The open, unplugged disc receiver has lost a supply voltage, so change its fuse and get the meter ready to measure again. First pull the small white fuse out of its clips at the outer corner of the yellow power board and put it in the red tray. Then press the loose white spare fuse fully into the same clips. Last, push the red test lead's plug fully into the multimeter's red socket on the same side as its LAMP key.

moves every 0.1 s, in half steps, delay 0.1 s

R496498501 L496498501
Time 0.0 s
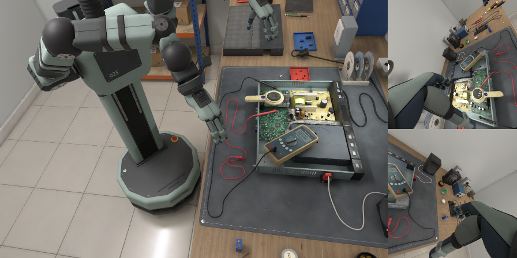C551 R492642360500600499559500419081t513490603i518589604m503590605r489590602e410581384 L535633453500600500440500580081t513510603i518411604m503410605r489410602e469561454

Lm500501500
Li498500500m500516499r500509501
Li497500500m500537488r500536496
Li496500500m501548468r502554473
Li497500500m502537463r502546457
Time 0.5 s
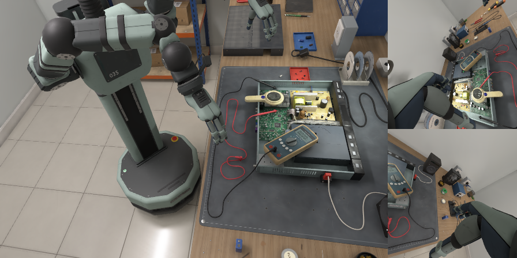C551 R492641360500600499559500419081t513490603i518589604m503590605r489590602e410581384 L535633453500600500440500580069t513510603i515411604m504446594r489444598e469561454

Li498500500m502518471r502523461
Lm501505487
Lm500502494r500501493
Lm500500496r500499495
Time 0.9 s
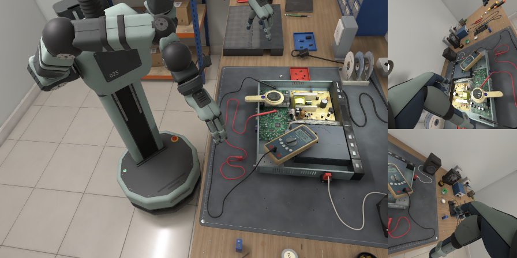C551 R492641360500600499559500419081t513490603i518589604m503590605r489590602e410581384 L535633453500600500440500580060t513511603i513411604m505464566r491467559e469561454

L512512500501502496500t500497501i500503501
L532534499502506489500t500495502i500505502r500499497
L554556495504510485500t500485503i500515503m500500497r500500497
L568568495505512483500t500499500i500501500m500500499r500501500
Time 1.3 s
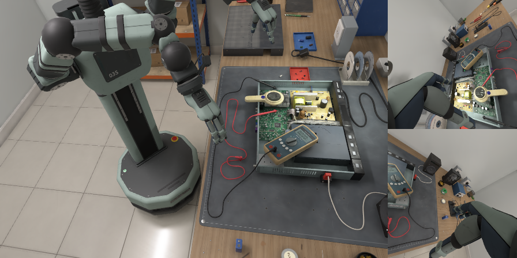C551 R492641360500600499559500419081t513490603i518589604m503590605r489590602e411581384 L542639453506600502444502583052t513505605i513417606m505463562r491466555e476564454

L574574496505512479500t500499500i499500500
L574576496504512477500t500500497i500498495m500500501r500500501
L574576496505512479500t500494493i500504491m500500501
L574574494505512479500t500490489i500508489
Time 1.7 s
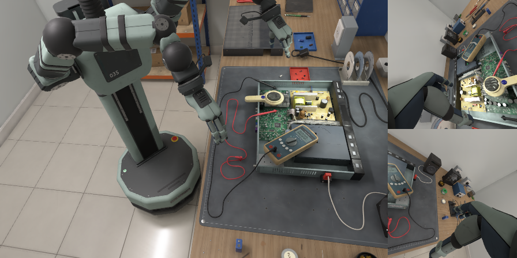C551 R492641360500600499559500419081t513490603i518589604m503590605r489590602e410581384 L559656452520598504452506588045t513501603i513423604m505463562r491466555e493574454

L574574494505512479500t500489487i500507487
L574576496506512477500t500489491i500508492
L574574496505512479500t501489495i501509496e562580506
L572572497505512481500t501490498i501510499
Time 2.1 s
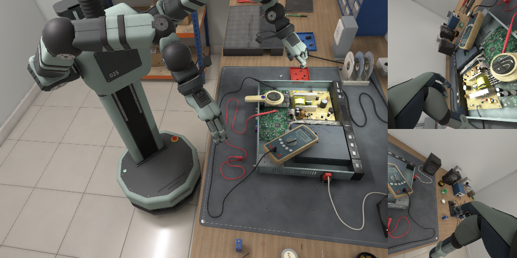C551 R492641360500600499559500419081t513490603i518589604m503590605r489590602e410581384 L577672450535594505462509592026t513487591i513433592m505463562r491466555e507588456

L570568497503510483500t501490499i501511500
L568564497503508483500t500495500i500502499
L564562498504508485500t500495499i501505498m500500498r500500498
L562560498502506488500t499505500i500502500m500500501r501500500
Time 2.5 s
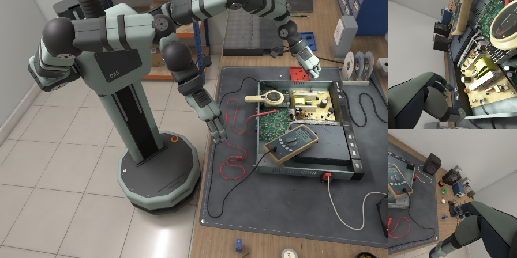C551 R492641360500600499559500419081t513490603i518589604m503590605r489590602e410581384 L592687449545589505470510595014t514479590i514441591m505463562r491466555e516605460

L558552497502506489500t500502500i500504501m500500501r500500501
L548542498503504491500t500499500i500504501m500500501r500500501
L530526499501502494500t501493500i500504500
Lt500498499
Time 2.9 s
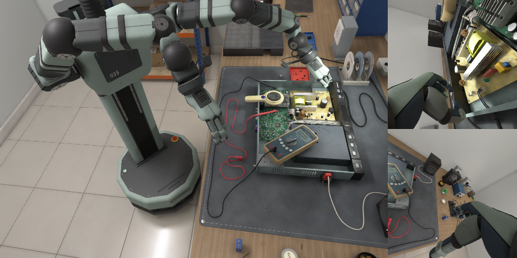C551 R492641360500600499559500419081t513490603i518589604m503590605r489590602e410581384 L603697448550586505473510596011t514478590i515446592m505463562r491466555e521619466

Lt501492497i502509496m500500498r500500498
Lt500499500i500502500m500500501r501500500
Lt501498501m500500501r500500501
Lt500499502m500500501r500500501
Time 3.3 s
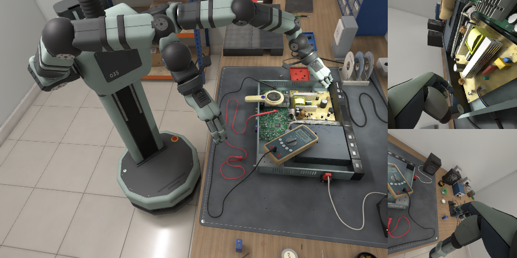C551 R492641360500600499559500419081t513490603i518589604m503590605r489590602e410581384 L603697448551586505473511596005t514474590i515450591m505464562r492466555e521620466

Lt501496498i501505498m500500499r500500499
Lt501489494i502512494m500500497r500500497
Lt499500500i500500501m499500500r500500501
Lt499502502i499495502m500500501r500500501
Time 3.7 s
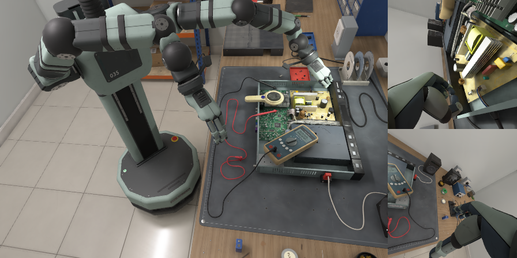C551 R492641360500600499559500419081t513490603i518589604m503590605r489590602e410581384 L604697448551586505473511596000t515468587i516457588m505464561r492466554e521620466

hold
Li499496501
hold
L494496499
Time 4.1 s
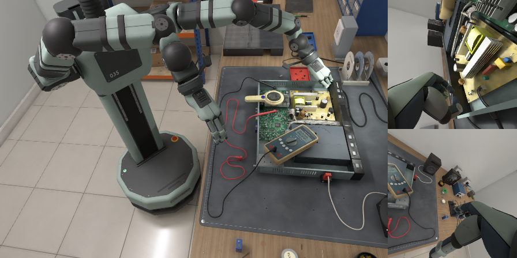C551 R492641360500600499559500419081t513490603i518589604m503590605r489590602e410581384 L604697448551586505473511596003t514472590i515449591m505464562r492466555e521620466

hold
hold
hold
L499512496509514503500
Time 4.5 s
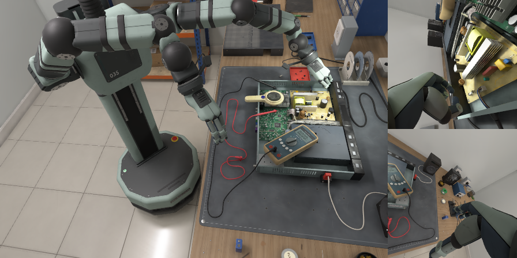C551 R492641360500600499559500419081t513490603i518589604m503590605r489590602e410581384 L603697448551586505473511596003t514472590i515449591m505464562r492466555e521619466

L503524491515526504500
L503530493514524502500
L499526496510516500500
L495522497506508501500
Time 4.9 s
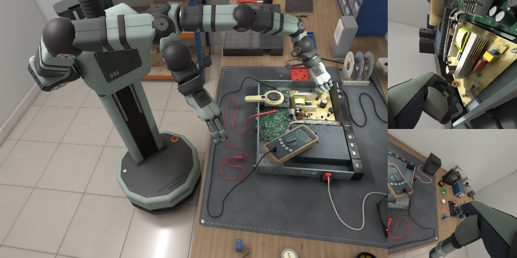C551 R492641361500600499559500419081t513490603i518589604m503590605r489590602e410581384 L604703447550587505488501599003t514472590i515449591m505464562r492466555e522630471

L496518499502504500500
L496518501
L494518503
L494510501
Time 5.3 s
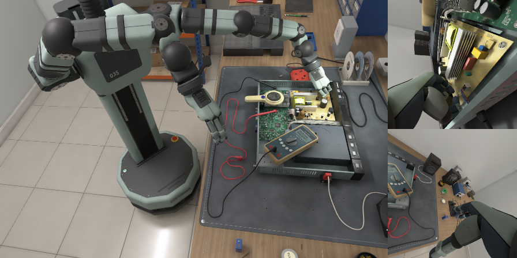C551 R492641360500600499559500419081t513490603i518589604m503590605r489590602e410581384 L605708446550587505490500600003t514472590i515449591m505464562r492466555e522637474

hold
L494500501t501500500
hold
hold
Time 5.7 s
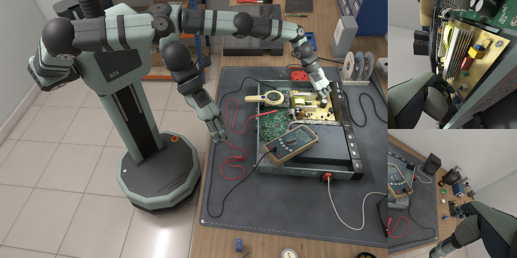C551 R492641360500600499559500419081t513490603i518589604m503590605r489590602e410581384 L605708446550586505490500600004t514473590i515449591m505464562r492466555e522637474

hold
L494502501
L494504501t501500500i500501500
Li501504501
Li500504501
L492504503i500504501
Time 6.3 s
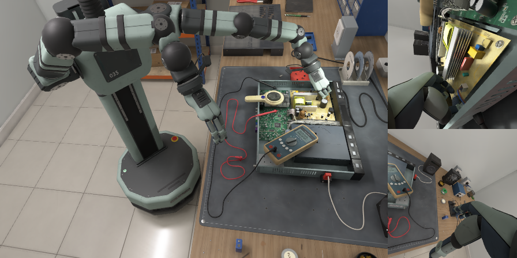C551 R492641360500600499559500419081t513490603i518589604m503590605r489590602e410581384 L605708446550586505490500600003t514473590i515451591m505464562r492466555e522638474

Li500504500
Li500504500
Li500505500
Li500500501
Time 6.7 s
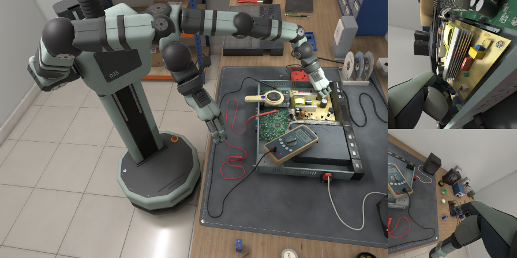C551 R492641360500600499559500419081t513490603i518589604m503590605r489590602e410581384 L605708446550586505490500600002t514473590i516455591m505464562r492466555e522638474

Lt501491497i501505497m500500499r500500499
Lt502484492i502511492m500500497r500500497
L494504503t503480488i504515488
Lm500500497
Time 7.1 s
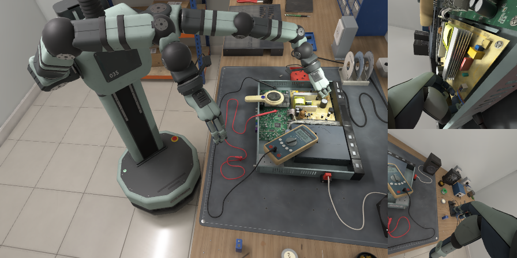C551 R492641360500600499559500419081t513490603i518589604m503590605r489590602e410581384 L605708446550586505490500600000t514471590i516456590m505464561r492466554e522638474

Lt504480488i504516488m500500497r500500498
Li504516488r500500498
Lm500500497r500500498
hold
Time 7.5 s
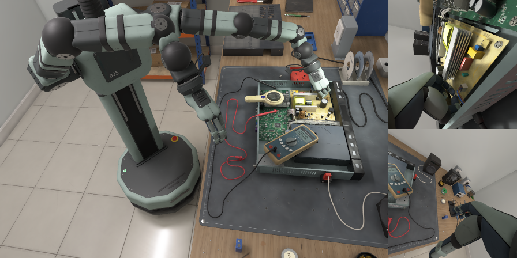C551 R492641360500600499559500419081t513490603i518589604m503590605r489590602e410581384 L604708446550586505490500600000t513470590i516456590m506463557r492466551e522638475

L494498501m500500497r500500498
L494494501
L494488501
L494484501t504485491i503514490m500499498r500499498
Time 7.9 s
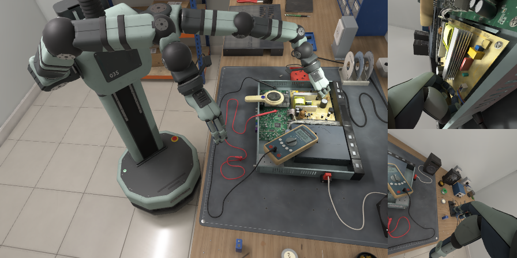C551 R492642360500600499559500419081t513490603i518589604m503590605r489590602e410581384 L604708446549587505490500600000t513470590i516456591m506463554r492466549e522636474

Lt503489494i502511493
L496486499t503487492i503513490
Lt503485491i503514489r500499499
Lt503483489i503515487
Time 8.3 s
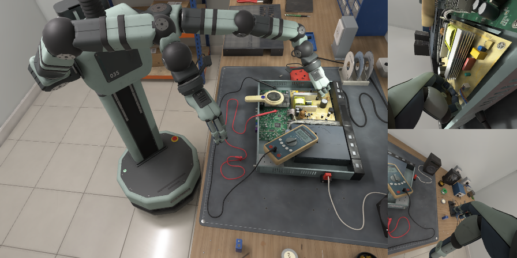C551 R492641360500600499559500419081t513490603i518589604m503590605r489590602e410581384 L604706446550586505490500600000t514470591i516457591m506462553r492465547e522635473

Lt503483489i503514489
Lt502488492i502510493m500499499r500499499
Lt502491495i501506496
L492496501
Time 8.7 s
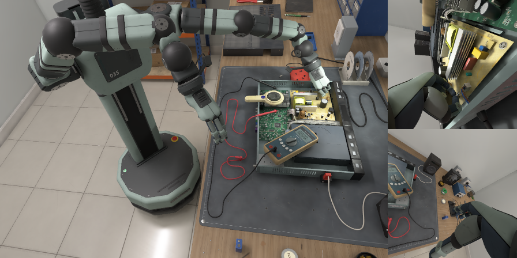C551 R492641360500600499559500419081t513490603i518589604m503590605r489590602e410581384 L605706446550587505490500600000t514470591i516457590m506462552r492464546e522635473

hold
L492498499m500501501
Lt501489493i500508495r500500501
Lt502487491i501509494
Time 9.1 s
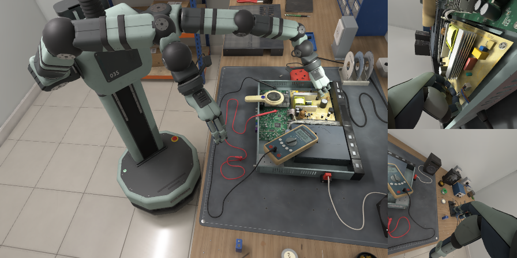C551 R492641360500600499559500419081t513490603i518589604m503590605r489590602e410581384 L604706446550586505490500600000t514470591i518458590m506462552r492464546e522634473

L494494499
L494486501t502487492i501509495
L493474497t502490496i501506498
L493464497
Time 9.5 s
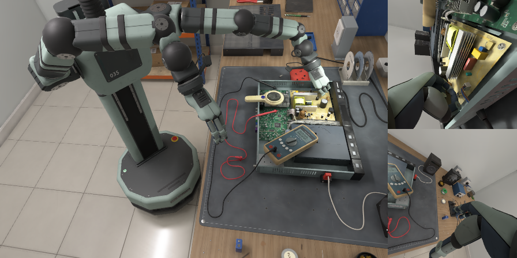C551 R492641361500600499559500419081t513490603i518589604m503590605r489590602e410581384 L604705447550587505490500600000t514467589i517459589m506462553r492464547e522632472

L494460499
L496460501
L496470501
L496484501
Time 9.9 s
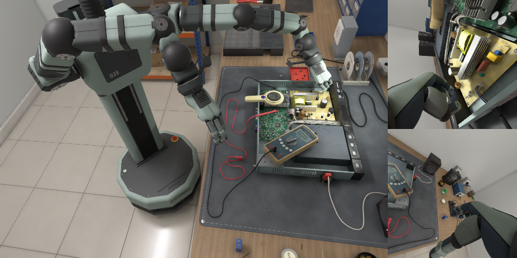C551 R492641360500600499559500419081t513490603i518589604m503590605r489590602e410581384 L604697446550586505490500600000t514467590i516459590m506462553r492464547e522626470

hold
Lt501495498i501504498m500499499r499499499
Lt500499499i501500500m500499500r499500500
Lm500500502r500501501
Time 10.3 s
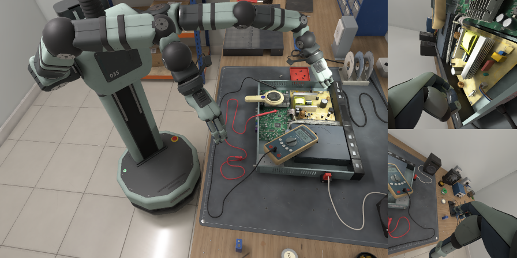C551 R492641360500600499559500419081t513490603i518589604m503590605r489590602e410581384 L604696446550586505490500600000t514467590i517459590m506462552r491463547e522625470

Li499500500m500501503r500502503
Lm500501503
Lm500501503r500501502
Lt501499499i500499499r500500502
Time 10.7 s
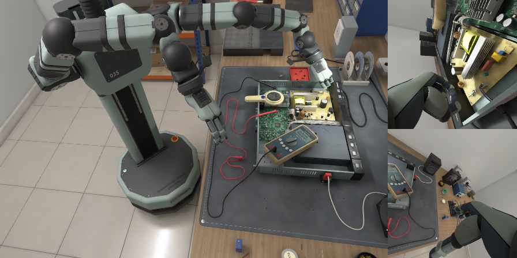C551 R492641360500600499559500419081t513490603i518589604m503590605r489590602e410581384 L604696446550586505490500600000t514468590i517458591m506463556r491465549e522625470

Lt501502500i500495501m500500504r500501503
Lt501505500i499491501m500500505r500501505
Lt500506500i499491501m500500505
Lt500504500r500500503
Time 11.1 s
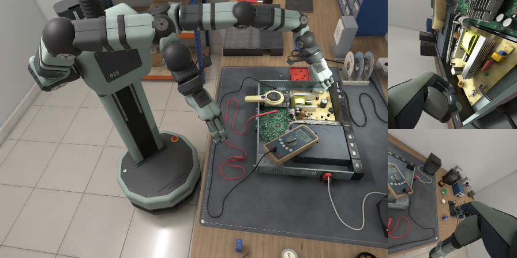C551 R492641360500600499559500419081t513490603i518589604m503590605r489590602e410581384 L604696446550586505490500600002t515471590i516451592m506463561r491466554e522625470

Li499497500
hold
Lt500499500i499501500
hold
Li500501500
hold
L496506501
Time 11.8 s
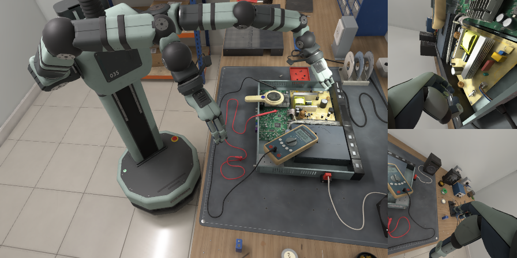C551 R492641360500600499559500419081t513490603i518589604m503590605r489590602e410581384 L604696446550586505490500600003t515472590i515449592m506463562r491466555e522625470

L496526503
L497538505
L497538505
L496530501
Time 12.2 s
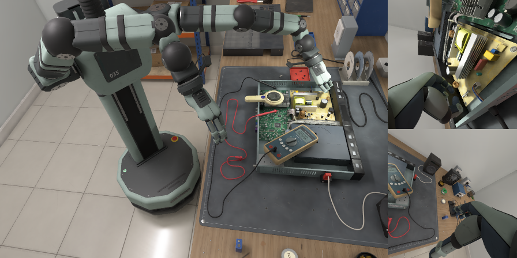C551 R492641360500600499559500419081t513490603i518589604m503590605r489590602e410581384 L604703447550587505490500600003t515472590i515449592m506463562r491466555e522632472

L496522501
L494514501
hold
Lt500501501
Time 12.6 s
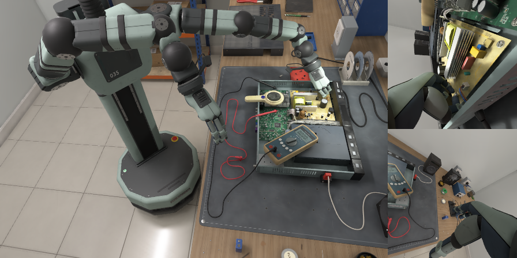C551 R492641360500600499559500419081t513490603i518589604m503590605r489590602e410581384 L605708447550587505490500600003t514472590i515449592m506463562r491466555e522636474

hold
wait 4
Lt500497500i500503500
Lt500495500i500505500
hold
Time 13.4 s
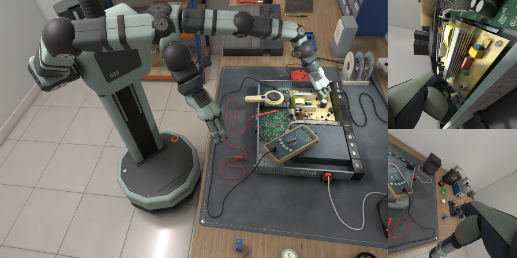C551 R492641360500600499559500419081t513490603i518589604m503590605r489590602e410581384 L605708447550587505490500600002t514471591i515450592m506463562r491466555e522636474

Lt500501500i500505500
Lt500501500i500501500
Lt501497498i501503498
Lt501493496i501505496m500500497r500500498
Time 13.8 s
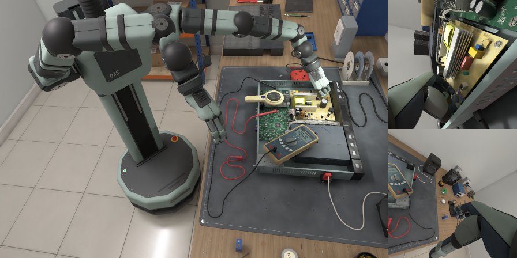C551 R492641360500600499559500419081t513490603i518589604m503590605r489590602e410581384 L605708447550587505490500600000t514470591i516454592m506463562r491466555e522636474

Lt501491495i501507495
Lr500500498
Li502508496m500500497r500500498
Lr500500498
Lt502493497m500500497r500500498
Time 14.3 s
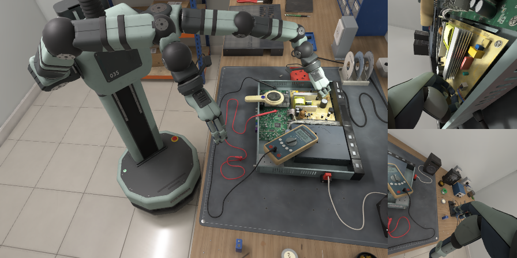C551 R492641360500600499559500419081t513490603i518589604m503590605r489590602e410581384 L605708447550587505490500600000t514469590i516454591m506463558r491466552e522636474

Lm500500497r500500498
L494494499t502493497r500500498
L496490499
L496484499t502492497m500500498r500499498
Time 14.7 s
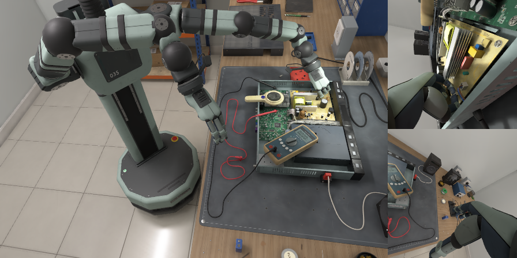C551 R492641360500600499559500419081t513490603i518589604m503590605r489590602e410581384 L605708447550587505490500599000t514468590i518456591m506463555r491466550e522636474

L494478499
L494472499
L494468499t502494497i499506497m500499499r500499498
L494466499
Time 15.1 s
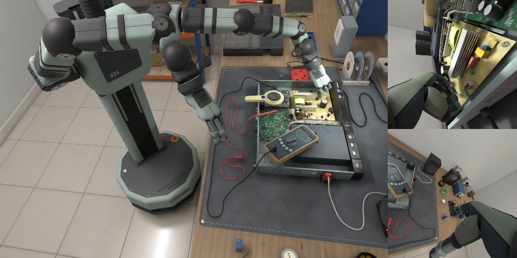C551 R492641360500600499559500419081t513490603i518589604m503590605r489590602e410581384 L605703447550586505490500600000t514467590i518455591m506463553r491465548e522631472

L494464499
L494472499
L494484501
L494494501
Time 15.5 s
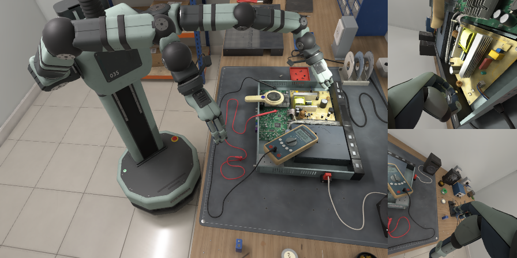C551 R492641360500600499559500419081t513490603i518589604m503590605r489590602e410581384 L605697446550586505490500600000t515468590i516455592m506462553r491464547e522627471

hold
hold
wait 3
L486488527499494506500
L477478556496490513500
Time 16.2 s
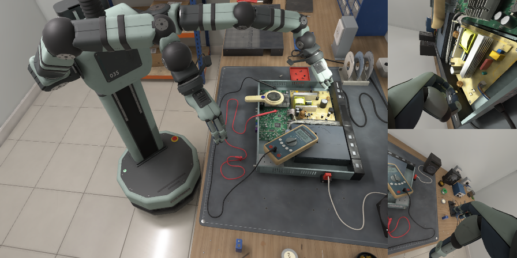C551 R492641360500600499559500419081t513490603i518589604m503590605r489590602e410581384 L604697447550587505490500599000t515468590i516455592m506462553r491464547e522625471

L469480576495488517500
L469492584495486519500
L469506586495486521500
L471516584497486521500
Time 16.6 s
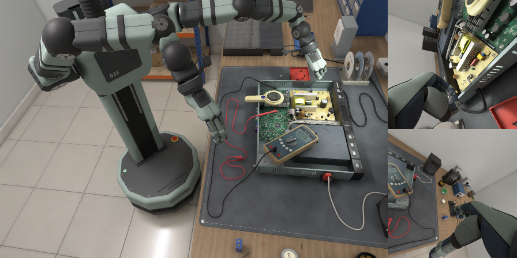C551 R492641361500600499559500419081t513490603i518589604m503590605r489590602e410581384 L599695464537593507480501598000t515468590i516455592m506462553r491464547e522622480

L471528575497488519500
L476538563498490514500
L481546546
L485548531
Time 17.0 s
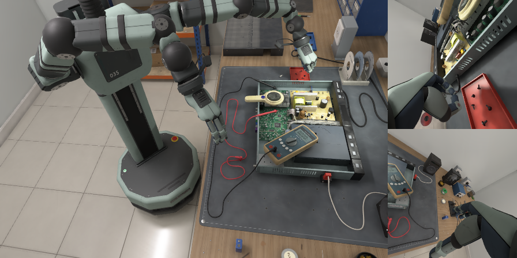C551 R492641361500600499559500419081t513490603i518589604m503590605r489590602e410581384 L594703479525597508472500596000t515468590i516455592m506462553r491464547e522629491

L490542516
L493530505
L494512501
hold
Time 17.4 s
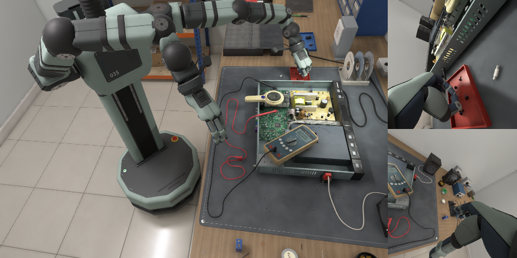C551 R492641360500600499559500419081t513490603i518589604m503590605r489590602e410581384 L593712481525597508472500596000t515468590i516455592m506462553r491464547e520636494

L494496499
hold
hold
Lt501497499i501503498
Lt500501500i500501500
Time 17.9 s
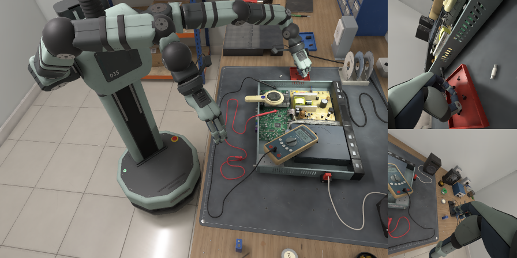C551 R492641360500600499559500419081t513490603i518589604m503590605r489590602e410581384 L593712482525597508472500596000t515468590i516455592m506462553r491464547e520636494

Li500499500
hold
Lt500500499i500499500
Lt500501500i500499500
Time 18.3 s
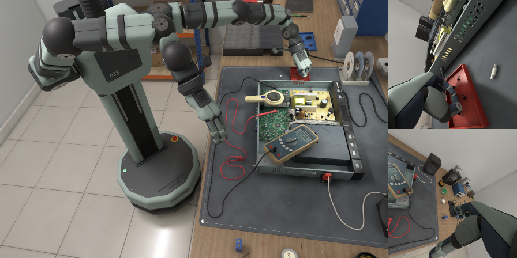C551 R492641360500600499559500419081t513490603i518589604m503590605r489590602e410581384 L593712482525597508472500596000t514469590i516454592m506462553r491464547e520636494

Lt500505500i499495500
Lt500506500i499493499m500501504r500501504
Lt500504500i499495499m500502506
Lt500501500i500498500m500501507r500500505
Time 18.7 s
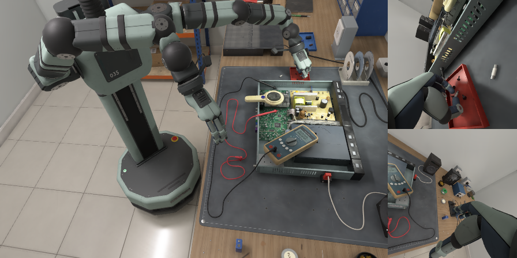C551 R492641360500600499559500419081t513490603i518589604m503590605r489590602e410581384 L593712481525597508472500596006t514474590i515448591m506463556r491465550e520636494

Lm500500505r500501505
Lm500499504
Lr500501503
hold
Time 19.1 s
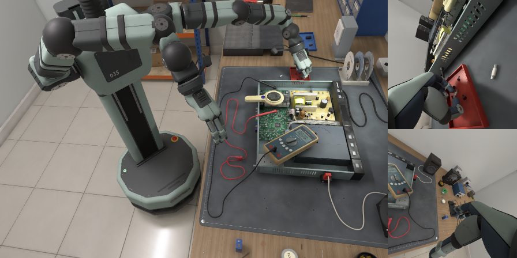C551 R492641360500600499559500419081t513490603i518589604m503590605r489590602e410581384 L593712481525597508472500596006t514474590i515448592m506463562r491466554e520636494

hold
hold
L487482496496488501500t500501500i499498500
L484464499494476501500i499499500
L482454501496468501500t500502501i499497500
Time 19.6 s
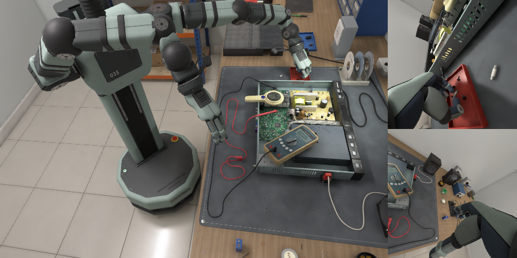C551 R492641361500600499559500419081t513490603i518589604m503590605r489590602e410581384 L592709481524597507466501594007t514474590i515447592m506463562r491466555e522628488

L477462506496466503500i500499500
L477472506494464503500t500502500i500498499
L477482508494462503500t500501500i500500499
L479488505494462503500t500502500i500499500
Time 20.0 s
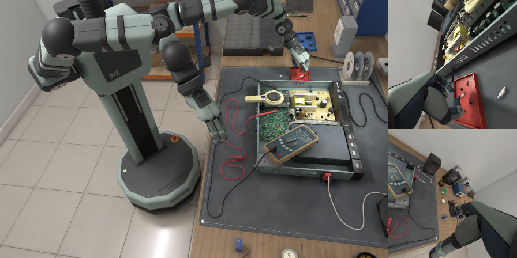C551 R492641360500600499559500419081t513490603i518589604m503590605r489590602e410581384 L588702483521597509443504582010t514476591i515445591m506463562r491466555e521614479

L479490505494464503500t500501500
L476492504496464501500t500501500i500499501
L477496506496464501500i500499500
L477496506494464503500t500501500i500499500
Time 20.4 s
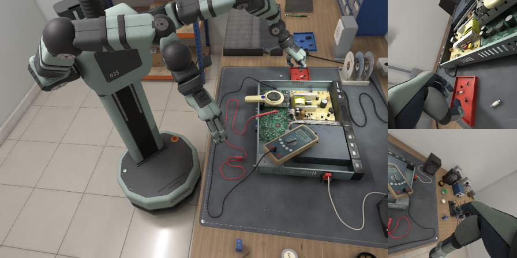C551 R492641360500600499559500419081t513490603i518589604m503590605r489590602e410581384 L584701484517598511423506564011t514477591i515444592m506463562r491466555e519607473

L477496506494464503500
L477498506494462503500t500501500i500499500
L477498506494462503500
L479496505494464501500t500501500
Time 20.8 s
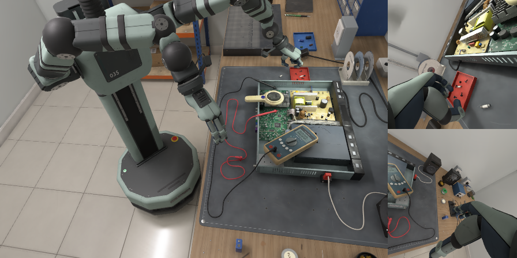C551 R492641360500600499559500419081t513490603i518589604m503590605r489590602e410581384 L579701485511599510408506540012t514478591i514443592m506463562r491466555e517602468

L477496506496464501500
L477496506496464503500t500501500i500499500
L477496506494464503500
L477498508494462503500t500501500
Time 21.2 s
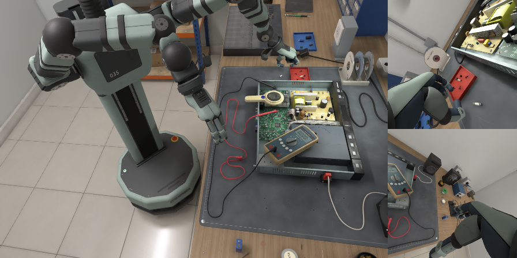C551 R492641360500600499559500419081t513490603i518589604m503590605r489590602e410581384 L575700487507599509401506514013t514479591i514442592m506463562r491466555e515598464

L479498505494462501500
L477498506496464501500t500501500i500499500
L477496506496464503500
L477496508494462503500t500501500
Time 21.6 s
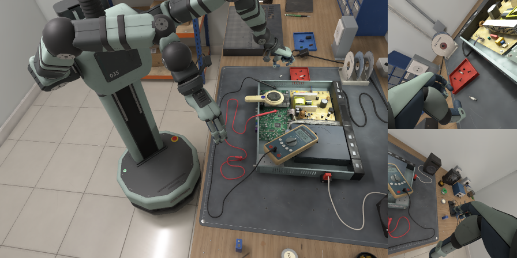C551 R492641360500600499559500419081t513490603i518589604m503590605r489590602e410581384 L570700488504600506401505486015t514480591i514442592m506463562r491466555e512595461

L477496508494462503500
L477496508494464501500t500501500
L479498505494464501500
L481498505496468503500t500501500i499499500
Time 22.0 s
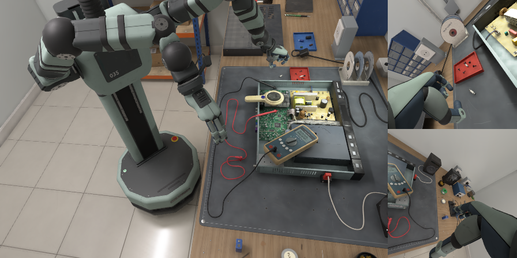C551 R492641360500600499559500419081t513490603i518589604m503590605r489590602e410581384 L566700489502600502409502459016t514480590i514441592m506463562r491466555e511593459

L483496505496472503500
L486496504498482500500
hold
hold
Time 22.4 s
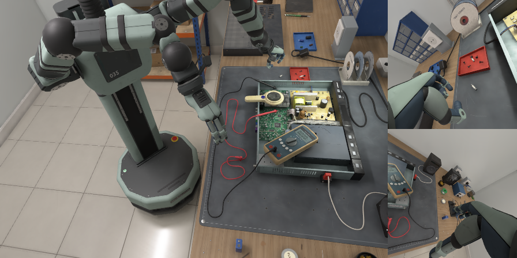C551 R492641360500600499559500419081t513490603i518589604m503590605r489590602e410581384 L563700490500600500417500444017t514481590i514440592m506463562r491466555e510593458

L498498500500500500500
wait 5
L500498502
hold
hold
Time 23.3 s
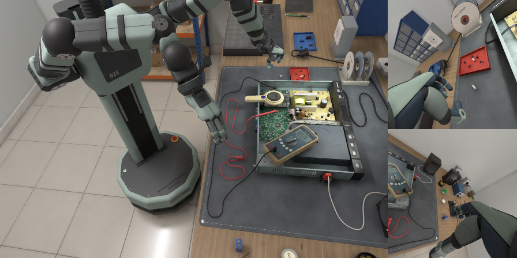C551 R492641360500600499559500419081t513490603i518589604m503590605r489590602e410581384 L564700490500600500417500444017t514481590i514440592m506463562r491466555e510593458

hold
L511514492500498500500
L523530482
L531538479500498500500
L529536481500498500500
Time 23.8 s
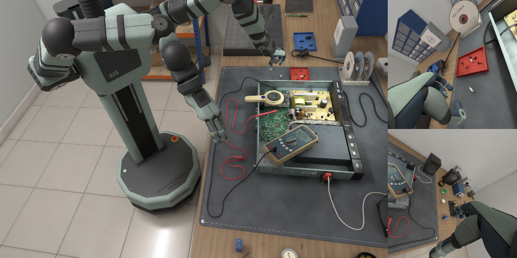C551 R492641360500600499559500419081t513490603i518589604m503590605r489590602e410581384 L567704488500600500418500443017t514481590i514440592m506463562r491466555e513599457

L520534487
L509530493
L500526498
L498520500
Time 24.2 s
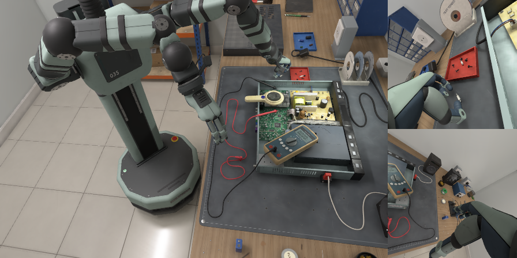C551 R492641360500600499559500419081t513490603i518589604m503590605r489590602e410581384 L571712485500600500418500442017t514481590i514440592m506463562r491466555e515606456

L498510500
L496506499498498500500
Li500499501
hold
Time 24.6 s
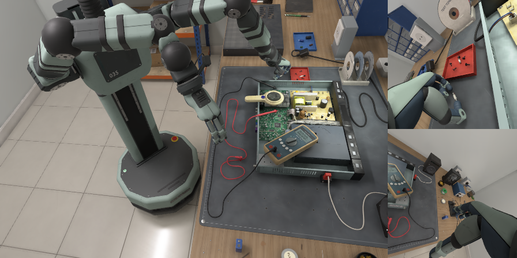C551 R492641360500600499559500419081t513490603i518589604m503590605r489590602e410581384 L572713485500600500419500442016t514481590i514441591m506463562r491466555e516607456

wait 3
L498504498i499498502
Lt501499501i500500502
Lt501495500i500504501
hold
L497506496i500504501
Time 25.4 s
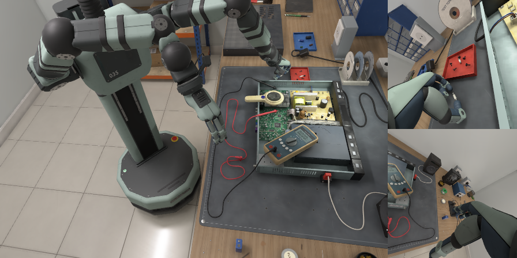C551 R492641360500600499559500419081t513490603i518589604m503590605r489590602e410581384 L572713485500600500419500442012t514478590i514443591m506463562r491466555e516607456

Li500504501
Li500504501
Lt500498500i500504501
Lt500502500i500500501
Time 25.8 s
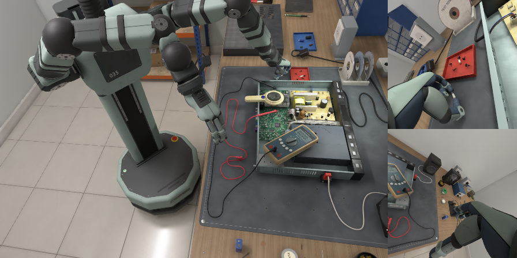C551 R492641360500600499559500419081t513490603i518589604m503590605r489590602e410581384 L572713485501600500419500442009t514476590i515446591m506463562r491466555e516607456

Lt500499500i500501500m500500499r500500499
Lt500497499i500503499m500500497r500500497
hold
Lt501496499m500500497
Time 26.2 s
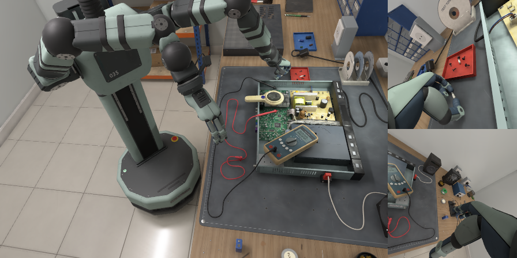C551 R492641360500600499559500419081t513490603i518589604m503590605r489590602e410581384 L572713485500600500419500442008t514476590i515446590m506463559r491466552e516607456

Li501504499m500500497r500500498
Lr500500498
Lm500500497r500500498
L496502499
L496490499m500500498r500499498
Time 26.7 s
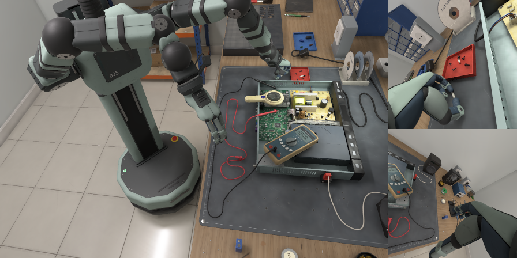C551 R492641360500600499559500419081t513490603i518589604m503590605r489590602e410581384 L572713485500600500419500442008t514475590i515446590m506463556r491466550e516607456

L498474498500502500500m500500498
L503444495500508500500
L506422487500514498500t500496499i500505499m500499498r500499498
L515410477501520496500
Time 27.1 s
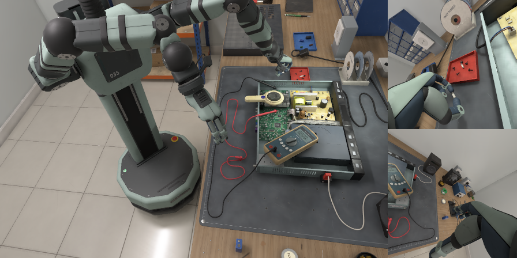C551 R492641360500600499559500419081t513490603i518589604m503590605r489590602e410581384 L573703484500600500416500446008t515475590i515447591m506463554r491465548e512598456

L526412470501526496500
L536434462501532496500
L542460457501536494500
L543478455501538494500e503508495
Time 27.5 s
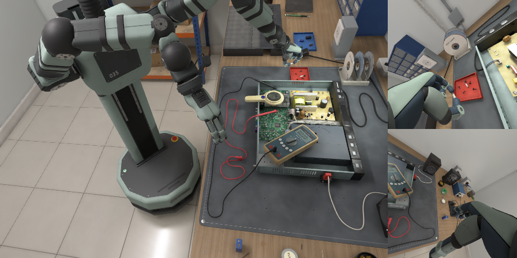C551 R492641360500600499559500419081t513490603i518589604m503590605r489590602e410581384 L580689476504600500406504466008t515476590i515447591m506462553r491464547e508591457

L543486453501538494500
L541490451501538494500
L543494451501538494500
L548510448499536494500
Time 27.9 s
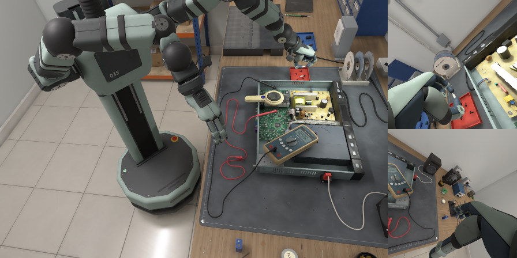C551 R492641360500600499559500419081t513490603i518589604m503590605r489590602e410581384 L590687465508600500400508494008t515476590i515447591m506462553r491464547e510594457

L550526445499534494500
L543534455501526494500
L531532467499518496500
L513518482
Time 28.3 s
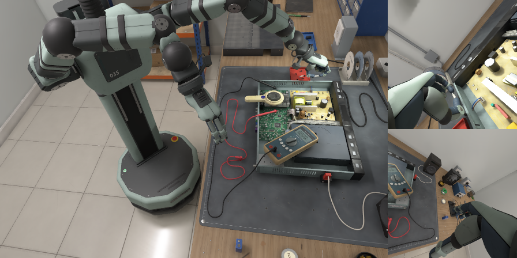C551 R492642360500600499559500419081t513490603i518589604m503590605r489590602e410581384 L600694455511599498402511514008t515476590i515447591m506462553r491464547e516605458

L501504496500502498500
hold
hold
hold
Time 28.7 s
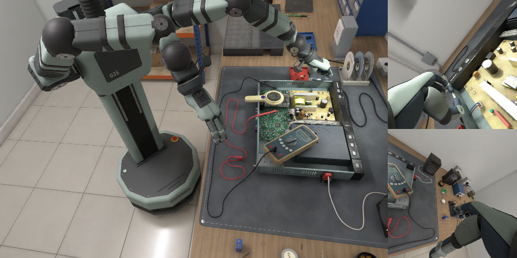C551 R492641360500600499559500419081t513490603i518589604m503590605r489590602e410581384 L600695454512599498402512515008t515476590i515447591m506462553r491464547e516606458

hold
hold
hold
L504510485500504498500
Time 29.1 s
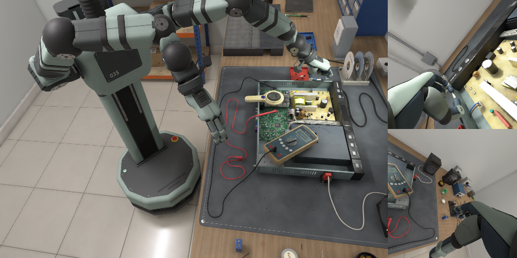C551 R492641360500600499559500419081t513490603i518589604m503590605r489590602e410581384 L600695454512599498402512515008t515476590i515447591m506462553r491464547e516607458

L514522471500506498500
L515530469500506500500
L512532476500506500500
L506530487
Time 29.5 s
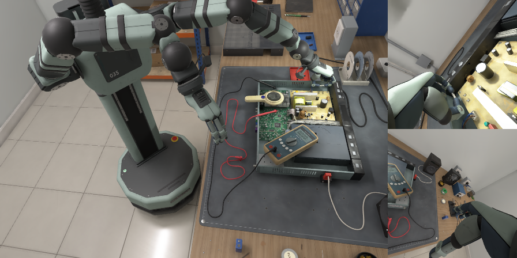C551 R492642360500600499559500419081t513490603i518589604m503590605r489590602e410581384 L604702448512599498403512520008t515476590i515447591m506462553r491464547e518615457

L500522498
L496510501
L496502501
hold
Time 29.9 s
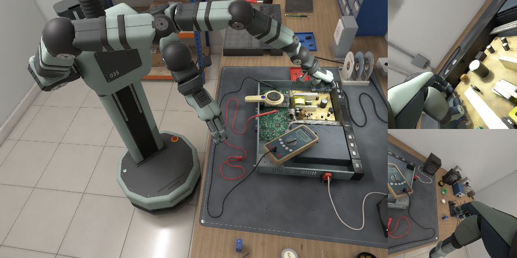C551 R492641360500600499559500419081t513490603i518589604m503590605r489590602e410581384 L604705448512599497403512520008t515476590i515447591m506462553r491464547e518618457

hold
hold
L498500500
L498502500
L498504500
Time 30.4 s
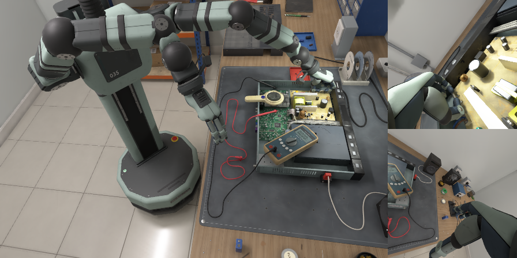C551 R492641360500600499559500419081t513490603i518589604m503590605r489590602e410581384 L604705448512599497403512520009t515476590i515447591m506462553r491464547e518619457

L498506500
hold
hold
hold
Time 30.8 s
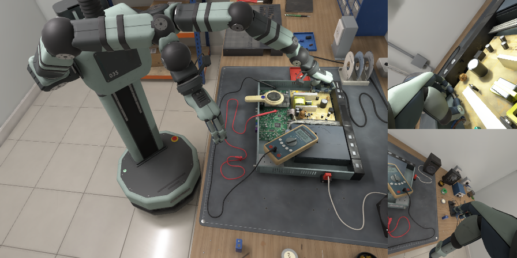C551 R492641360500600499559500419081t513490603i518589604m503590605r489590602e410581384 L604706448513599497403513520009t515476591i515447591m506462553r491464547e518619457

Lt500498499i500502499
Lt500499500i500499500
Lt500501500
hold
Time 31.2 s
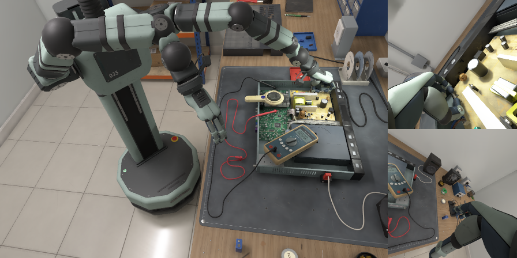C551 R492641360500600499559500419081t513490603i518589604m503590605r489590602e410581384 L604706448513599497403513520009t515476591i515447592m506462553r491464547e518619457

Lt500502500i500498500
Lt500502500
Lt500503500i500496500
Li500495500
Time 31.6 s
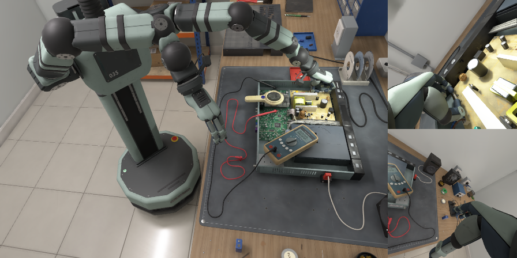C551 R492641360500600499559500419081t513490603i518589604m503590605r489590602e410581384 L604706448513599497403513520011t515478591i515447591m506462553r491464547e518619457

Li499495500
L500502500i499495501
L500500500i499494501
L500494500t500501500
L500490500i499494501
L502484500i499494501
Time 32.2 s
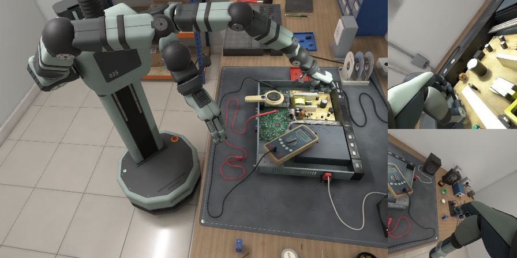C551 R492641360500600499559500419081t513490603i518589604m503590605r489590602e411581384 L604706448512599497403513520014t514479590i515445591m506462553r491464547e518619457

Lt500499500
L500490500
L498494500
Li499497501
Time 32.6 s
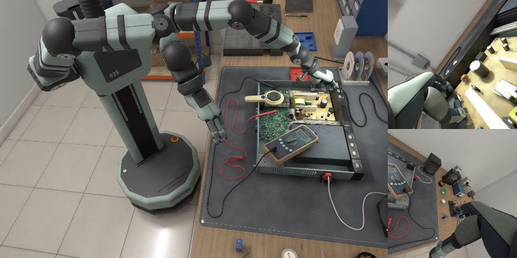C551 R492641360500600499559500419081t513490603i518589604m503590605r489590602e410581384 L604704448512599497403512520014t514479590i514442591m506462553r491464547e518617457

Li499498501
Li500499501
hold
Lt500497500i500503500m499502510r500502508
Lt500495500i501505499
Li501506499
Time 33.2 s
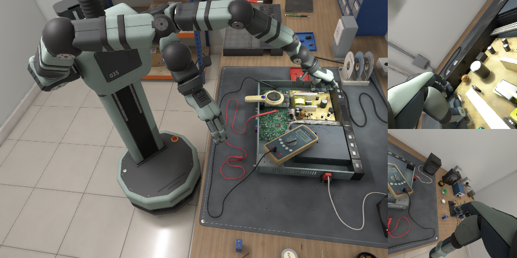C551 R492641360500600499559500419081t513490603i518589604m503590605r489590602e410581384 L604704448512599497403512520010t514477590i514444592m505464560r491466553e518617457

Li501505500
Li500505500
Lt500499500i500505500
Lt500499500i500505500
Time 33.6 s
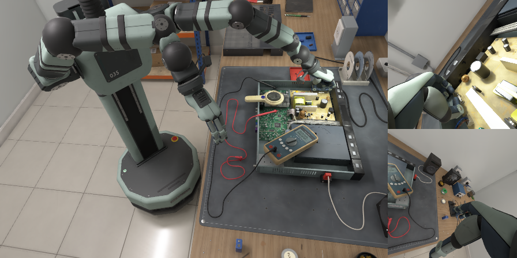C551 R492641360500600499559500419081t513490603i518589604m503590605r489590602e410581384 L604704448512599497403512520004t514473590i515450592m505464563r491466555e518617457

Lt500498500i501505500
Lt500497500i501505500
Lt500496500i501505499
Lt500496500i500504499
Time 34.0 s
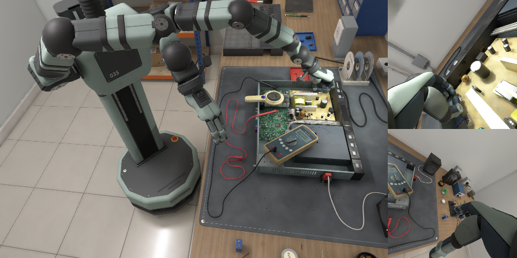C551 R492641360500600499559500419081t513490603i518589604m503590605r489590602e410581384 L604704448512599497403512520000t514471590i516455592m505464563r491466555e518617457

Lt500496500
L498500500t500496500
L500506502t500496500i500501500
L501510504t500496500
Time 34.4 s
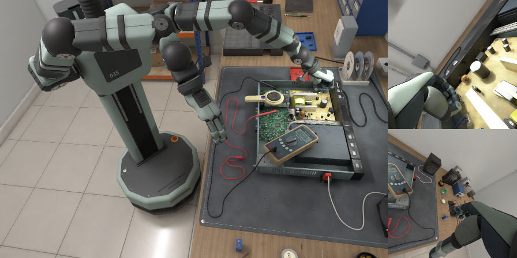C551 R492641360500600499559500419081t513490603i518589604m503590605r489590602e410581384 L604705448512599497403512520000t514467591i516457592m505464563r491466555e518618457

L499510504t500499499i500502499m500499499
L496510503t501498498i501504498m500500498r500500498
L496512501m500500497
L496516501t501497499i501504498
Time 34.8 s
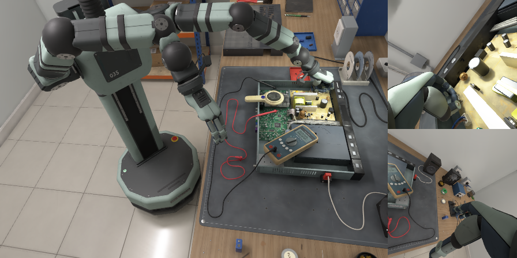C551 R492641360500600499559500419081t513490603i518589604m503590605r489590602e410581384 L605707448512599497403513520000t514466590i516457591m505464561r491466554e519620458

L496520501t501495498i501506497m500500497r500500498
L496522501t501494498i501507497r500500498
Lm500500497r500500498
L496520503r500500498
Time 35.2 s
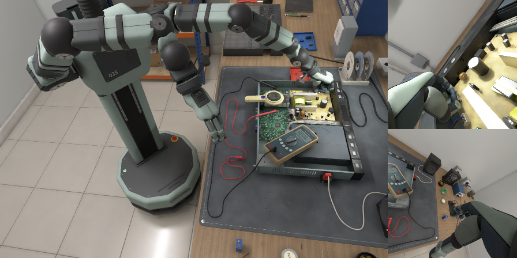C551 R491641361500600499559499419081t513490603i518589604m503590605r489590602e411581384 L605707448513599497403513520000t514466588i516458590m505464558r491466551e519622458

Lm500500497r500500498
Lr500499498
Lm500500498r500499498
Lm500499498
Lr500499498
hold
L496514503m500499499
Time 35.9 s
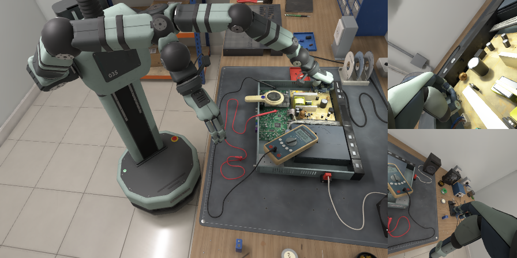C551 R491641360500600499559499419081t513490603i518589604m503590605r489590602e411581384 L605707448513599497403513520000t514466589i516458590m505463553r491465548e519622458

L496500503r500499499
L496484503
L496470501
L492456501
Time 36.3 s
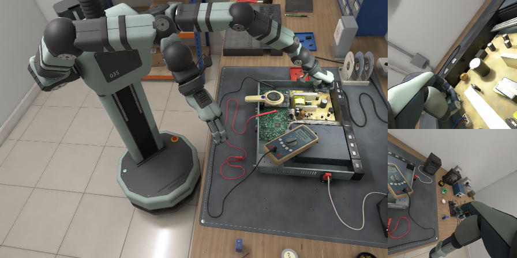C551 R493642360499600499559500419081t513490603i518589604m503590605r489590602e410581384 L605705448512599497403512520000t514466590i516458591m505462553r491464547e519618458

L491448506
L491450509
L494456511
L495470509
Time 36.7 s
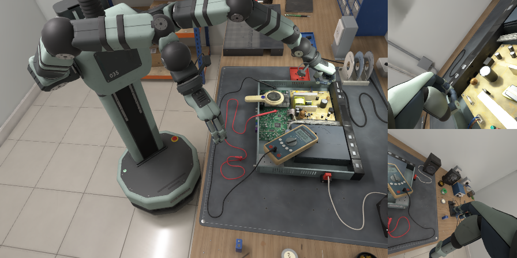C551 R492641360500600499559500419081t513490603i518589604m503590605r489590602e410581384 L604695450512599497403512520000t514466590i516458591m505462553r491464547e517610458

L497484505
Lt501498500i500502499
Lm500501501r500501502
Lt501499499i501501498m500501503
Lr500501503
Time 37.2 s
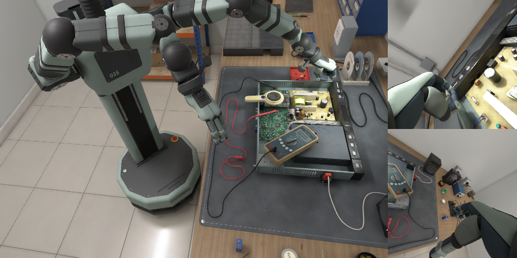C551 R492641360500600499559500419081t513490603i518589604m503590605r489590602e410581384 L604693450512599497403512520000t514466590i516458592m505463553r491464547e517608458

Li501502498m500500503
hold
Lr500500501
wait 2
L497518496
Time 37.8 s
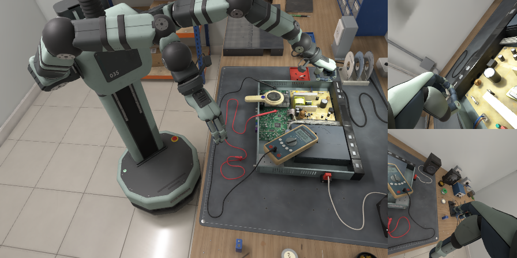C551 R492641360500600499559500419081t513490603i518589604m503590605r489590602e410581384 L604693450512599497403512520000t514467590i517457591m505463557r491465550e517608458

L499538494
L501548494
L501544494i500501499
L497534496m500500501
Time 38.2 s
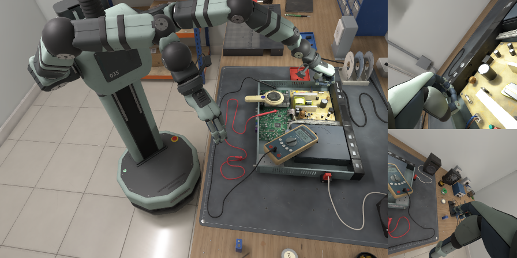C551 R492641360500600499559500419081t513490603i518589604m503590605r489590602e410581384 L604701449512599497403512520000t514467590i517457591m505463557r491465550e518616458

L496522499
L496514501
L498510500
L498506500
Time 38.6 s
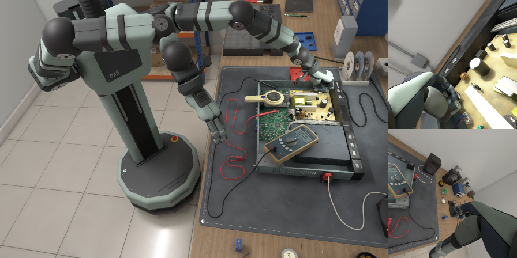C551 R492641360500600499559500419081t513490603i518589604m503590605r489590602e410581384 L604706448512599497403512520000t514466590i517457591m505463557r491465550e519620458

hold
Lt501497499i501504498
Lt501494498i501506497m500500498r500500499
Lr500500498
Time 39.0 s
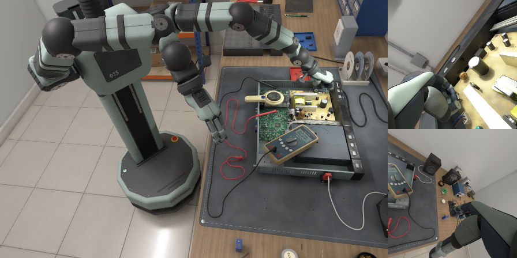C551 R492641360500600499559500419081t513490603i518589604m503590605r489590602e410581384 L605707448512599497403512520000t514466589i517457591m505463557r491465550e519620458

Lm500500498
Lt501494498m500500498r500499498
Lm500500498
Lm500500498
L494500501m500499498r500500499
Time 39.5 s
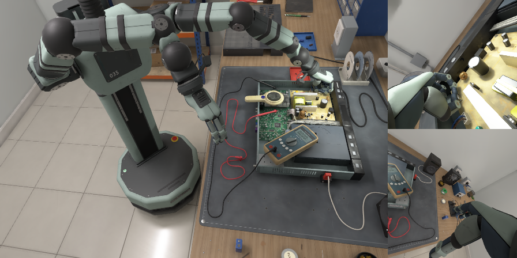C551 R492641360500600499559500419081t513490603i518589604m503590605r489590602e410581384 L605707448512599497403512520000t514465589i520459591m505463554r491464548e519620458

hold
L492502501
hold
hold
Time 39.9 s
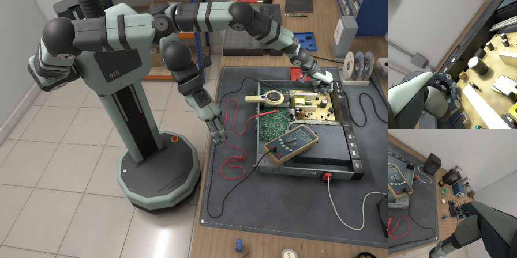C551 R492641360500600499559500419081t513490603i518589604m503590605r489590602e410581384 L604707448512599497403512520000t514465589i520459591m505462553r491464547e519619458

L494502501
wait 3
L494502503
hold
L492502501
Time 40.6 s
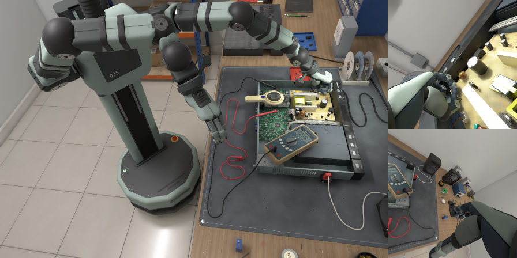C551 R492641360500600499559500419081t513490603i518589604m503590605r489590602e410581384 L604707448512599497403512520000t514464589i520459591m505462553r491464547e519619458

hold
L492502501
hold
hold
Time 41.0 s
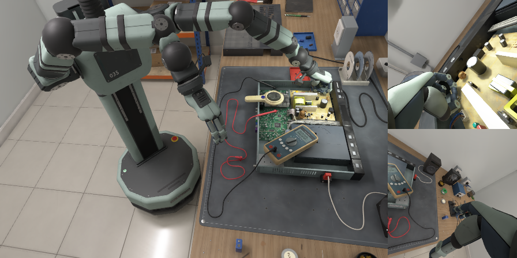C551 R492641360500600499559500419081t513490603i518589604m503590605r489590602e410581384 L603707448512599497403513520000t514464589i520459591m505462553r491464547e519619457

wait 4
L496488503
L500472500
L510456496
L517448495
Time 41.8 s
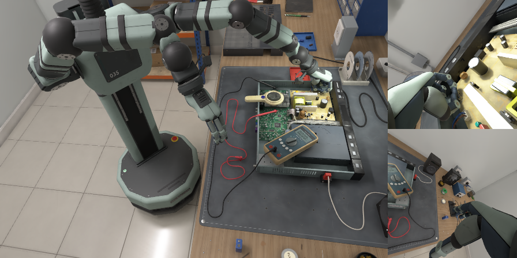C551 R492642360500600499559500419081t513490603i518589604m503590605r489590602e410581384 L604704448512599497403512520000t514464590i520459591m505462553r491464547e518615458

L519452495
L515462496
L508478497
hold
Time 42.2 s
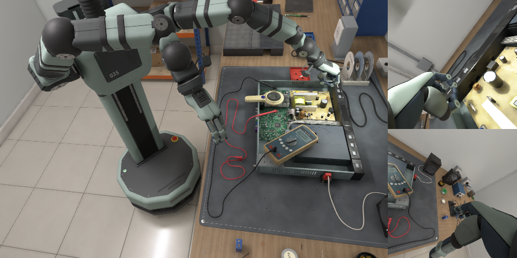C551 R492641360500600499559500419081t513490603i518589604m503590605r489590602e410581384 L608695447512599497403512520000t514464590i520459591m505462553r491464547e518613459

Lt501499500i496501500
Lm500501502r500500501
Lr500500502
Lt508496500i499494504m500502506r500501503
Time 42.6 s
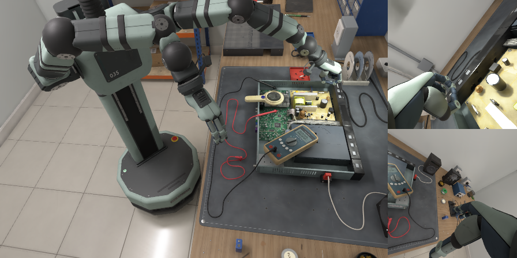C551 R492641360500600499559500419081t513490603i518589604m503590605r489590602e410581384 L608695447512599497403512520000t514465590i517457592m505462553r491464547e518613459

Lt525486498i498465510m499497529r500504515
Lt535474491i502438501m498464550r498488543
Lt532464481i505432486m499417534r495445549
Lt515460473m501411505r494416524
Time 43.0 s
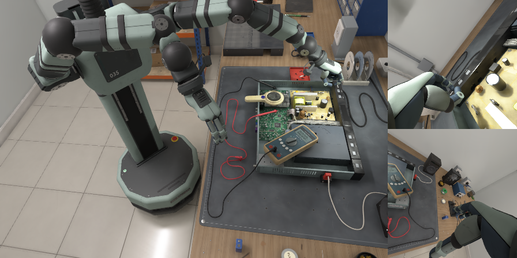C551 R492641360500600499559500419081t513490603i518589604m503590605r489590602e410581384 L608695447512599497403512520005t542450588i515413602m505451595r491466576e518613459

Lt498468477i506480485m499438483r496426497
Lt492481484i503497497m500484491
Lt495495498i499506506m499505503r500489492
Lt498511507i493531521m499538516r500513508
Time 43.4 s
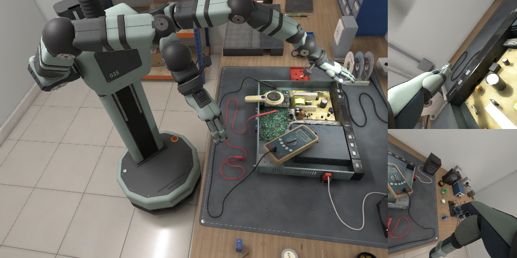C551 R492641360500600499559500419081t513490603i518589604m503590605r489590602e410581384 L608695447512599497403512520022t549414562i522382584m504376591r486384587e518613459

Lt492525512i492558523m500573500r503558510
Lt481536508i495568514m501577470r505580483
Lt472540498i498548503m502550460r505565462
Lt479528496i500523498m501518468r503530459
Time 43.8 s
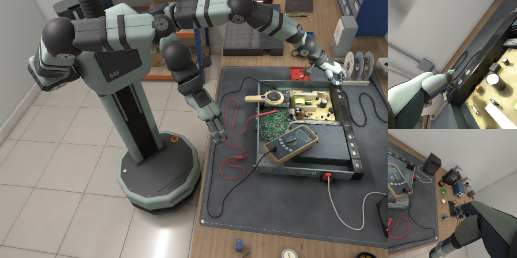C551 R492641360500600499559500419081t513490603i518589604m503590605r489590602e410581384 L608695447512599497403512520000t536440574i514442608m504456585r490452589e518613459

Lt488515496
Lt495505498i501504499m500502495
L496500501t497503498i501505499r500500497
L492514503
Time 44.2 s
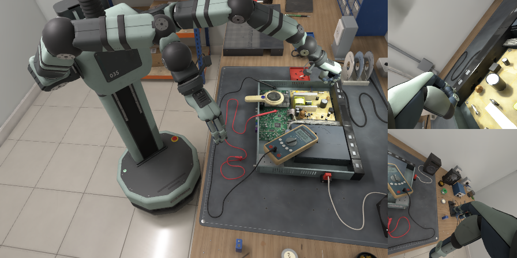C551 R492641360500600499559500419081t513490603i518589604m503590605r489590602e410581384 L608695447512599497403512520000t520461569i514456606m505463563r492466557e518613459

L489528506
L489534506
L492528503
L494520501
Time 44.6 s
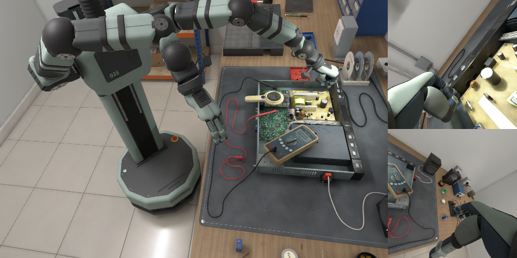C551 R492641360500600499559500419081t513490603i518589604m503590605r489590602e410581384 L607701448512599497403512520000t518463568i515459605m505464562r491466556e519617459

L496516501
L496508501
hold
hold
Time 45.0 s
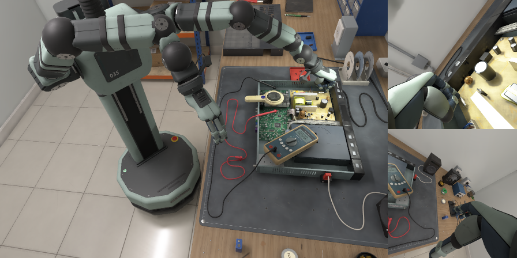C551 R492641360500600499559500419081t513490603i518589604m503590605r489590602e410581384 L607704448512599497403512520000t518463568i515459605m505464562r491466556e519619459

hold
Lm500499501
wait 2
L496488501499498494500m501499501e496498486
L494480501498496488500
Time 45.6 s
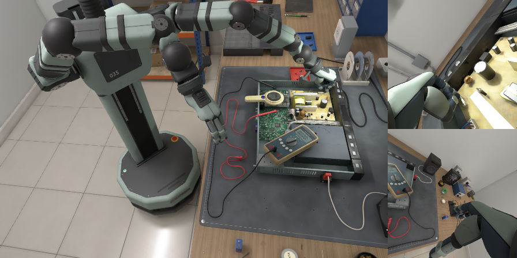C551 R492641360500600499559500419081t513490603i518589604m503590605r489590602e410581384 L607704448512599497403513520000t518463568i515459605m505463563r491466556e519619458

L482480499497494484500
L470488501497494482500m500500499
L474498502498496486500
L486506502499498492500
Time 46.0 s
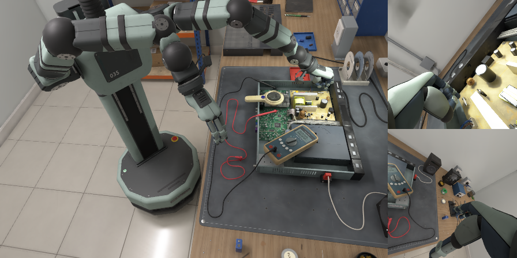C551 R492641360500600499559500419081t513490603i518589604m503590605r489590602e410581384 L603701448524597496404524516000t518463568i515459605m506463563r491466556e516613453

L494508501500498498500
hold
hold
L496496501
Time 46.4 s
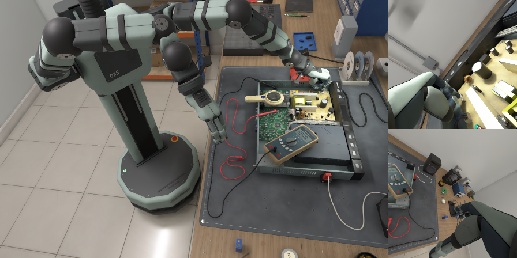C551 R492641360500600499559500419081t513490603i518589604m503590605r489590602e410581384 L603702448526597496405526514000t518463568i515459605m506463562r491466556e516614453

hold
hold
hold
L498502500
L498506500
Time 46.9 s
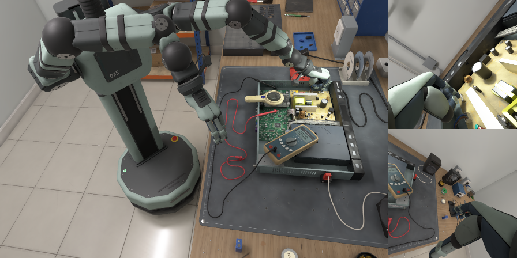C551 R492641360500600499559500419081t513490603i518589604m503590605r489590602e410581384 L603702448526597496405526515000t518463568i515459605m506463562r491466556e516614453

L498508500
L496508501i500501500
L496512501
L496518501
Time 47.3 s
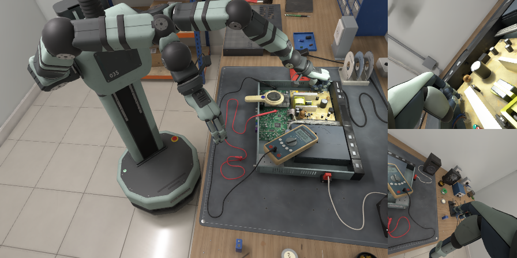C551 R492641360500600499559500419081t513490603i518589604m503590605r489590602e410581384 L603703448526596496405527515000t518463568i515460605m506463562r491466556e517616453

L496522501
L496526501i500499500
hold
hold
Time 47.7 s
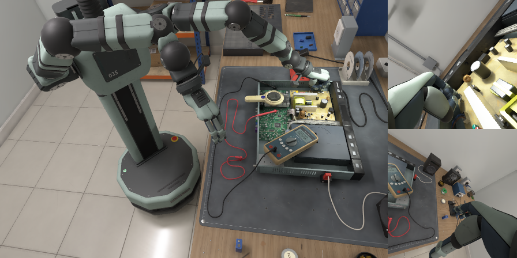C551 R491641361500600499559499419081t513490603i518589604m503590605r489590602e411581384 L603704448528596496405528514000t518463568i515461604m506463562r491466556e517617453

L494526501i499498501
Lt500499500
hold
Li499497501
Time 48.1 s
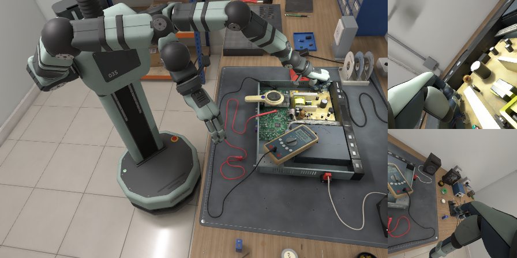C551 R491641360500600499559499419081t513490603i518589604m503590605r489590602e411581384 L603703448528596495405528514000t518463568i515461604m506463562r491466556e517617453

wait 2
L496530503
L496534503
L496538503
L496540503i499497501
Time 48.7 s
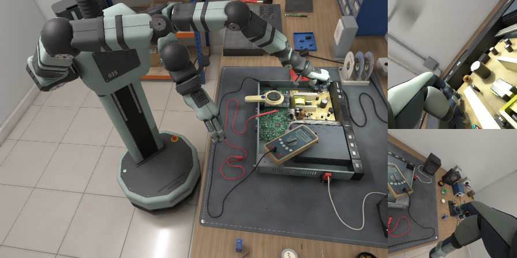C551 R491641360500600499559499419081t513490603i518589604m503590605r489590602e411581384 L603703448528596495405529515000t518463568i515461604m506463562r491466556e517617453

hold
Li499496501
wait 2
L496528503i499497501
L494516503
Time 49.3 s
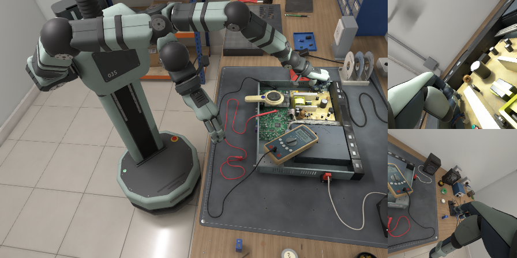C551 R491641360500600499559499419081t513490603i518589604m503590605r489590602e411581384 L603704448528596495405529514000t518463568i515461604m506463562r491466556e517617453

L496502503i499496501
L498492500i499495501
L504486499
L512484500i499495501
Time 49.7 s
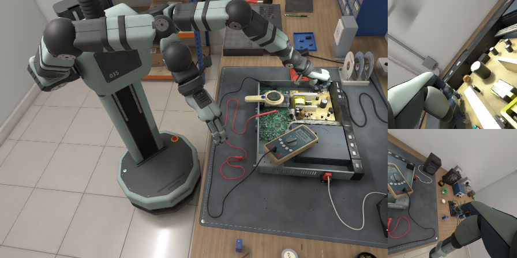C551 R492642360499600499559500419081t513490603i518589604m503590605r489590602e411581384 L603703448526597496404526514000t518463568i514460605m506463562r491466556e516615453

L516492499i500499500
L516502497i500501500
L510512498
L502514500i500499500
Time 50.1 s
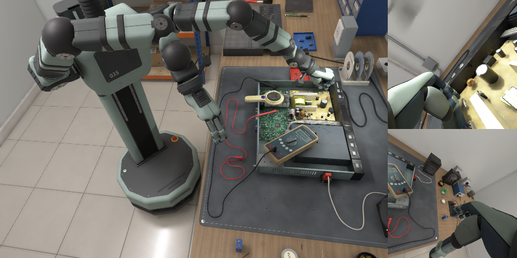C551 R492641360500600499559500419081t513490603i518589604m503590605r489590602e410581384 L607703447526597496405526515000t518463568i515461604m506463562r491466556e517618455

hold
L496498501
Li500501500
L496498501
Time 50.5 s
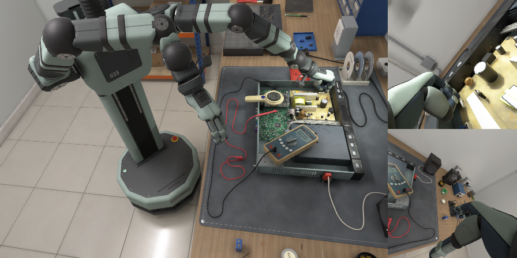C551 R492641360500600499559500419081t513490603i518589604m503590605r489590602e410581384 L607704448526597496405526514000t518463568i515460604m506463562r491466556e518619455

hold
Li500499500
Li500499500
hold
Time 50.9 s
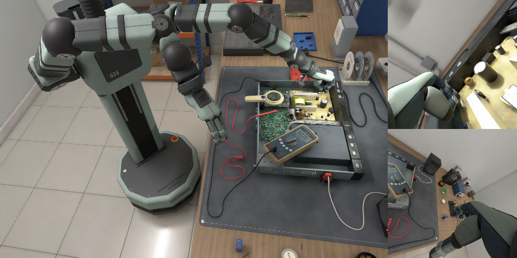C551 R492641360500600499559500419081t513490603i518589604m503590605r489590602e410581384 L607705448526597496405526515000t518463568i515461604m506463562r491466556e518619455

hold
Li500499500
hold
Li500499500
L494498501i500499500
L492498501
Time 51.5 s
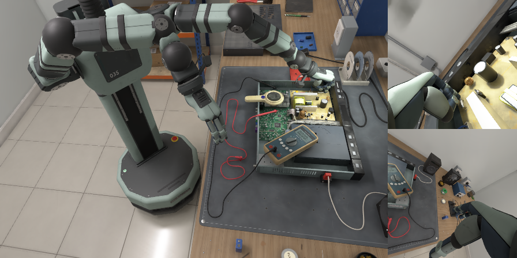C551 R492641360500600499559500419081t513490603i518589604m503590605r489590602e410581384 L607705448526597496405526515000t518463568i515462604m506463562r491466556e518619455

L492496501
L492496501
hold
hold
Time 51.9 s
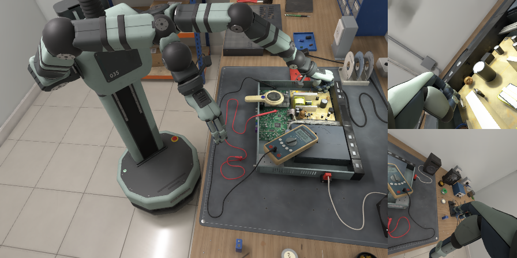C551 R492641360500600499559500419081t513490603i518589604m503590605r489590602e410581384 L606704448526597496405526515000t518463568i515461604m506463562r491466556e517618454

Li499499500
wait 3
Li499499500
hold
Li499499500
Li499498500
hold
hold
L496488501i499498500
L496480501
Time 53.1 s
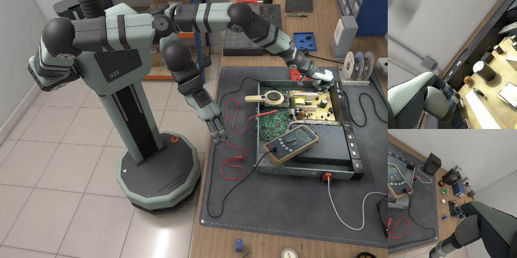C551 R492641360500600499559500419081t513490603i518589604m503590605r489590602e410581384 L606704448526597496404526514000t518463568i514460605m506463562r491466556e517618454

L488480500
L478488501i500499500
L476498502
L480504503i500499500
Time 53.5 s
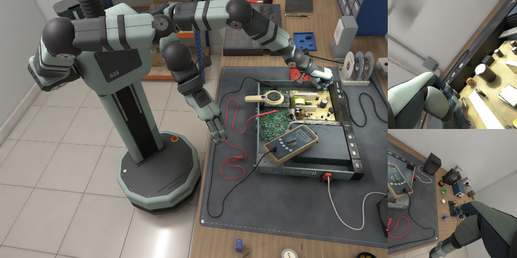C551 R492641360500600499559500419081t513490603i518589604m503590605r489590602e410581384 L604702448526597496405526514000t518463568i515461604m506463562r491466556e516614453

L488506502i500499500
L494508501i500499500
L498506500i500499500
L500500500i500499500
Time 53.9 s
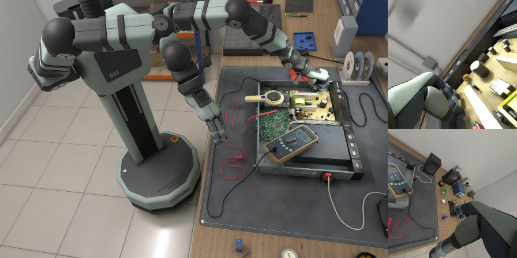C551 R492641360500600499559500419081t513490603i518589604m503590605r489590602e410581384 L602703448526597496405526515000t518463568i515462604m506463562r491466556e516615453

L502500500i500499500
hold
L500500500
hold
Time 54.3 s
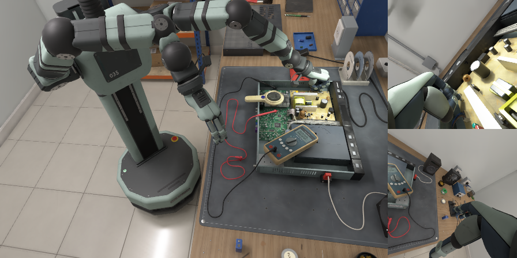C551 R492641360500600499559500419081t513490603i518589604m503590605r489590602e410581384 L603703448526597496405526515000t518463568i515463603m506463562r491466556e516615453

Li499498501
Li499497501
Li499496501
Li499495501
hold
Li499495502
hold
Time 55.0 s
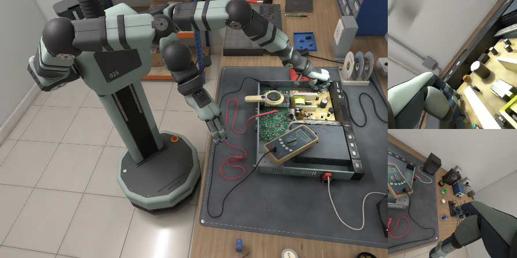C551 R492641360500600499559500419081t513490603i518589604m503590605r489590602e410581384 L603703448526597496405526515000t518463568i515461604m506463562r491466556e517615453

Li499494502
hold
hold
L498502502i499498500
hold
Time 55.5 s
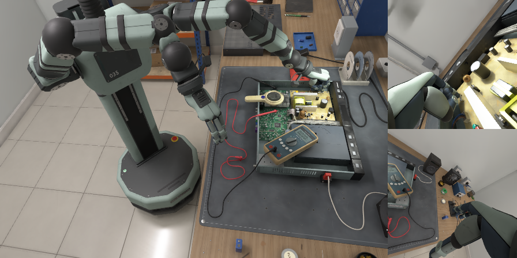C551 R492641360500600499559500419081t513490603i518589604m503590605r489590602e410581384 L603703448526596496405526515000t518463568i514457605m506463562r491466556e517615453

Li499498500
L496498503i499500500
L496488503500500502500i500501500
L498474500501500506500
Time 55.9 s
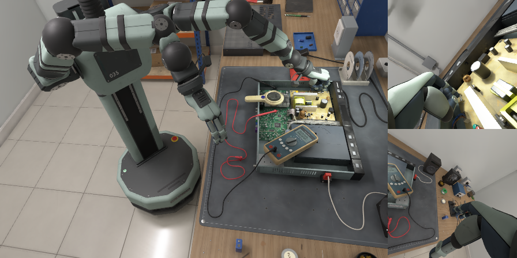C551 R492642360500600499559500419081t513490603i518589604m503590605r489590602e410581384 L603703448525597496404526515000t518463568i514456605m506463562r491466556e516614454

L500462498503500516500
L500458498503500522500i500503499
L500462498504500524500
L500472498503500520500
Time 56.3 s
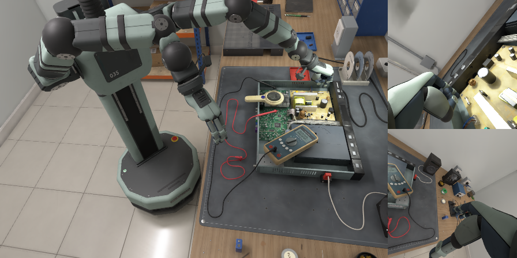C551 R492641360500600499559500419081t513490603i518589604m503590605r489590602e410581384 L603695448512599498402512515000t518463568i514459605m506463562r491466556e516609456

L498484500i500501500
Li500501500
Li500500501
hold
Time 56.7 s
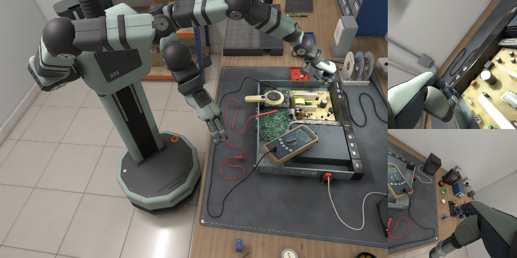C551 R492641360500600499559500419081t513490603i518589604m503590605r489590602e410581384 L603694448507600499401507515000t518463568i515460605m506463562r491466556e516608456

Li500499500
Lt499500508i498490503
Lt498510528i498472504
Lt495532536i497462502
Lt495547527i499464499
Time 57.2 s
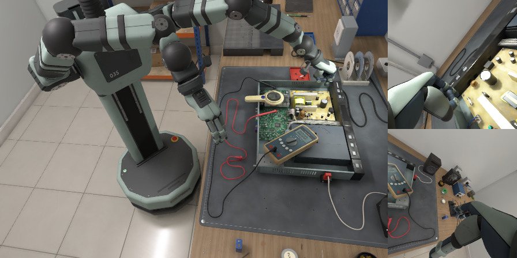C551 R492641360500600499559500419081t513490603i518589604m503590605r489590602e410581384 L603694448507600499401507515007t516470592i512438608m506463562r491466556e516608456

Li500473496
Lt499521500i501484496
Lt500508499
Lt500503499
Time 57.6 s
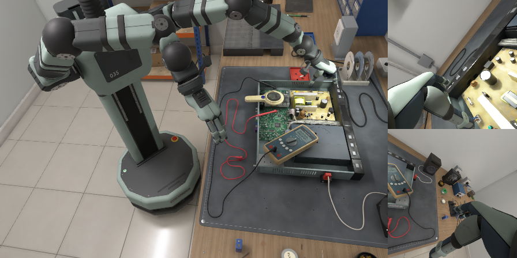C551 R492641360500600499559500419081t513490603i518589604m503590605r489590602e410581384 L603694448507600499401507515058t513510603i513414605m506463562r491466556e516608456

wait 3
Lt500492501i499503500
Lt501489501i500507500
Lt500486501i500509500
Lt500488500i500508499
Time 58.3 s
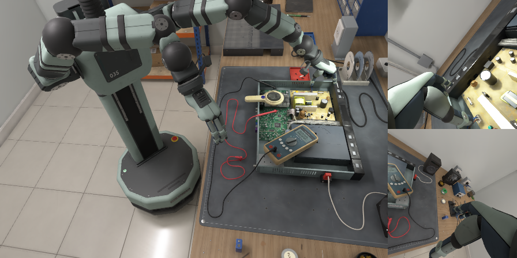C551 R492641360500600499559500419081t513490603i518589604m503590605r489590602e410581384 L603694448507600499401507515045t513500604i513422606m506463562r491466556e516608456

Lt500488500i500508499
Lt500488500i500509500
Lt500488500i500510500
Lt500490500i500511500
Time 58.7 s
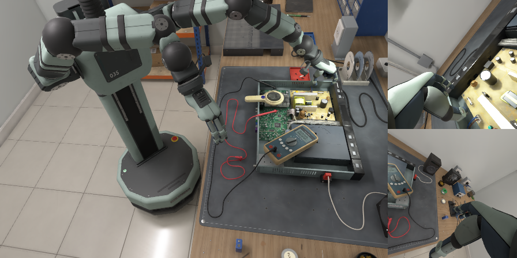C551 R492641360500600499559500419081t513490603i518589604m503590605r489590602e410581384 L603694448507600499401507515026t513486604i513432605m506463562r491466556e516608456

Lt500501500i500502500
Lt500496499i500506499m500501499r500500498
Lt500501500i500502500m500501500r500500499
Lt500497500i500504500
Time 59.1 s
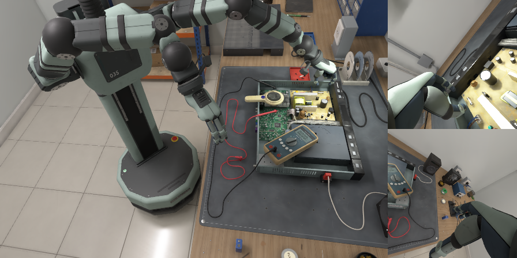C551 R492641360500600499559500419081t513490603i518589604m503590605r489590602e410581384 L603694448507600499401507515018t513482604i513439605m506464562r491466555e516608456

hold
Lt500501500i500500501r500500501
Lt500501500i500501500
Lt500496499i500505499r501500500
Lt500500501i500501499r500500501
Lt500499500i500502500r500500501
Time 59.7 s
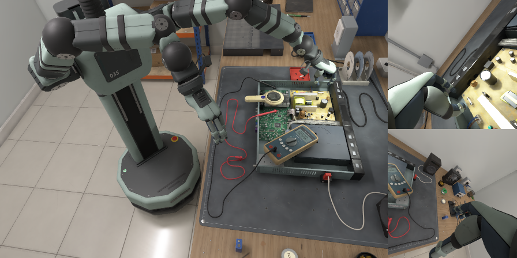C551 R492641360500600499559500419081t513490603i518589604m503590605r489590602e410581384 L603694448507600499401507515015t513480604i513443605m506464562r492466556e516608456

Li500498501r499500500
Lt500499500
Li500499500r500500499
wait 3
L498518500501500504500
L500536500501500508500
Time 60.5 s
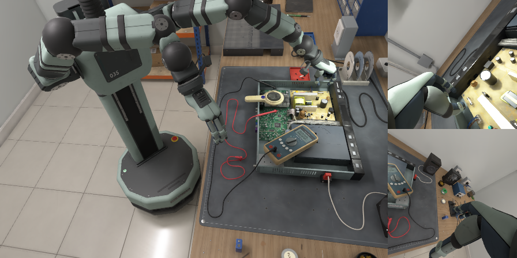C551 R492641360500600499559500419081t513490603i518589604m503590605r489590602e410581384 L603695448506600499401506515015t513480604i513441605m506464562r492466555e517610457

L500542500501500508500
L498534500
L496524501500500502500
L496514501
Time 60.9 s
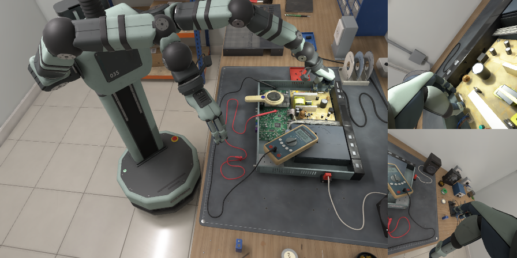C551 R492642360500600499559500419081t513490603i518589604m503590605r489590602e410581384 L603703448502600500401502515015t513480604i513441605m506464562r492466555e518617457

L496508501
hold
hold
hold
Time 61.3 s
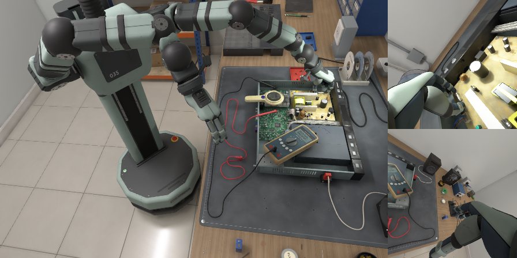C551 R492641360500600499559500419081t513490603i518589604m503590605r489590602e410581384 L603705448502600500401502515015t513480605i513441605m506464562r492466555e518618458

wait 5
Lt500498500i500502500
Lt500495500i500505500
hold
Lt500495500i500505500
Lt500495500i500505500
Lt500495500i500501500
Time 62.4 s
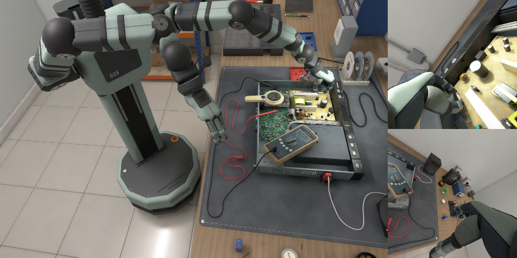C551 R492641360500600499559500419081t513490603i518589604m503590605r489590602e410581384 L603704448502600500401502515008t513476605i513446606m506464562r492466555e519618458

Lt500496499i501505499
Lt501490496i502511496m500500498r500500498
Lt502484494i503517493m500500497
Lt501484494i502517493r500500497
Lt501483494i502516494m500500497
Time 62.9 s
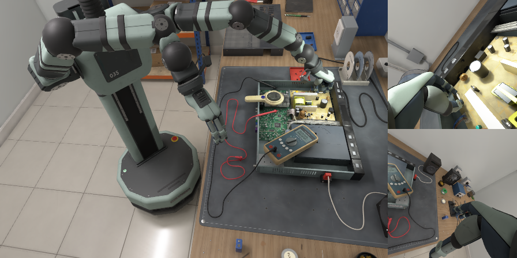C551 R492641360500600499559500419081t513490603i518589604m503590605r489590602e410581384 L603705448502600500401502515006t513475604i513448605m506464560r492466554e519618458

Lm500500497r500500498
L496498501r500500498
Lt502484495m500500497r500500498
hold
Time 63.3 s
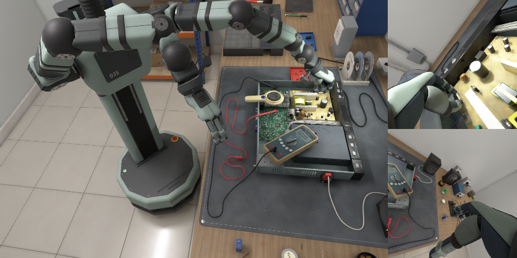C551 R492641360500600499559500419081t513490603i518589604m503590605r489590602e410581384 L603704448502600500401502515006t511474604i513448605m506464557r492466551e518618458

Lt504485495m500500497r500499498
L496500499t503490497i502512496r500499498
L496494499t503489496m500499498
L496490499r500499498
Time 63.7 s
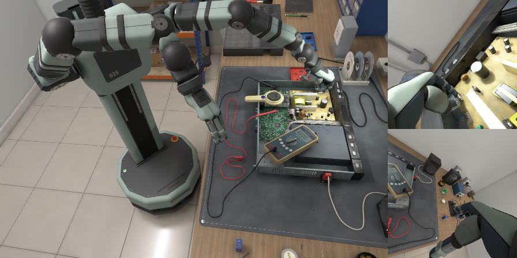C551 R492641360500600499559500419081t513490603i518589604m503590605r489590602e410581384 L603704448502600500401502515000t511469603i513452604m506464554r492465549e518618458

L496486499i502512495
L496482499t502494498i501507497m500499499
L496482499t502496499i501505498r500499499
Lt501498500i501503499
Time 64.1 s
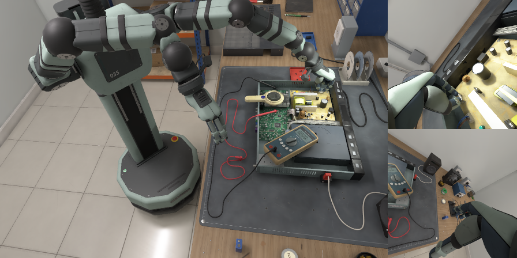C551 R492641360500600499559500419081t513490603i518589604m503590605r489590602e410581384 L603701448502600500401502515000t513469603i514452604m506462553r491465547e518615457

hold
Lt500498499i500502499m500500501r500500501
Lt500496499i500504499
L496496501t499504502i499495502m499501510r500502509
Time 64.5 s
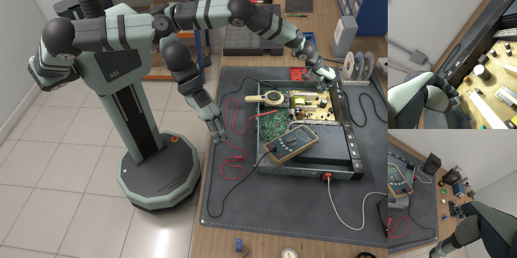C551 R492641360500600499559500419081t513490603i518589604m503590605r489590602e410581384 L603701448502600500401502515000t513467603i514455603m506462553r491464547e518615458

Lt499501502i499498502
Lt499500502i499499502r500502507
Lt500496501i500502501m500500503
Lt500495500i501504500
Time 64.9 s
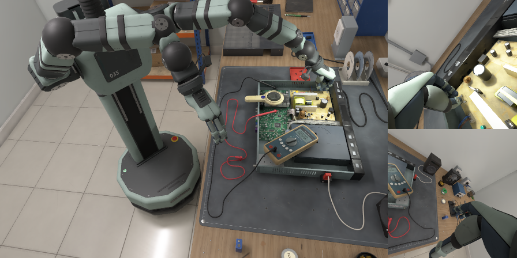C551 R492641360500600499559500419081t513490603i518589604m503590605r489590602e410581384 L603701448502600500401502515000t512468605i513453605m505463562r492466555e518615458

Li501505500
Lt500492497i501508497m500500499r500500499
Lt501486495i502514495m500500497r500500498
Lt502483493i503516493r500500497
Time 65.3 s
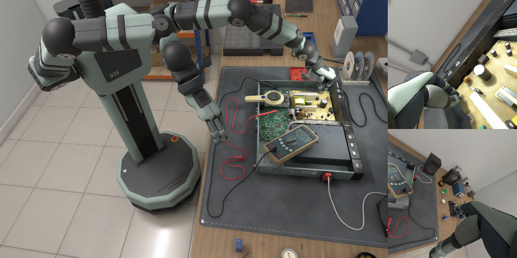C551 R492641360500600499559500419081t513490603i518589604m503590605r489590602e410581384 L603701448502600500401502515000t512465605i514456605m505463562r492466555e518615458

Lt501492498i501507498m500500497
Lt501496499i501503499m500500497r500500498
Lt501497499r500500498
Lt501496498m500500498
Lr500499499
L496490501r500499499
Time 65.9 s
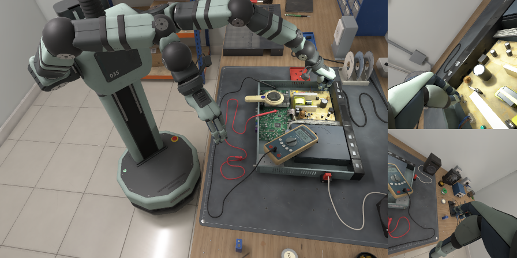C551 R492641360500600499559500419081t513490603i518589604m503590605r489590602e410581384 L603701448502600500401502515000t512464604i514456606m505463557r492466551e518615458

L496472501
L491462497501504504500
L482466491504514512500
L476476488507522517500
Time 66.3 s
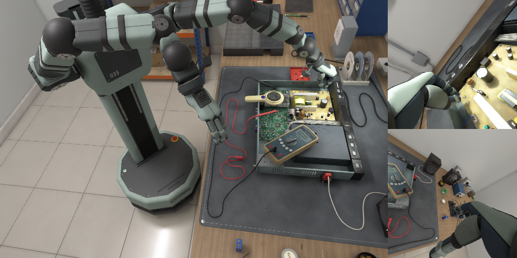C551 R492641360500600499559500419081t513490603i518589604m503590605r489590602e410581384 L602696447500600501402500517000t512464604i514456606m505463557r492465551e517611458

L474482488507524521500
L473488486505524521500t501496499
L473490484505524521500
L471492486505522521500
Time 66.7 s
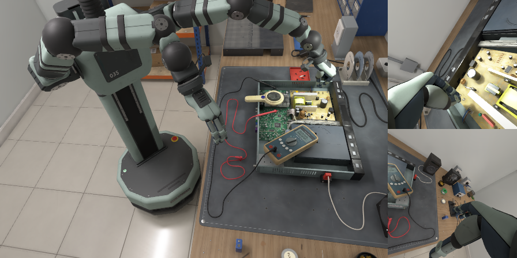C551 R492641360500600499559500419081t513490603i518589604m503590605r489590602e410581384 L597693444486599507407484534000t512464604i514456606m505463557r492465550e518611460

L474492488505522519500t501496498
L478492491504518515500i501503499
hold
hold
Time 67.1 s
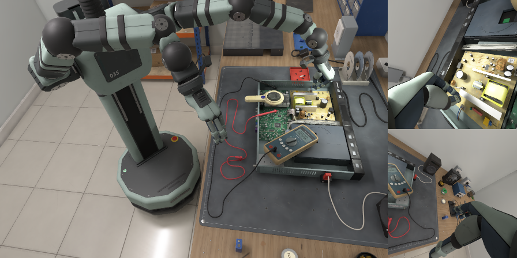C551 R492641360500600499559500419081t513490603i518589604m503590605r489590602e410581384 L592692442474596514416471546000t512464604i515456606m505463557r492465550e519613462

Lt500497499
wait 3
L494496501
hold
hold
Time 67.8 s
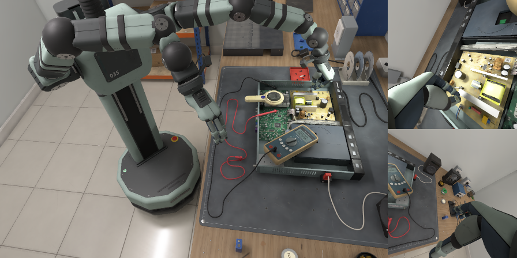C551 R492641360500600499559500419081t513490603i518589604m503590605r489590602e410581384 L592692442474596514416471546000t512465604i515456606m505463557r492465550e519613462

hold
Li500502500
Lt500506501i499491502m500500501
Lt500522503i498477502m500500503r500500501
Lt499536502i498465500m500500504r500501503
Lt501540498i499466497m500500505r500501504
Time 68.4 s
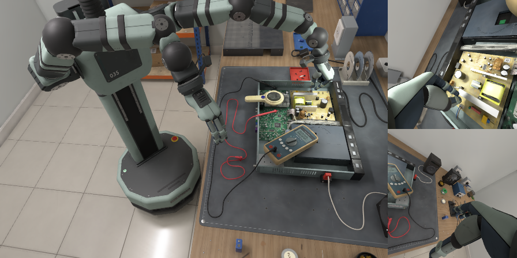C551 R492641360500600499559500419081t513490603i518589604m503590605r489590602e410581384 L592691442474596514416471546010t512475606i514442608m505463558r492465551e519613462

Lt501529496i500474495r500501504
Lt501517496i500486496
hold
Lt500503499
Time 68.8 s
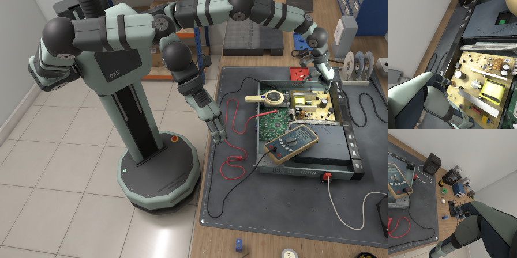C551 R492641360500600499559500419081t513490603i518589604m503590605r489590602e410581384 L592691442474596514416471546060t513510603i513411604m505463563r492467555e519613462

hold
Lt500499500i500501500
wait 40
L496512501
L496526501
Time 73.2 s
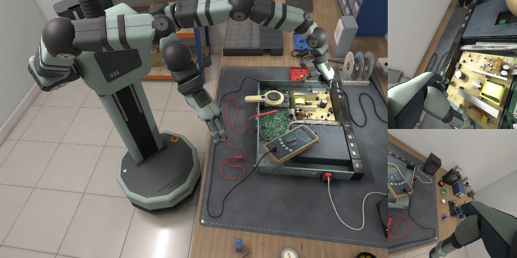C551 R492641360500600499559500419081t513490603i518589604m503590605r489590602e410581384 L592692442474596514416471546060t512510603i513411603m505463563r492467555e519614462

L496530501
L496528501
L494522503
L494516501
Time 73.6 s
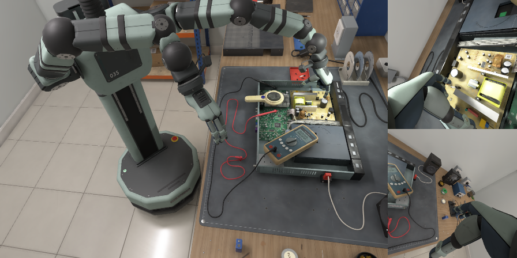C551 R492641360500600499559500419081t513490603i518589604m503590605r489590602e410581384 L592699442474596514416471546060t512510603i513411603m505463563r492467555e520619462

L494512501
L496512501
L496506501
hold
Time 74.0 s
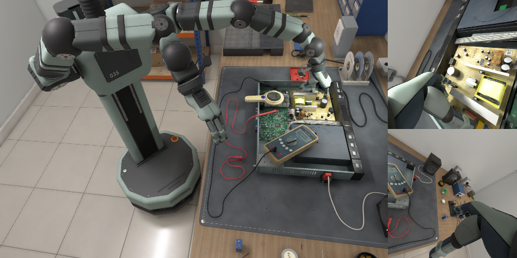C551 R492641360500600499559500419081t513490603i518589604m503590605r489590602e410581384 L592702442474596514416471546060t512510603i513411603m505463563r492467555e520621463

hold
hold
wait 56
L495498505
L495498509
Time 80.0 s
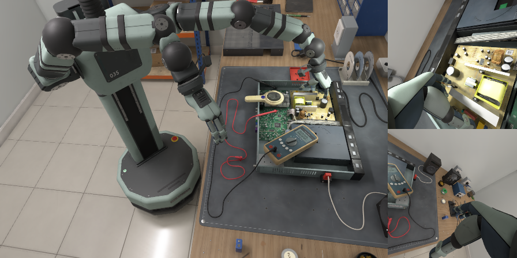C551 R492641360500600499559500419081t513490603i518589604m503590605r489590602e410581384 L592702442474596514416471546060t512510603i513411603m505463563r492467555e520621463

L495496509i499502501
L493496509
L493498509i500500501
L493498507i500499500
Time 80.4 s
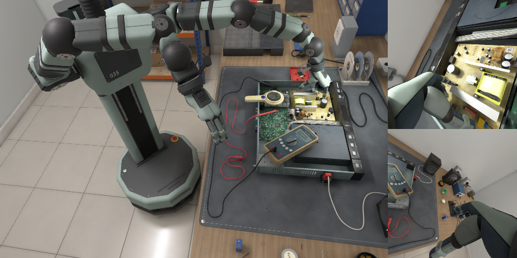C551 R492641360500600499559500419081t513490603i518589604m503590605r489590602e410581384 L592702444474596514416471546060t512510603i512413604m505463563r492467555e520620463

L493498507
L493496507i500499500
hold
L496498503
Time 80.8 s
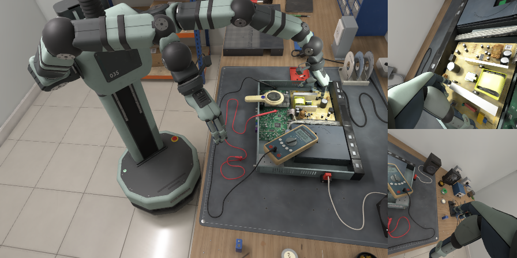C551 R492641360500600499559500419081t513490603i518589604m503590605r489590602e410581384 L591702446474596514416471546060t513510603i513411604m505463563r492467555e520619463

hold
hold
hold
hold
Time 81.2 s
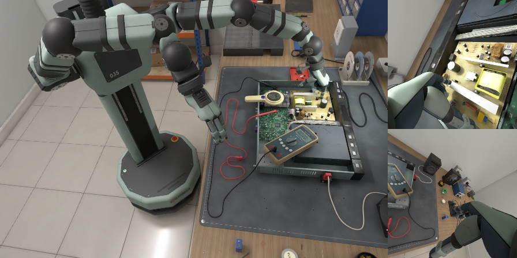C551 R492641360500600499559500419081t513490603i518589604m503590605r489590602e410581384 L592702446474596514416471546060t513510603i513412604m505463563r492467555e520619464

hold
hold
hold
hold
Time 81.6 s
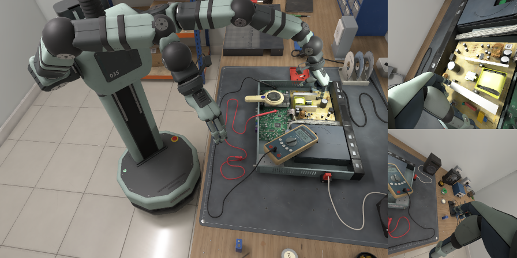C551 R492641360500600499559500419081t513490603i518589604m503590605r489590602e410581384 L592702446474596514416471546060t513510603i513412604m505463563r492467555e520619464

hold
Li500498499
hold
hold
Li500497499
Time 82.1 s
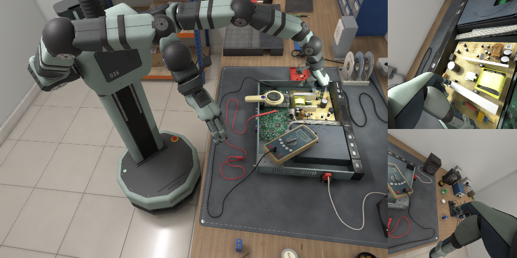C551 R492641360500600499559500419081t513490603i518589604m503590605r489590602e410581384 L592702446474596514416471546060t513510603i513413604m505463563r492467555e520619464

hold
hold
Li500498499
hold
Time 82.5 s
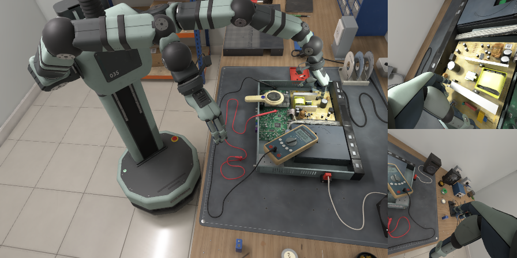C551 R492641360500600499559500419081t513490603i518589604m503590605r489590602e410581384 L592702446474596514416471546061t513510603i513410603m505463563r492467555e520619464

hold
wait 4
Li500497499
hold
hold
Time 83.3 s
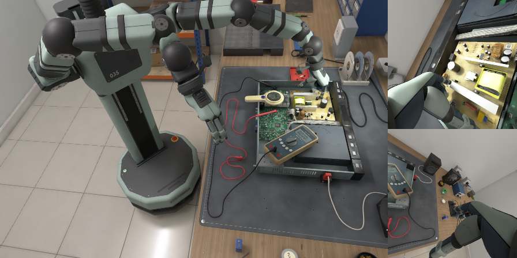C551 R492641360500600499559500419081t513490603i518589604m503590605r489590602e410581384 L592702446474596514416471546061t512510603i513410604m505463563r492467555e520619464

Li500498499
Li500500499
Li500501500
hold
hold
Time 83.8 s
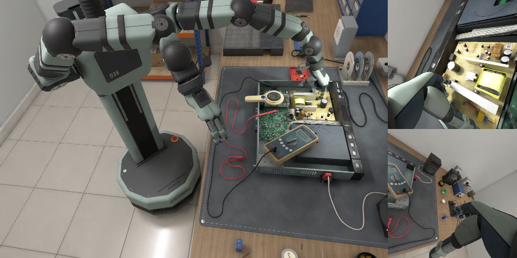C551 R492641360500600499559500419081t513490603i518589604m503590605r489590602e410581384 L592702446474596514416471546060t512510603i513413604m505463563r492467555e520619464

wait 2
Li500496499
hold
Li500496498
hold
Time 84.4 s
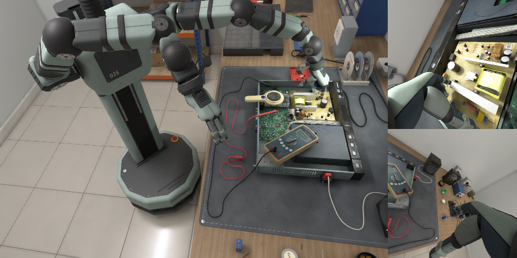C551 R492641360500600499559500419081t513490603i518589604m503590605r489590602e410581384 L592702446474596514416471546061t513510603i513411604m505463563r492467555e520619464

hold
Li500500501
Li500501501
Li500503501
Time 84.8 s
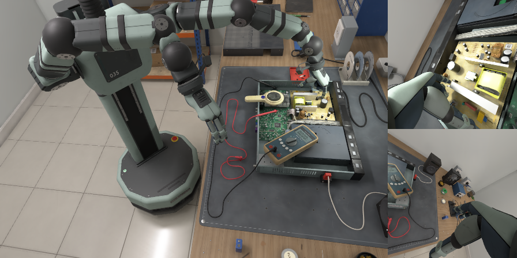C551 R492641360500600499559500419081t513490603i518589604m503590605r489590602e410581384 L592702446474596514416471546061t513510603i513409603m505463563r492467555e520619464

Li500502501
Li500501500
hold
hold
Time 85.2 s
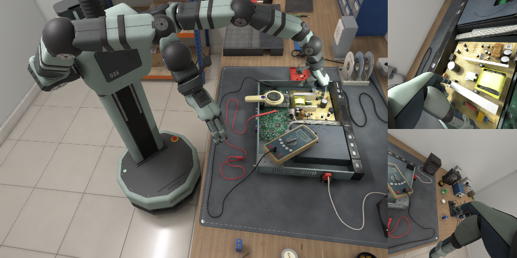C551 R492641360500600499559500419081t513490603i518589604m503590605r489590602e410581384 L592702446474596514416471546060t512510603i513412604m505463563r492467555e520619464

hold
Li500497499
Li500496498
Li500495498
hold
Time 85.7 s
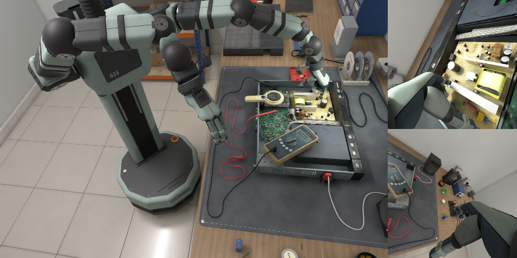C551 R492641360500600499559500419081t513490603i518589604m503590605r489590602e410581384 L592702446474596514416471546060t513510603i513411604m505463563r492467555e520619464

Li500495498
Li500495498
Li500495498
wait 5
L494496501i500498499
L490498500
L486498500i500499500
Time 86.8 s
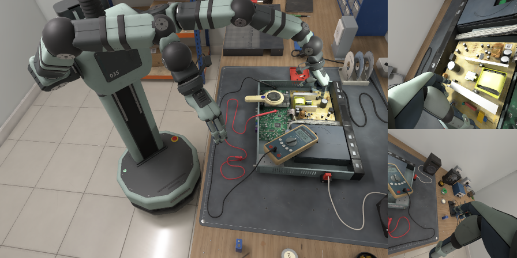C551 R492641360500600499559500419081t513490603i518589604m503590605r489590602e410581384 L591702446474596514416471546061t512510603i513410603m505463563r492467555e520618463

L488496504i501500500
L491496506i500501500
L493498507
L493498507
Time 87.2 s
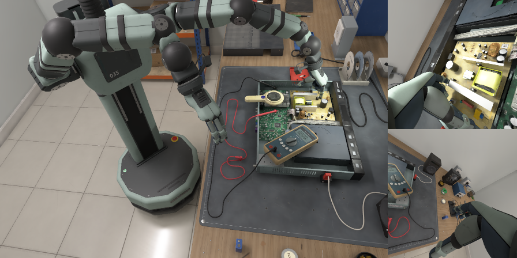C551 R492641360500600499559500419081t513490603i518589604m503590605r489590602e410581384 L590702446474596514416471546061t512510603i513411604m505463563r492467555e520617463

L495498509
L495496507i500501501
hold
hold
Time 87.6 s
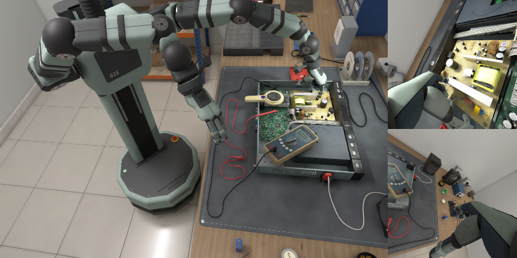C551 R492641360500600499559500419081t513490603i518589604m503590605r489590602e410581384 L590702448474596514416471546061t512510603i513411604m505463563r492467555e520616463

L496498501i500501500
Li500499500
Li500499500
hold
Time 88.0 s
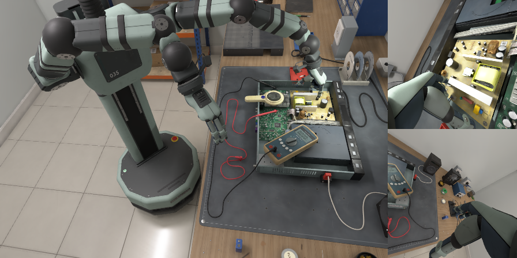C551 R492641360500600499559500419081t513490603i518589604m503590605r489590602e410581384 L590702448474596514416471546060t512510603i513411604m505463563r492467555e520616463

hold
hold
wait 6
Li500499499
hold
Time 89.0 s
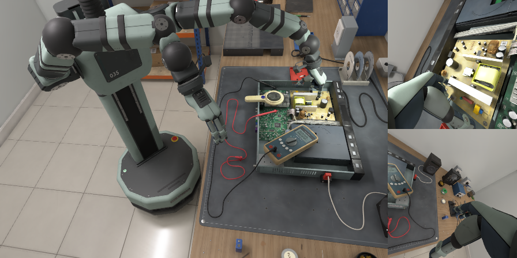C551 R492641360500600499559500419081t513490603i518589604m503590605r489590602e410581384 L590702448474596514416471546060t513510603i513412604m505463563r492467555e520616463

Li500498499
hold
hold
Li500495498
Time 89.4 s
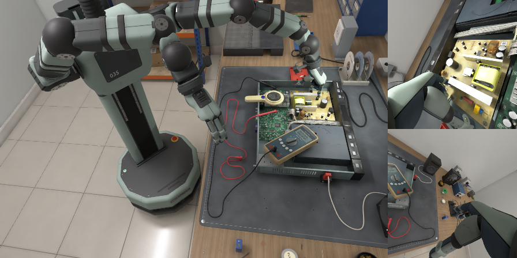C551 R492641360500600499559500419081t513490603i518589604m503590605r489590602e410581384 L590702448474596514416471546059t513510603i513413605m505463563r492467555e520616463

hold
Li500495498
hold
Li500498499
Li500499500
hold
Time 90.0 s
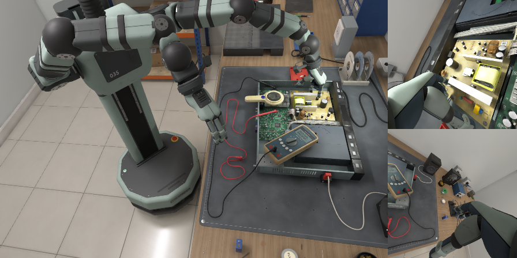C551 R492641360500600499559500419081t513490603i518589604m503590605r489590602e410581384 L590702448474596514416471546060t513510603i513412604m505463563r492467555e520616463

Li500499500
L496492501i500501500
L496482499i500501500
L497468496500498498500t500494502i500503501
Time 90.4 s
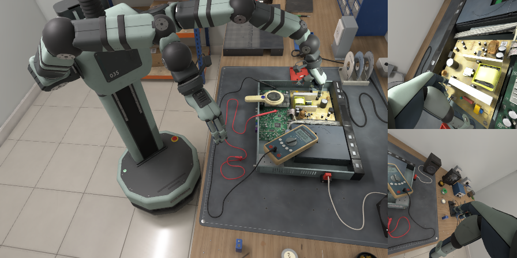C551 R492641360500600499559500419081t513490603i518589604m503590605r489590602e410581384 L590700448474596514416471546059t512510603i513414605m505463563r492467555e519615463

L500454498499496496500i500504501
L504456499499488492500t500492499i500506497
L508472501496478486500t500493498i500508493
L512488502495472483500t500492493i500508490
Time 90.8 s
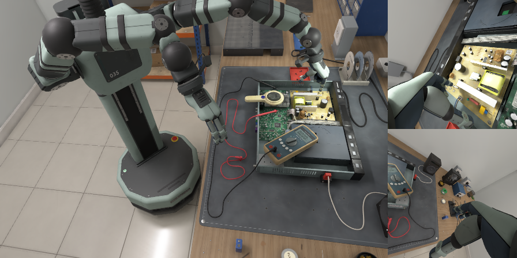C551 R492641360500600499559500419081t513490603i518589604m503590605r489590602e410581384 L591693448479597510410477538046t513502603i513423604m505463563r492467555e517608461

L514496502495470481500t500492489i500507487
L517500503497470480500t500490489i500508492
L517500503497470480500t501490492i501509495
L514500502495472483500t501489496i501510499
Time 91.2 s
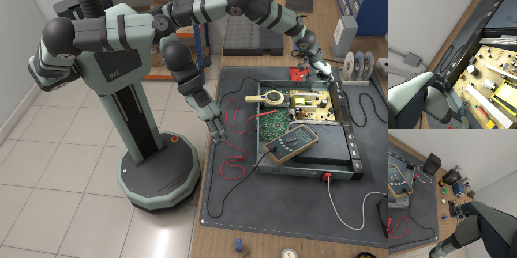C551 R492641360500600499559500419081t513490603i518589604m503590605r489590602e410581384 L596693448492600503402491517030t513490592i513433592m505463563r492467555e515606457

L512500500495474483500t501490498i500505499
L508500501498482486500t500495499i500505500
L500500502499492494500i500504500
hold
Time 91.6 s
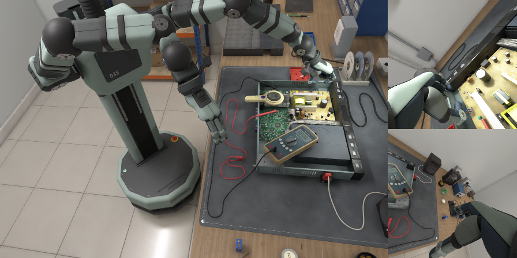C551 R492641360500600499559500419081t513490603i518589604m503590605r489590602e410581384 L599694448500600500400500504018t513482590i514440592m505463563r492467555e515606454

Lt500499500i500502500
L498496500t501497500
Lt500499500i500503499m500500499
Li500500499m500500499
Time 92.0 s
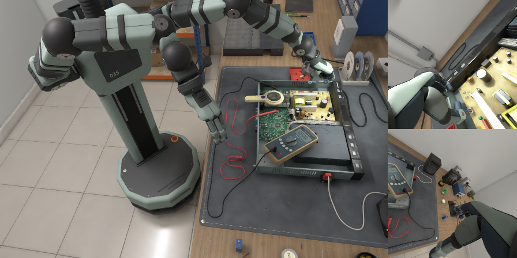C551 R492641360500600499559500419081t513490603i518589604m503590605r489590602e410581384 L599693448500600500400500504015t514480590i514443591m505463562r492467555e515606454

Lt500499500i500499500m500500499
Lm500500501
Lm500500501
hold
L498506498
L501522494500498500500
L503534491500496500500
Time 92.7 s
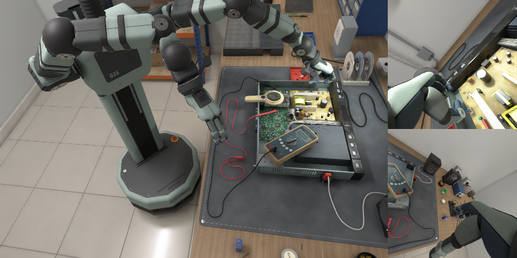C551 R492641360500600499559500419081t513490603i518589604m503590605r489590602e410581384 L599695447500600500400500504014t514479590i514441592m505463563r492467555e515608454

L505540491500494500500
L503536491
L501530496500498498500
L498524498
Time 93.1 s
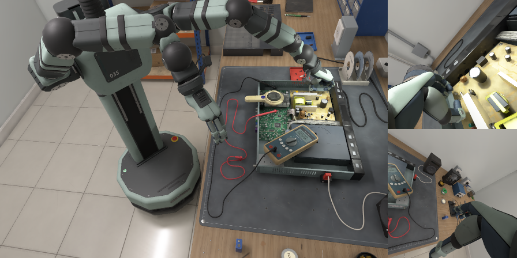C551 R492642360500600499559500419081t513490603i518589604m503590605r489590602e410581384 L600703445499600500400500501014t514479590i514441592m505463563r492467555e517616453

L498518500
L496516501
L496516501
L498510500
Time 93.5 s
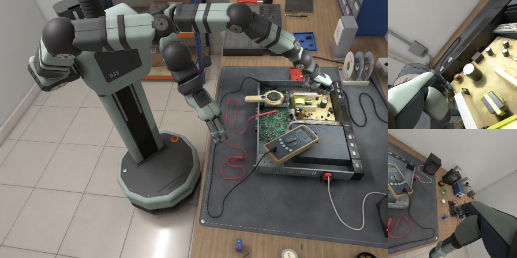C551 R492641360500600499559500419081t513490603i518589604m503590605r489590602e410581384 L600708445500600500400500501014t514479590i514441592m505463563r492467555e517619453

hold
hold
hold
hold
hold
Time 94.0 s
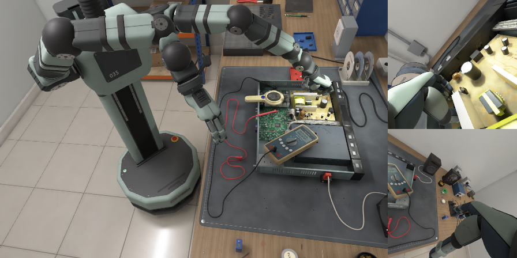C551 R492641360500600499559500419081t513490603i518589604m503590605r489590602e410581384 L601708445501600500400501501014t514479591i515443591m505463563r492467555e517620453

Li500499502
Lt501500501
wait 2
Lt501498500i500501501
Lt500495500i500505501
L494504501i500505500
Lt500496500i500505500
Lt500502500i500501500
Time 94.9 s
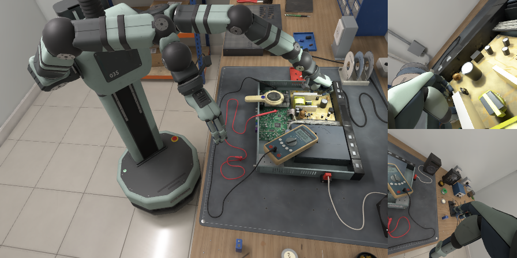C551 R492641360500600499559500419081t513490603i518589604m503590605r489590602e410581384 L601708445501600499400501501008t514476591i515446591m505463563r492467555e517620453

Lt500499499i500502499m500500499r500499499
Lt501497498i501504498m500500497r500500497
hold
Li501504499m500500497r500500498
Lt500496499m500500497r500500498
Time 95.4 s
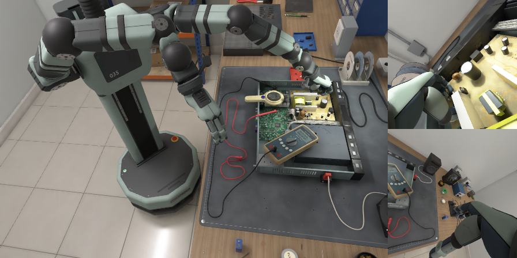C551 R492641360500600499559500419081t513490603i518589604m503590605r489590602e410581384 L601709445501600500400501501008t515476590i515447590m505463560r492467553e517620453

Lr500500498
L496500501i500504499m500500497r500500498
L496494501
L496486501m500500497r500500498
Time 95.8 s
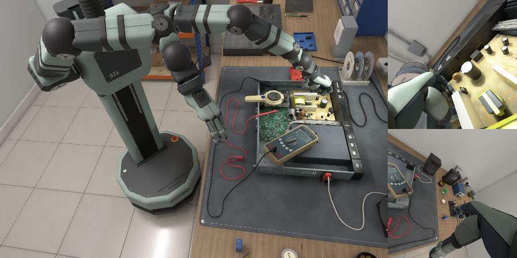C551 R492641360500600499559500419081t513490603i518589604m503590605r489590602e410581384 L601709445500600500400500501008t515475590i515447591m505463557r492466551e517620453

L496478501500502498500
L497474505501506494500
L500474510500512490500i501505499m500499498r500499498
L503476516498514488500
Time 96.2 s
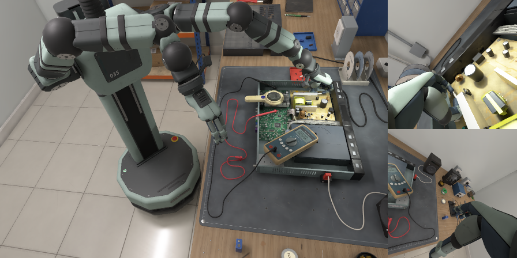C551 R492641360500600499559500419081t513490603i518589604m503590605r489590602e410581384 L601705446503600500400503504008t514475590i515447591m505463554r492466549e517615453

L505480521498514488500e502494510
L505484521498514488500e504500510
L500490514r500499499
L497494507499502496500
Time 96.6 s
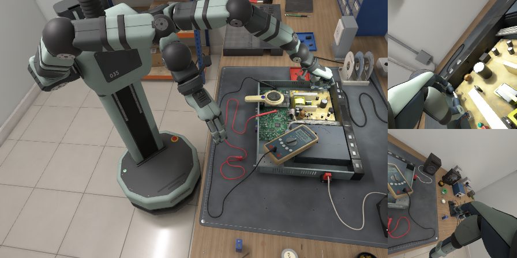C551 R492641360500600499559500419081t513490603i518589604m503590605r489590602e410581384 L603701450511599498402512514008t514476590i515447592m505462553r492465547e517613455

hold
hold
hold
hold
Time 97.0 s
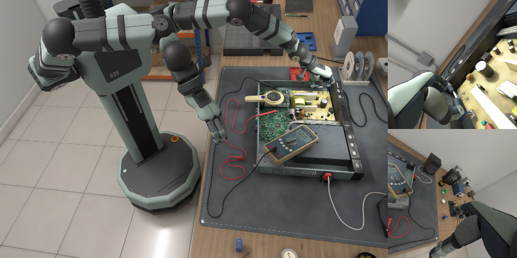C551 R492641360500600499559500419081t513490603i518589604m503590605r489590602e410581384 L603701450512599498402513514008t514476590i515448592m505462553r492464547e517613455

hold
L501506494501500504500
L502514489501498506500
L503518491501498506500
L500514498500498502500
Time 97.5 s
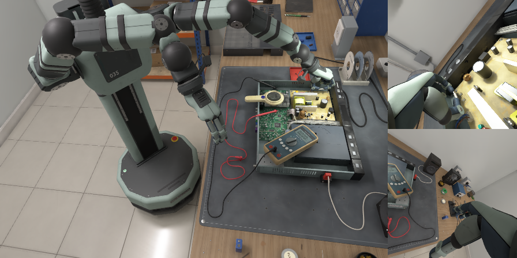C551 R492641360500600499559500419081t513490603i518589604m503590605r489590602e410581384 L603704448509600499401509513008t514476590i515448592m505462553r492464547e518617455

L498506500
L496500501
hold
hold
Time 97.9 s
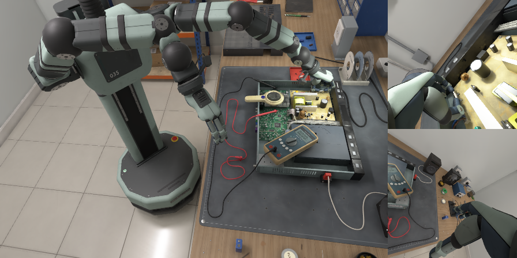C551 R492641360500600499559500419081t513490603i518589604m503590605r489590602e410581384 L603705448509600498401509513008t514476590i515448592m505462553r492464547e518618455

hold
L498500500
L498504500
L498506500
L498506502
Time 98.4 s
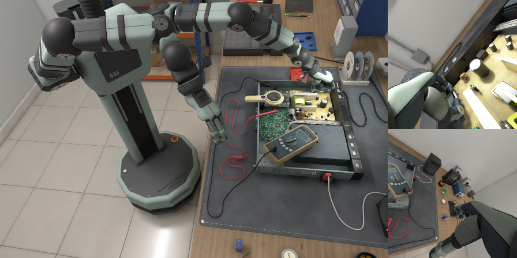C551 R492641360500600499559500419081t513490603i518589604m503590605r489590602e410581384 L604706448509600498401509513008t515476590i515447592m505462553r492464547e518619455

L498506502
hold
hold
hold
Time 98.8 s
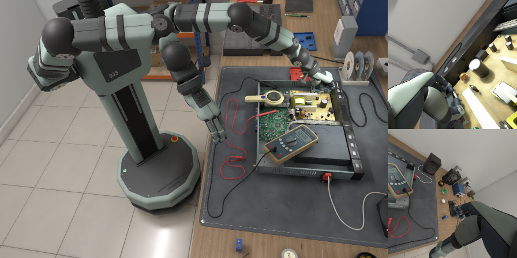C551 R492641360500600499559500419081t513490603i518589604m503590605r489590602e410581384 L604706448510599498401510513008t515476590i515448592m505462553r492464547e518619456

hold
L498502502
L498500502t501497499i501504498
Lt500499500i500501500
L498500502t500501500i500499500
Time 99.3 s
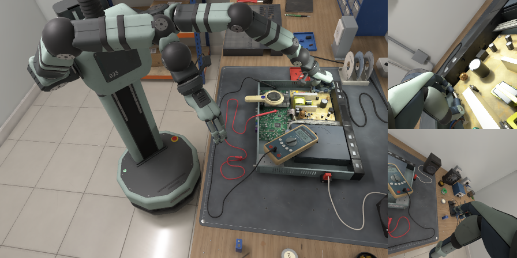C551 R492641360500600499559500419081t513490603i518589604m503590605r489590602e410581384 L604706448510599498401510513008t515476591i515448592m505462553r492464547e518619456

hold
Li500498500
Lt500501500i500497500
Lt499502500i499496500
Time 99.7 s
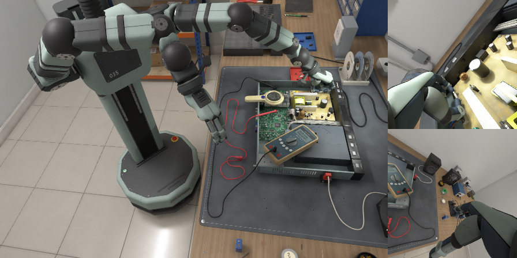C551 R492641360500600499559500419081t513490603i518589604m503590605r489590602e410581384 L604706448510600498401510513009t515477591i515448592m505462553r492464547e518619456

hold
Lt499500500i499496501
Lt500499500i499496501
L500498502i499495501
L500492502i500495500
L500486502
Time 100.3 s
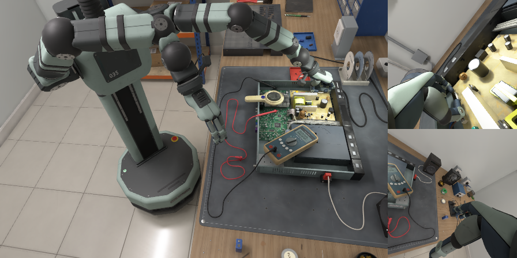C551 R492641360500600499559500419081t513490603i518589604m503590605r489590602e410581384 L603706448509600498401510513011t514478591i515446592m505462553r492464547e518619455

L500482502
L498482500
hold
Lm500500501r500500501
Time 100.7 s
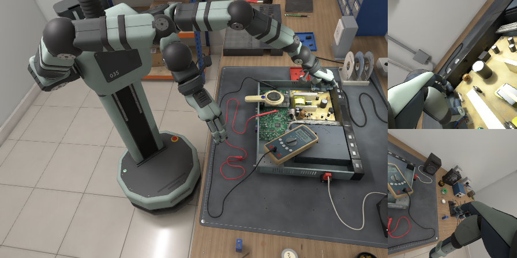C551 R492641360500600499559500419081t513490603i518589604m503590605r489590602e410581384 L604703448509600498401509513013t514477591i515442592m505462553r492464547e518617456

L496496501i500501500m500501504r500501504
Li500502500m500502506
L498496500m500501506r500501505
Lm500500505r500501505
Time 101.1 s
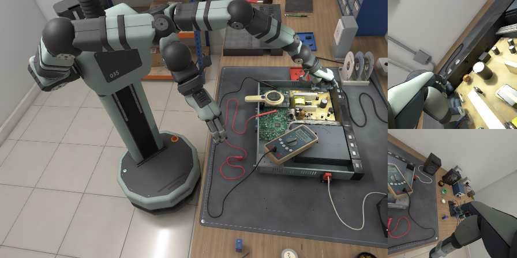C551 R492641360500600499559500419081t513490603i518589604m503590605r489590602e410581384 L604703448509600499401509513012t514477591i515443592m505464557r492465550e518617456

Lm500499504
Lr500500503
hold
Lr500500501
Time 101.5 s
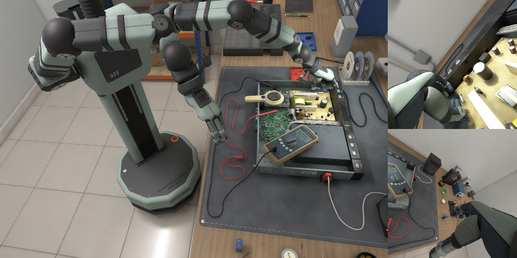C551 R492641360500600499559500419081t513490603i518589604m503590605r489590602e410581384 L604703448509600498401509513011t514477591i515443592m505463562r492466555e518617456

L496496501500500498500
L492482499498500490500
L488468500499502480500
L486462500498504476500
L488468502497502480500
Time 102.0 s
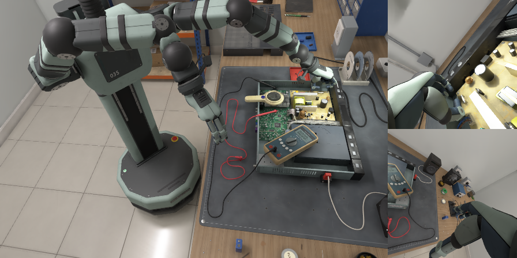C551 R492641360500600499559500419081t513490603i518589604m503590605r489590602e410581384 L603699448518598498403518514011t514477591i515443592m505463562r492466555e515611453

L492480501498500488500
hold
hold
hold
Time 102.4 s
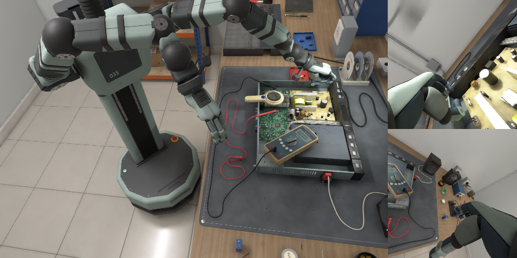C551 R492641360500600499559500419081t513490603i518589604m503590605r489590602e410581384 L602696448525597496404526514011t514477591i515443592m505463562r492466555e515609452

hold
hold
Lt503499501i499497502m500500501
Lt521488502i499485507m499501513r500501506
Lt536473496i501458504m498476538r499493528
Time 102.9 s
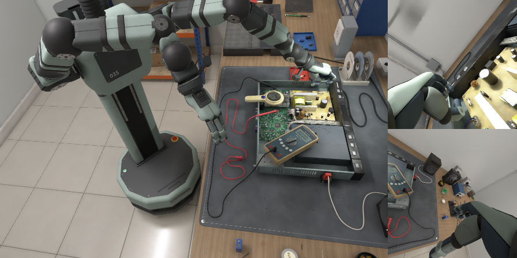C551 R492641360500600499559500419081t513490603i518589604m503590605r489590602e410581384 L602696448525597496404526514012t516477591i514442593m505463563r492466555e515609452

Lt538458484i503448495m498432538r496458545
Lt521451473i508452483m499414514r494421528
Lt499456472i508473484m500431491r495418500
Lt490473482r496446481
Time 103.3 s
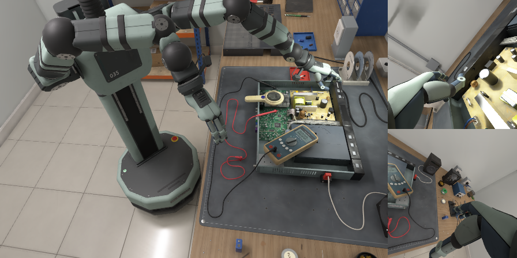C551 R492641360500600499559500419081t513490603i518589604m503590605r489590602e410581384 L602696448525597496404526514030t559433575i518386588m503394602r487414602e515609452

Lt492489493i501500500m500492494
Lt496504505i495520516m500517510r500502501
Lt495518510i492546525m500558512r502540518
Lt486530510i493569519m501582485r505577502
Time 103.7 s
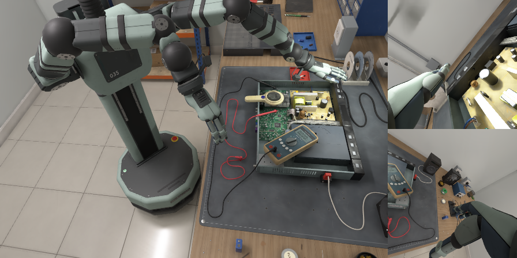C551 R492641360500600499559500419081t513490603i518589604m503590605r489590602e410581384 L602696448525597496404526514016t549417566i519390592m503385598r485383586e515609452

Lt476538502i498562508m502567463r506578471
Lt476533496m502534460r505549459
Lt482522496i501516497
Lt491510498i500506498m500501493
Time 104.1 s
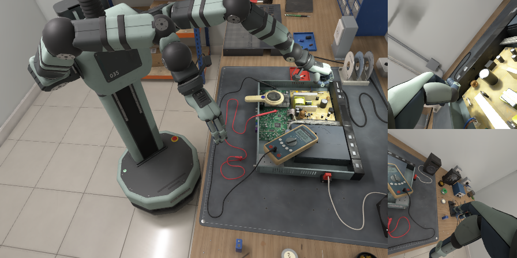C551 R492641360500600499559500419081t513490603i518589604m503590605r489590602e410581384 L602696448525597496404526514000t525455571i515457606m505463567r492466565e515609452

Lt496503497i500501500m500500497r500501494
L498502500t498502498i500501500r500500495
L498508500i500501500
L498514500
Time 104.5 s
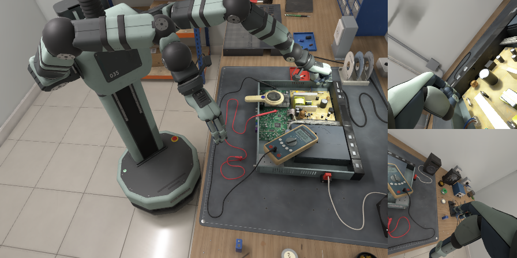C551 R492641360500600499559500419081t513490603i518589604m503590605r489590602e410581384 L602697448525597496404526514000t519462568i514458605m505463562r492467556e515610452

L496514501
L496512501
L496512503
L498510502
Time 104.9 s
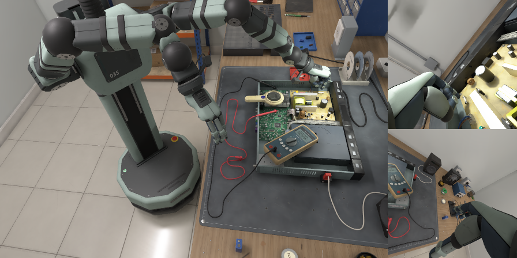C551 R492641360500600499559500419081t513490603i518589604m503590605r489590602e410581384 L602700448525597496404525514000t518463568i514460605m505463562r492466556e516612452

L498508500
L498506500
L496502501
hold
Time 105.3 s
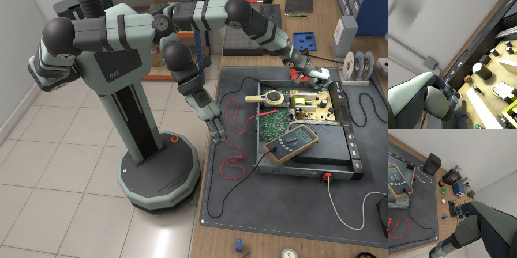C551 R492641360500600499559500419081t513490603i518589604m503590605r489590602e410581384 L603702448525597496404525514000t518463568i514460605m505463562r492466556e516614452

hold
hold
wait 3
L498500500
L498504500
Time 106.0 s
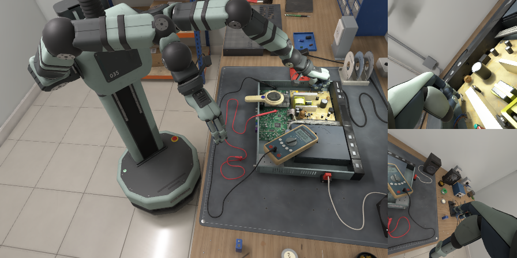C551 R492641360500600499559500419081t513490603i518589604m503590605r489590602e410581384 L602702448525597496404526514000t518463568i514460605m505463562r492466556e516614452

L498508500
L498510500
L496514501
L496520501500500500500i500499500
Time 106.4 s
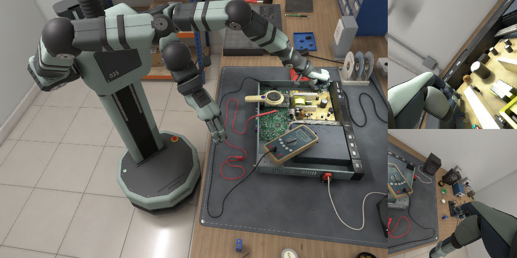C551 R491641361500600499559499419081t513490603i518589604m503590605r489590602e410581384 L603703448526596496405527514000t518463568i515461604m505463562r492466556e516616452

L496524503
L496530503
Li500498501
Li499496501
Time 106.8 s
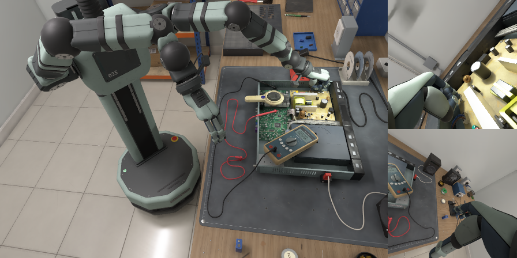C551 R491641361500600499559499419081t513490603i518589604m503590605r489590602e411581384 L603703448528596495405528514000t518463568i515461604m505463562r492466556e517617453

Li499497501
Li500498501
Li500499501
L496530503
Li499497501
hold
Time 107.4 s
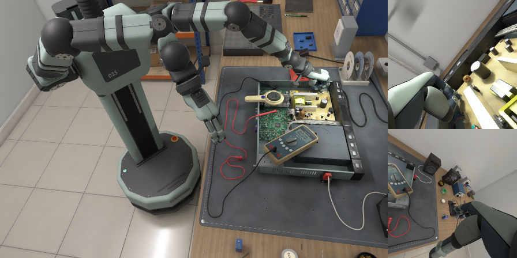C551 R491641360500600499559499419081t513490603i518589604m503590605r489590602e411581384 L603703448528596495405528514000t518463568i515461604m505463562r492466556e517617453

hold
L496522501
L496516501i499496501
L496508501
L496502501i499496501
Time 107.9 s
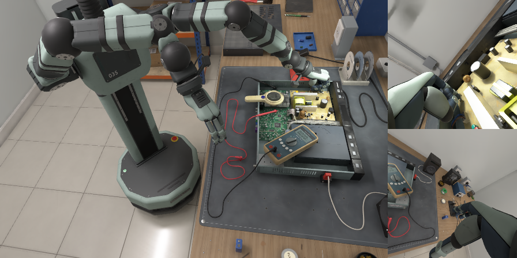C551 R492641360500600499559500419081t513490603i518589604m503590605r489590602e411581384 L603703448527596496405527514000t518463568i515461604m505463562r492466556e516616453

L496500501i499495501
hold
hold
Li499495502
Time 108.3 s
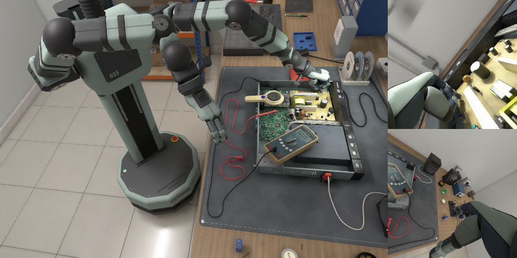C551 R492641360500600499559500419081t513490603i518589604m503590605r489590602e410581384 L603703448526597496404526514000t518463568i515460604m505463562r492466556e516615453

Li499494502
Li499495501
Li500497501
Li500497501
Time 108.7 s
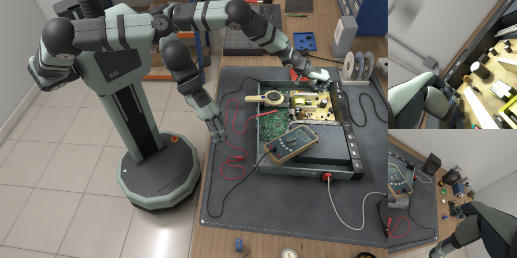C551 R492641360500600499559500419081t513490603i518589604m503590605r489590602e410581384 L603703448526597496404526514000t518463568i514456606m505463562r492466556e516615452

Li500502499
Li500501500
hold
Li500501500
Li499500500
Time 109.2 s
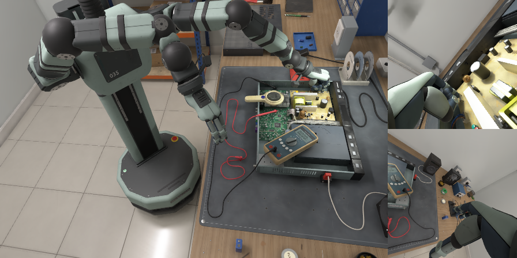C551 R492641360500600499559500419081t513490603i518589604m503590605r489590602e410581384 L603703448526597496404526514000t518463568i514457606m505463562r492466556e516615453

L498500502i500501500
L500500502i500502499
Li500503499
hold
Li500499500
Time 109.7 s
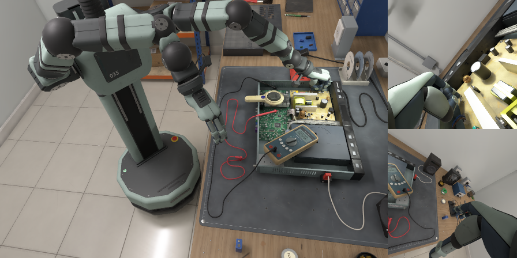C551 R492641360500600499559500419081t513490603i518589604m503590605r489590602e410581384 L603703448526597496404526514000t518463568i514458605m505463562r492466556e516615453

Li500501500
Li500502499
Li501504499
Li500503499
Li500503499
hold
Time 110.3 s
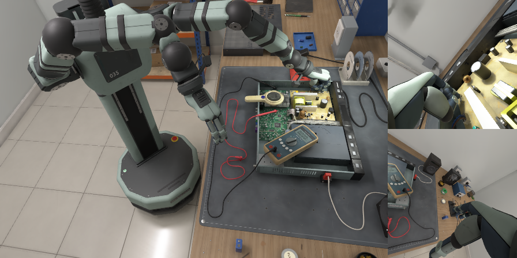C551 R492641360500600499559500419081t513490603i518589604m503590605r489590602e410581384 L603703448526597496404526514000t518463568i514460605m505463562r492466556e516615453

L498500500i500501500
hold
hold
L496492501i500499500
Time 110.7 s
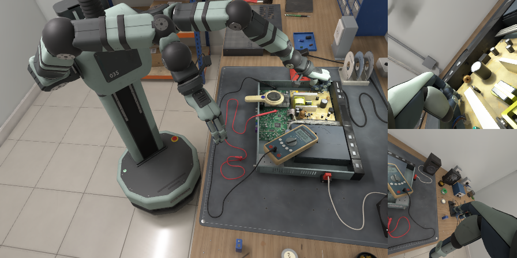C551 R492641360500600499559500419081t513490603i518589604m503590605r489590602e410581384 L603703448526597496404526514000t518463568i515461604m505463562r492466556e516616453

L498486502
L508486499
L516490497i500499501
L516500497
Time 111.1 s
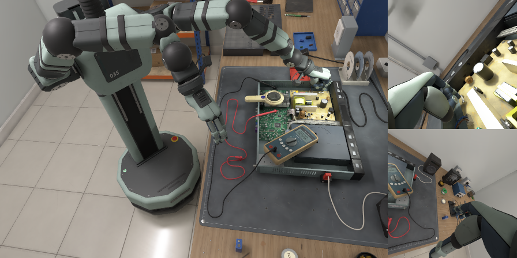C551 R492641360500600499559500419081t513490603i518589604m503590605r489590602e410581384 L605702448526597496404526514000t518463568i515461604m505463562r492466556e517615453

L512508500
L506510501
L500510500
hold
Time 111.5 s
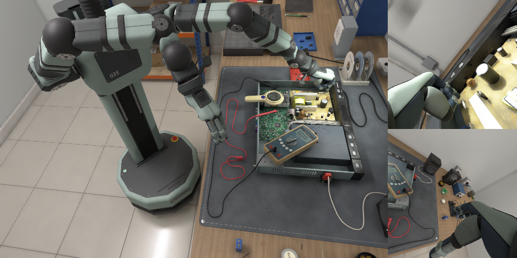C551 R492641360500600499559500419081t513490603i518589604m503590605r489590602e410581384 L607704448525597496404526514000t518463568i515460605m505463562r492466556e517619454

L496500501
hold
hold
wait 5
L494496501
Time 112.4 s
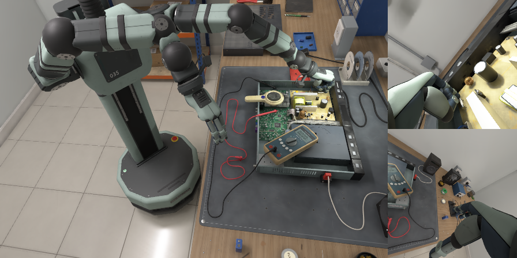C551 R492641360500600499559500419081t513490603i518589604m503590605r489590602e410581384 L607705448526597496404526514000t518463568i515460605m505463562r492466556e517619454

hold
L494496499
L494496499
hold
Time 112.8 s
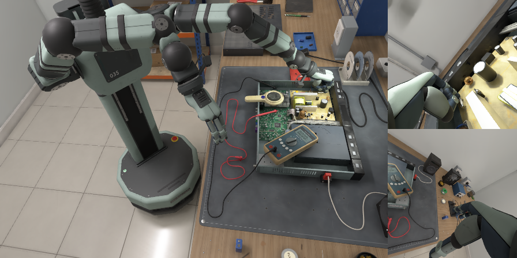C551 R492641360500600499559500419081t513490603i518589604m503590605r489590602e410581384 L606704448526597496404526514000t518463568i515460605m505463562r492466556e517619454

L496498501
hold
hold
hold
hold
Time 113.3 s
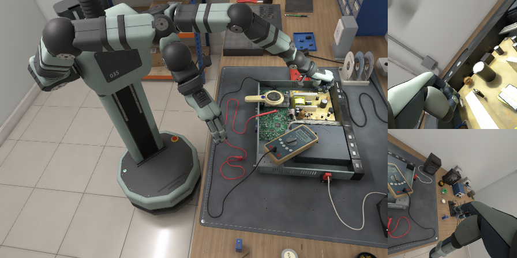C551 R492641360500600499559500419081t513490603i518589604m503590605r489590602e410581384 L606704447526597496404526514000t518463568i515460605m505463562r492466556e517619454

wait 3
L496486501
L496478501
L486480500
L476490500
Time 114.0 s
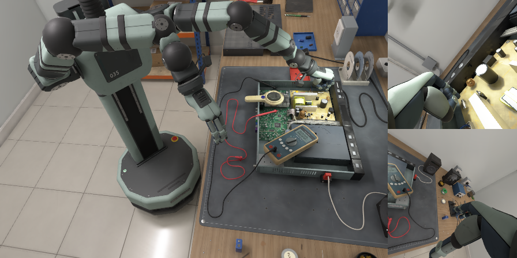C551 R492641360500600499559500419081t513490603i518589604m503590605r489590602e410581384 L605702448526597496404526514000t518463568i515460605m505463562r492466556e517616454

L476498500
L482506501
L490508502
L494510501
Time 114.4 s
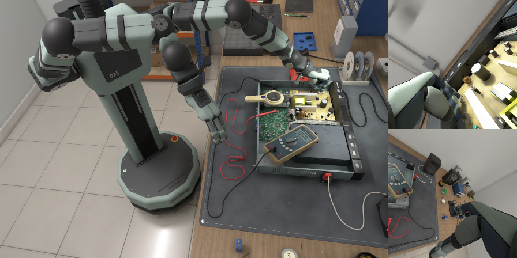C551 R492641360500600499559500419081t513490603i518589604m503590605r489590602e410581384 L602703448526597496404526514000t518463568i515460605m505463562r492466556e516614452

L500504500
L500502500
L500506500
L498510502
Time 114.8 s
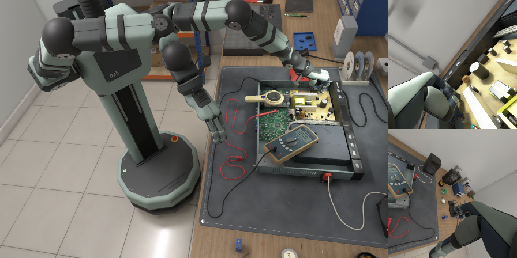C551 R492641360500600499559500419081t513490603i518589604m503590605r489590602e410581384 L603703447526596496405526514000t518463568i515461604m505463562r492466556e516615452

L498516502i499499500
L498520502
L496522503i499497501
hold
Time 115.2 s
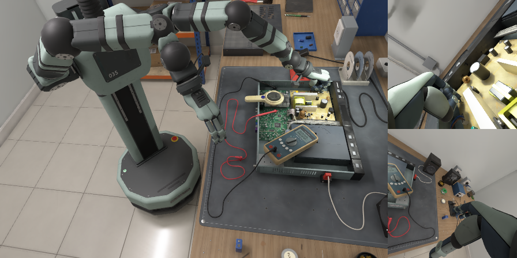C551 R491641360500600499559499419081t513490603i518589604m503590605r489590602e411581384 L603703447527596496405528514000t518463568i515462603m505463562r492466556e517617453

hold
hold
Li499496501
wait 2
Li499494502
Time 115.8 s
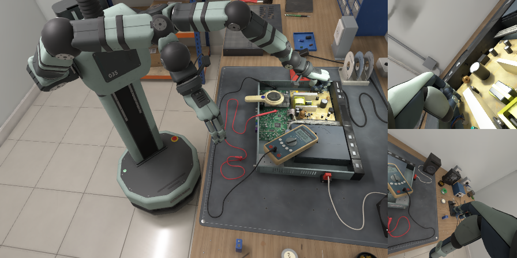C551 R491641360500600499559500419081t513490603i518589604m503590605r489590602e411581384 L603703447527596496405528514000t518463568i515462603m505463562r492466556e517617453

L495520505i498493502
L495520507
Li498493502
L497520509i499496501
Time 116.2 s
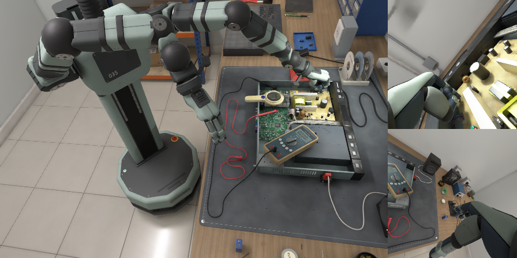C551 R491641360500600499559500419081t513490603i518589604m503590605r489590602e411581384 L603703447527596495405527514000t518463568i515461603m505463562r492466556e517616453

L498520511i498492502
Li499498501
L498520511i500499501
L498520512i500500501
Li500501500
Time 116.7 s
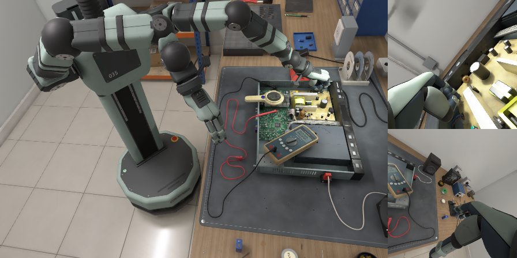C551 R491641360500600499559500419081t513490603i518589604m503590605r489590602e411581384 L603703448527596495405528514000t518463568i515462603m505463562r492466556e517617453

L496520513i500501500
Li499500500
Li500502499
Li500501500
hold
Li500502499
Li501503498
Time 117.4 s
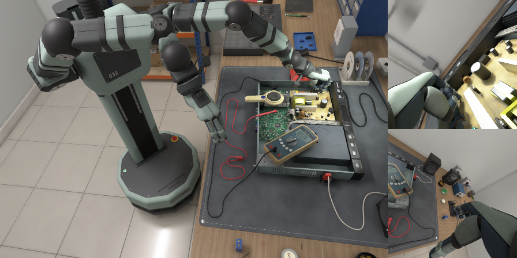C551 R491641360500600499559500419081t513490603i518589604m503590605r489590602e411581384 L603703448527596495405528514000t518463568i515464603m505463562r492466556e517616453

hold
hold
Li500504499
Li500502499
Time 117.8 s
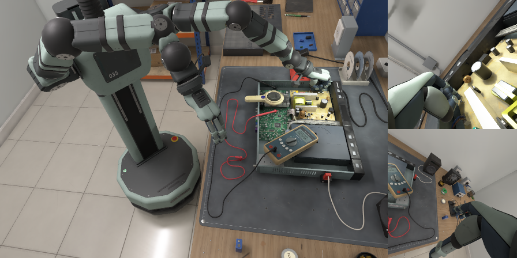C551 R492641360500600499559500419081t513490603i518589604m503590605r489590602e411581384 L603703448527596495405528514000t518463568i516464602m505463562r492466556e517617454

L493520509i500503499
L494522511i501504498
hold
L492520513i501504498
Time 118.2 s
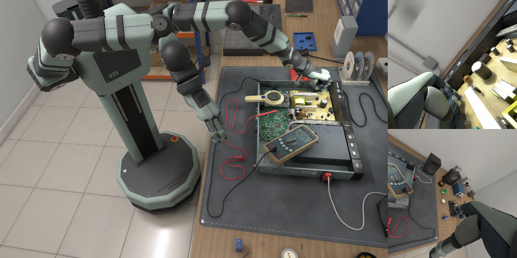C551 R491641360500600499559500419081t513490603i518589604m503590605r489590602e411581384 L604703448527596495405528514000t518463568i516466602m505463562r492466556e517617454

Li500504498
L493520509i500506497
L493520507i498503498
L493520509i499503499
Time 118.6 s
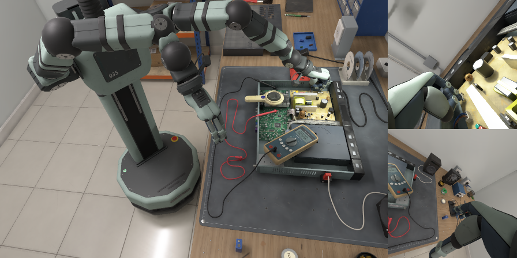C551 R492641360500600499559500419081t513490603i518589604m503590605r489590602e411581384 L604704449527596495405527514000t518463568i517468601m505463562r492466556e517617454

L494520513i501503499
L494520515i501502499
Li502503498
Li501502498
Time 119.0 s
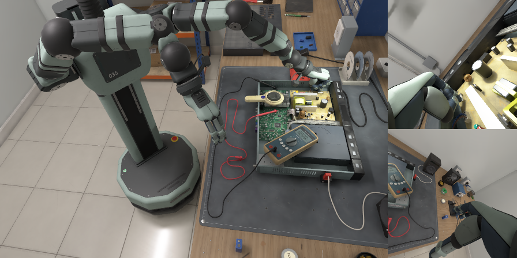C551 R491641360500600499559500419081t513490603i518589604m503590605r489590602e411581384 L603704449527596495405527514000t518464568i516470600m505463562r492466556e517617454

L494520511i500499500
Li500499501
Li499497502
Li499497502
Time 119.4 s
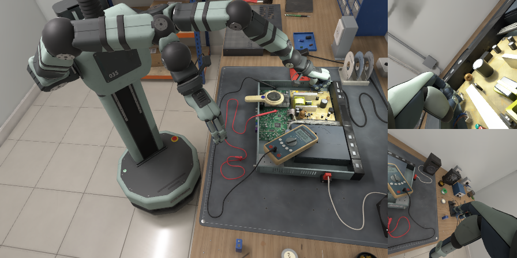C551 R492641360500600499559500419081t513490603i518589604m503590605r489590602e411581384 L604704449527596495405527514000t518463568i516471599m505463562r492466556e517617454

L494518511i499498501
Li499497501
Li498497502
Li498496502
Li498495503
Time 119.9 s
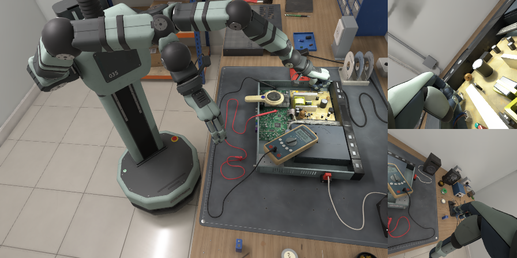C551 R491641360500600499559500419081t513490603i518589604m503590605r489590602e411581384 L603704449526596495405527514000t518463568i516470600m505463562r492466556e517616454

L495514509i497494502
L499506504i496493502
L501500504i496492502
L500488498i496494501
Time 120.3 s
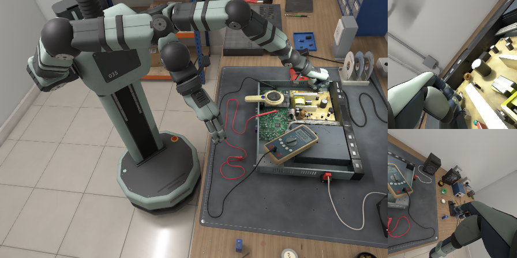C551 R492641360500600499559500419081t513490603i518589604m503590605r489590602e411581384 L603704450525597496404526514000t518464568i515464603m505463562r492466556e517616454

L493478495499500494500i497496501
R490496500 L489478494500500490500i499497501
L491488491500500486500i500499500e495506483
L493498491497500484500i500499501e495512483
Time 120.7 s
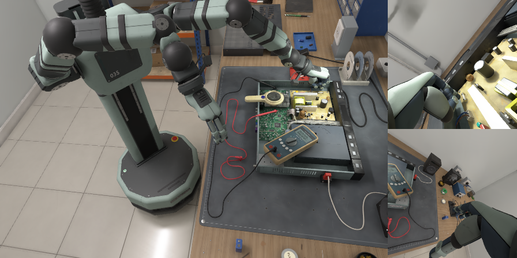C551 R492641360500600499559500419081t513490603i518589604m503590605r489590602e410581384 L602701449530595496406530514000t518463568i515461604m505463562r492466556e516613452

L495504495
L498500498499500496500
R496500501
hold
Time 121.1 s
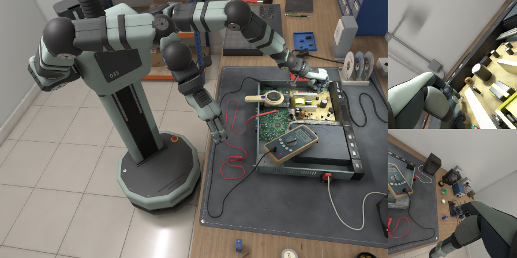C551 R492641361500600499559500419081t513490603i518589604m503590605r489590602e410581384 L602702448535593495408536513000t518463568i515460604m505463562r492466556e515614450

hold
hold
hold
hold
hold
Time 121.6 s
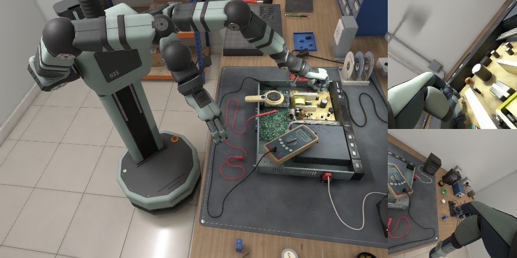C551 R492641360500600499559500419081t513490603i518589604m503590605r489590602e410581384 L602702448536593495408536513000t518463568i515460604m505463562r492466556e515614450

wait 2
L498502500
L498508500
L498510500
L498510500
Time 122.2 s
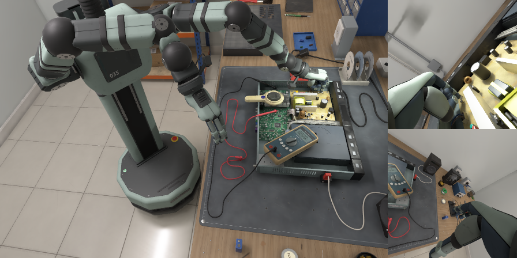C551 R492641360500600499559500419081t513490603i518589604m503590605r489590602e410581384 L602703448535593495408536513000t518463568i515460604m505463562r492466556e516616451

L498510500i500501500
L496514501i500501500
L496516501
Li500499500
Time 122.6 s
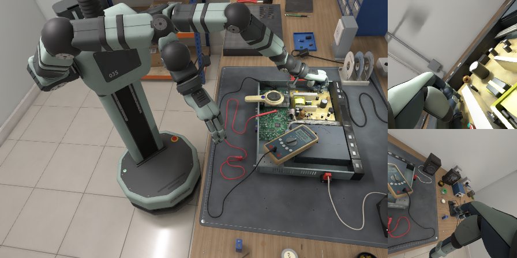C551 R491641361500600499559499419081t513490603i518589604m503590605r489590602e410581384 L602704448537593495408537513000t518463568i515461604m505463562r492466556e516617451

hold
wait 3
L496514503
L499514504i499498501
hold
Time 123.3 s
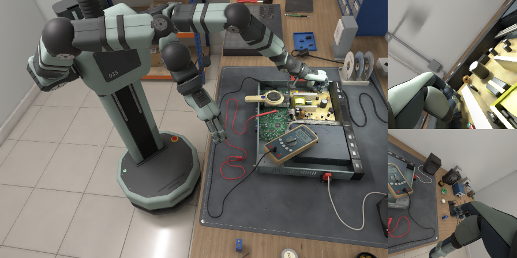C551 R492641360500600499559500419081t513490603i518589604m503590605r489590602e411581384 L603704448537593494408537513000t518463568i515462604m505463562r492466556e516617451

L497514507
hold
L499514506i499497501
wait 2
Li499496501
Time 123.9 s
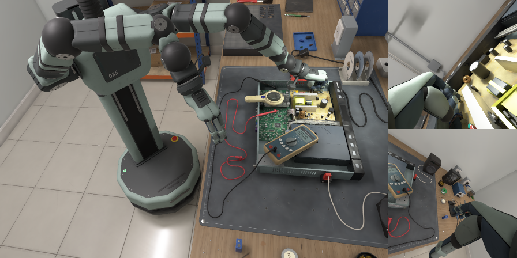C551 R492641360500600499559500419081t513490603i518589604m503590605r489590602e411581384 L603704448536593494408537513000t518463568i515461604m505463562r492466556e516617451

hold
hold
Li499495501
Li499496501
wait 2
L497514507
hold
L497514509i499496501
hold
L498514511
hold
Li499495501
hold
L497514509
hold
Li499495501
hold
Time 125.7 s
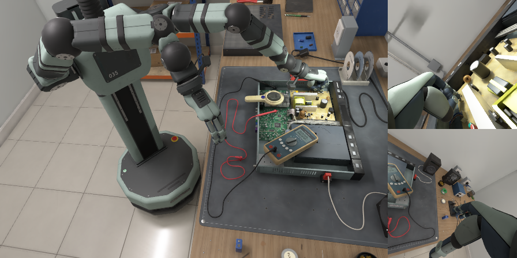C551 R492641360500600499559500419081t513490603i518589604m503590605r489590602e411581384 L603704448537593494408537514000t518463568i515460604m505463562r492466556e516617451

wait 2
L498514511i499494501
L498514512i499494501
Li499493501
Li499493501
Li499493501
Li499493501
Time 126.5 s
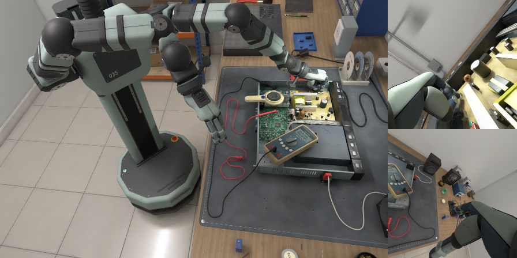C551 R492641360500600499559500419081t513490603i518589604m503590605r489590602e411581384 L603704449537593494408537514000t518463568i514459605m505463562r492466556e516618452

L499512506
Li499493501
Li499493501
Li498493501
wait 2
L497508507
L497502505
L498494500i499495500
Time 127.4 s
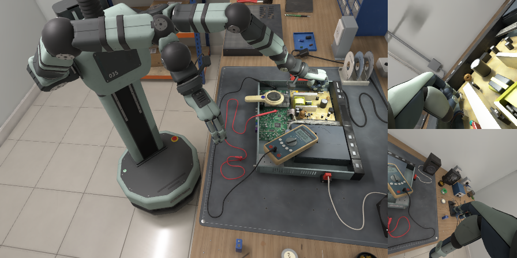C551 R492641360500600499559500419081t513490603i518589604m503590605r489590602e411581384 L602705449536593495408536513000t518463568i514456606m505463562r492466556e516617452

L497478494i499498500
L501476494501500504500i500499500
L513482494502500510500i500502499
L521496495502500514500i500503499
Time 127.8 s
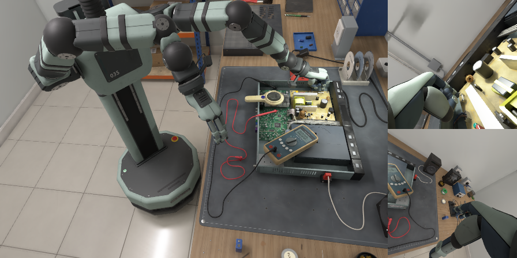C551 R492641360500600499559500419081t513490603i518589604m503590605r489590602e410581384 L603702448533594495407534513000t518463568i514457605m505463562r492466556e516615452

L522506497502500514500
L512510498501500508500i500499500
L502510500
L496508501i500499501
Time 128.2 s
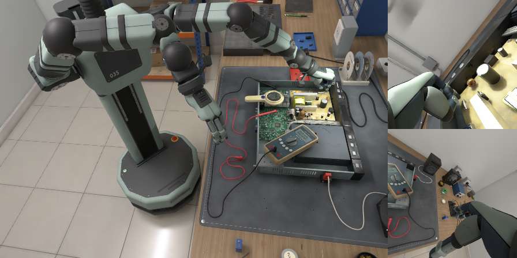C551 R492642361500600499559500419081t513490603i518589604m503590605r489590602e410581384 L607703448526597496404526514000t518463568i515461604m505463562r492466556e517619454

L496502501500500500500
hold
hold
hold
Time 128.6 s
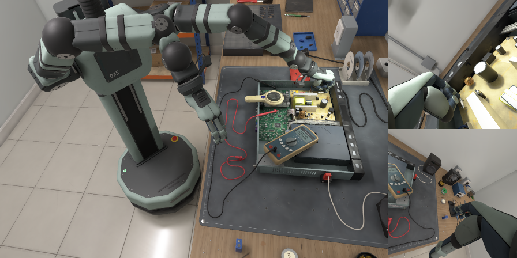C551 R492641360500600499559500419081t513490603i518589604m503590605r489590602e410581384 L607704448526597496404526514000t518463568i515460604m505463562r492466556e517619454

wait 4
L494496501
hold
L494496499
L492498499
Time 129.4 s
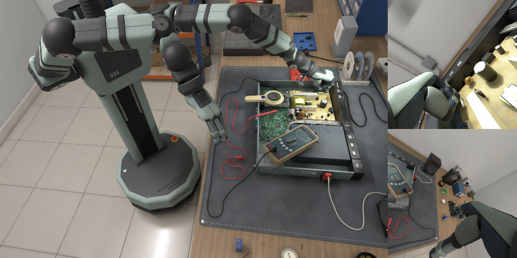C551 R492641360500600499559500419081t513490603i518589604m503590605r489590602e410581384 L607704448526597496404526514000t518463568i515460604m505463562r492466556e517619454

hold
Li500501500
hold
hold
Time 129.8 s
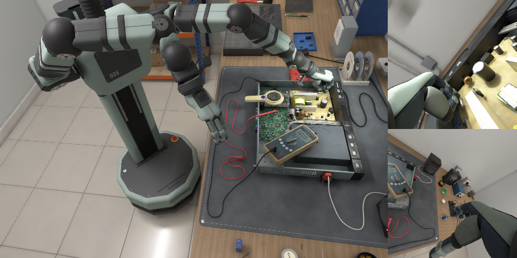C551 R492641360500600499559500419081t513490603i518589604m503590605r489590602e410581384 L606704448526597496404526514000t518463568i515459605m505463562r492466556e517619453

Li500501500
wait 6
L494496501
hold
hold
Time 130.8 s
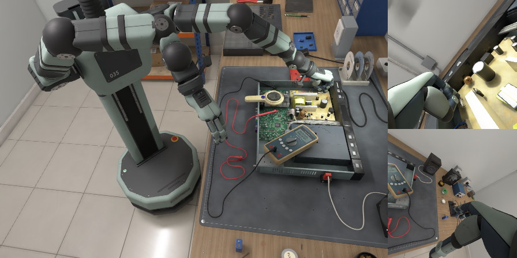C551 R492641360500600499559500419081t513490603i518589604m503590605r489590602e410581384 L606704448526597496404526514000t518463568i514459605m505463562r492466556e517618453

hold
hold
hold
hold
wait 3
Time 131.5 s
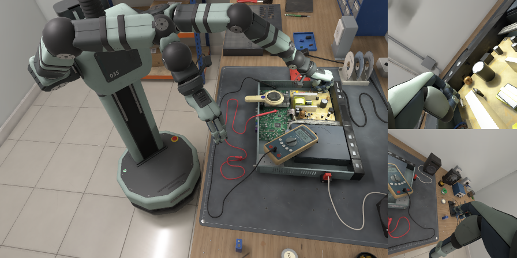C551 R492641360500600499559500419081t513490603i518589604m503590605r489590602e410581384 L606704448526597496404526514000t518463568i514459605m505463562r492466556e517618453

hold
L498498502
L500498502i500501499
L502498500
R496498501 L502498500
Li500501500
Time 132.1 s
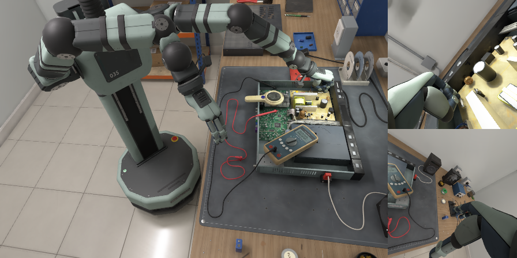C551 R492641360500600499559500419081t513490603i518589604m503590605r489590602e410581384 L607704448526597496404526514000t518463568i515462604m505463562r492466556e517619454

L498496500
L498496500i499499500
Li499498500
hold
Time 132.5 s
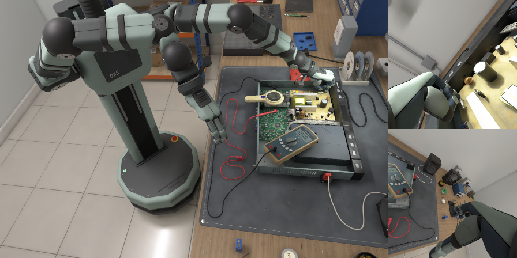C551 R492641360500600499559500419081t513490603i518589604m503590605r489590602e410581384 L607704448526597496404526514000t518463568i515462604m505463562r492466556e517619454

Li500499500
Li500501500
hold
hold
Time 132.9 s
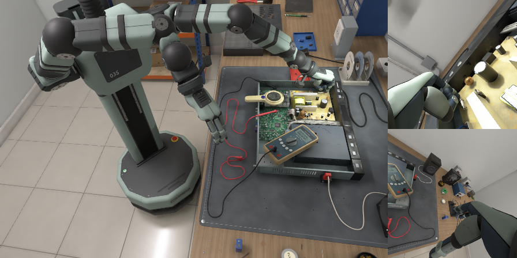C551 R492641360500600499559500419081t513490603i518589604m503590605r489590602e410581384 L607704448526597496404526514000t518463568i515461604m505463562r492466556e517619454

L496488499i500500501
L494478499i500499501
L482480501
L468488505
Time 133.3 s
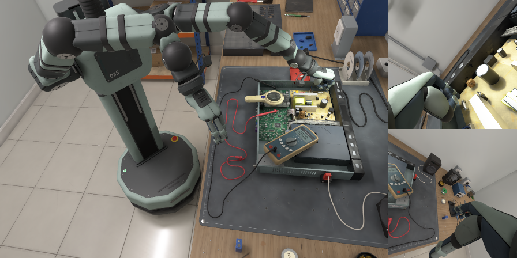C551 R492641360500600499559500419081t513490603i518589604m503590605r489590602e410581384 L606702448526597496404526514000t518463568i515460604m505463562r492466556e517616453

L462494504
L464498504
L470504505
L478508503
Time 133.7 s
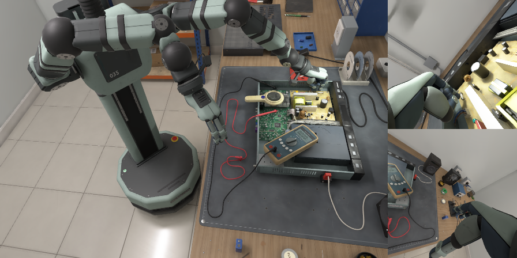C551 R492641360500600499559500419081t513490603i518589604m503590605r489590602e410581384 L599702449526597497404526514000t518463568i515460604m505463562r492466556e515612451

L486512502
L492512501
L498506500
L498500500
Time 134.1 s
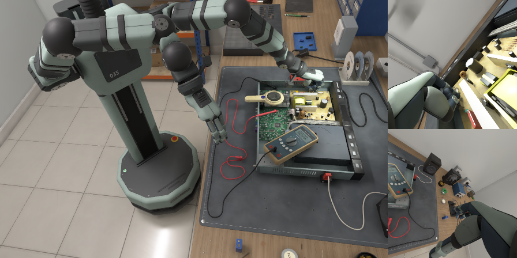C551 R492641360500600499559500419081t513490603i518589604m503590605r489590602e410581384 L598704449526597496404526514000t518463568i515460604m505463562r492466556e515613451

hold
hold
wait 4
L500498500
L502498500
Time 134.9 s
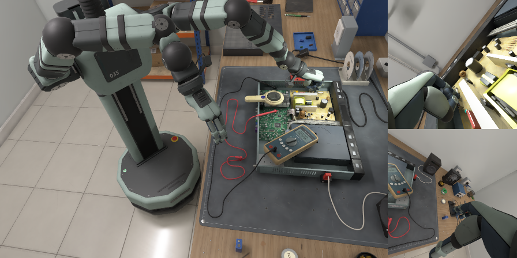C551 R492641360500600499559500419081t513490603i518589604m503590605r489590602e410581384 L598704449526597496404526514000t518463568i515460604m505463562r492466556e515613451

L502498500
L502498500
hold
hold
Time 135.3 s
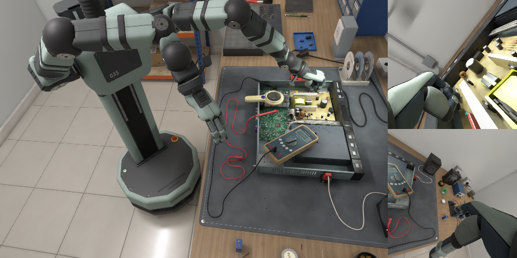C551 R492641360500600499559500419081t513490603i518589604m503590605r489590602e410581384 L599705449526597496404526514000t518463568i515460604m505463562r492466556e515614451

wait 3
L496490501
L494486501
L498482500
L506484499
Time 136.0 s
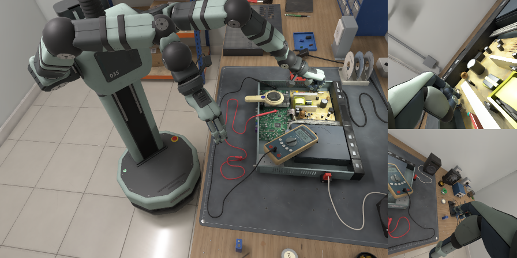C551 R492641360500600499559500419081t513490603i518589604m503590605r489590602e410581384 L599703449526597497404526514000t518463568i515460604m505463562r492466556e515612451

L518488497
L522496497
L514498498
hold
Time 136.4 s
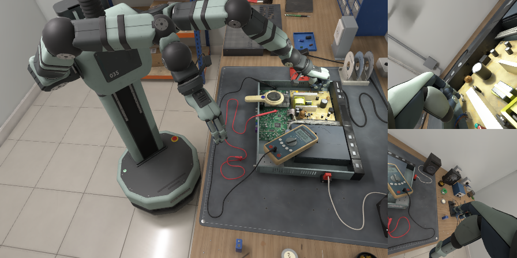C551 R492641360500600499559500419081t513490603i518589604m503590605r489590602e410581384 L603702448526597497404526514000t518463568i515460604m505463562r492466556e516614452

hold
hold
hold
hold
hold
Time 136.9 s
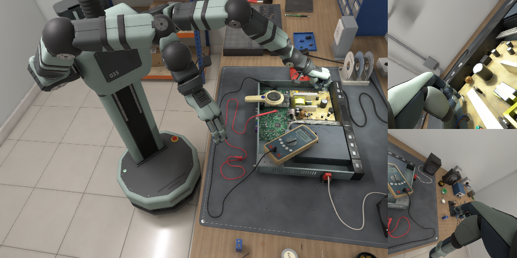C551 R492641360500600499559500419081t513490603i518589604m503590605r489590602e410581384 L603701448526597496404526514000t518463568i515460604m505463562r492466556e516614452

L497500507508492497500
L498500511515484494500
L497504509513484494500
L499506506509488494500
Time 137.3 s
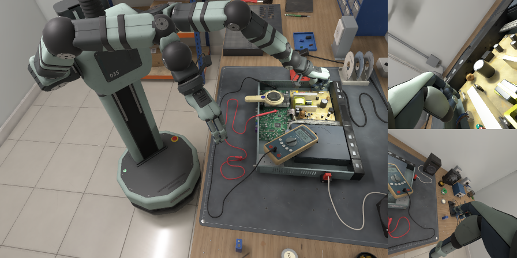C551 R492641360500600499559500419081t513490603i518589604m503590605r489590602e410581384 L603702450529596506404528508000t518463568i515460604m505463562r492466556e515615449

L499510504
L498510502
L496506503
hold
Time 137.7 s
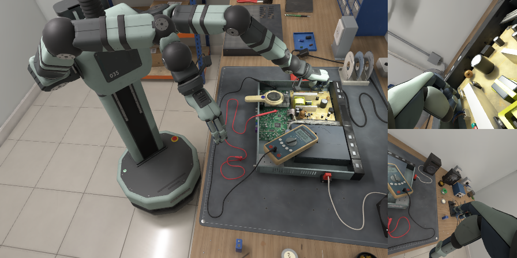C551 R492641361500600499559500419081t513490603i518589604m503590605r489590602e410581384 L603705451530595508405529506000t518463568i515460604m505463562r492466556e515617448

hold
hold
L498498500
hold
hold
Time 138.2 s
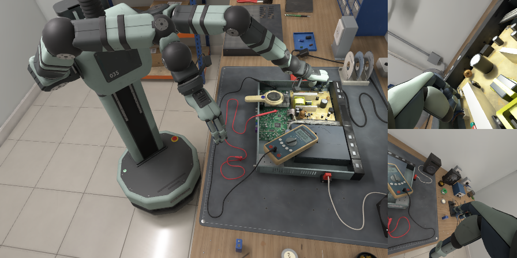C551 R492641360500600499559500419081t513490603i518589604m503590605r489590602e410581384 L603705450530595508405529506000t518463568i515460604m505463562r492466556e515618448

hold
L496496499
L495496497
L497496494
L497498494
hold
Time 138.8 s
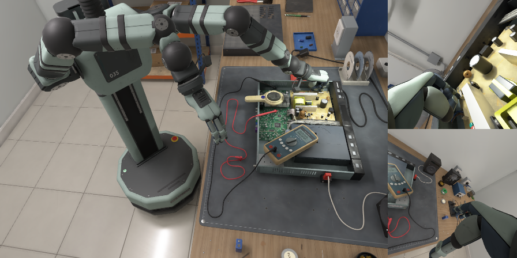C551 R492641360500600499559500419081t513490603i518589604m503590605r489590602e410581384 L603705450530595508405529506000t518463568i515460604m505463562r492466556e514618447

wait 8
L498496498
Li499501500
hold
hold
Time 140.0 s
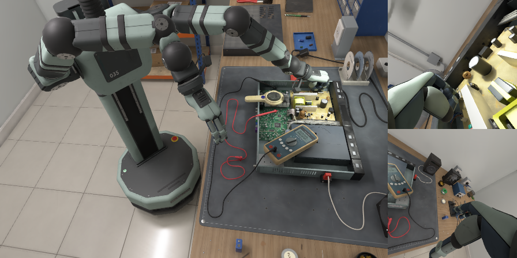C551 R492641360500600499559500419081t513490603i518589604m503590605r489590602e410581384 L603705449530595508405529506000t518463568i514460605m505463562r492466556e514618447

hold
L498496498
L498494498
hold
L496494501i499499500
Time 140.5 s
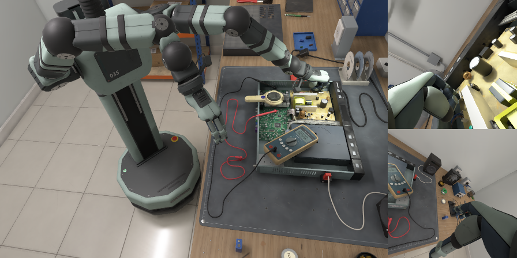C551 R492641360500600499559500419081t513490603i518589604m503590605r489590602e410581384 L603704449530595508405529506000t518463568i515461604m505463562r492466556e514617447

L496496501
hold
hold
Li499499500
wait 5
L496498503
Li499498501
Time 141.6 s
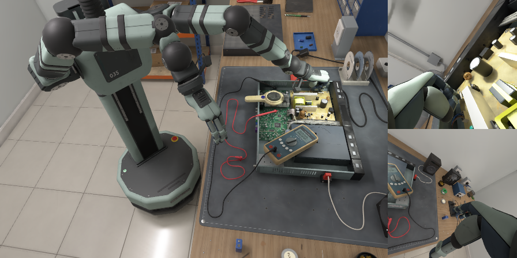C551 R492641360500600499559500419081t513490603i518589604m503590605r489590602e410581384 L603704449530595508405529506000t518463568i515462604m505463562r492466556e514617447

hold
Li499497501
hold
Li500499500
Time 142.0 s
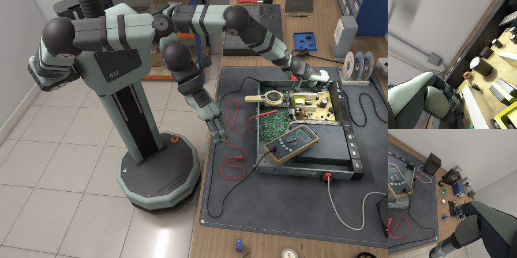C551 R492641360500600499559500419081t513490603i518589604m503590605r489590602e410581384 L603704449530595508405529506000t518463568i514460605m505463562r492466556e514617447

L498496502498502500500
L498496502494506501500
L499496504494510501500
L497496505494510501500i500499501
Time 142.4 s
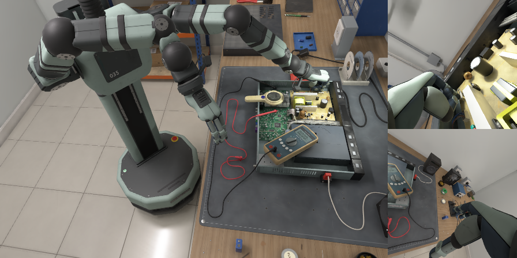C551 R492641360500600499559500419081t513490603i518589604m503590605r489590602e410581384 L603704449529596505405529508000t518463568i515462604m505463562r492466556e515616449

L499494504492510503500
L498492502490510504500
L497488496494508501500
L495488493
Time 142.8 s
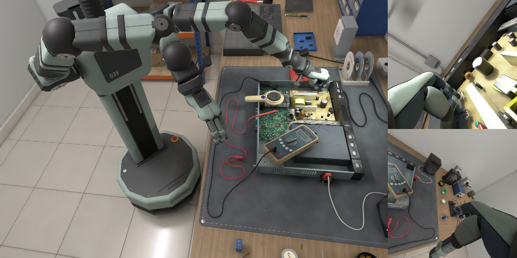C551 R492641360500600499559500419081t513490603i518589604m503590605r489590602e410581384 L603703450528596498405528513000t518463568i515461604m505463562r492466556e516615453

L494496489
L495508493
L498516498
L498518502i500501500
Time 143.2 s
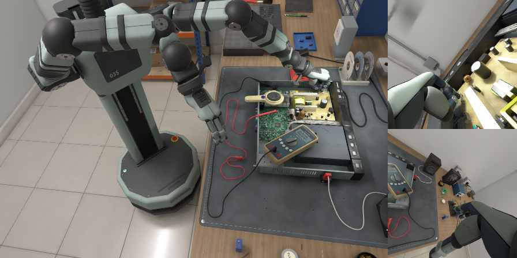C551 R492641360500600499559500419081t513490603i518589604m503590605r489590602e410581384 L603703448528596498405528514000t518463568i515461604m505463562r492466556e516616452

hold
hold
L496510503i499498501
L496500503i499497501
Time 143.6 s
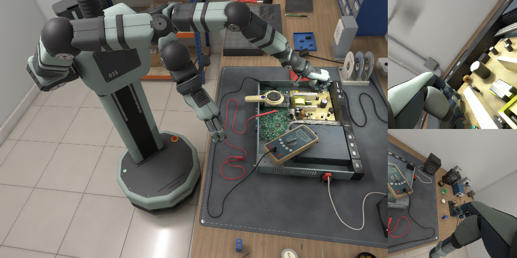C551 R491641361500600499559500419081t513490603i518589604m503590605r489590602e411581384 L603703448529596497405529514000t518463568i515462604m505463562r492466556e516616452

L496492503i499497501
L496484503i499497501
L496484501
Li500501500
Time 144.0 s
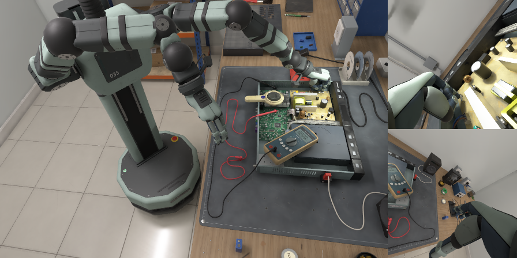C551 R492642360500600499559500419081t513490603i518589604m503590605r489590602e410581384 L603702448528596498405528514000t518463568i514459605m505463562r492466556e516614452

hold
hold
hold
hold
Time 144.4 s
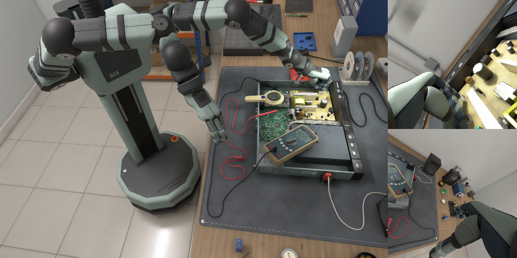C551 R492641360500600499559500419081t513490603i518589604m503590605r489590602e410581384 L603702448528596498405528514000t518463568i514460605m505463562r492466556e516614452

hold
L497498509
L498500514
L500506514
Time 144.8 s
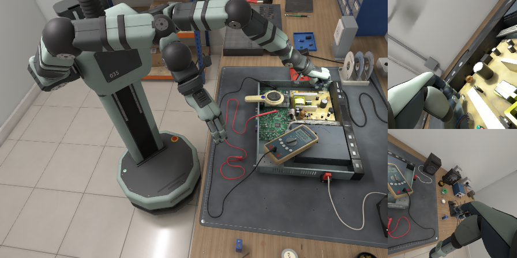C551 R492641360500600499559500419081t513490603i518589604m503590605r489590602e410581384 L603702450528596498405528514000t518463568i514460605m505463562r492466556e516614453

L499510508
L496510503
L496508501
hold
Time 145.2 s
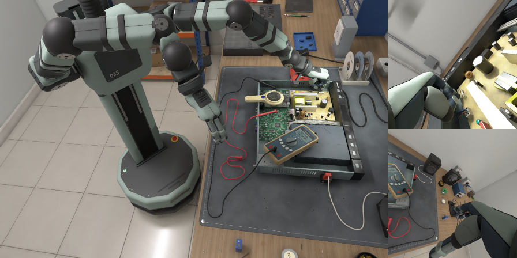C551 R492641360500600499559500419081t513490603i518589604m503590605r489590602e410581384 L603704451528596498405528514000t518463568i514460605m505463562r492466556e517616453

L498500500
hold
hold
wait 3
L496496499e499508492
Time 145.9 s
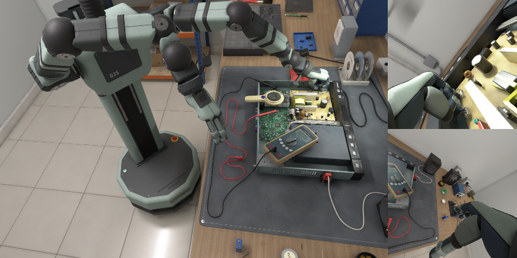C551 R492641360500600499559500419081t513490603i518589604m503590605r489590602e410581384 L603705450528596498405528514000t518463568i514460605m505463562r492466556e517617453

L495496495
L495498493
L497498494
L497498496
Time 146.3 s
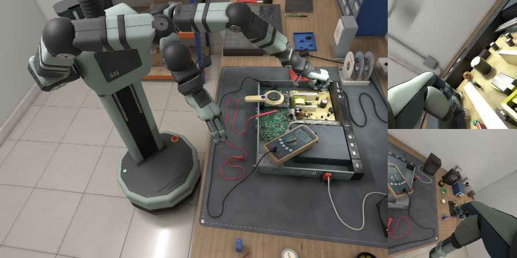C551 R492641360500600499559500419081t513490603i518589604m503590605r489590602e410581384 L603705450528596498405528514000t518463568i514460605m505463562r492466556e516617452

hold
hold
hold
hold
hold
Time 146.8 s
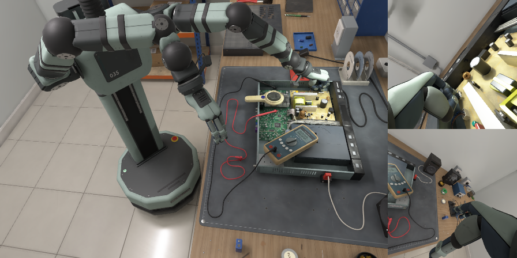C551 R492641361500600499559500419081t513490603i518589604m503590605r489590602e410581384 L603705449528596498405528514000t518463568i514460605m505463562r492466556e516617452

hold
L498496498
hold
L496494499
L496494499
hold
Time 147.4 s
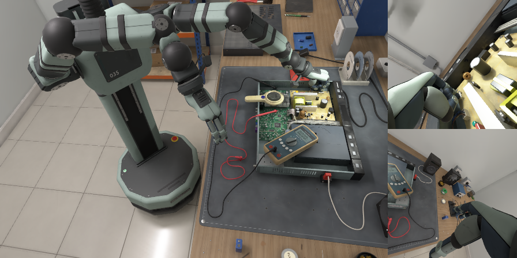C551 R492641360500600499559500419081t513490603i518589604m503590605r489590602e410581384 L603704449528596498405528514000t518463568i514460605m505463562r492466556e516616452

hold
hold
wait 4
L499494504
L499490506
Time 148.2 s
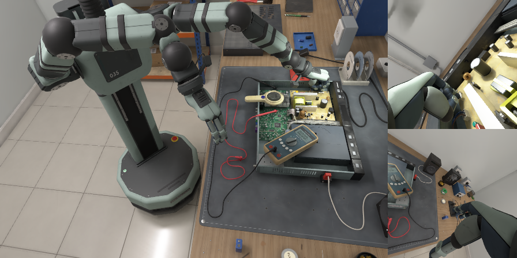C551 R492641360500600499559500419081t513490603i518589604m503590605r489590602e410581384 L603704449528596498405528514000t518463568i514460605m505463562r492466556e516616452

L498488500
L495488495
L495496493
L495508495
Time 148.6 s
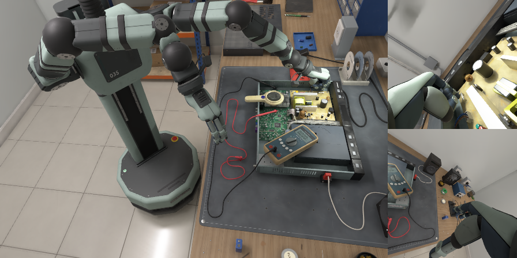C551 R492641360500600499559500419081t513490603i518589604m503590605r489590602e410581384 L603702449528596497405528514000t518463568i514460605m505463562r492466556e516615451

L497516496
L498516500
L496518501
hold
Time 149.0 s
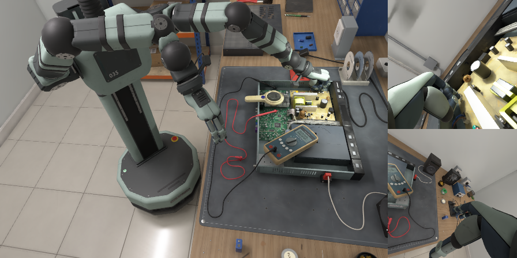C551 R491641361500600499559499419081t513490603i518589604m503590605r489590602e410581384 L603703448529596497405529514000t518463568i515461604m505463562r492466556e516617451

L496510501i500499500
L496500501
L496492501
L496486501
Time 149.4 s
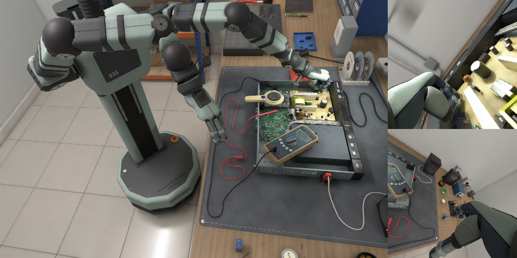C551 R492642360500600499559500419081t513490603i518589604m503590605r489590602e411581384 L603703448528596498405528514000t518463568i515460604m505463562r492466556e516616451

L496484499i500501500
Li500502500
Li500501500
Li500499500
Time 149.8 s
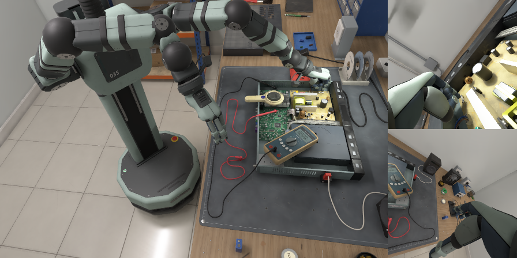C551 R492641360500600499559500419081t513490603i518589604m503590605r489590602e410581384 L603701448528596498405528514000t518463568i515460604m505463562r492466556e515614451

Li500499500
hold
hold
L497498509i500499500
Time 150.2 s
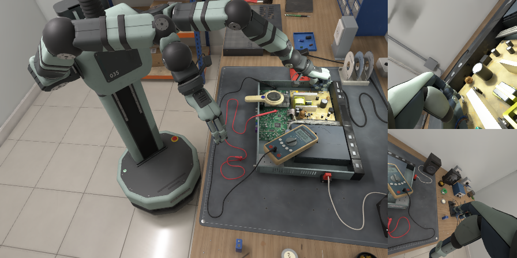C551 R492641360500600499559500419081t513490603i518589604m503590605r489590602e410581384 L603702448528596498405528514000t518463568i515462604m505463562r492466556e515614451

L498502514
L498506514i500499500
L499510508i500499500
L499510504
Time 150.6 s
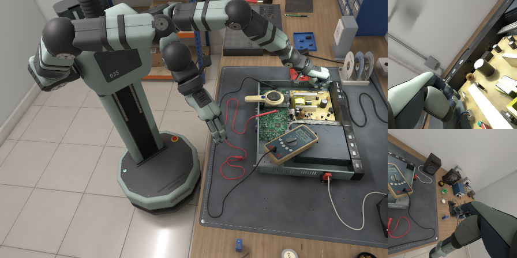C551 R492641361500600499559500419081t513490603i518589604m503590605r489590602e410581384 L603703450528596498405528514000t518463568i515463604m505463562r492466556e516615452

L496510501i500499500
hold
hold
L498498500i500499500
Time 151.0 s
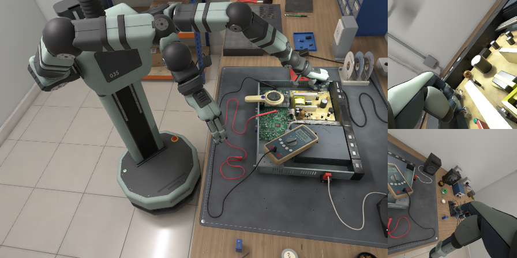C551 R492641360500600499559500419081t513490603i518589604m503590605r489590602e410581384 L603705450528596498405528514000t518464568i515463604m505463562r492466556e516617452

hold
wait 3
L496496499
L497496496
L497496494
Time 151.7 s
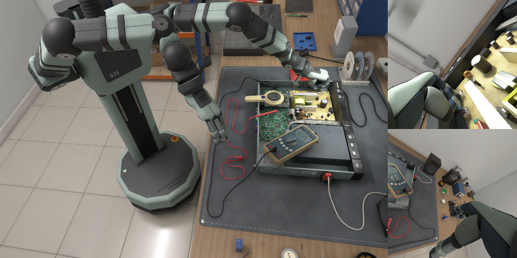C551 R492641360500600499559500419081t513490603i518589604m503590605r489590602e410581384 L603705450528596498405528514000t518464568i515463603m505463562r492466556e516617452

L497498494
L497498494
L497498494
Li499498501
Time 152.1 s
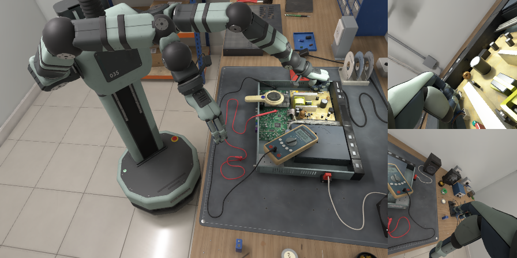C551 R492641361500600499559500419081t513490603i518589604m503590605r489590602e410581384 L603705449528596498405528514000t518464568i515463603m505463562r492466556e516617452

hold
Li499497501
Li499496501
Li499495501
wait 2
L497496496
L497494496i499495502
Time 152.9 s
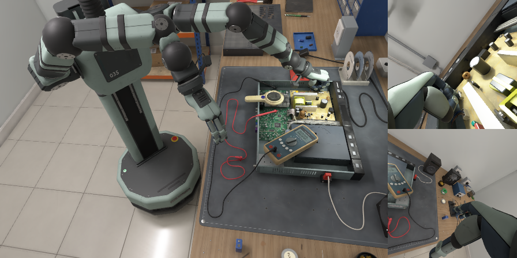C551 R492641360500600499559500419081t513490603i518589604m503590605r489590602e410581384 L603705449528596498405528514000t518463568i515461604m505463562r492466556e516617452

hold
L497494494i499494501
L497492496i499496501
L499492496i499495501
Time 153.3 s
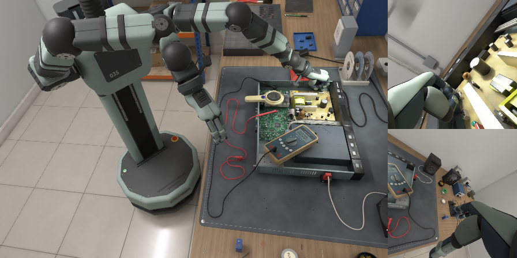C551 R492641360500600499559500419081t513490603i518589604m503590605r489590602e410581384 L603704449527596498405527514000t518463568i514458605m505463562r492466556e516616452

Li498492502
Li499498501
hold
hold
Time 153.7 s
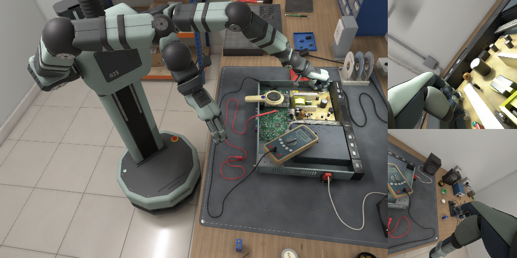C551 R492641360500600499559500419081t513490603i518589604m503590605r489590602e410581384 L603704449527596498405527514000t518463568i514458605m505463562r492466556e516616452

hold
Li499498500
hold
Li499499500
hold
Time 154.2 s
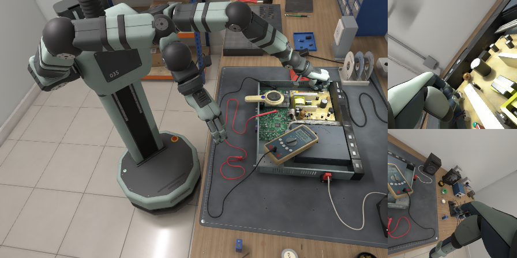C551 R492641360500600499559500419081t513490603i518589604m503590605r489590602e410581384 L603704449527596498405527514000t518463568i514459604m505463562r492466556e516616452

Li499498501
Li499499501
L498494500i500501500
L499492504i500499500
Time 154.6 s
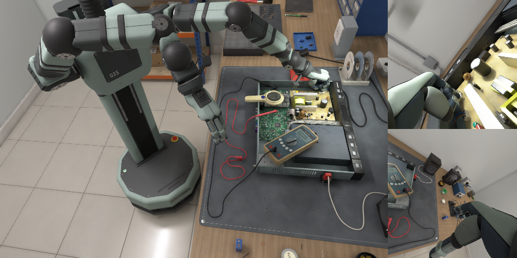C551 R492641360500600499559500419081t513490603i518589604m503590605r489590602e410581384 L603704449527596498405528514000t518463568i514459605m505463562r492466556e516616452

L501488504
L502486502i500499500
L510488496
L517492491i500499500
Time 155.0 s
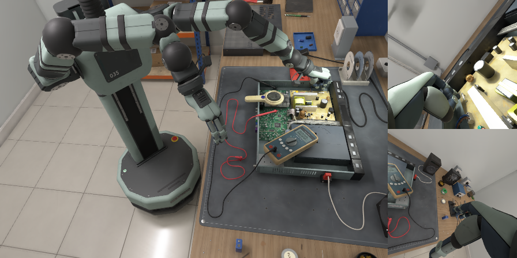C551 R492641360500600499559500419081t513490603i518589604m503590605r489590602e410581384 L605702449528596498405528514000t518463568i515461604m505463562r492466556e516615452

L519500491i500499500
L515504492i500499500
L508510497i500499500
L500510500i500499500
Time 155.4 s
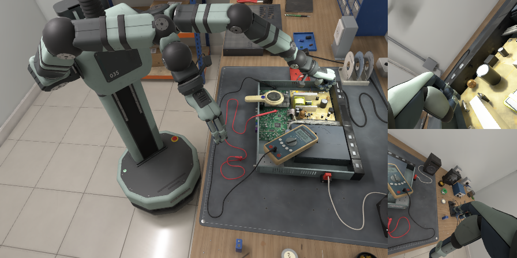C551 R492641360500600499559500419081t513490603i518589604m503590605r489590602e410581384 L608703447528596498405528514000t518463568i515462604m505463562r492466556e517619453

L496506501i499498501
L496500501
Li499497501
Li500499500
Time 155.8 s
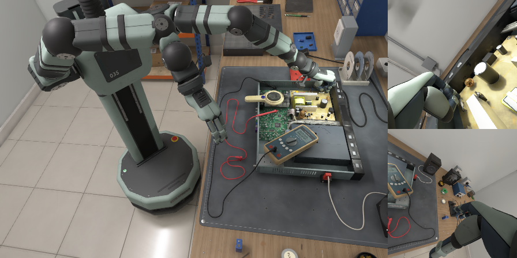C551 R492641360500600499559500419081t513490603i518589604m503590605r489590602e410581384 L608704447528596498405528514000t518463568i515461604m505463562r492466556e517621453

Li500499500
hold
hold
Li500499500
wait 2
L496498501i500499500
L494498501
L492498499
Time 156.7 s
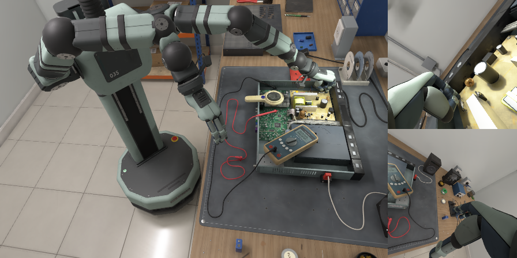C551 R492641360500600499559500419081t513490603i518589604m503590605r489590602e410581384 L608705447528596498405528514000t518463568i515463604m505463562r492466556e517620453

L492496499i500499500
hold
hold
Li500499500
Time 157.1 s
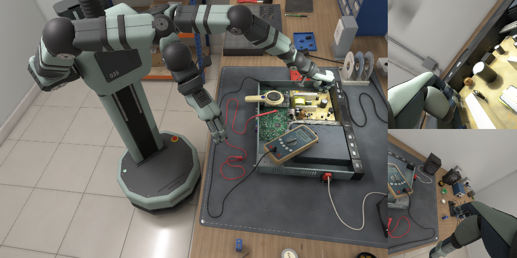C551 R492641360500600499559500419081t513490603i518589604m503590605r489590602e410581384 L607704447528596498405528514000t518464568i515463603m505463562r492466556e517620453

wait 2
L498492500
L498486500
L492482501
L484484503
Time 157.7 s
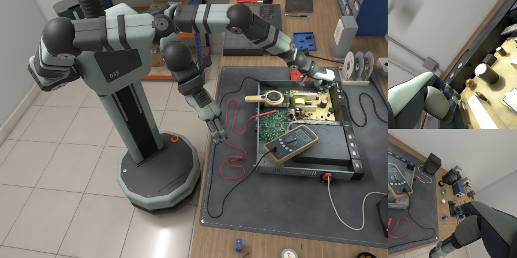C551 R492641360500600499559500419081t513490603i518589604m503590605r489590602e410581384 L607703447528596498405528514000t518464568i515463603m505463562r492466556e517618453

L476490504
L472496504
L480498503
hold
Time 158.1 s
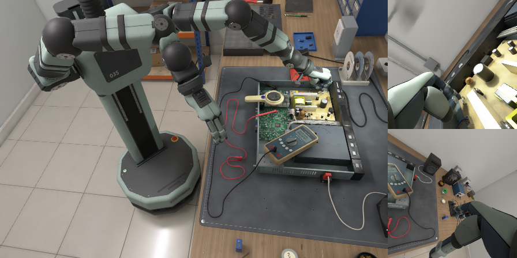C551 R492641360500600499559500419081t513490603i518589604m503590605r489590602e410581384 L603702448528596498405528514000t518464568i515463603m505463562r492466556e516614451

hold
hold
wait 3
L496504501
L496510501
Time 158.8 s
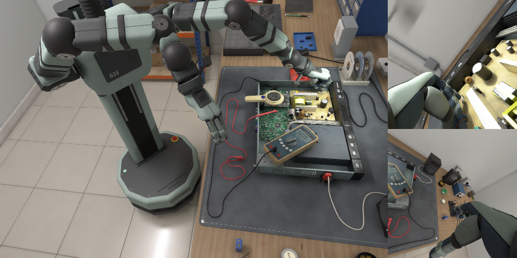C551 R492641360500600499559500419081t513490603i518589604m503590605r489590602e410581384 L603702448528596498405528514000t518464568i515463603m505463562r492466556e516615451

L498514500
L498514500
L496518501
L496524501i499498501
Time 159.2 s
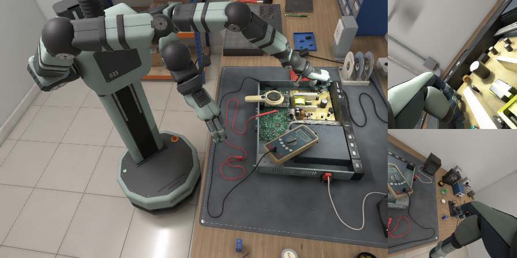C551 R491641361500600499559499419081t513490603i518589604m503590605r489590602e410581384 L603704448529596497405529514000t518464568i515464603m505463562r492466556e516617451

Li499497501
L496524503
Li499496501
hold
Li499495502
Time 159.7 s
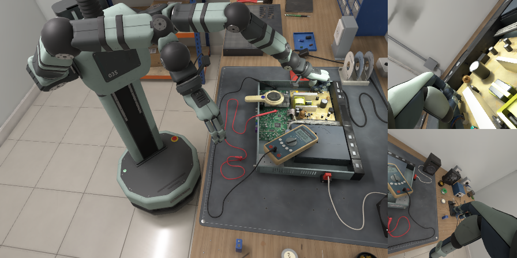C551 R491641360500600499559499419081t513490603i518589604m503590605r489590602e411581384 L603704448529596497406530514000t518464568i515464603m505463562r492466556e516617452

hold
hold
L496514503i498493502
L496504503i498492502
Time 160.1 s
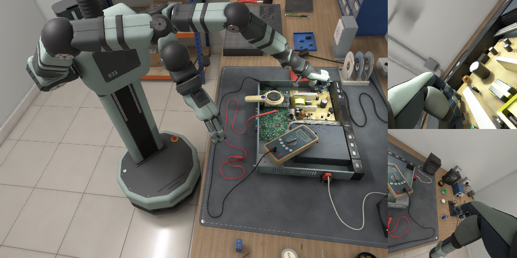C551 R491641360500600499559499419081t513490603i518589604m503590605r489590602e411581384 L603703448529596497405529514000t518463568i515462604m505463562r492466556e516617452

L498494502i498492502
L498484502
Li498492502
L494488501i500499500
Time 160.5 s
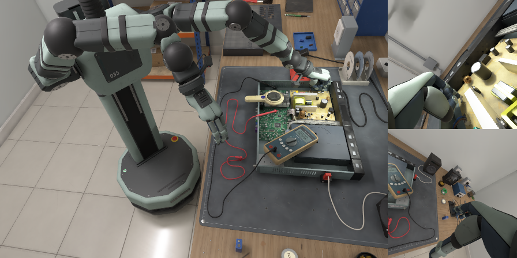C551 R492642360500600499559500419081t513490603i518589604m503590605r489590602e410581384 L603702448528596498405528514000t518463568i514458605m505463562r492466556e516614452

Li500501500
Li500503499
hold
hold
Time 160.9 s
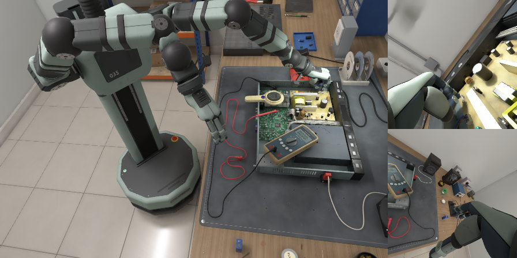C551 R492641360500600499559500419081t513490603i518589604m503590605r489590602e410581384 L603702448528596498405528514000t518463568i514460604m505463562r492466556e516614451

hold
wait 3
L498496498
hold
hold
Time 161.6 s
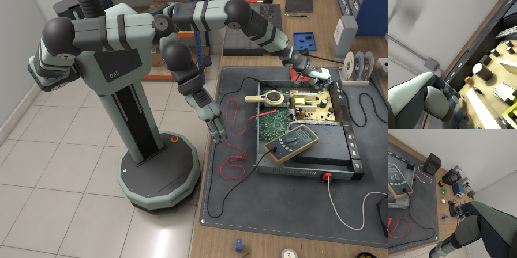C551 R492641360500600499559500419081t513490603i518589604m503590605r489590602e410581384 L603701448528596498405528514000t518463568i514460604m505463562r492466556e515614451

hold
L498488498500500510500
L500478498501500520500
L502472500502500524500
L500472500502500526500
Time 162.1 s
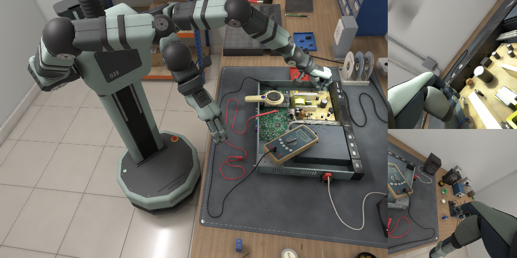C551 R492641360500600499559500419081t513490603i518589604m503590605r489590602e410581384 L603699447519598498403519514000t518463568i514460604m505463562r492466556e516611454

L500474500502500524500
L498478500501500520500
L498486500502500512500
hold
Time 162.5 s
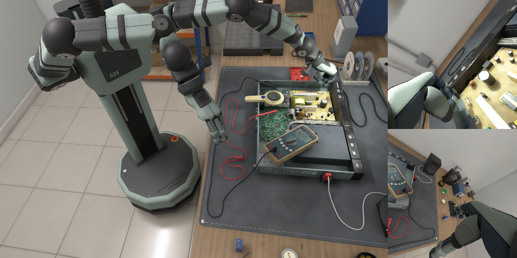C551 R492641360500600499559500419081t513490603i518589604m503590605r489590602e410581384 L603694447503600500401503514000t518463568i514460604m505463562r492466556e517610457

hold
Li500499500
L496496501t499500506i499492502
Lt498507524i498477504
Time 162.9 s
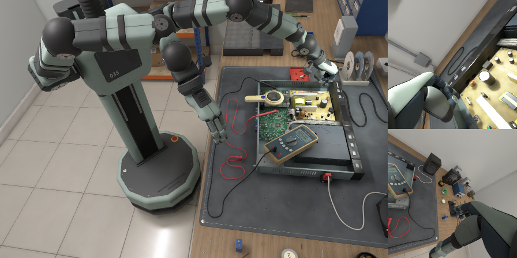C551 R492641360500600499559500419081t513490603i518589604m503590605r489590602e410581384 L603694447502600500401502514000t518463569i514459605m505463562r492466556e517610457

Lt496527536i498461502
Lt495543530i499460498
Lt497540515i500472496
Lt498527501
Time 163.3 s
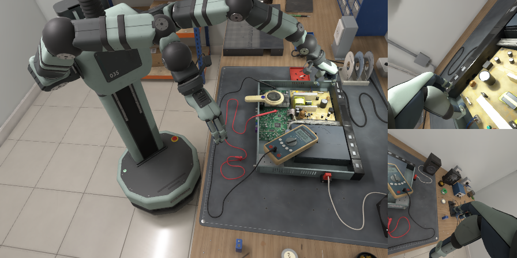C551 R492641360500600499559500419081t513490603i518589604m503590605r489590602e410581384 L603694447502600500401502515046t513499606i512417606m505463562r492466556e517610457

hold
hold
Lt500497500i500501500
Lt500492501i500505501
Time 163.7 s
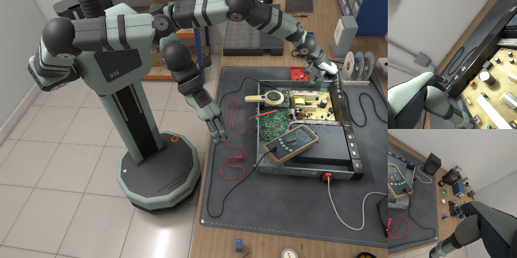C551 R492641360500600499559500419081t513490603i518589604m503590605r489590602e410581384 L603694447502600500401502515059t513509604i513412604m505463562r492466556e517610457

Lt500489501i500508501
Lt500489500i500510501
Lt500489500i500510500
Lt500489500i500511500
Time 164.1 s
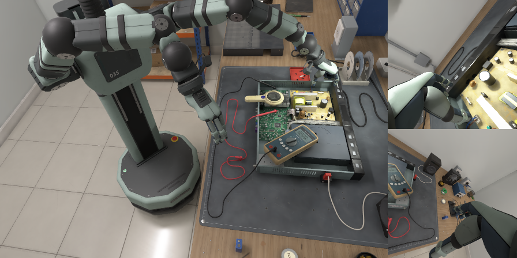C551 R492641360500600499559500419081t513490603i518589604m503590605r489590602e410581384 L603694447502600500401502515040t513496605i513423605m505463562r492466556e517610457

Lt500489500i500511500
Lt500488500i500511500
Lt500490500i500511500
Lt500502500i500502500
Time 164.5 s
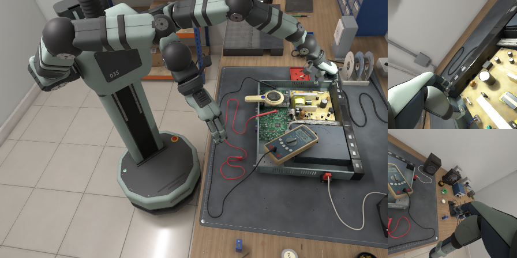C551 R492641360500600499559500419081t513490603i518589604m503590605r489590602e410581384 L603694447502600500401502515021t513483605i513436605m505463562r492466556e517610457

Lt500497499i500506499m500500499r500500499
Lt500501500i500502500m500500501r499500500
Lt500496500i500505500m500500501
Lt500499500i500501500m500500501
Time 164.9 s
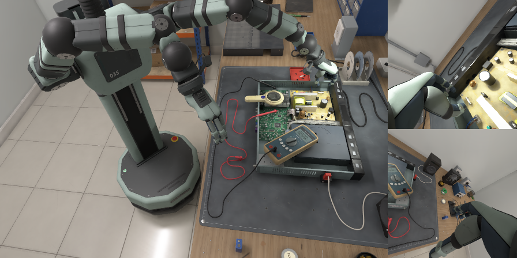C551 R492641360500600499559500419081t513490603i518589604m503590605r489590602e410581384 L603694447502600500401502515017t513482605i513441605m505463563r491466555e517610457

Lt500495499i500504499m500500499
Lt500499500i500501500m500500499r501500500
hold
Lt500496500i500504500m500500499r501500499
Lt500499500i500500501m500500501r500500501
Lt500497500i500502500r499500500
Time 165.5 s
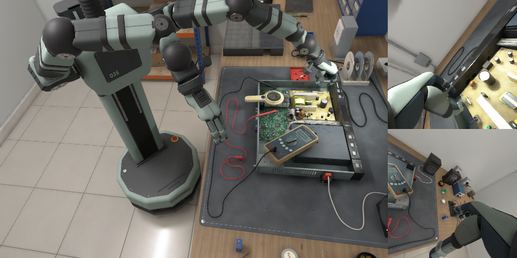C551 R492641360500600499559500419081t513490603i518589604m503590605r489590602e410581384 L603694447502600500401502515012t513478604i513443606m505464562r492466556e517610457

Lt500501500i500499500m500500501
hold
Li500499500
Lr501500500
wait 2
L496512501
L496526501
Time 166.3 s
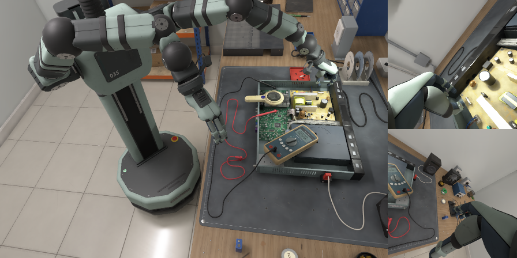C551 R492641360500600499559500419081t513490603i518589604m503590605r489590602e410581384 L603695447502600500401502515013t513479604i513443605m505464562r492466555e517611457

L498532500
L498530500
L496524503
L496516503
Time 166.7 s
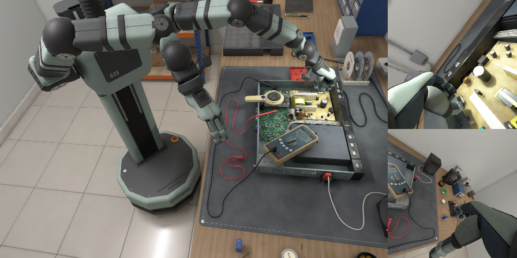C551 R492641360500600499559500419081t513490603i518589604m503590605r489590602e410581384 L603702447502600500401502515013t513479604i513443605m505464562r492466555e518616457

L496514501
L496510501
L498504500
L498500500
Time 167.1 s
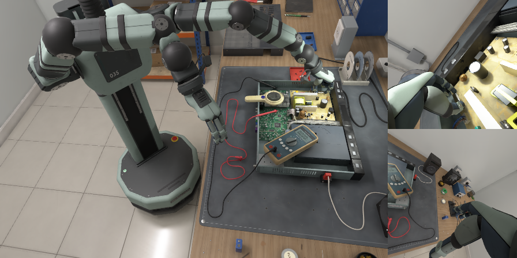C551 R492641360500600499559500419081t513490603i518589604m503590605r489590602e410581384 L603705447502600500401502515013t513479604i513443605m505464562r492466555e518618457

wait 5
L496498501
L496496501t500499500i500501500
Lt500496500i500505500
hold
Lt500496500i500505500
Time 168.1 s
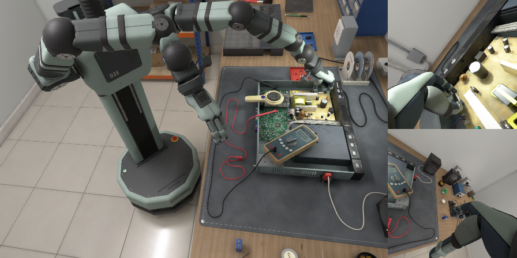C551 R492641360500600499559500419081t513490603i518589604m503590605r489590602e410581384 L603705447502600500401502515009t513476604i513446606m505464562r492466555e518618457

Lt500501500i500501500
Lt500496499i500505498m500500499r500500499
Lt500494498i501508497m500500497r500500497
Li501507498
Lt500493498i501507498m500500497
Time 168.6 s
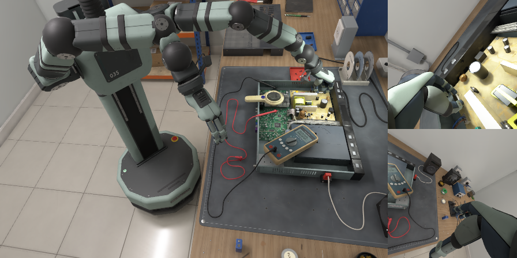C551 R492641360500600499559500419081t513490603i518589604m503590605r489590602e410581384 L603705447502600500401502515008t513476604i513447605m505464560r492466553e518618457

Lm500500497r500500498
Lr500500498
Lt501494499m500500497r500500498
hold
Lm500500497r500499498
hold
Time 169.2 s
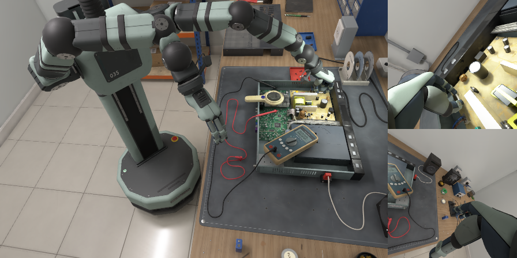C551 R492641360500600499559500419081t513490603i518589604m503590605r489590602e410581384 L603705447502600500401502515008t513475604i513447605m506463555r492466550e518618457

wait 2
L496494501m500499500r499499499
L496492501
L496492499
hold
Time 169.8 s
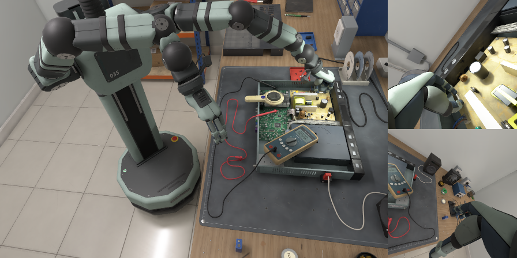C551 R492641360500600499559500419081t513490603i518589604m503590605r489590602e410581384 L603704447502600500401502515008t513475604i513447605m506463554r491464548e518618457

L496494501
hold
hold
hold
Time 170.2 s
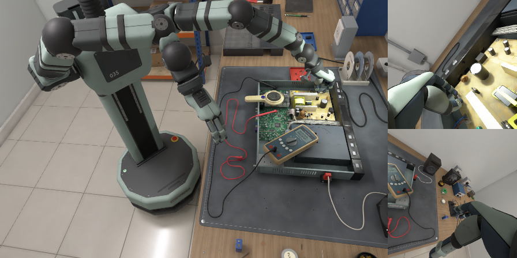C551 R492641360500600499559500419081t513490603i518589604m503590605r489590602e410581384 L603703447502600500401502515002t513471603i513451604m506463554r491464548e518617457

hold
hold
L496496501t500495498i501507498
L496494501t500493498i501509497m500500499
L496490501t500493498i501510497r500500499
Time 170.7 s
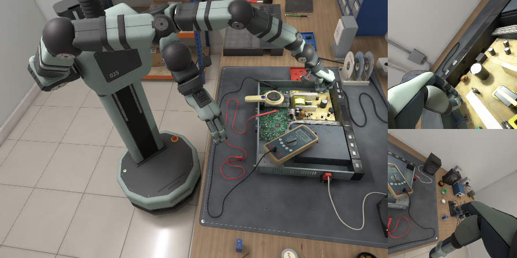C551 R492641360500600499559500419081t513490603i518589604m503590605r489590602e410581384 L603703447502600500401502515001t514470603i513451604m506463554r491464548e518617457

L496488501i502510496
Li501506498
Lt501495498i501505498m500500499
Lt499506502i498492503m500501509r501502508
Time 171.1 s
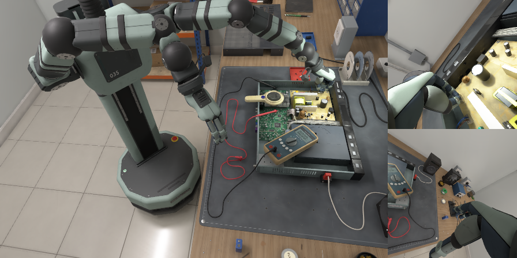C551 R492641360500600499559500419081t513490603i518589604m503590605r489590602e410581384 L603702447502600500401502515000t513466602i514457602m506463553r491464547e518616457

Lt499503502i499496503
Lt499502503
L496496501t500498501i500502501
Lt500496500i501505500
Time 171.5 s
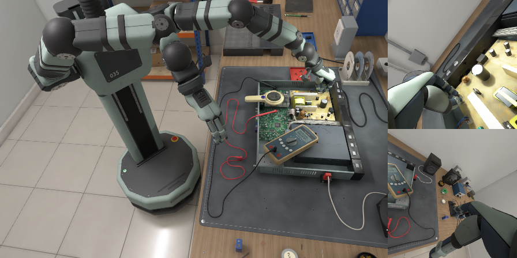C551 R492641360500600499559500419081t513490603i518589604m503590605r489590602e410581384 L603702447502600500401502515000t513469604i513452605m506464562r492466555e518616457

Lt500494500i501505500
Lt500496499i500504499
Lt501491497i502509496m500500498r500500498
Lt501486495i502514494m500500497
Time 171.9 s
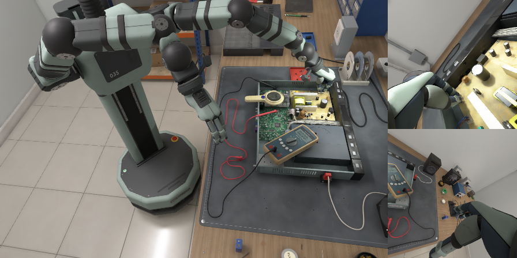C551 R492641360500600499559500419081t513490603i518589604m503590605r489590602e410581384 L603702447502600500401502515000t513466605i514456606m506464562r492466555e518616457

L496496503501500504500t501495499i501505499r500500497
L494496503501500508500m500500497
L494496503502500510500t501496499i501504499m500500497r500500498
L496498501502500510500i501505498r500499498
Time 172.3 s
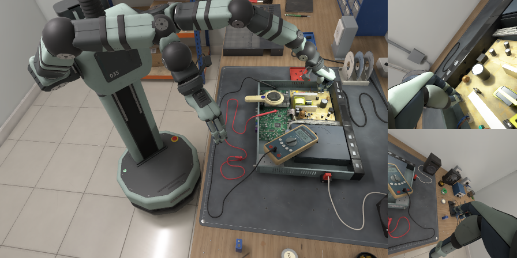C551 R492641360500600499559500419081t513490603i518589604m503590605r489590602e410581384 L603702447498600501401498515000t512465605i514456606m506464559r492466552e518617458

L496502501501500508500
L496508503t500496498i500503499m500500501r500499500
L496510501t500498499i500499500m500500502r500500502
L496512501i500499500m500500503r500501503
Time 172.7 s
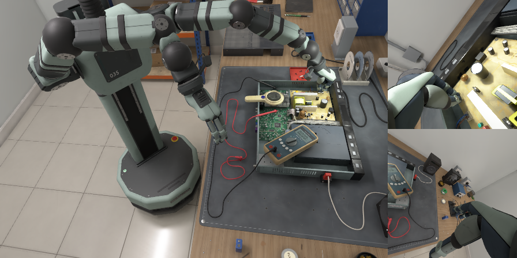C551 R492641360500600499559500419081t513490603i518589604m503590605r489590602e410581384 L603703448494600501401493515000t512467605i514459605m506464557r492465551e519619459

L494518501t501493498i501502499m500500503
L494522501
hold
Lt501492499
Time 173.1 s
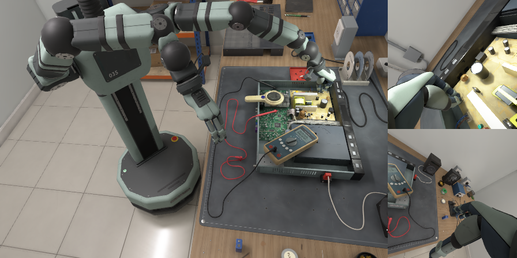C551 R491641361500600499559499419081t513490603i518589604m503590605r489590602e411581384 L603703447495600501401495515000t512468605i515461604m506464561r492466554e519621459

Li499500500r500500501
L492520503t501495499i499497501
Lm500500501
Lr500500501
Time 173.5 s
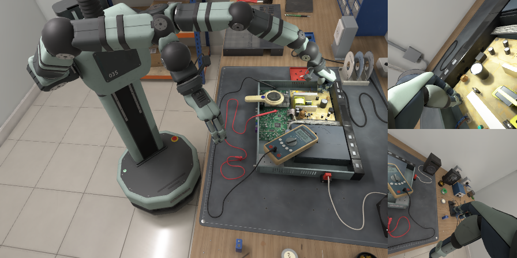C551 R491641360500600499559500419081t513490603i518589604m503590605r489590602e411581384 L603703447495600501401495515000t511468606i515460604m506464561r492466554e519621459

hold
hold
L492510503
L492496503
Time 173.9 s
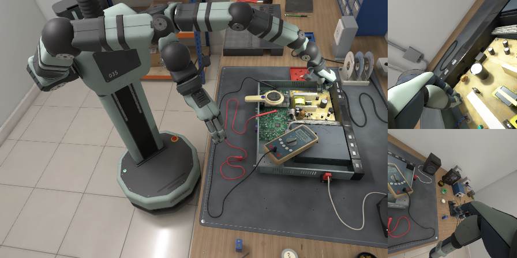C551 R491641360500600499559500419081t513490603i518589604m503590605r489590602e411581384 L603703447494600501401494515000t511468605i514459605m506464562r492466555e519620459

L494486503500500502500
L496472503t502490497i501505498
L496456503t502486496i502510496m500500498r500500498
L497450505t502489497i501508497m500500497
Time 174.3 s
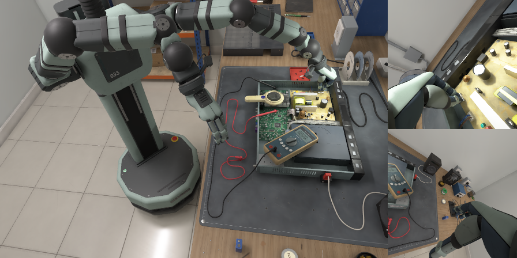C551 R492641360500600499559500419081t513490603i518589604m503590605r489590602e410581384 L603698448493600501401493515000t511466605i515459605m506464561r492466555e519615459

L499452506t501497499i499499500m500500498
L501462504m500500501
L501478504r500500501
L498490502r500500502
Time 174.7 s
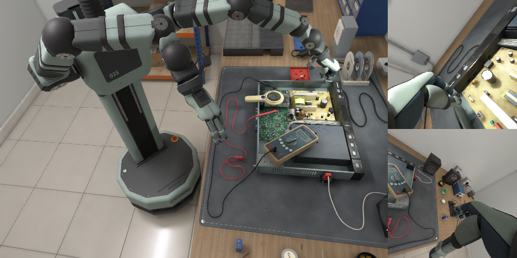C551 R492641360500600499559500419081t513490603i518589604m503590605r489590602e410581384 L603691449493600501401493515000t511467605i514459605m506464561r492466553e518611460

Lm500500501
Lm500500501
hold
hold
hold
Li500499500
hold
Li500498500
hold
Lt502497499
hold
Lt501497499
Lt501496499i500499500
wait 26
Lr500500499
Li501499500
hold
Lm500500499
Lt501497499i500499500
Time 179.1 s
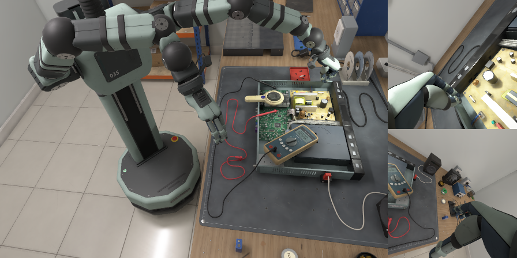C551 R492641360500600499559500419081t513490603i518589604m503590605r489590602e410581384 L603691449493600501401493515000t511467605i515459605m506464562r492466555e518610460

hold
Lm500500501r500500501
hold
hold
hold
hold
Lm500500499
hold
hold
hold
hold
hold
hold
Lr500500499
hold
hold
hold
hold
hold
hold
hold
Li500499500
Lt501496499
hold
Lt501497499
hold
hold
hold
Lt501496499
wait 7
Lt501497499
hold
hold
Lt501496499i500499500
hold
hold
hold
Lt501497499
Li500498500
hold
Li500499500
Lt501496499
hold
hold
hold
Lt501497499i500498500
Li500498500
Li500498500
hold
Lt501496499i500499500
hold
hold
hold
Li500498500
Lt501497499i500498500
Li500498500
hold
Lt501496499i500499500
Lm500500499
Lr500500499
Li500498500
Lt501497499i500498500
Li500498500
Li500498500
Li500499500
Lt501496499
hold
hold
Li500498500
Lt501497499i500498500
Li500498500
Li500498500
Li500499500
Lt501496499
hold
hold
Li500498500
Lt501497499i500498500
Li500498500
Li500498500
Li500498500
Li500499500
Lt501496499
hold
Li500498500
Li500498500
Lt501497499i500498500
Li500498500
Li500498500
Li500499500
hold
Lm500500499
hold
Li500498500
Li500498500
Li500498500
Li500498500
Li500498500
Li500498500
Li500498500
Li500498500
Li500498500
Li500498500
Li500498500
Li500498500
hold
Lt500501500i500493502m499500503
Lt500514503i500480504m499500516
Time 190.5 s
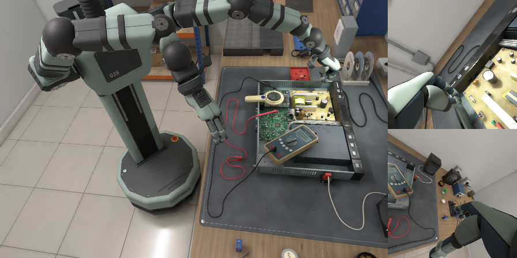C551 R492641360500600499559500419081t513490603i518589604m503590605r489590602e410581384 L603691449493600501401493515000t511467604i516458605m506464560r492466553e518610460

Lt499529502i502463502m498485536r500500501
Lt501537499i504457497m500458541r500500502
Lt501532496i504470496m501448530
Lt501522496i503483496
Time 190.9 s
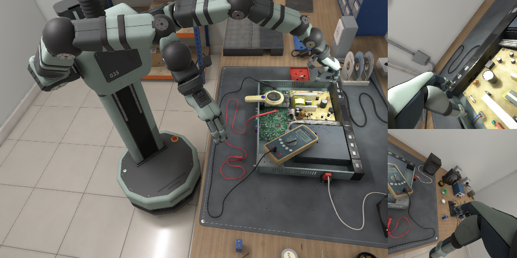C551 R492641360500600499559500419081t513490603i518589604m503590605r489590602e410581384 L603691449493600501401493515065t512501605i519416606m504431604r492466555e518610460

Lm501480501
Lm500493499
Lt501501500
R494498499 L496494499t501498501i500501501m500501500
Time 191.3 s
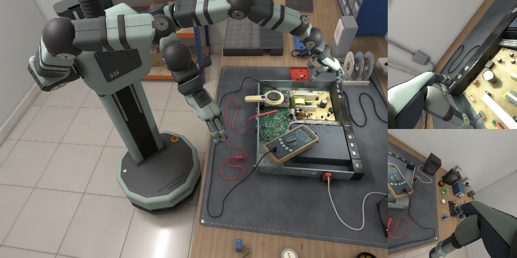C551 R492641360500600499559500419081t513490603i518589604m503590605r489590602e410581384 L603691449493600501401493515081t512512603i520410604m505411605r492466555e518610460

R472496492 L485474492t501494502m500501500
R444492481 L469450483t500489503i500503501m500503501r500500499
R418488470 L447430470500496500500t500498501i500505501m500503500r499500500
R403486465 L431426460500492502500t500497500i500508501m500506500
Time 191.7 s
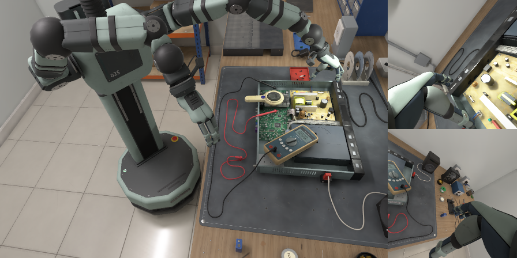C551 R483640357500600499559499419081t513490603i518589604m503590605r489590602e401577378 L598682446493600501401493513079t513505605i520413605m505413606r492466555e513600456

R399486463 L418440454502484502500t500497500m500504500r500500501
R403486463 L411464451502476502500i500505500m500505500
R403488463 L407482448502470502500t500496500i500504500m500505500
R403488463e410500466 L404488446503468504500t500495500i500504500m500506500e429470434
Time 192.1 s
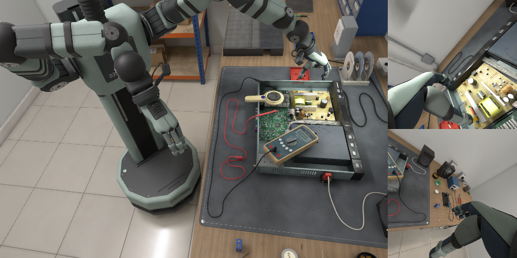C551 R462637348500600499559499419081t513490603i518589604m503590605r489590602e381573369 L580673435493600501400493497069t513502605i520421605m505419605r492466556e499585445

R403486463e408506468 L402490445503466504500i500504500m500505500
R405486464 L402490445502466502500t500496500i500504500m500505500
R421490472 L404494444502466502500t500497500i500504500m500505500
R440492481 L408498444503466504500t500496500i500504500m500505500
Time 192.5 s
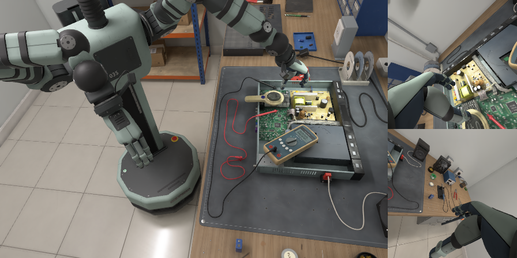C551 R443635341500600499559499419081t513490603i518589604m503590605r489590602e362574365 L559672424491600500404492472059t513497605i520426605m505426605r492466556e483580434

R468494491 L414506445503464504500i500505500m500505500
R491498497 L421510448503462504500t500496500i500505500m500505500
L427516449503462504500i500505500m500505500
L431518450503462504500t500496500i500505500m500505500
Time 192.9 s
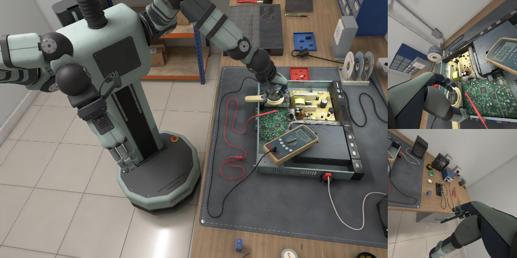C551 R439634339500600499559500419081t513490603i518589604m503590605r489590602e358575364 L542674412489599499416490447049t513493605i520432605m505432605r492466556e473582427

L436522452503462504500i500505500m500505500
L440524453502462502500t500496500i500505500m500505500
L444526452502464502500t500496500
L446528454503464504500t500496500i500503500m500503500
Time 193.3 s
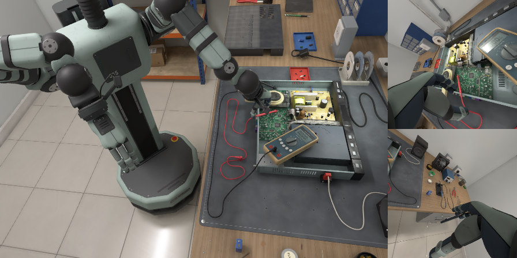C551 R439634339500600499559500419081t513490603i518589604m503590605r489590602e358575364 L529679401489599498434491426039t513489605i520437605m505437605r492466556e470587421

L446530456503462504500t500496500i500502500m500502500
L448528456502462502500t500495500i500503500m500503500
L448528456502462502500t500495500i500503500
L449528458502464502500t500495500i500503500m500503500
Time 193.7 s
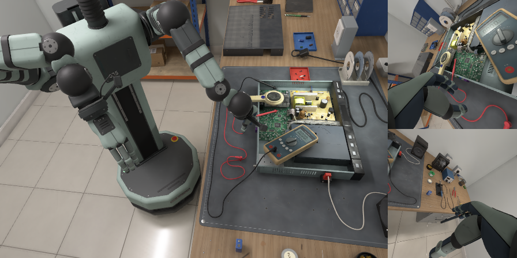C551 R439634339500600499559500419081t513490603i518589604m503590605r489590602e358575364 L517686391488599496457491410031t513484605i520440605m505440605r492466556e471596416

R498498502 L458524464502470502500
L467518473500478502500t500493498i500504499m500504499r500500499
L482508487500488502500t500498500i500501500m500501500r500500499
L494502499r499500500
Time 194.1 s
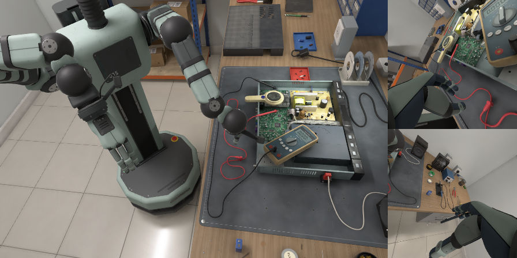C551 R439634339500600499559500419081t513490603i518589604m503590605r489590602e358575364 L510690384487599495473492404022t513478604i520444605m505444605r492466555e471603413

Li500498500m500498500r500500501
Li500499500m500499500
hold
hold
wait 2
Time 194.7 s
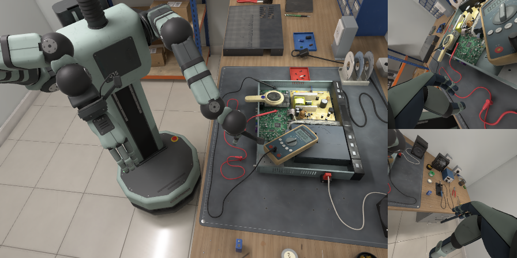C551 R439634339500600499559500419081t513490603i518589604m503590605r489590602e358575364 L510690385487599495473492404025t513480605i520442605m505442605r492466556e471603413

hold
R499498506 L501500504
R499496506 L501500506
L501500506
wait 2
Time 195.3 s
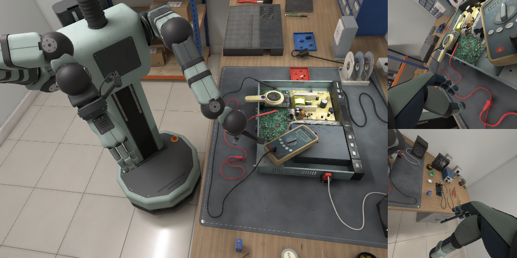C551 R439634339500600499559500419081t513490603i518589604m503590605r489590602e358575364 L510690385487599495473492404025t513480605i520442605m505442605r492466556e472603413

L504514487
L510532472500498500500
L513542466
L513540468
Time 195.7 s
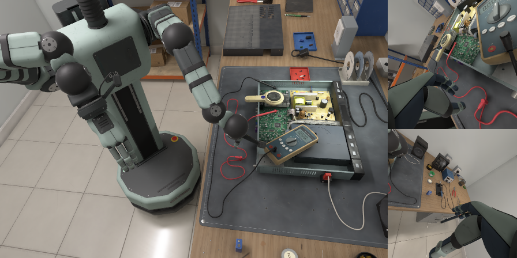C551 R438634339500600499559500419081t513490603i518589604m503590605r489590602e358575364 L512694381487599495474492404025t513480605i520442605m505442605r492466556e473613411

L507538481
L501532494
R499498504 L500518502
hold
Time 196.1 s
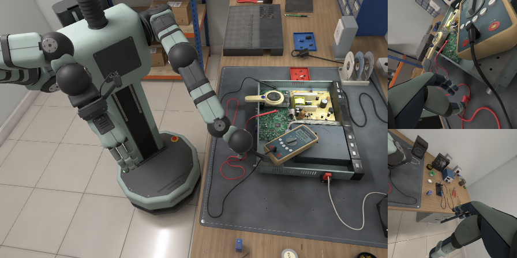C551 R439634339500600499559500419081t513490603i518589604m503590605r489590602e358575365 L513702376487599495474492404025t513480605i520442605m505442605r492466556e474623410

hold
L498498502
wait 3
L497506505
L494512503
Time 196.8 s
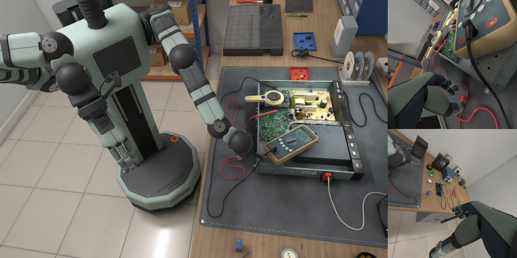C551 R439634339500600499559500419081t513490603i518589604m503590605r489590602e358575364 L513702376487599495474492404025t513480605i520442605m505442605r492466556e474623410

L494514503
L494514503
L494514503
L494512503
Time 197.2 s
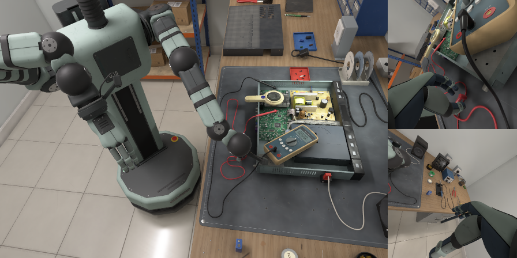C551 R439634339500600499559500419081t513490603i518589604m503590605r489590602e358575364 L512706376487599495474492404025t513480605i520442605m505442605r492466556e473625410

L496506503
hold
hold
Lt500497500i500502500m500502500
Lt500494500i500505500m500505500
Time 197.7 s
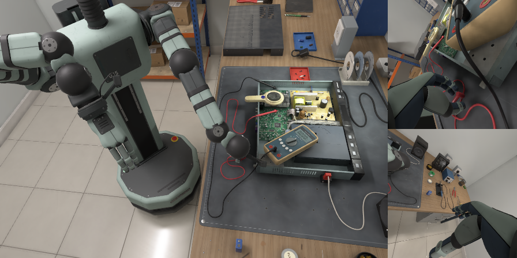C551 R439634339500600499559500419081t513490603i518589604m503590605r489590602e358575364 L511707376487599495474492404024t513479605i520442605m505442605r492466556e473626410

Lt500494500
Lt500494500i500505500m500505500
Lt500494500i500505500m500505500
Lt500495500i500505500m500505500
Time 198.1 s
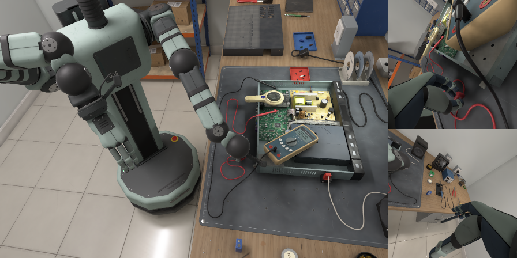C551 R439634339500600499559500419081t513490603i518589604m503590605r489590602e358575364 L511707376487599495474492404011t513472605i520448605m505448605r492466556e473626410

Lt500494500i500505500m500505500
Lt500494500i500505500m500505500
L499500504t500498500i500501500m500505500
Lt500495498i499503499m500501499r500500499
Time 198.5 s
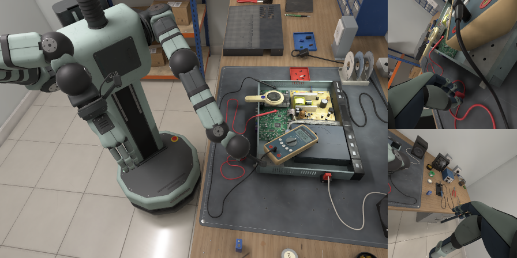C551 R439634339500600499559500419081t513490603i518589604m503590605r489590602e358575364 L511707376487599495474492404004t513469606i521452606m505453606r492466556e473626410

Lt501489496i499505498m500503498r500500498
Lt502484493i498507497m500505496r500500497
Lt502485494i498507497m500507496
Lt501488496m499506497r500500498
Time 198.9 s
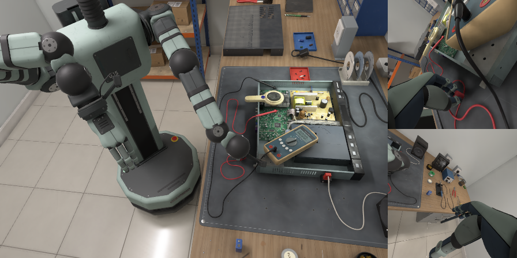C551 R439634339500600499559500419081t513490603i518589604m503590605r489590602e358575364 L511707376487599495474492404001t513466604i520452605m506453605r492466553e473626410

Lt501491497i499506498m499505498r500500498
Lr500500498
Lr500500498
Lt501493498i499505499m500503499
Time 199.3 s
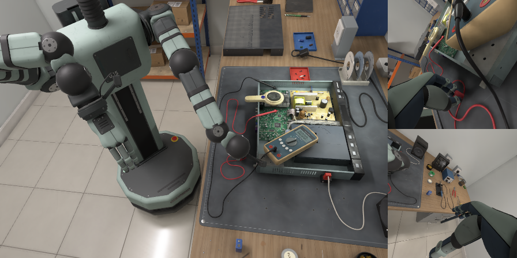C551 R439634339500600499559500419081t513490603i518589604m503590605r489590602e358575364 L511707376487599495474492404002t513467604i520452605m505453605r492466551e473626410

Lt500498499i500502499m500501499r500500501
Lt500501500i499500500m500500499
Li500499500m500499500
Lm500499500
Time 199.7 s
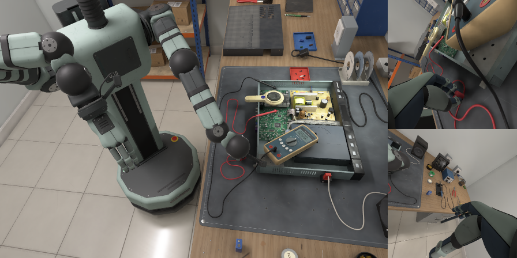C551 R439634339500600499559500419081t513490603i518589604m503590605r489590602e358575364 L511707376487599495474492404004t512469605i519451606m505452605r492466552e473626410

Lt500501500i500498500m500499500
Lt500503500i500496500m500497500
Lt500508500i500493500m500493500r500500501
Lt500509500i500493500m500492501r500500502
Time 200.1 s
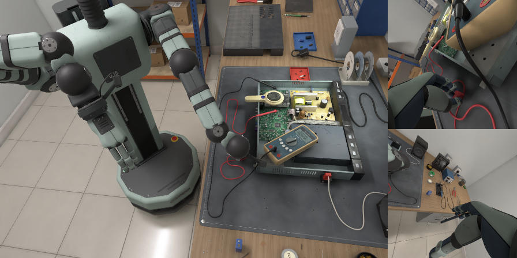C551 R439634339500600499559500419081t513490603i518589604m503590605r489590602e358575364 L511707376487599495474492404011t512471605i519447606m505449605r492466552e473626410

Lm500494500r500500503
hold
hold
hold
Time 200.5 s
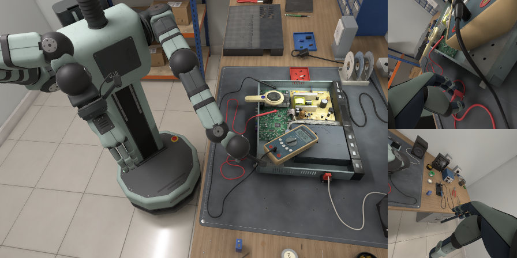C551 R439634339500600499559500419081t513490603i518589604m503590605r489590602e358575364 L511707376487599495474492404023t512478605i519443606m505443605r492466555e473626410

L500496502
L502494500
L502492500
L502492500
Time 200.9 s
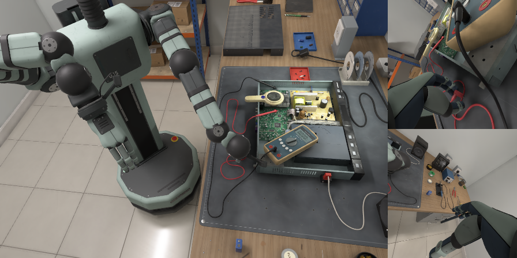C551 R439634339500600499559500419081t513490603i518589604m503590605r489590602e358575364 L512707376487599495474492404023t512478605i519443606m505443605r492466555e473626410

hold
hold
hold
hold
hold
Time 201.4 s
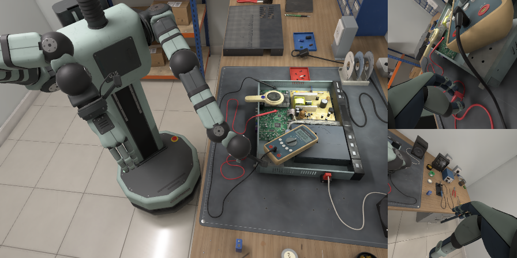C551 R439634339500600499559500419081t513490603i518589604m503590605r489590602e358575364 L512706375487599495474492404023t512478605i519443606m505443605r492466555e473626410

L499498504
L499496504t500497500i500503500m500501500
Lt500494500i500506500m500504500
hold
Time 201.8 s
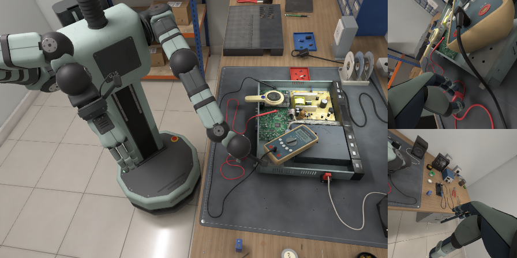C551 R439634339500600499559500419081t513490603i518589604m503590605r489590602e358575364 L512706375487599495474492404019t512476605i519445606m505444605r492466555e473626410

Lt500495500i500507499m500504500
Lt500495500i500507499m500504500
Lt500495500m500504500
Lt500495500i500504500m500504500
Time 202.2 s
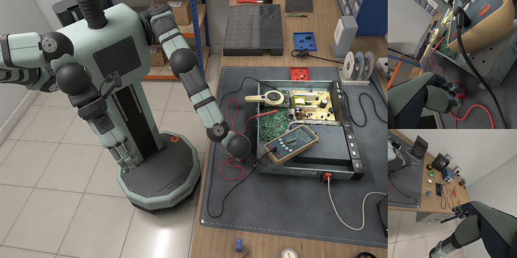C551 R439634339500600499559500419081t513490603i518589604m503590605r489590602e358575364 L512706375487599495474492404008t512471605i520452605m505449605r492466555e473626410

Lt501500500i500499500m500505500
Lm500505500
Lm500505500
Lt500492498i500503499m500500499
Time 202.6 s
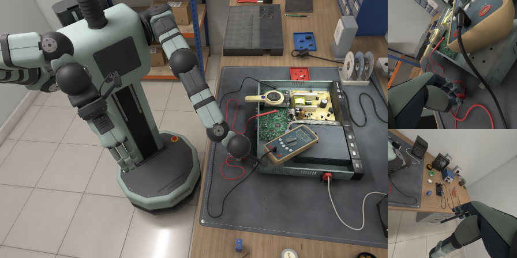C551 R439634339500600499559500419081t513490603i518589604m503590605r489590602e358575364 L512706375487599495474492404006t513472605i520451605m505454605r492466555e473626410

Lt500486496i499506499m500501499r500500498
Lt501482494i499508498m500503498
Li498508497m500506497r500500497
Li498509497
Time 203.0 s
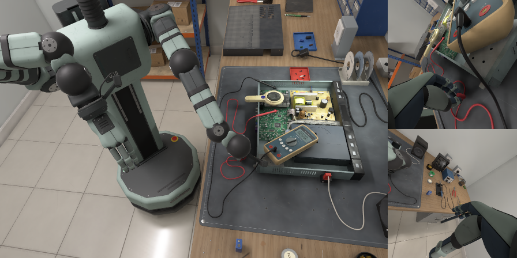C551 R439634339500600499559500419081t513490603i518589604m503590605r489590602e358575364 L512706375487599495474492404003t512467604i520452606m505453605r492466553e473626410

Lt502486495m499507496r500500498
Lr500500498
hold
Lm500505498r500500498
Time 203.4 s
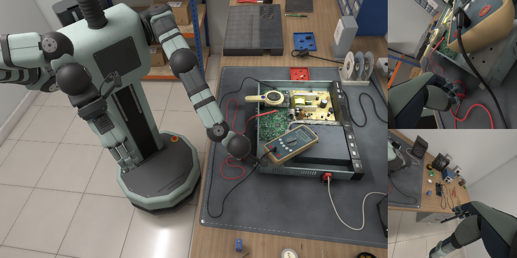C551 R439634339500600499559500419081t513490603i518589604m503590605r489590602e358575364 L512706375487599495474492404002t512468604i520452606m505454604r492466551e473626410

hold
Li499509496r500500498
Le498520500
Le496536499
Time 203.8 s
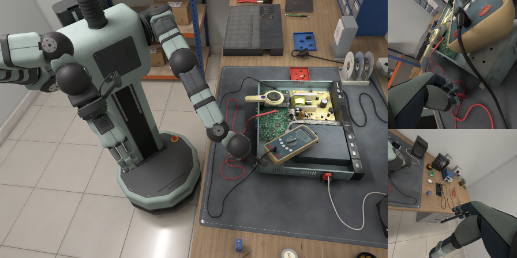C551 R439634339500600499559500419081t513490603i518589604m503590605r489590602e358575364 L512706375487599495474492404002t512468604i520452605m505454605r492466549e473627410

L499500504r500499499e496542499
Le496542501
L501498506e493546505
L499486506e494528503
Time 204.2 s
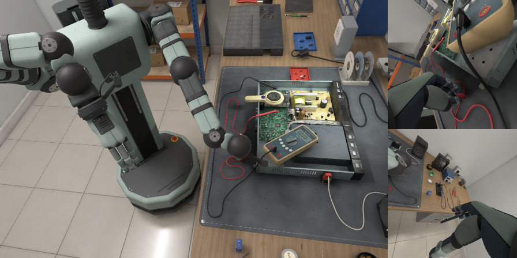C551 R439634339500600499559500419081t513490603i518589604m503590605r489590602e358575364 L512706375487599495474491404002t512468604i521453605m505454605r492465548e472635410

L499468504r500499499
L503448504502506498500
L507436505501516496500
L511426506503524495500
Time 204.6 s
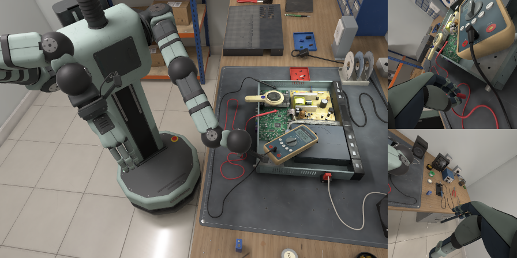C551 R439634339500600499559500419081t513490603i518589604m503590605r489590602e358575364 L513696375488599496469492405002t511468604i521453605m505454605r492464547e470629409

L513420508503530495500
L520420509503532493500
L528426508503534493500
L542440512503534493500
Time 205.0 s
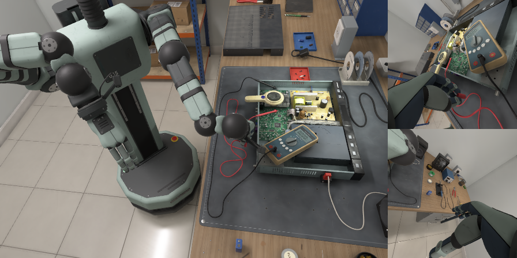C551 R438634339500600499559500419081t513490603i518589604m503590605r489590602e358575364 L517680376492600501448496415002t511468604i521453605m505454605r492464547e467614409

L559456515503532495500
L572474517503530495500t504486495i497509497e526492510
L578488518501526496500e536504510
L570498517501522496500e534506511
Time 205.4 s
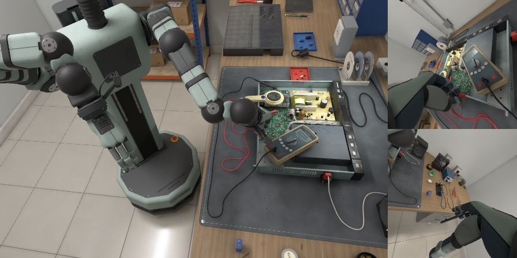C551 R439634339500600499559500419081t513490603i518589604m503590605r489590602e358575364 L532673379496600504430500429002t512468605i520452606m505454605r492464547e471610411

L557500515501518496500e528506510
L536498512499512496500e519506505
Le511506502
L501498504
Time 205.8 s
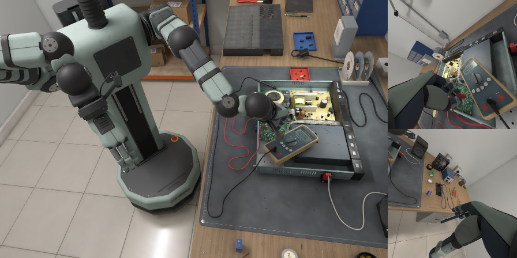C551 R439634339500600499559500419081t513490603i518589604m503590605r489590602e358575365 L541673381499600505424502435002t512468605i519452606m505454605r492464547e476610413

hold
hold
hold
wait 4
L497498505
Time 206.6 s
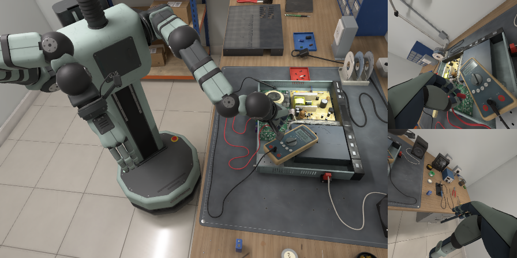C551 R439634339500600499559500419081t513490603i518589604m503590605r489590602e358575364 L540673381499600505424502435002t512468605i519452606m505454605r492464547e476610413

hold
Lt502486495i499511496m500503499
L499500504
hold
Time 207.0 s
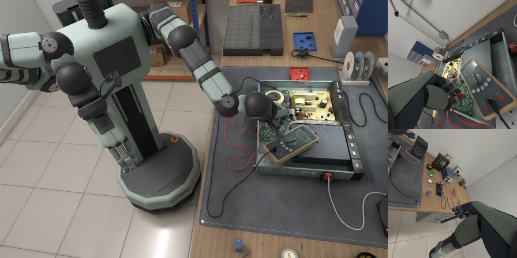C551 R439634339500600499559500419081t513490603i518589604m503590605r489590602e358575364 L540673381499600505424502435002t512468605i520453606m505454605r492464547e476609413

hold
L498500502502500500500
L495508493506500501500
L489516482509500503500
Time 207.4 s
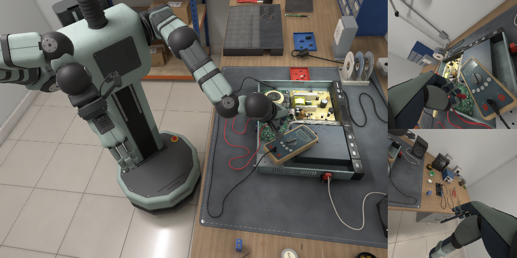C551 R439634339500600499559500419081t513490603i518589604m503590605r489590602e358575364 L540674380498600507424503435002t511468604i521453605m505454605r492464547e475613412

L486520474511500504500
L486520474513500504500
L487520484511500502500
L491520495t504486495m500504498
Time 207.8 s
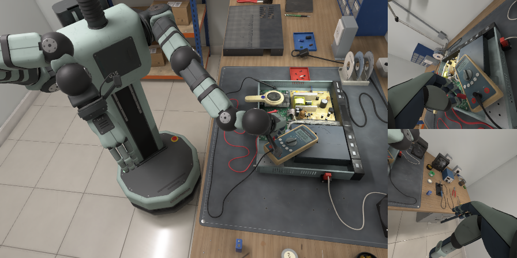C551 R439634339500600499559500419081t513490603i518589604m503590605r489590602e358575364 L537679374496599515424507436002t511468604i521453605m505454605r492464547e475627410

hold
hold
hold
L499500504
hold
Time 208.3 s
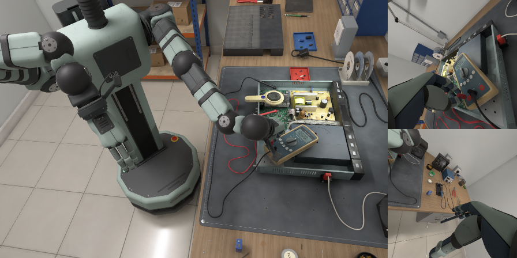C551 R439634339500600499559500419081t513490603i518589604m503590605r489590602e358575364 L537680374496599515424507435002t512468605i521453606m506454605r492464547e475628410

hold
hold
L497506505
L496512503t505486495i497510496
L498514502
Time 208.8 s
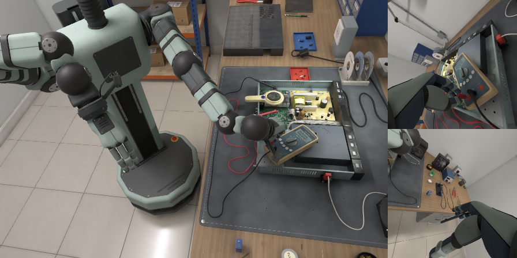C551 R439634339500600499559500419081t513490603i518589604m503590605r489590602e358575364 L536681374496599515424507435002t512468605i521453606m506454605r492464547e475630411

L498510502
L499510504
L499510504
hold
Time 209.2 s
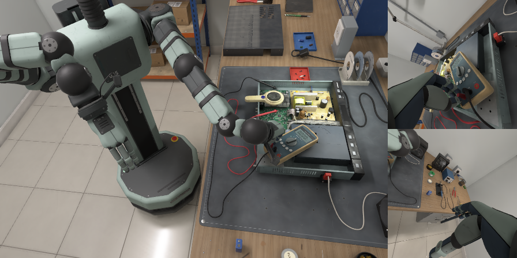C551 R439634339500600499559500419081t513490603i518589604m503590605r489590602e358575364 L537684373496599515424507435002t512468605i520453606m506454605r492464547e476631411

L499508506
hold
hold
hold
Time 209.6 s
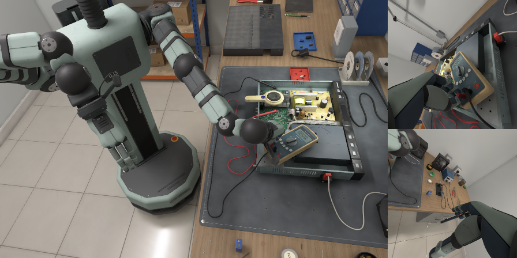C551 R438634339500600499559500419081t513490603i518589604m503590605r489590602e358575364 L536684373496599515424507435002t512468605i520453605m506454604r492464547e476631411

L499510504
L499512504
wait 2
L499508506
L499502506
L499498504
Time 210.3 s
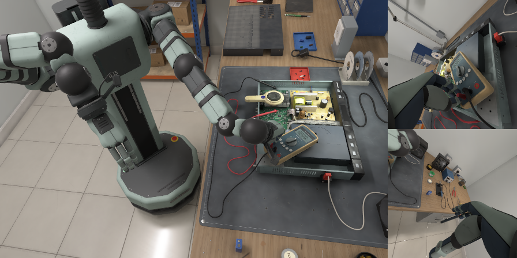C551 R438634339500600499559500419081t513490603i518589604m503590605r489590602e358575364 L536683373496599515424507435002t512468605i520453606m506454604r492464547e476631411

L499496504
hold
L499496504
hold
Lt505488496i498509496m499502499
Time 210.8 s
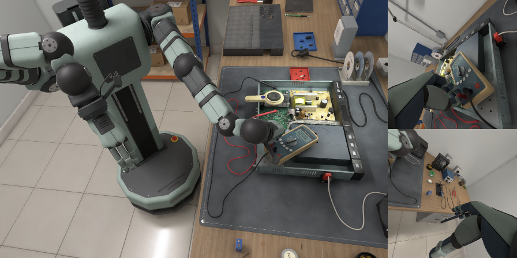C551 R439634339500600499559500419081t513490603i518589604m503590605r489590602e358575364 L536683373496599515424507435002t512468605i520453606m506454605r492464547e476631411

Lt505486495i497510496
Lt504490497i498507497m499500500
Lt504489496i498508497m500501500
Lt504487496
Lt504486495i498509496m500503499
Lt504485495i498510496
hold
L499494506
L499492506i497510496
hold
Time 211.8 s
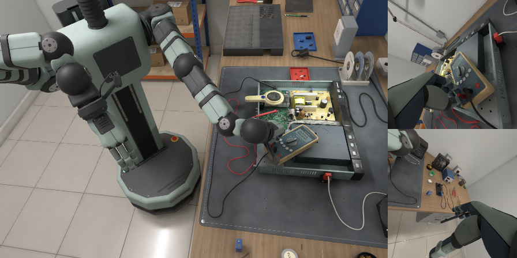C551 R439634339500600499559500419081t513490603i518589604m503590605r489590602e358575364 L537683373496599515424507435002t513468605i521453605m505454605r492464547e476630411

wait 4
L497498505
L497500505
L497502505
L499502506t503489496i498508497m500502499
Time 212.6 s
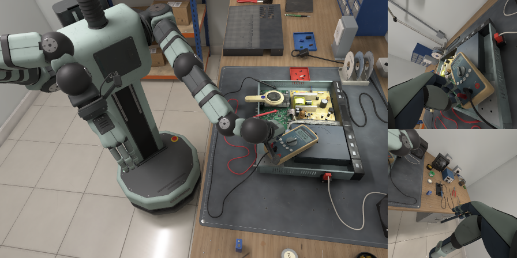C551 R439634339500600499559500419081t513490603i518589604m503590605r489590602e358575365 L536683373496599515424507435002t512468605i520453605m505454605r492464547e476630411

L499502506t501496499i499503499m500501500
Lt500501500i500499500m500499500
hold
Li500499500m500498500
Lt501500500i500499500
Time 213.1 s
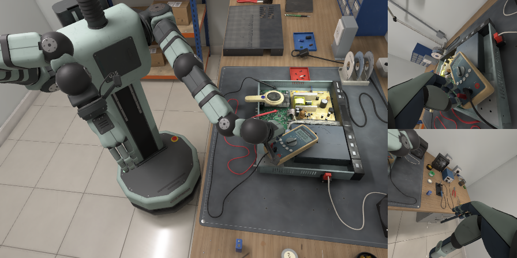C551 R439634339500600499559500419081t513490603i518589604m503590605r489590602e358575364 L536683373496599515424507435005t512470605i521451606m505453605r492464547e476631411

Lt501502500i500497500m500496501
Lt501507499i500494499m500492500r500501502
Lt500511499i500491500m500490500r500501504
Lt500509499r500500505
Lt500505500r500501505
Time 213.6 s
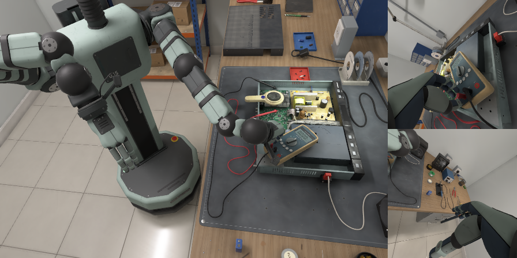C551 R439634339500600499559500419081t513490603i518589604m503590605r489590602e358575364 L536684373496599515424507435020t513477604i521445605m505445605r492465550e476631411

Lt500501500r500501504
L499494504i499499500r500501503
L499480504r500500502
L497464507t500501500i500499500m500498500
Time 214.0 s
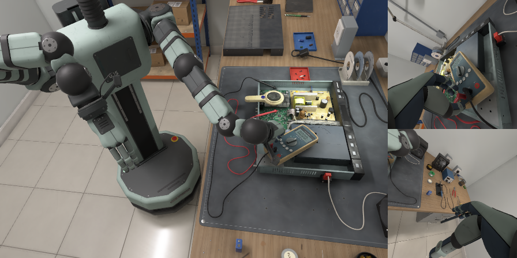C551 R439634339500600499559500419081t513490603i518589604m503590605r489590602e358575364 L537683373496599515424507435026t513480604i520442606m505442605r492466554e476630411

L493454509t500503500i500497500m500497500
L490448514t500502500i500498500m500498500
L487444522t500505500i500496500m500496500
L484444529t500501500i500499500m500499500
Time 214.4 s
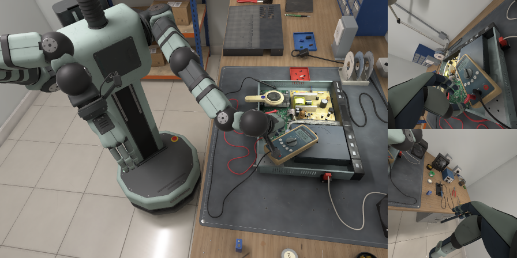C551 R439634339500600499559500419081t513490603i518589604m503590605r489590602e358575364 L535673375496599515424507435030t513482604i520439606m505440605r492466555e472620410

L482450529t500504500i500496500m500496500
L486460525t500501500i500499500m500499500
L492478515t500504500i500496500m500495500
L497492509t500507500i500493500m500493500
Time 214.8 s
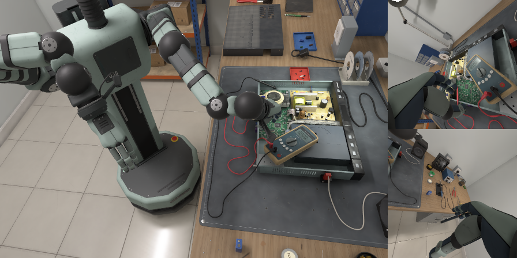C551 R438634339500600499559500419081t513490603i518589604m503590605r489590602e358575364 L532664380496599515424507435036t512485604i520436606m505436605r492466555e468609410

Lt500510500i500490500m500490500
Lt500512500i500489500m500489500
Lt500512500i500489500m500489500
Lt500512500i500489500m500489500
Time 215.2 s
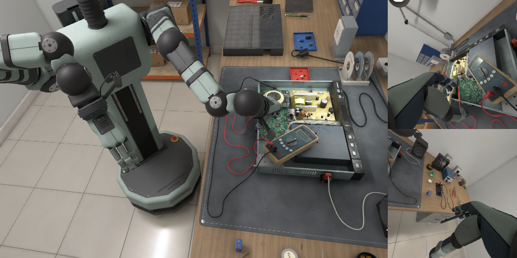C551 R439634339500600499559500419081t513490603i518589604m503590605r489590602e358575364 L532663380496599515424507435058t512496604i520425606m505425605r492466555e468609410

Lt500512499i500491500m500488500
Lt500509499i500493499m500490500
Li500495499
Li500497499
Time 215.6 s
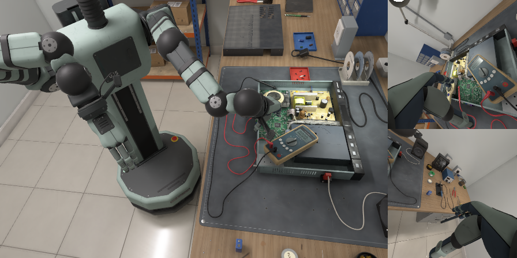C551 R439634339500600499559500419081t513490603i518589604m503590605r489590602e358575364 L532663380496599515424507435081t512509604i520414605m505412605r492466555e468609410

Li500497499
hold
hold
hold
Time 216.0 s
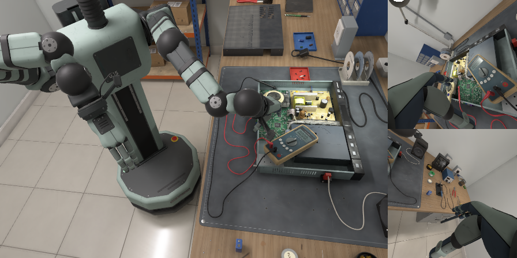C551 R439634339500600499559500419081t513490603i518589604m503590605r489590602e358575364 L532663380496599515424507435081t512510603i520411604m505411605r492466555e468609410

hold
hold
hold
hold
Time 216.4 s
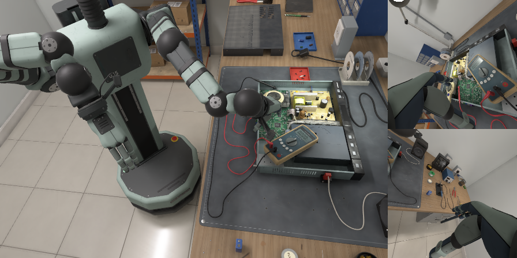C551 R439634339500600499559500419081t513490603i518589604m503590605r489590602e358575364 L532663380496599515424507435081t512510603i520411604m505411605r492466555e468609410

hold
hold
hold
hold
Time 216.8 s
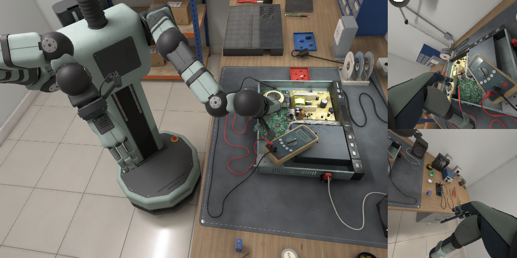C551 R439634339500600499559500419081t513490603i518589604m503590605r489590602e358575364 L532663380496599515424507435081t512510603i520411604m505411605r492466555e468609410

done
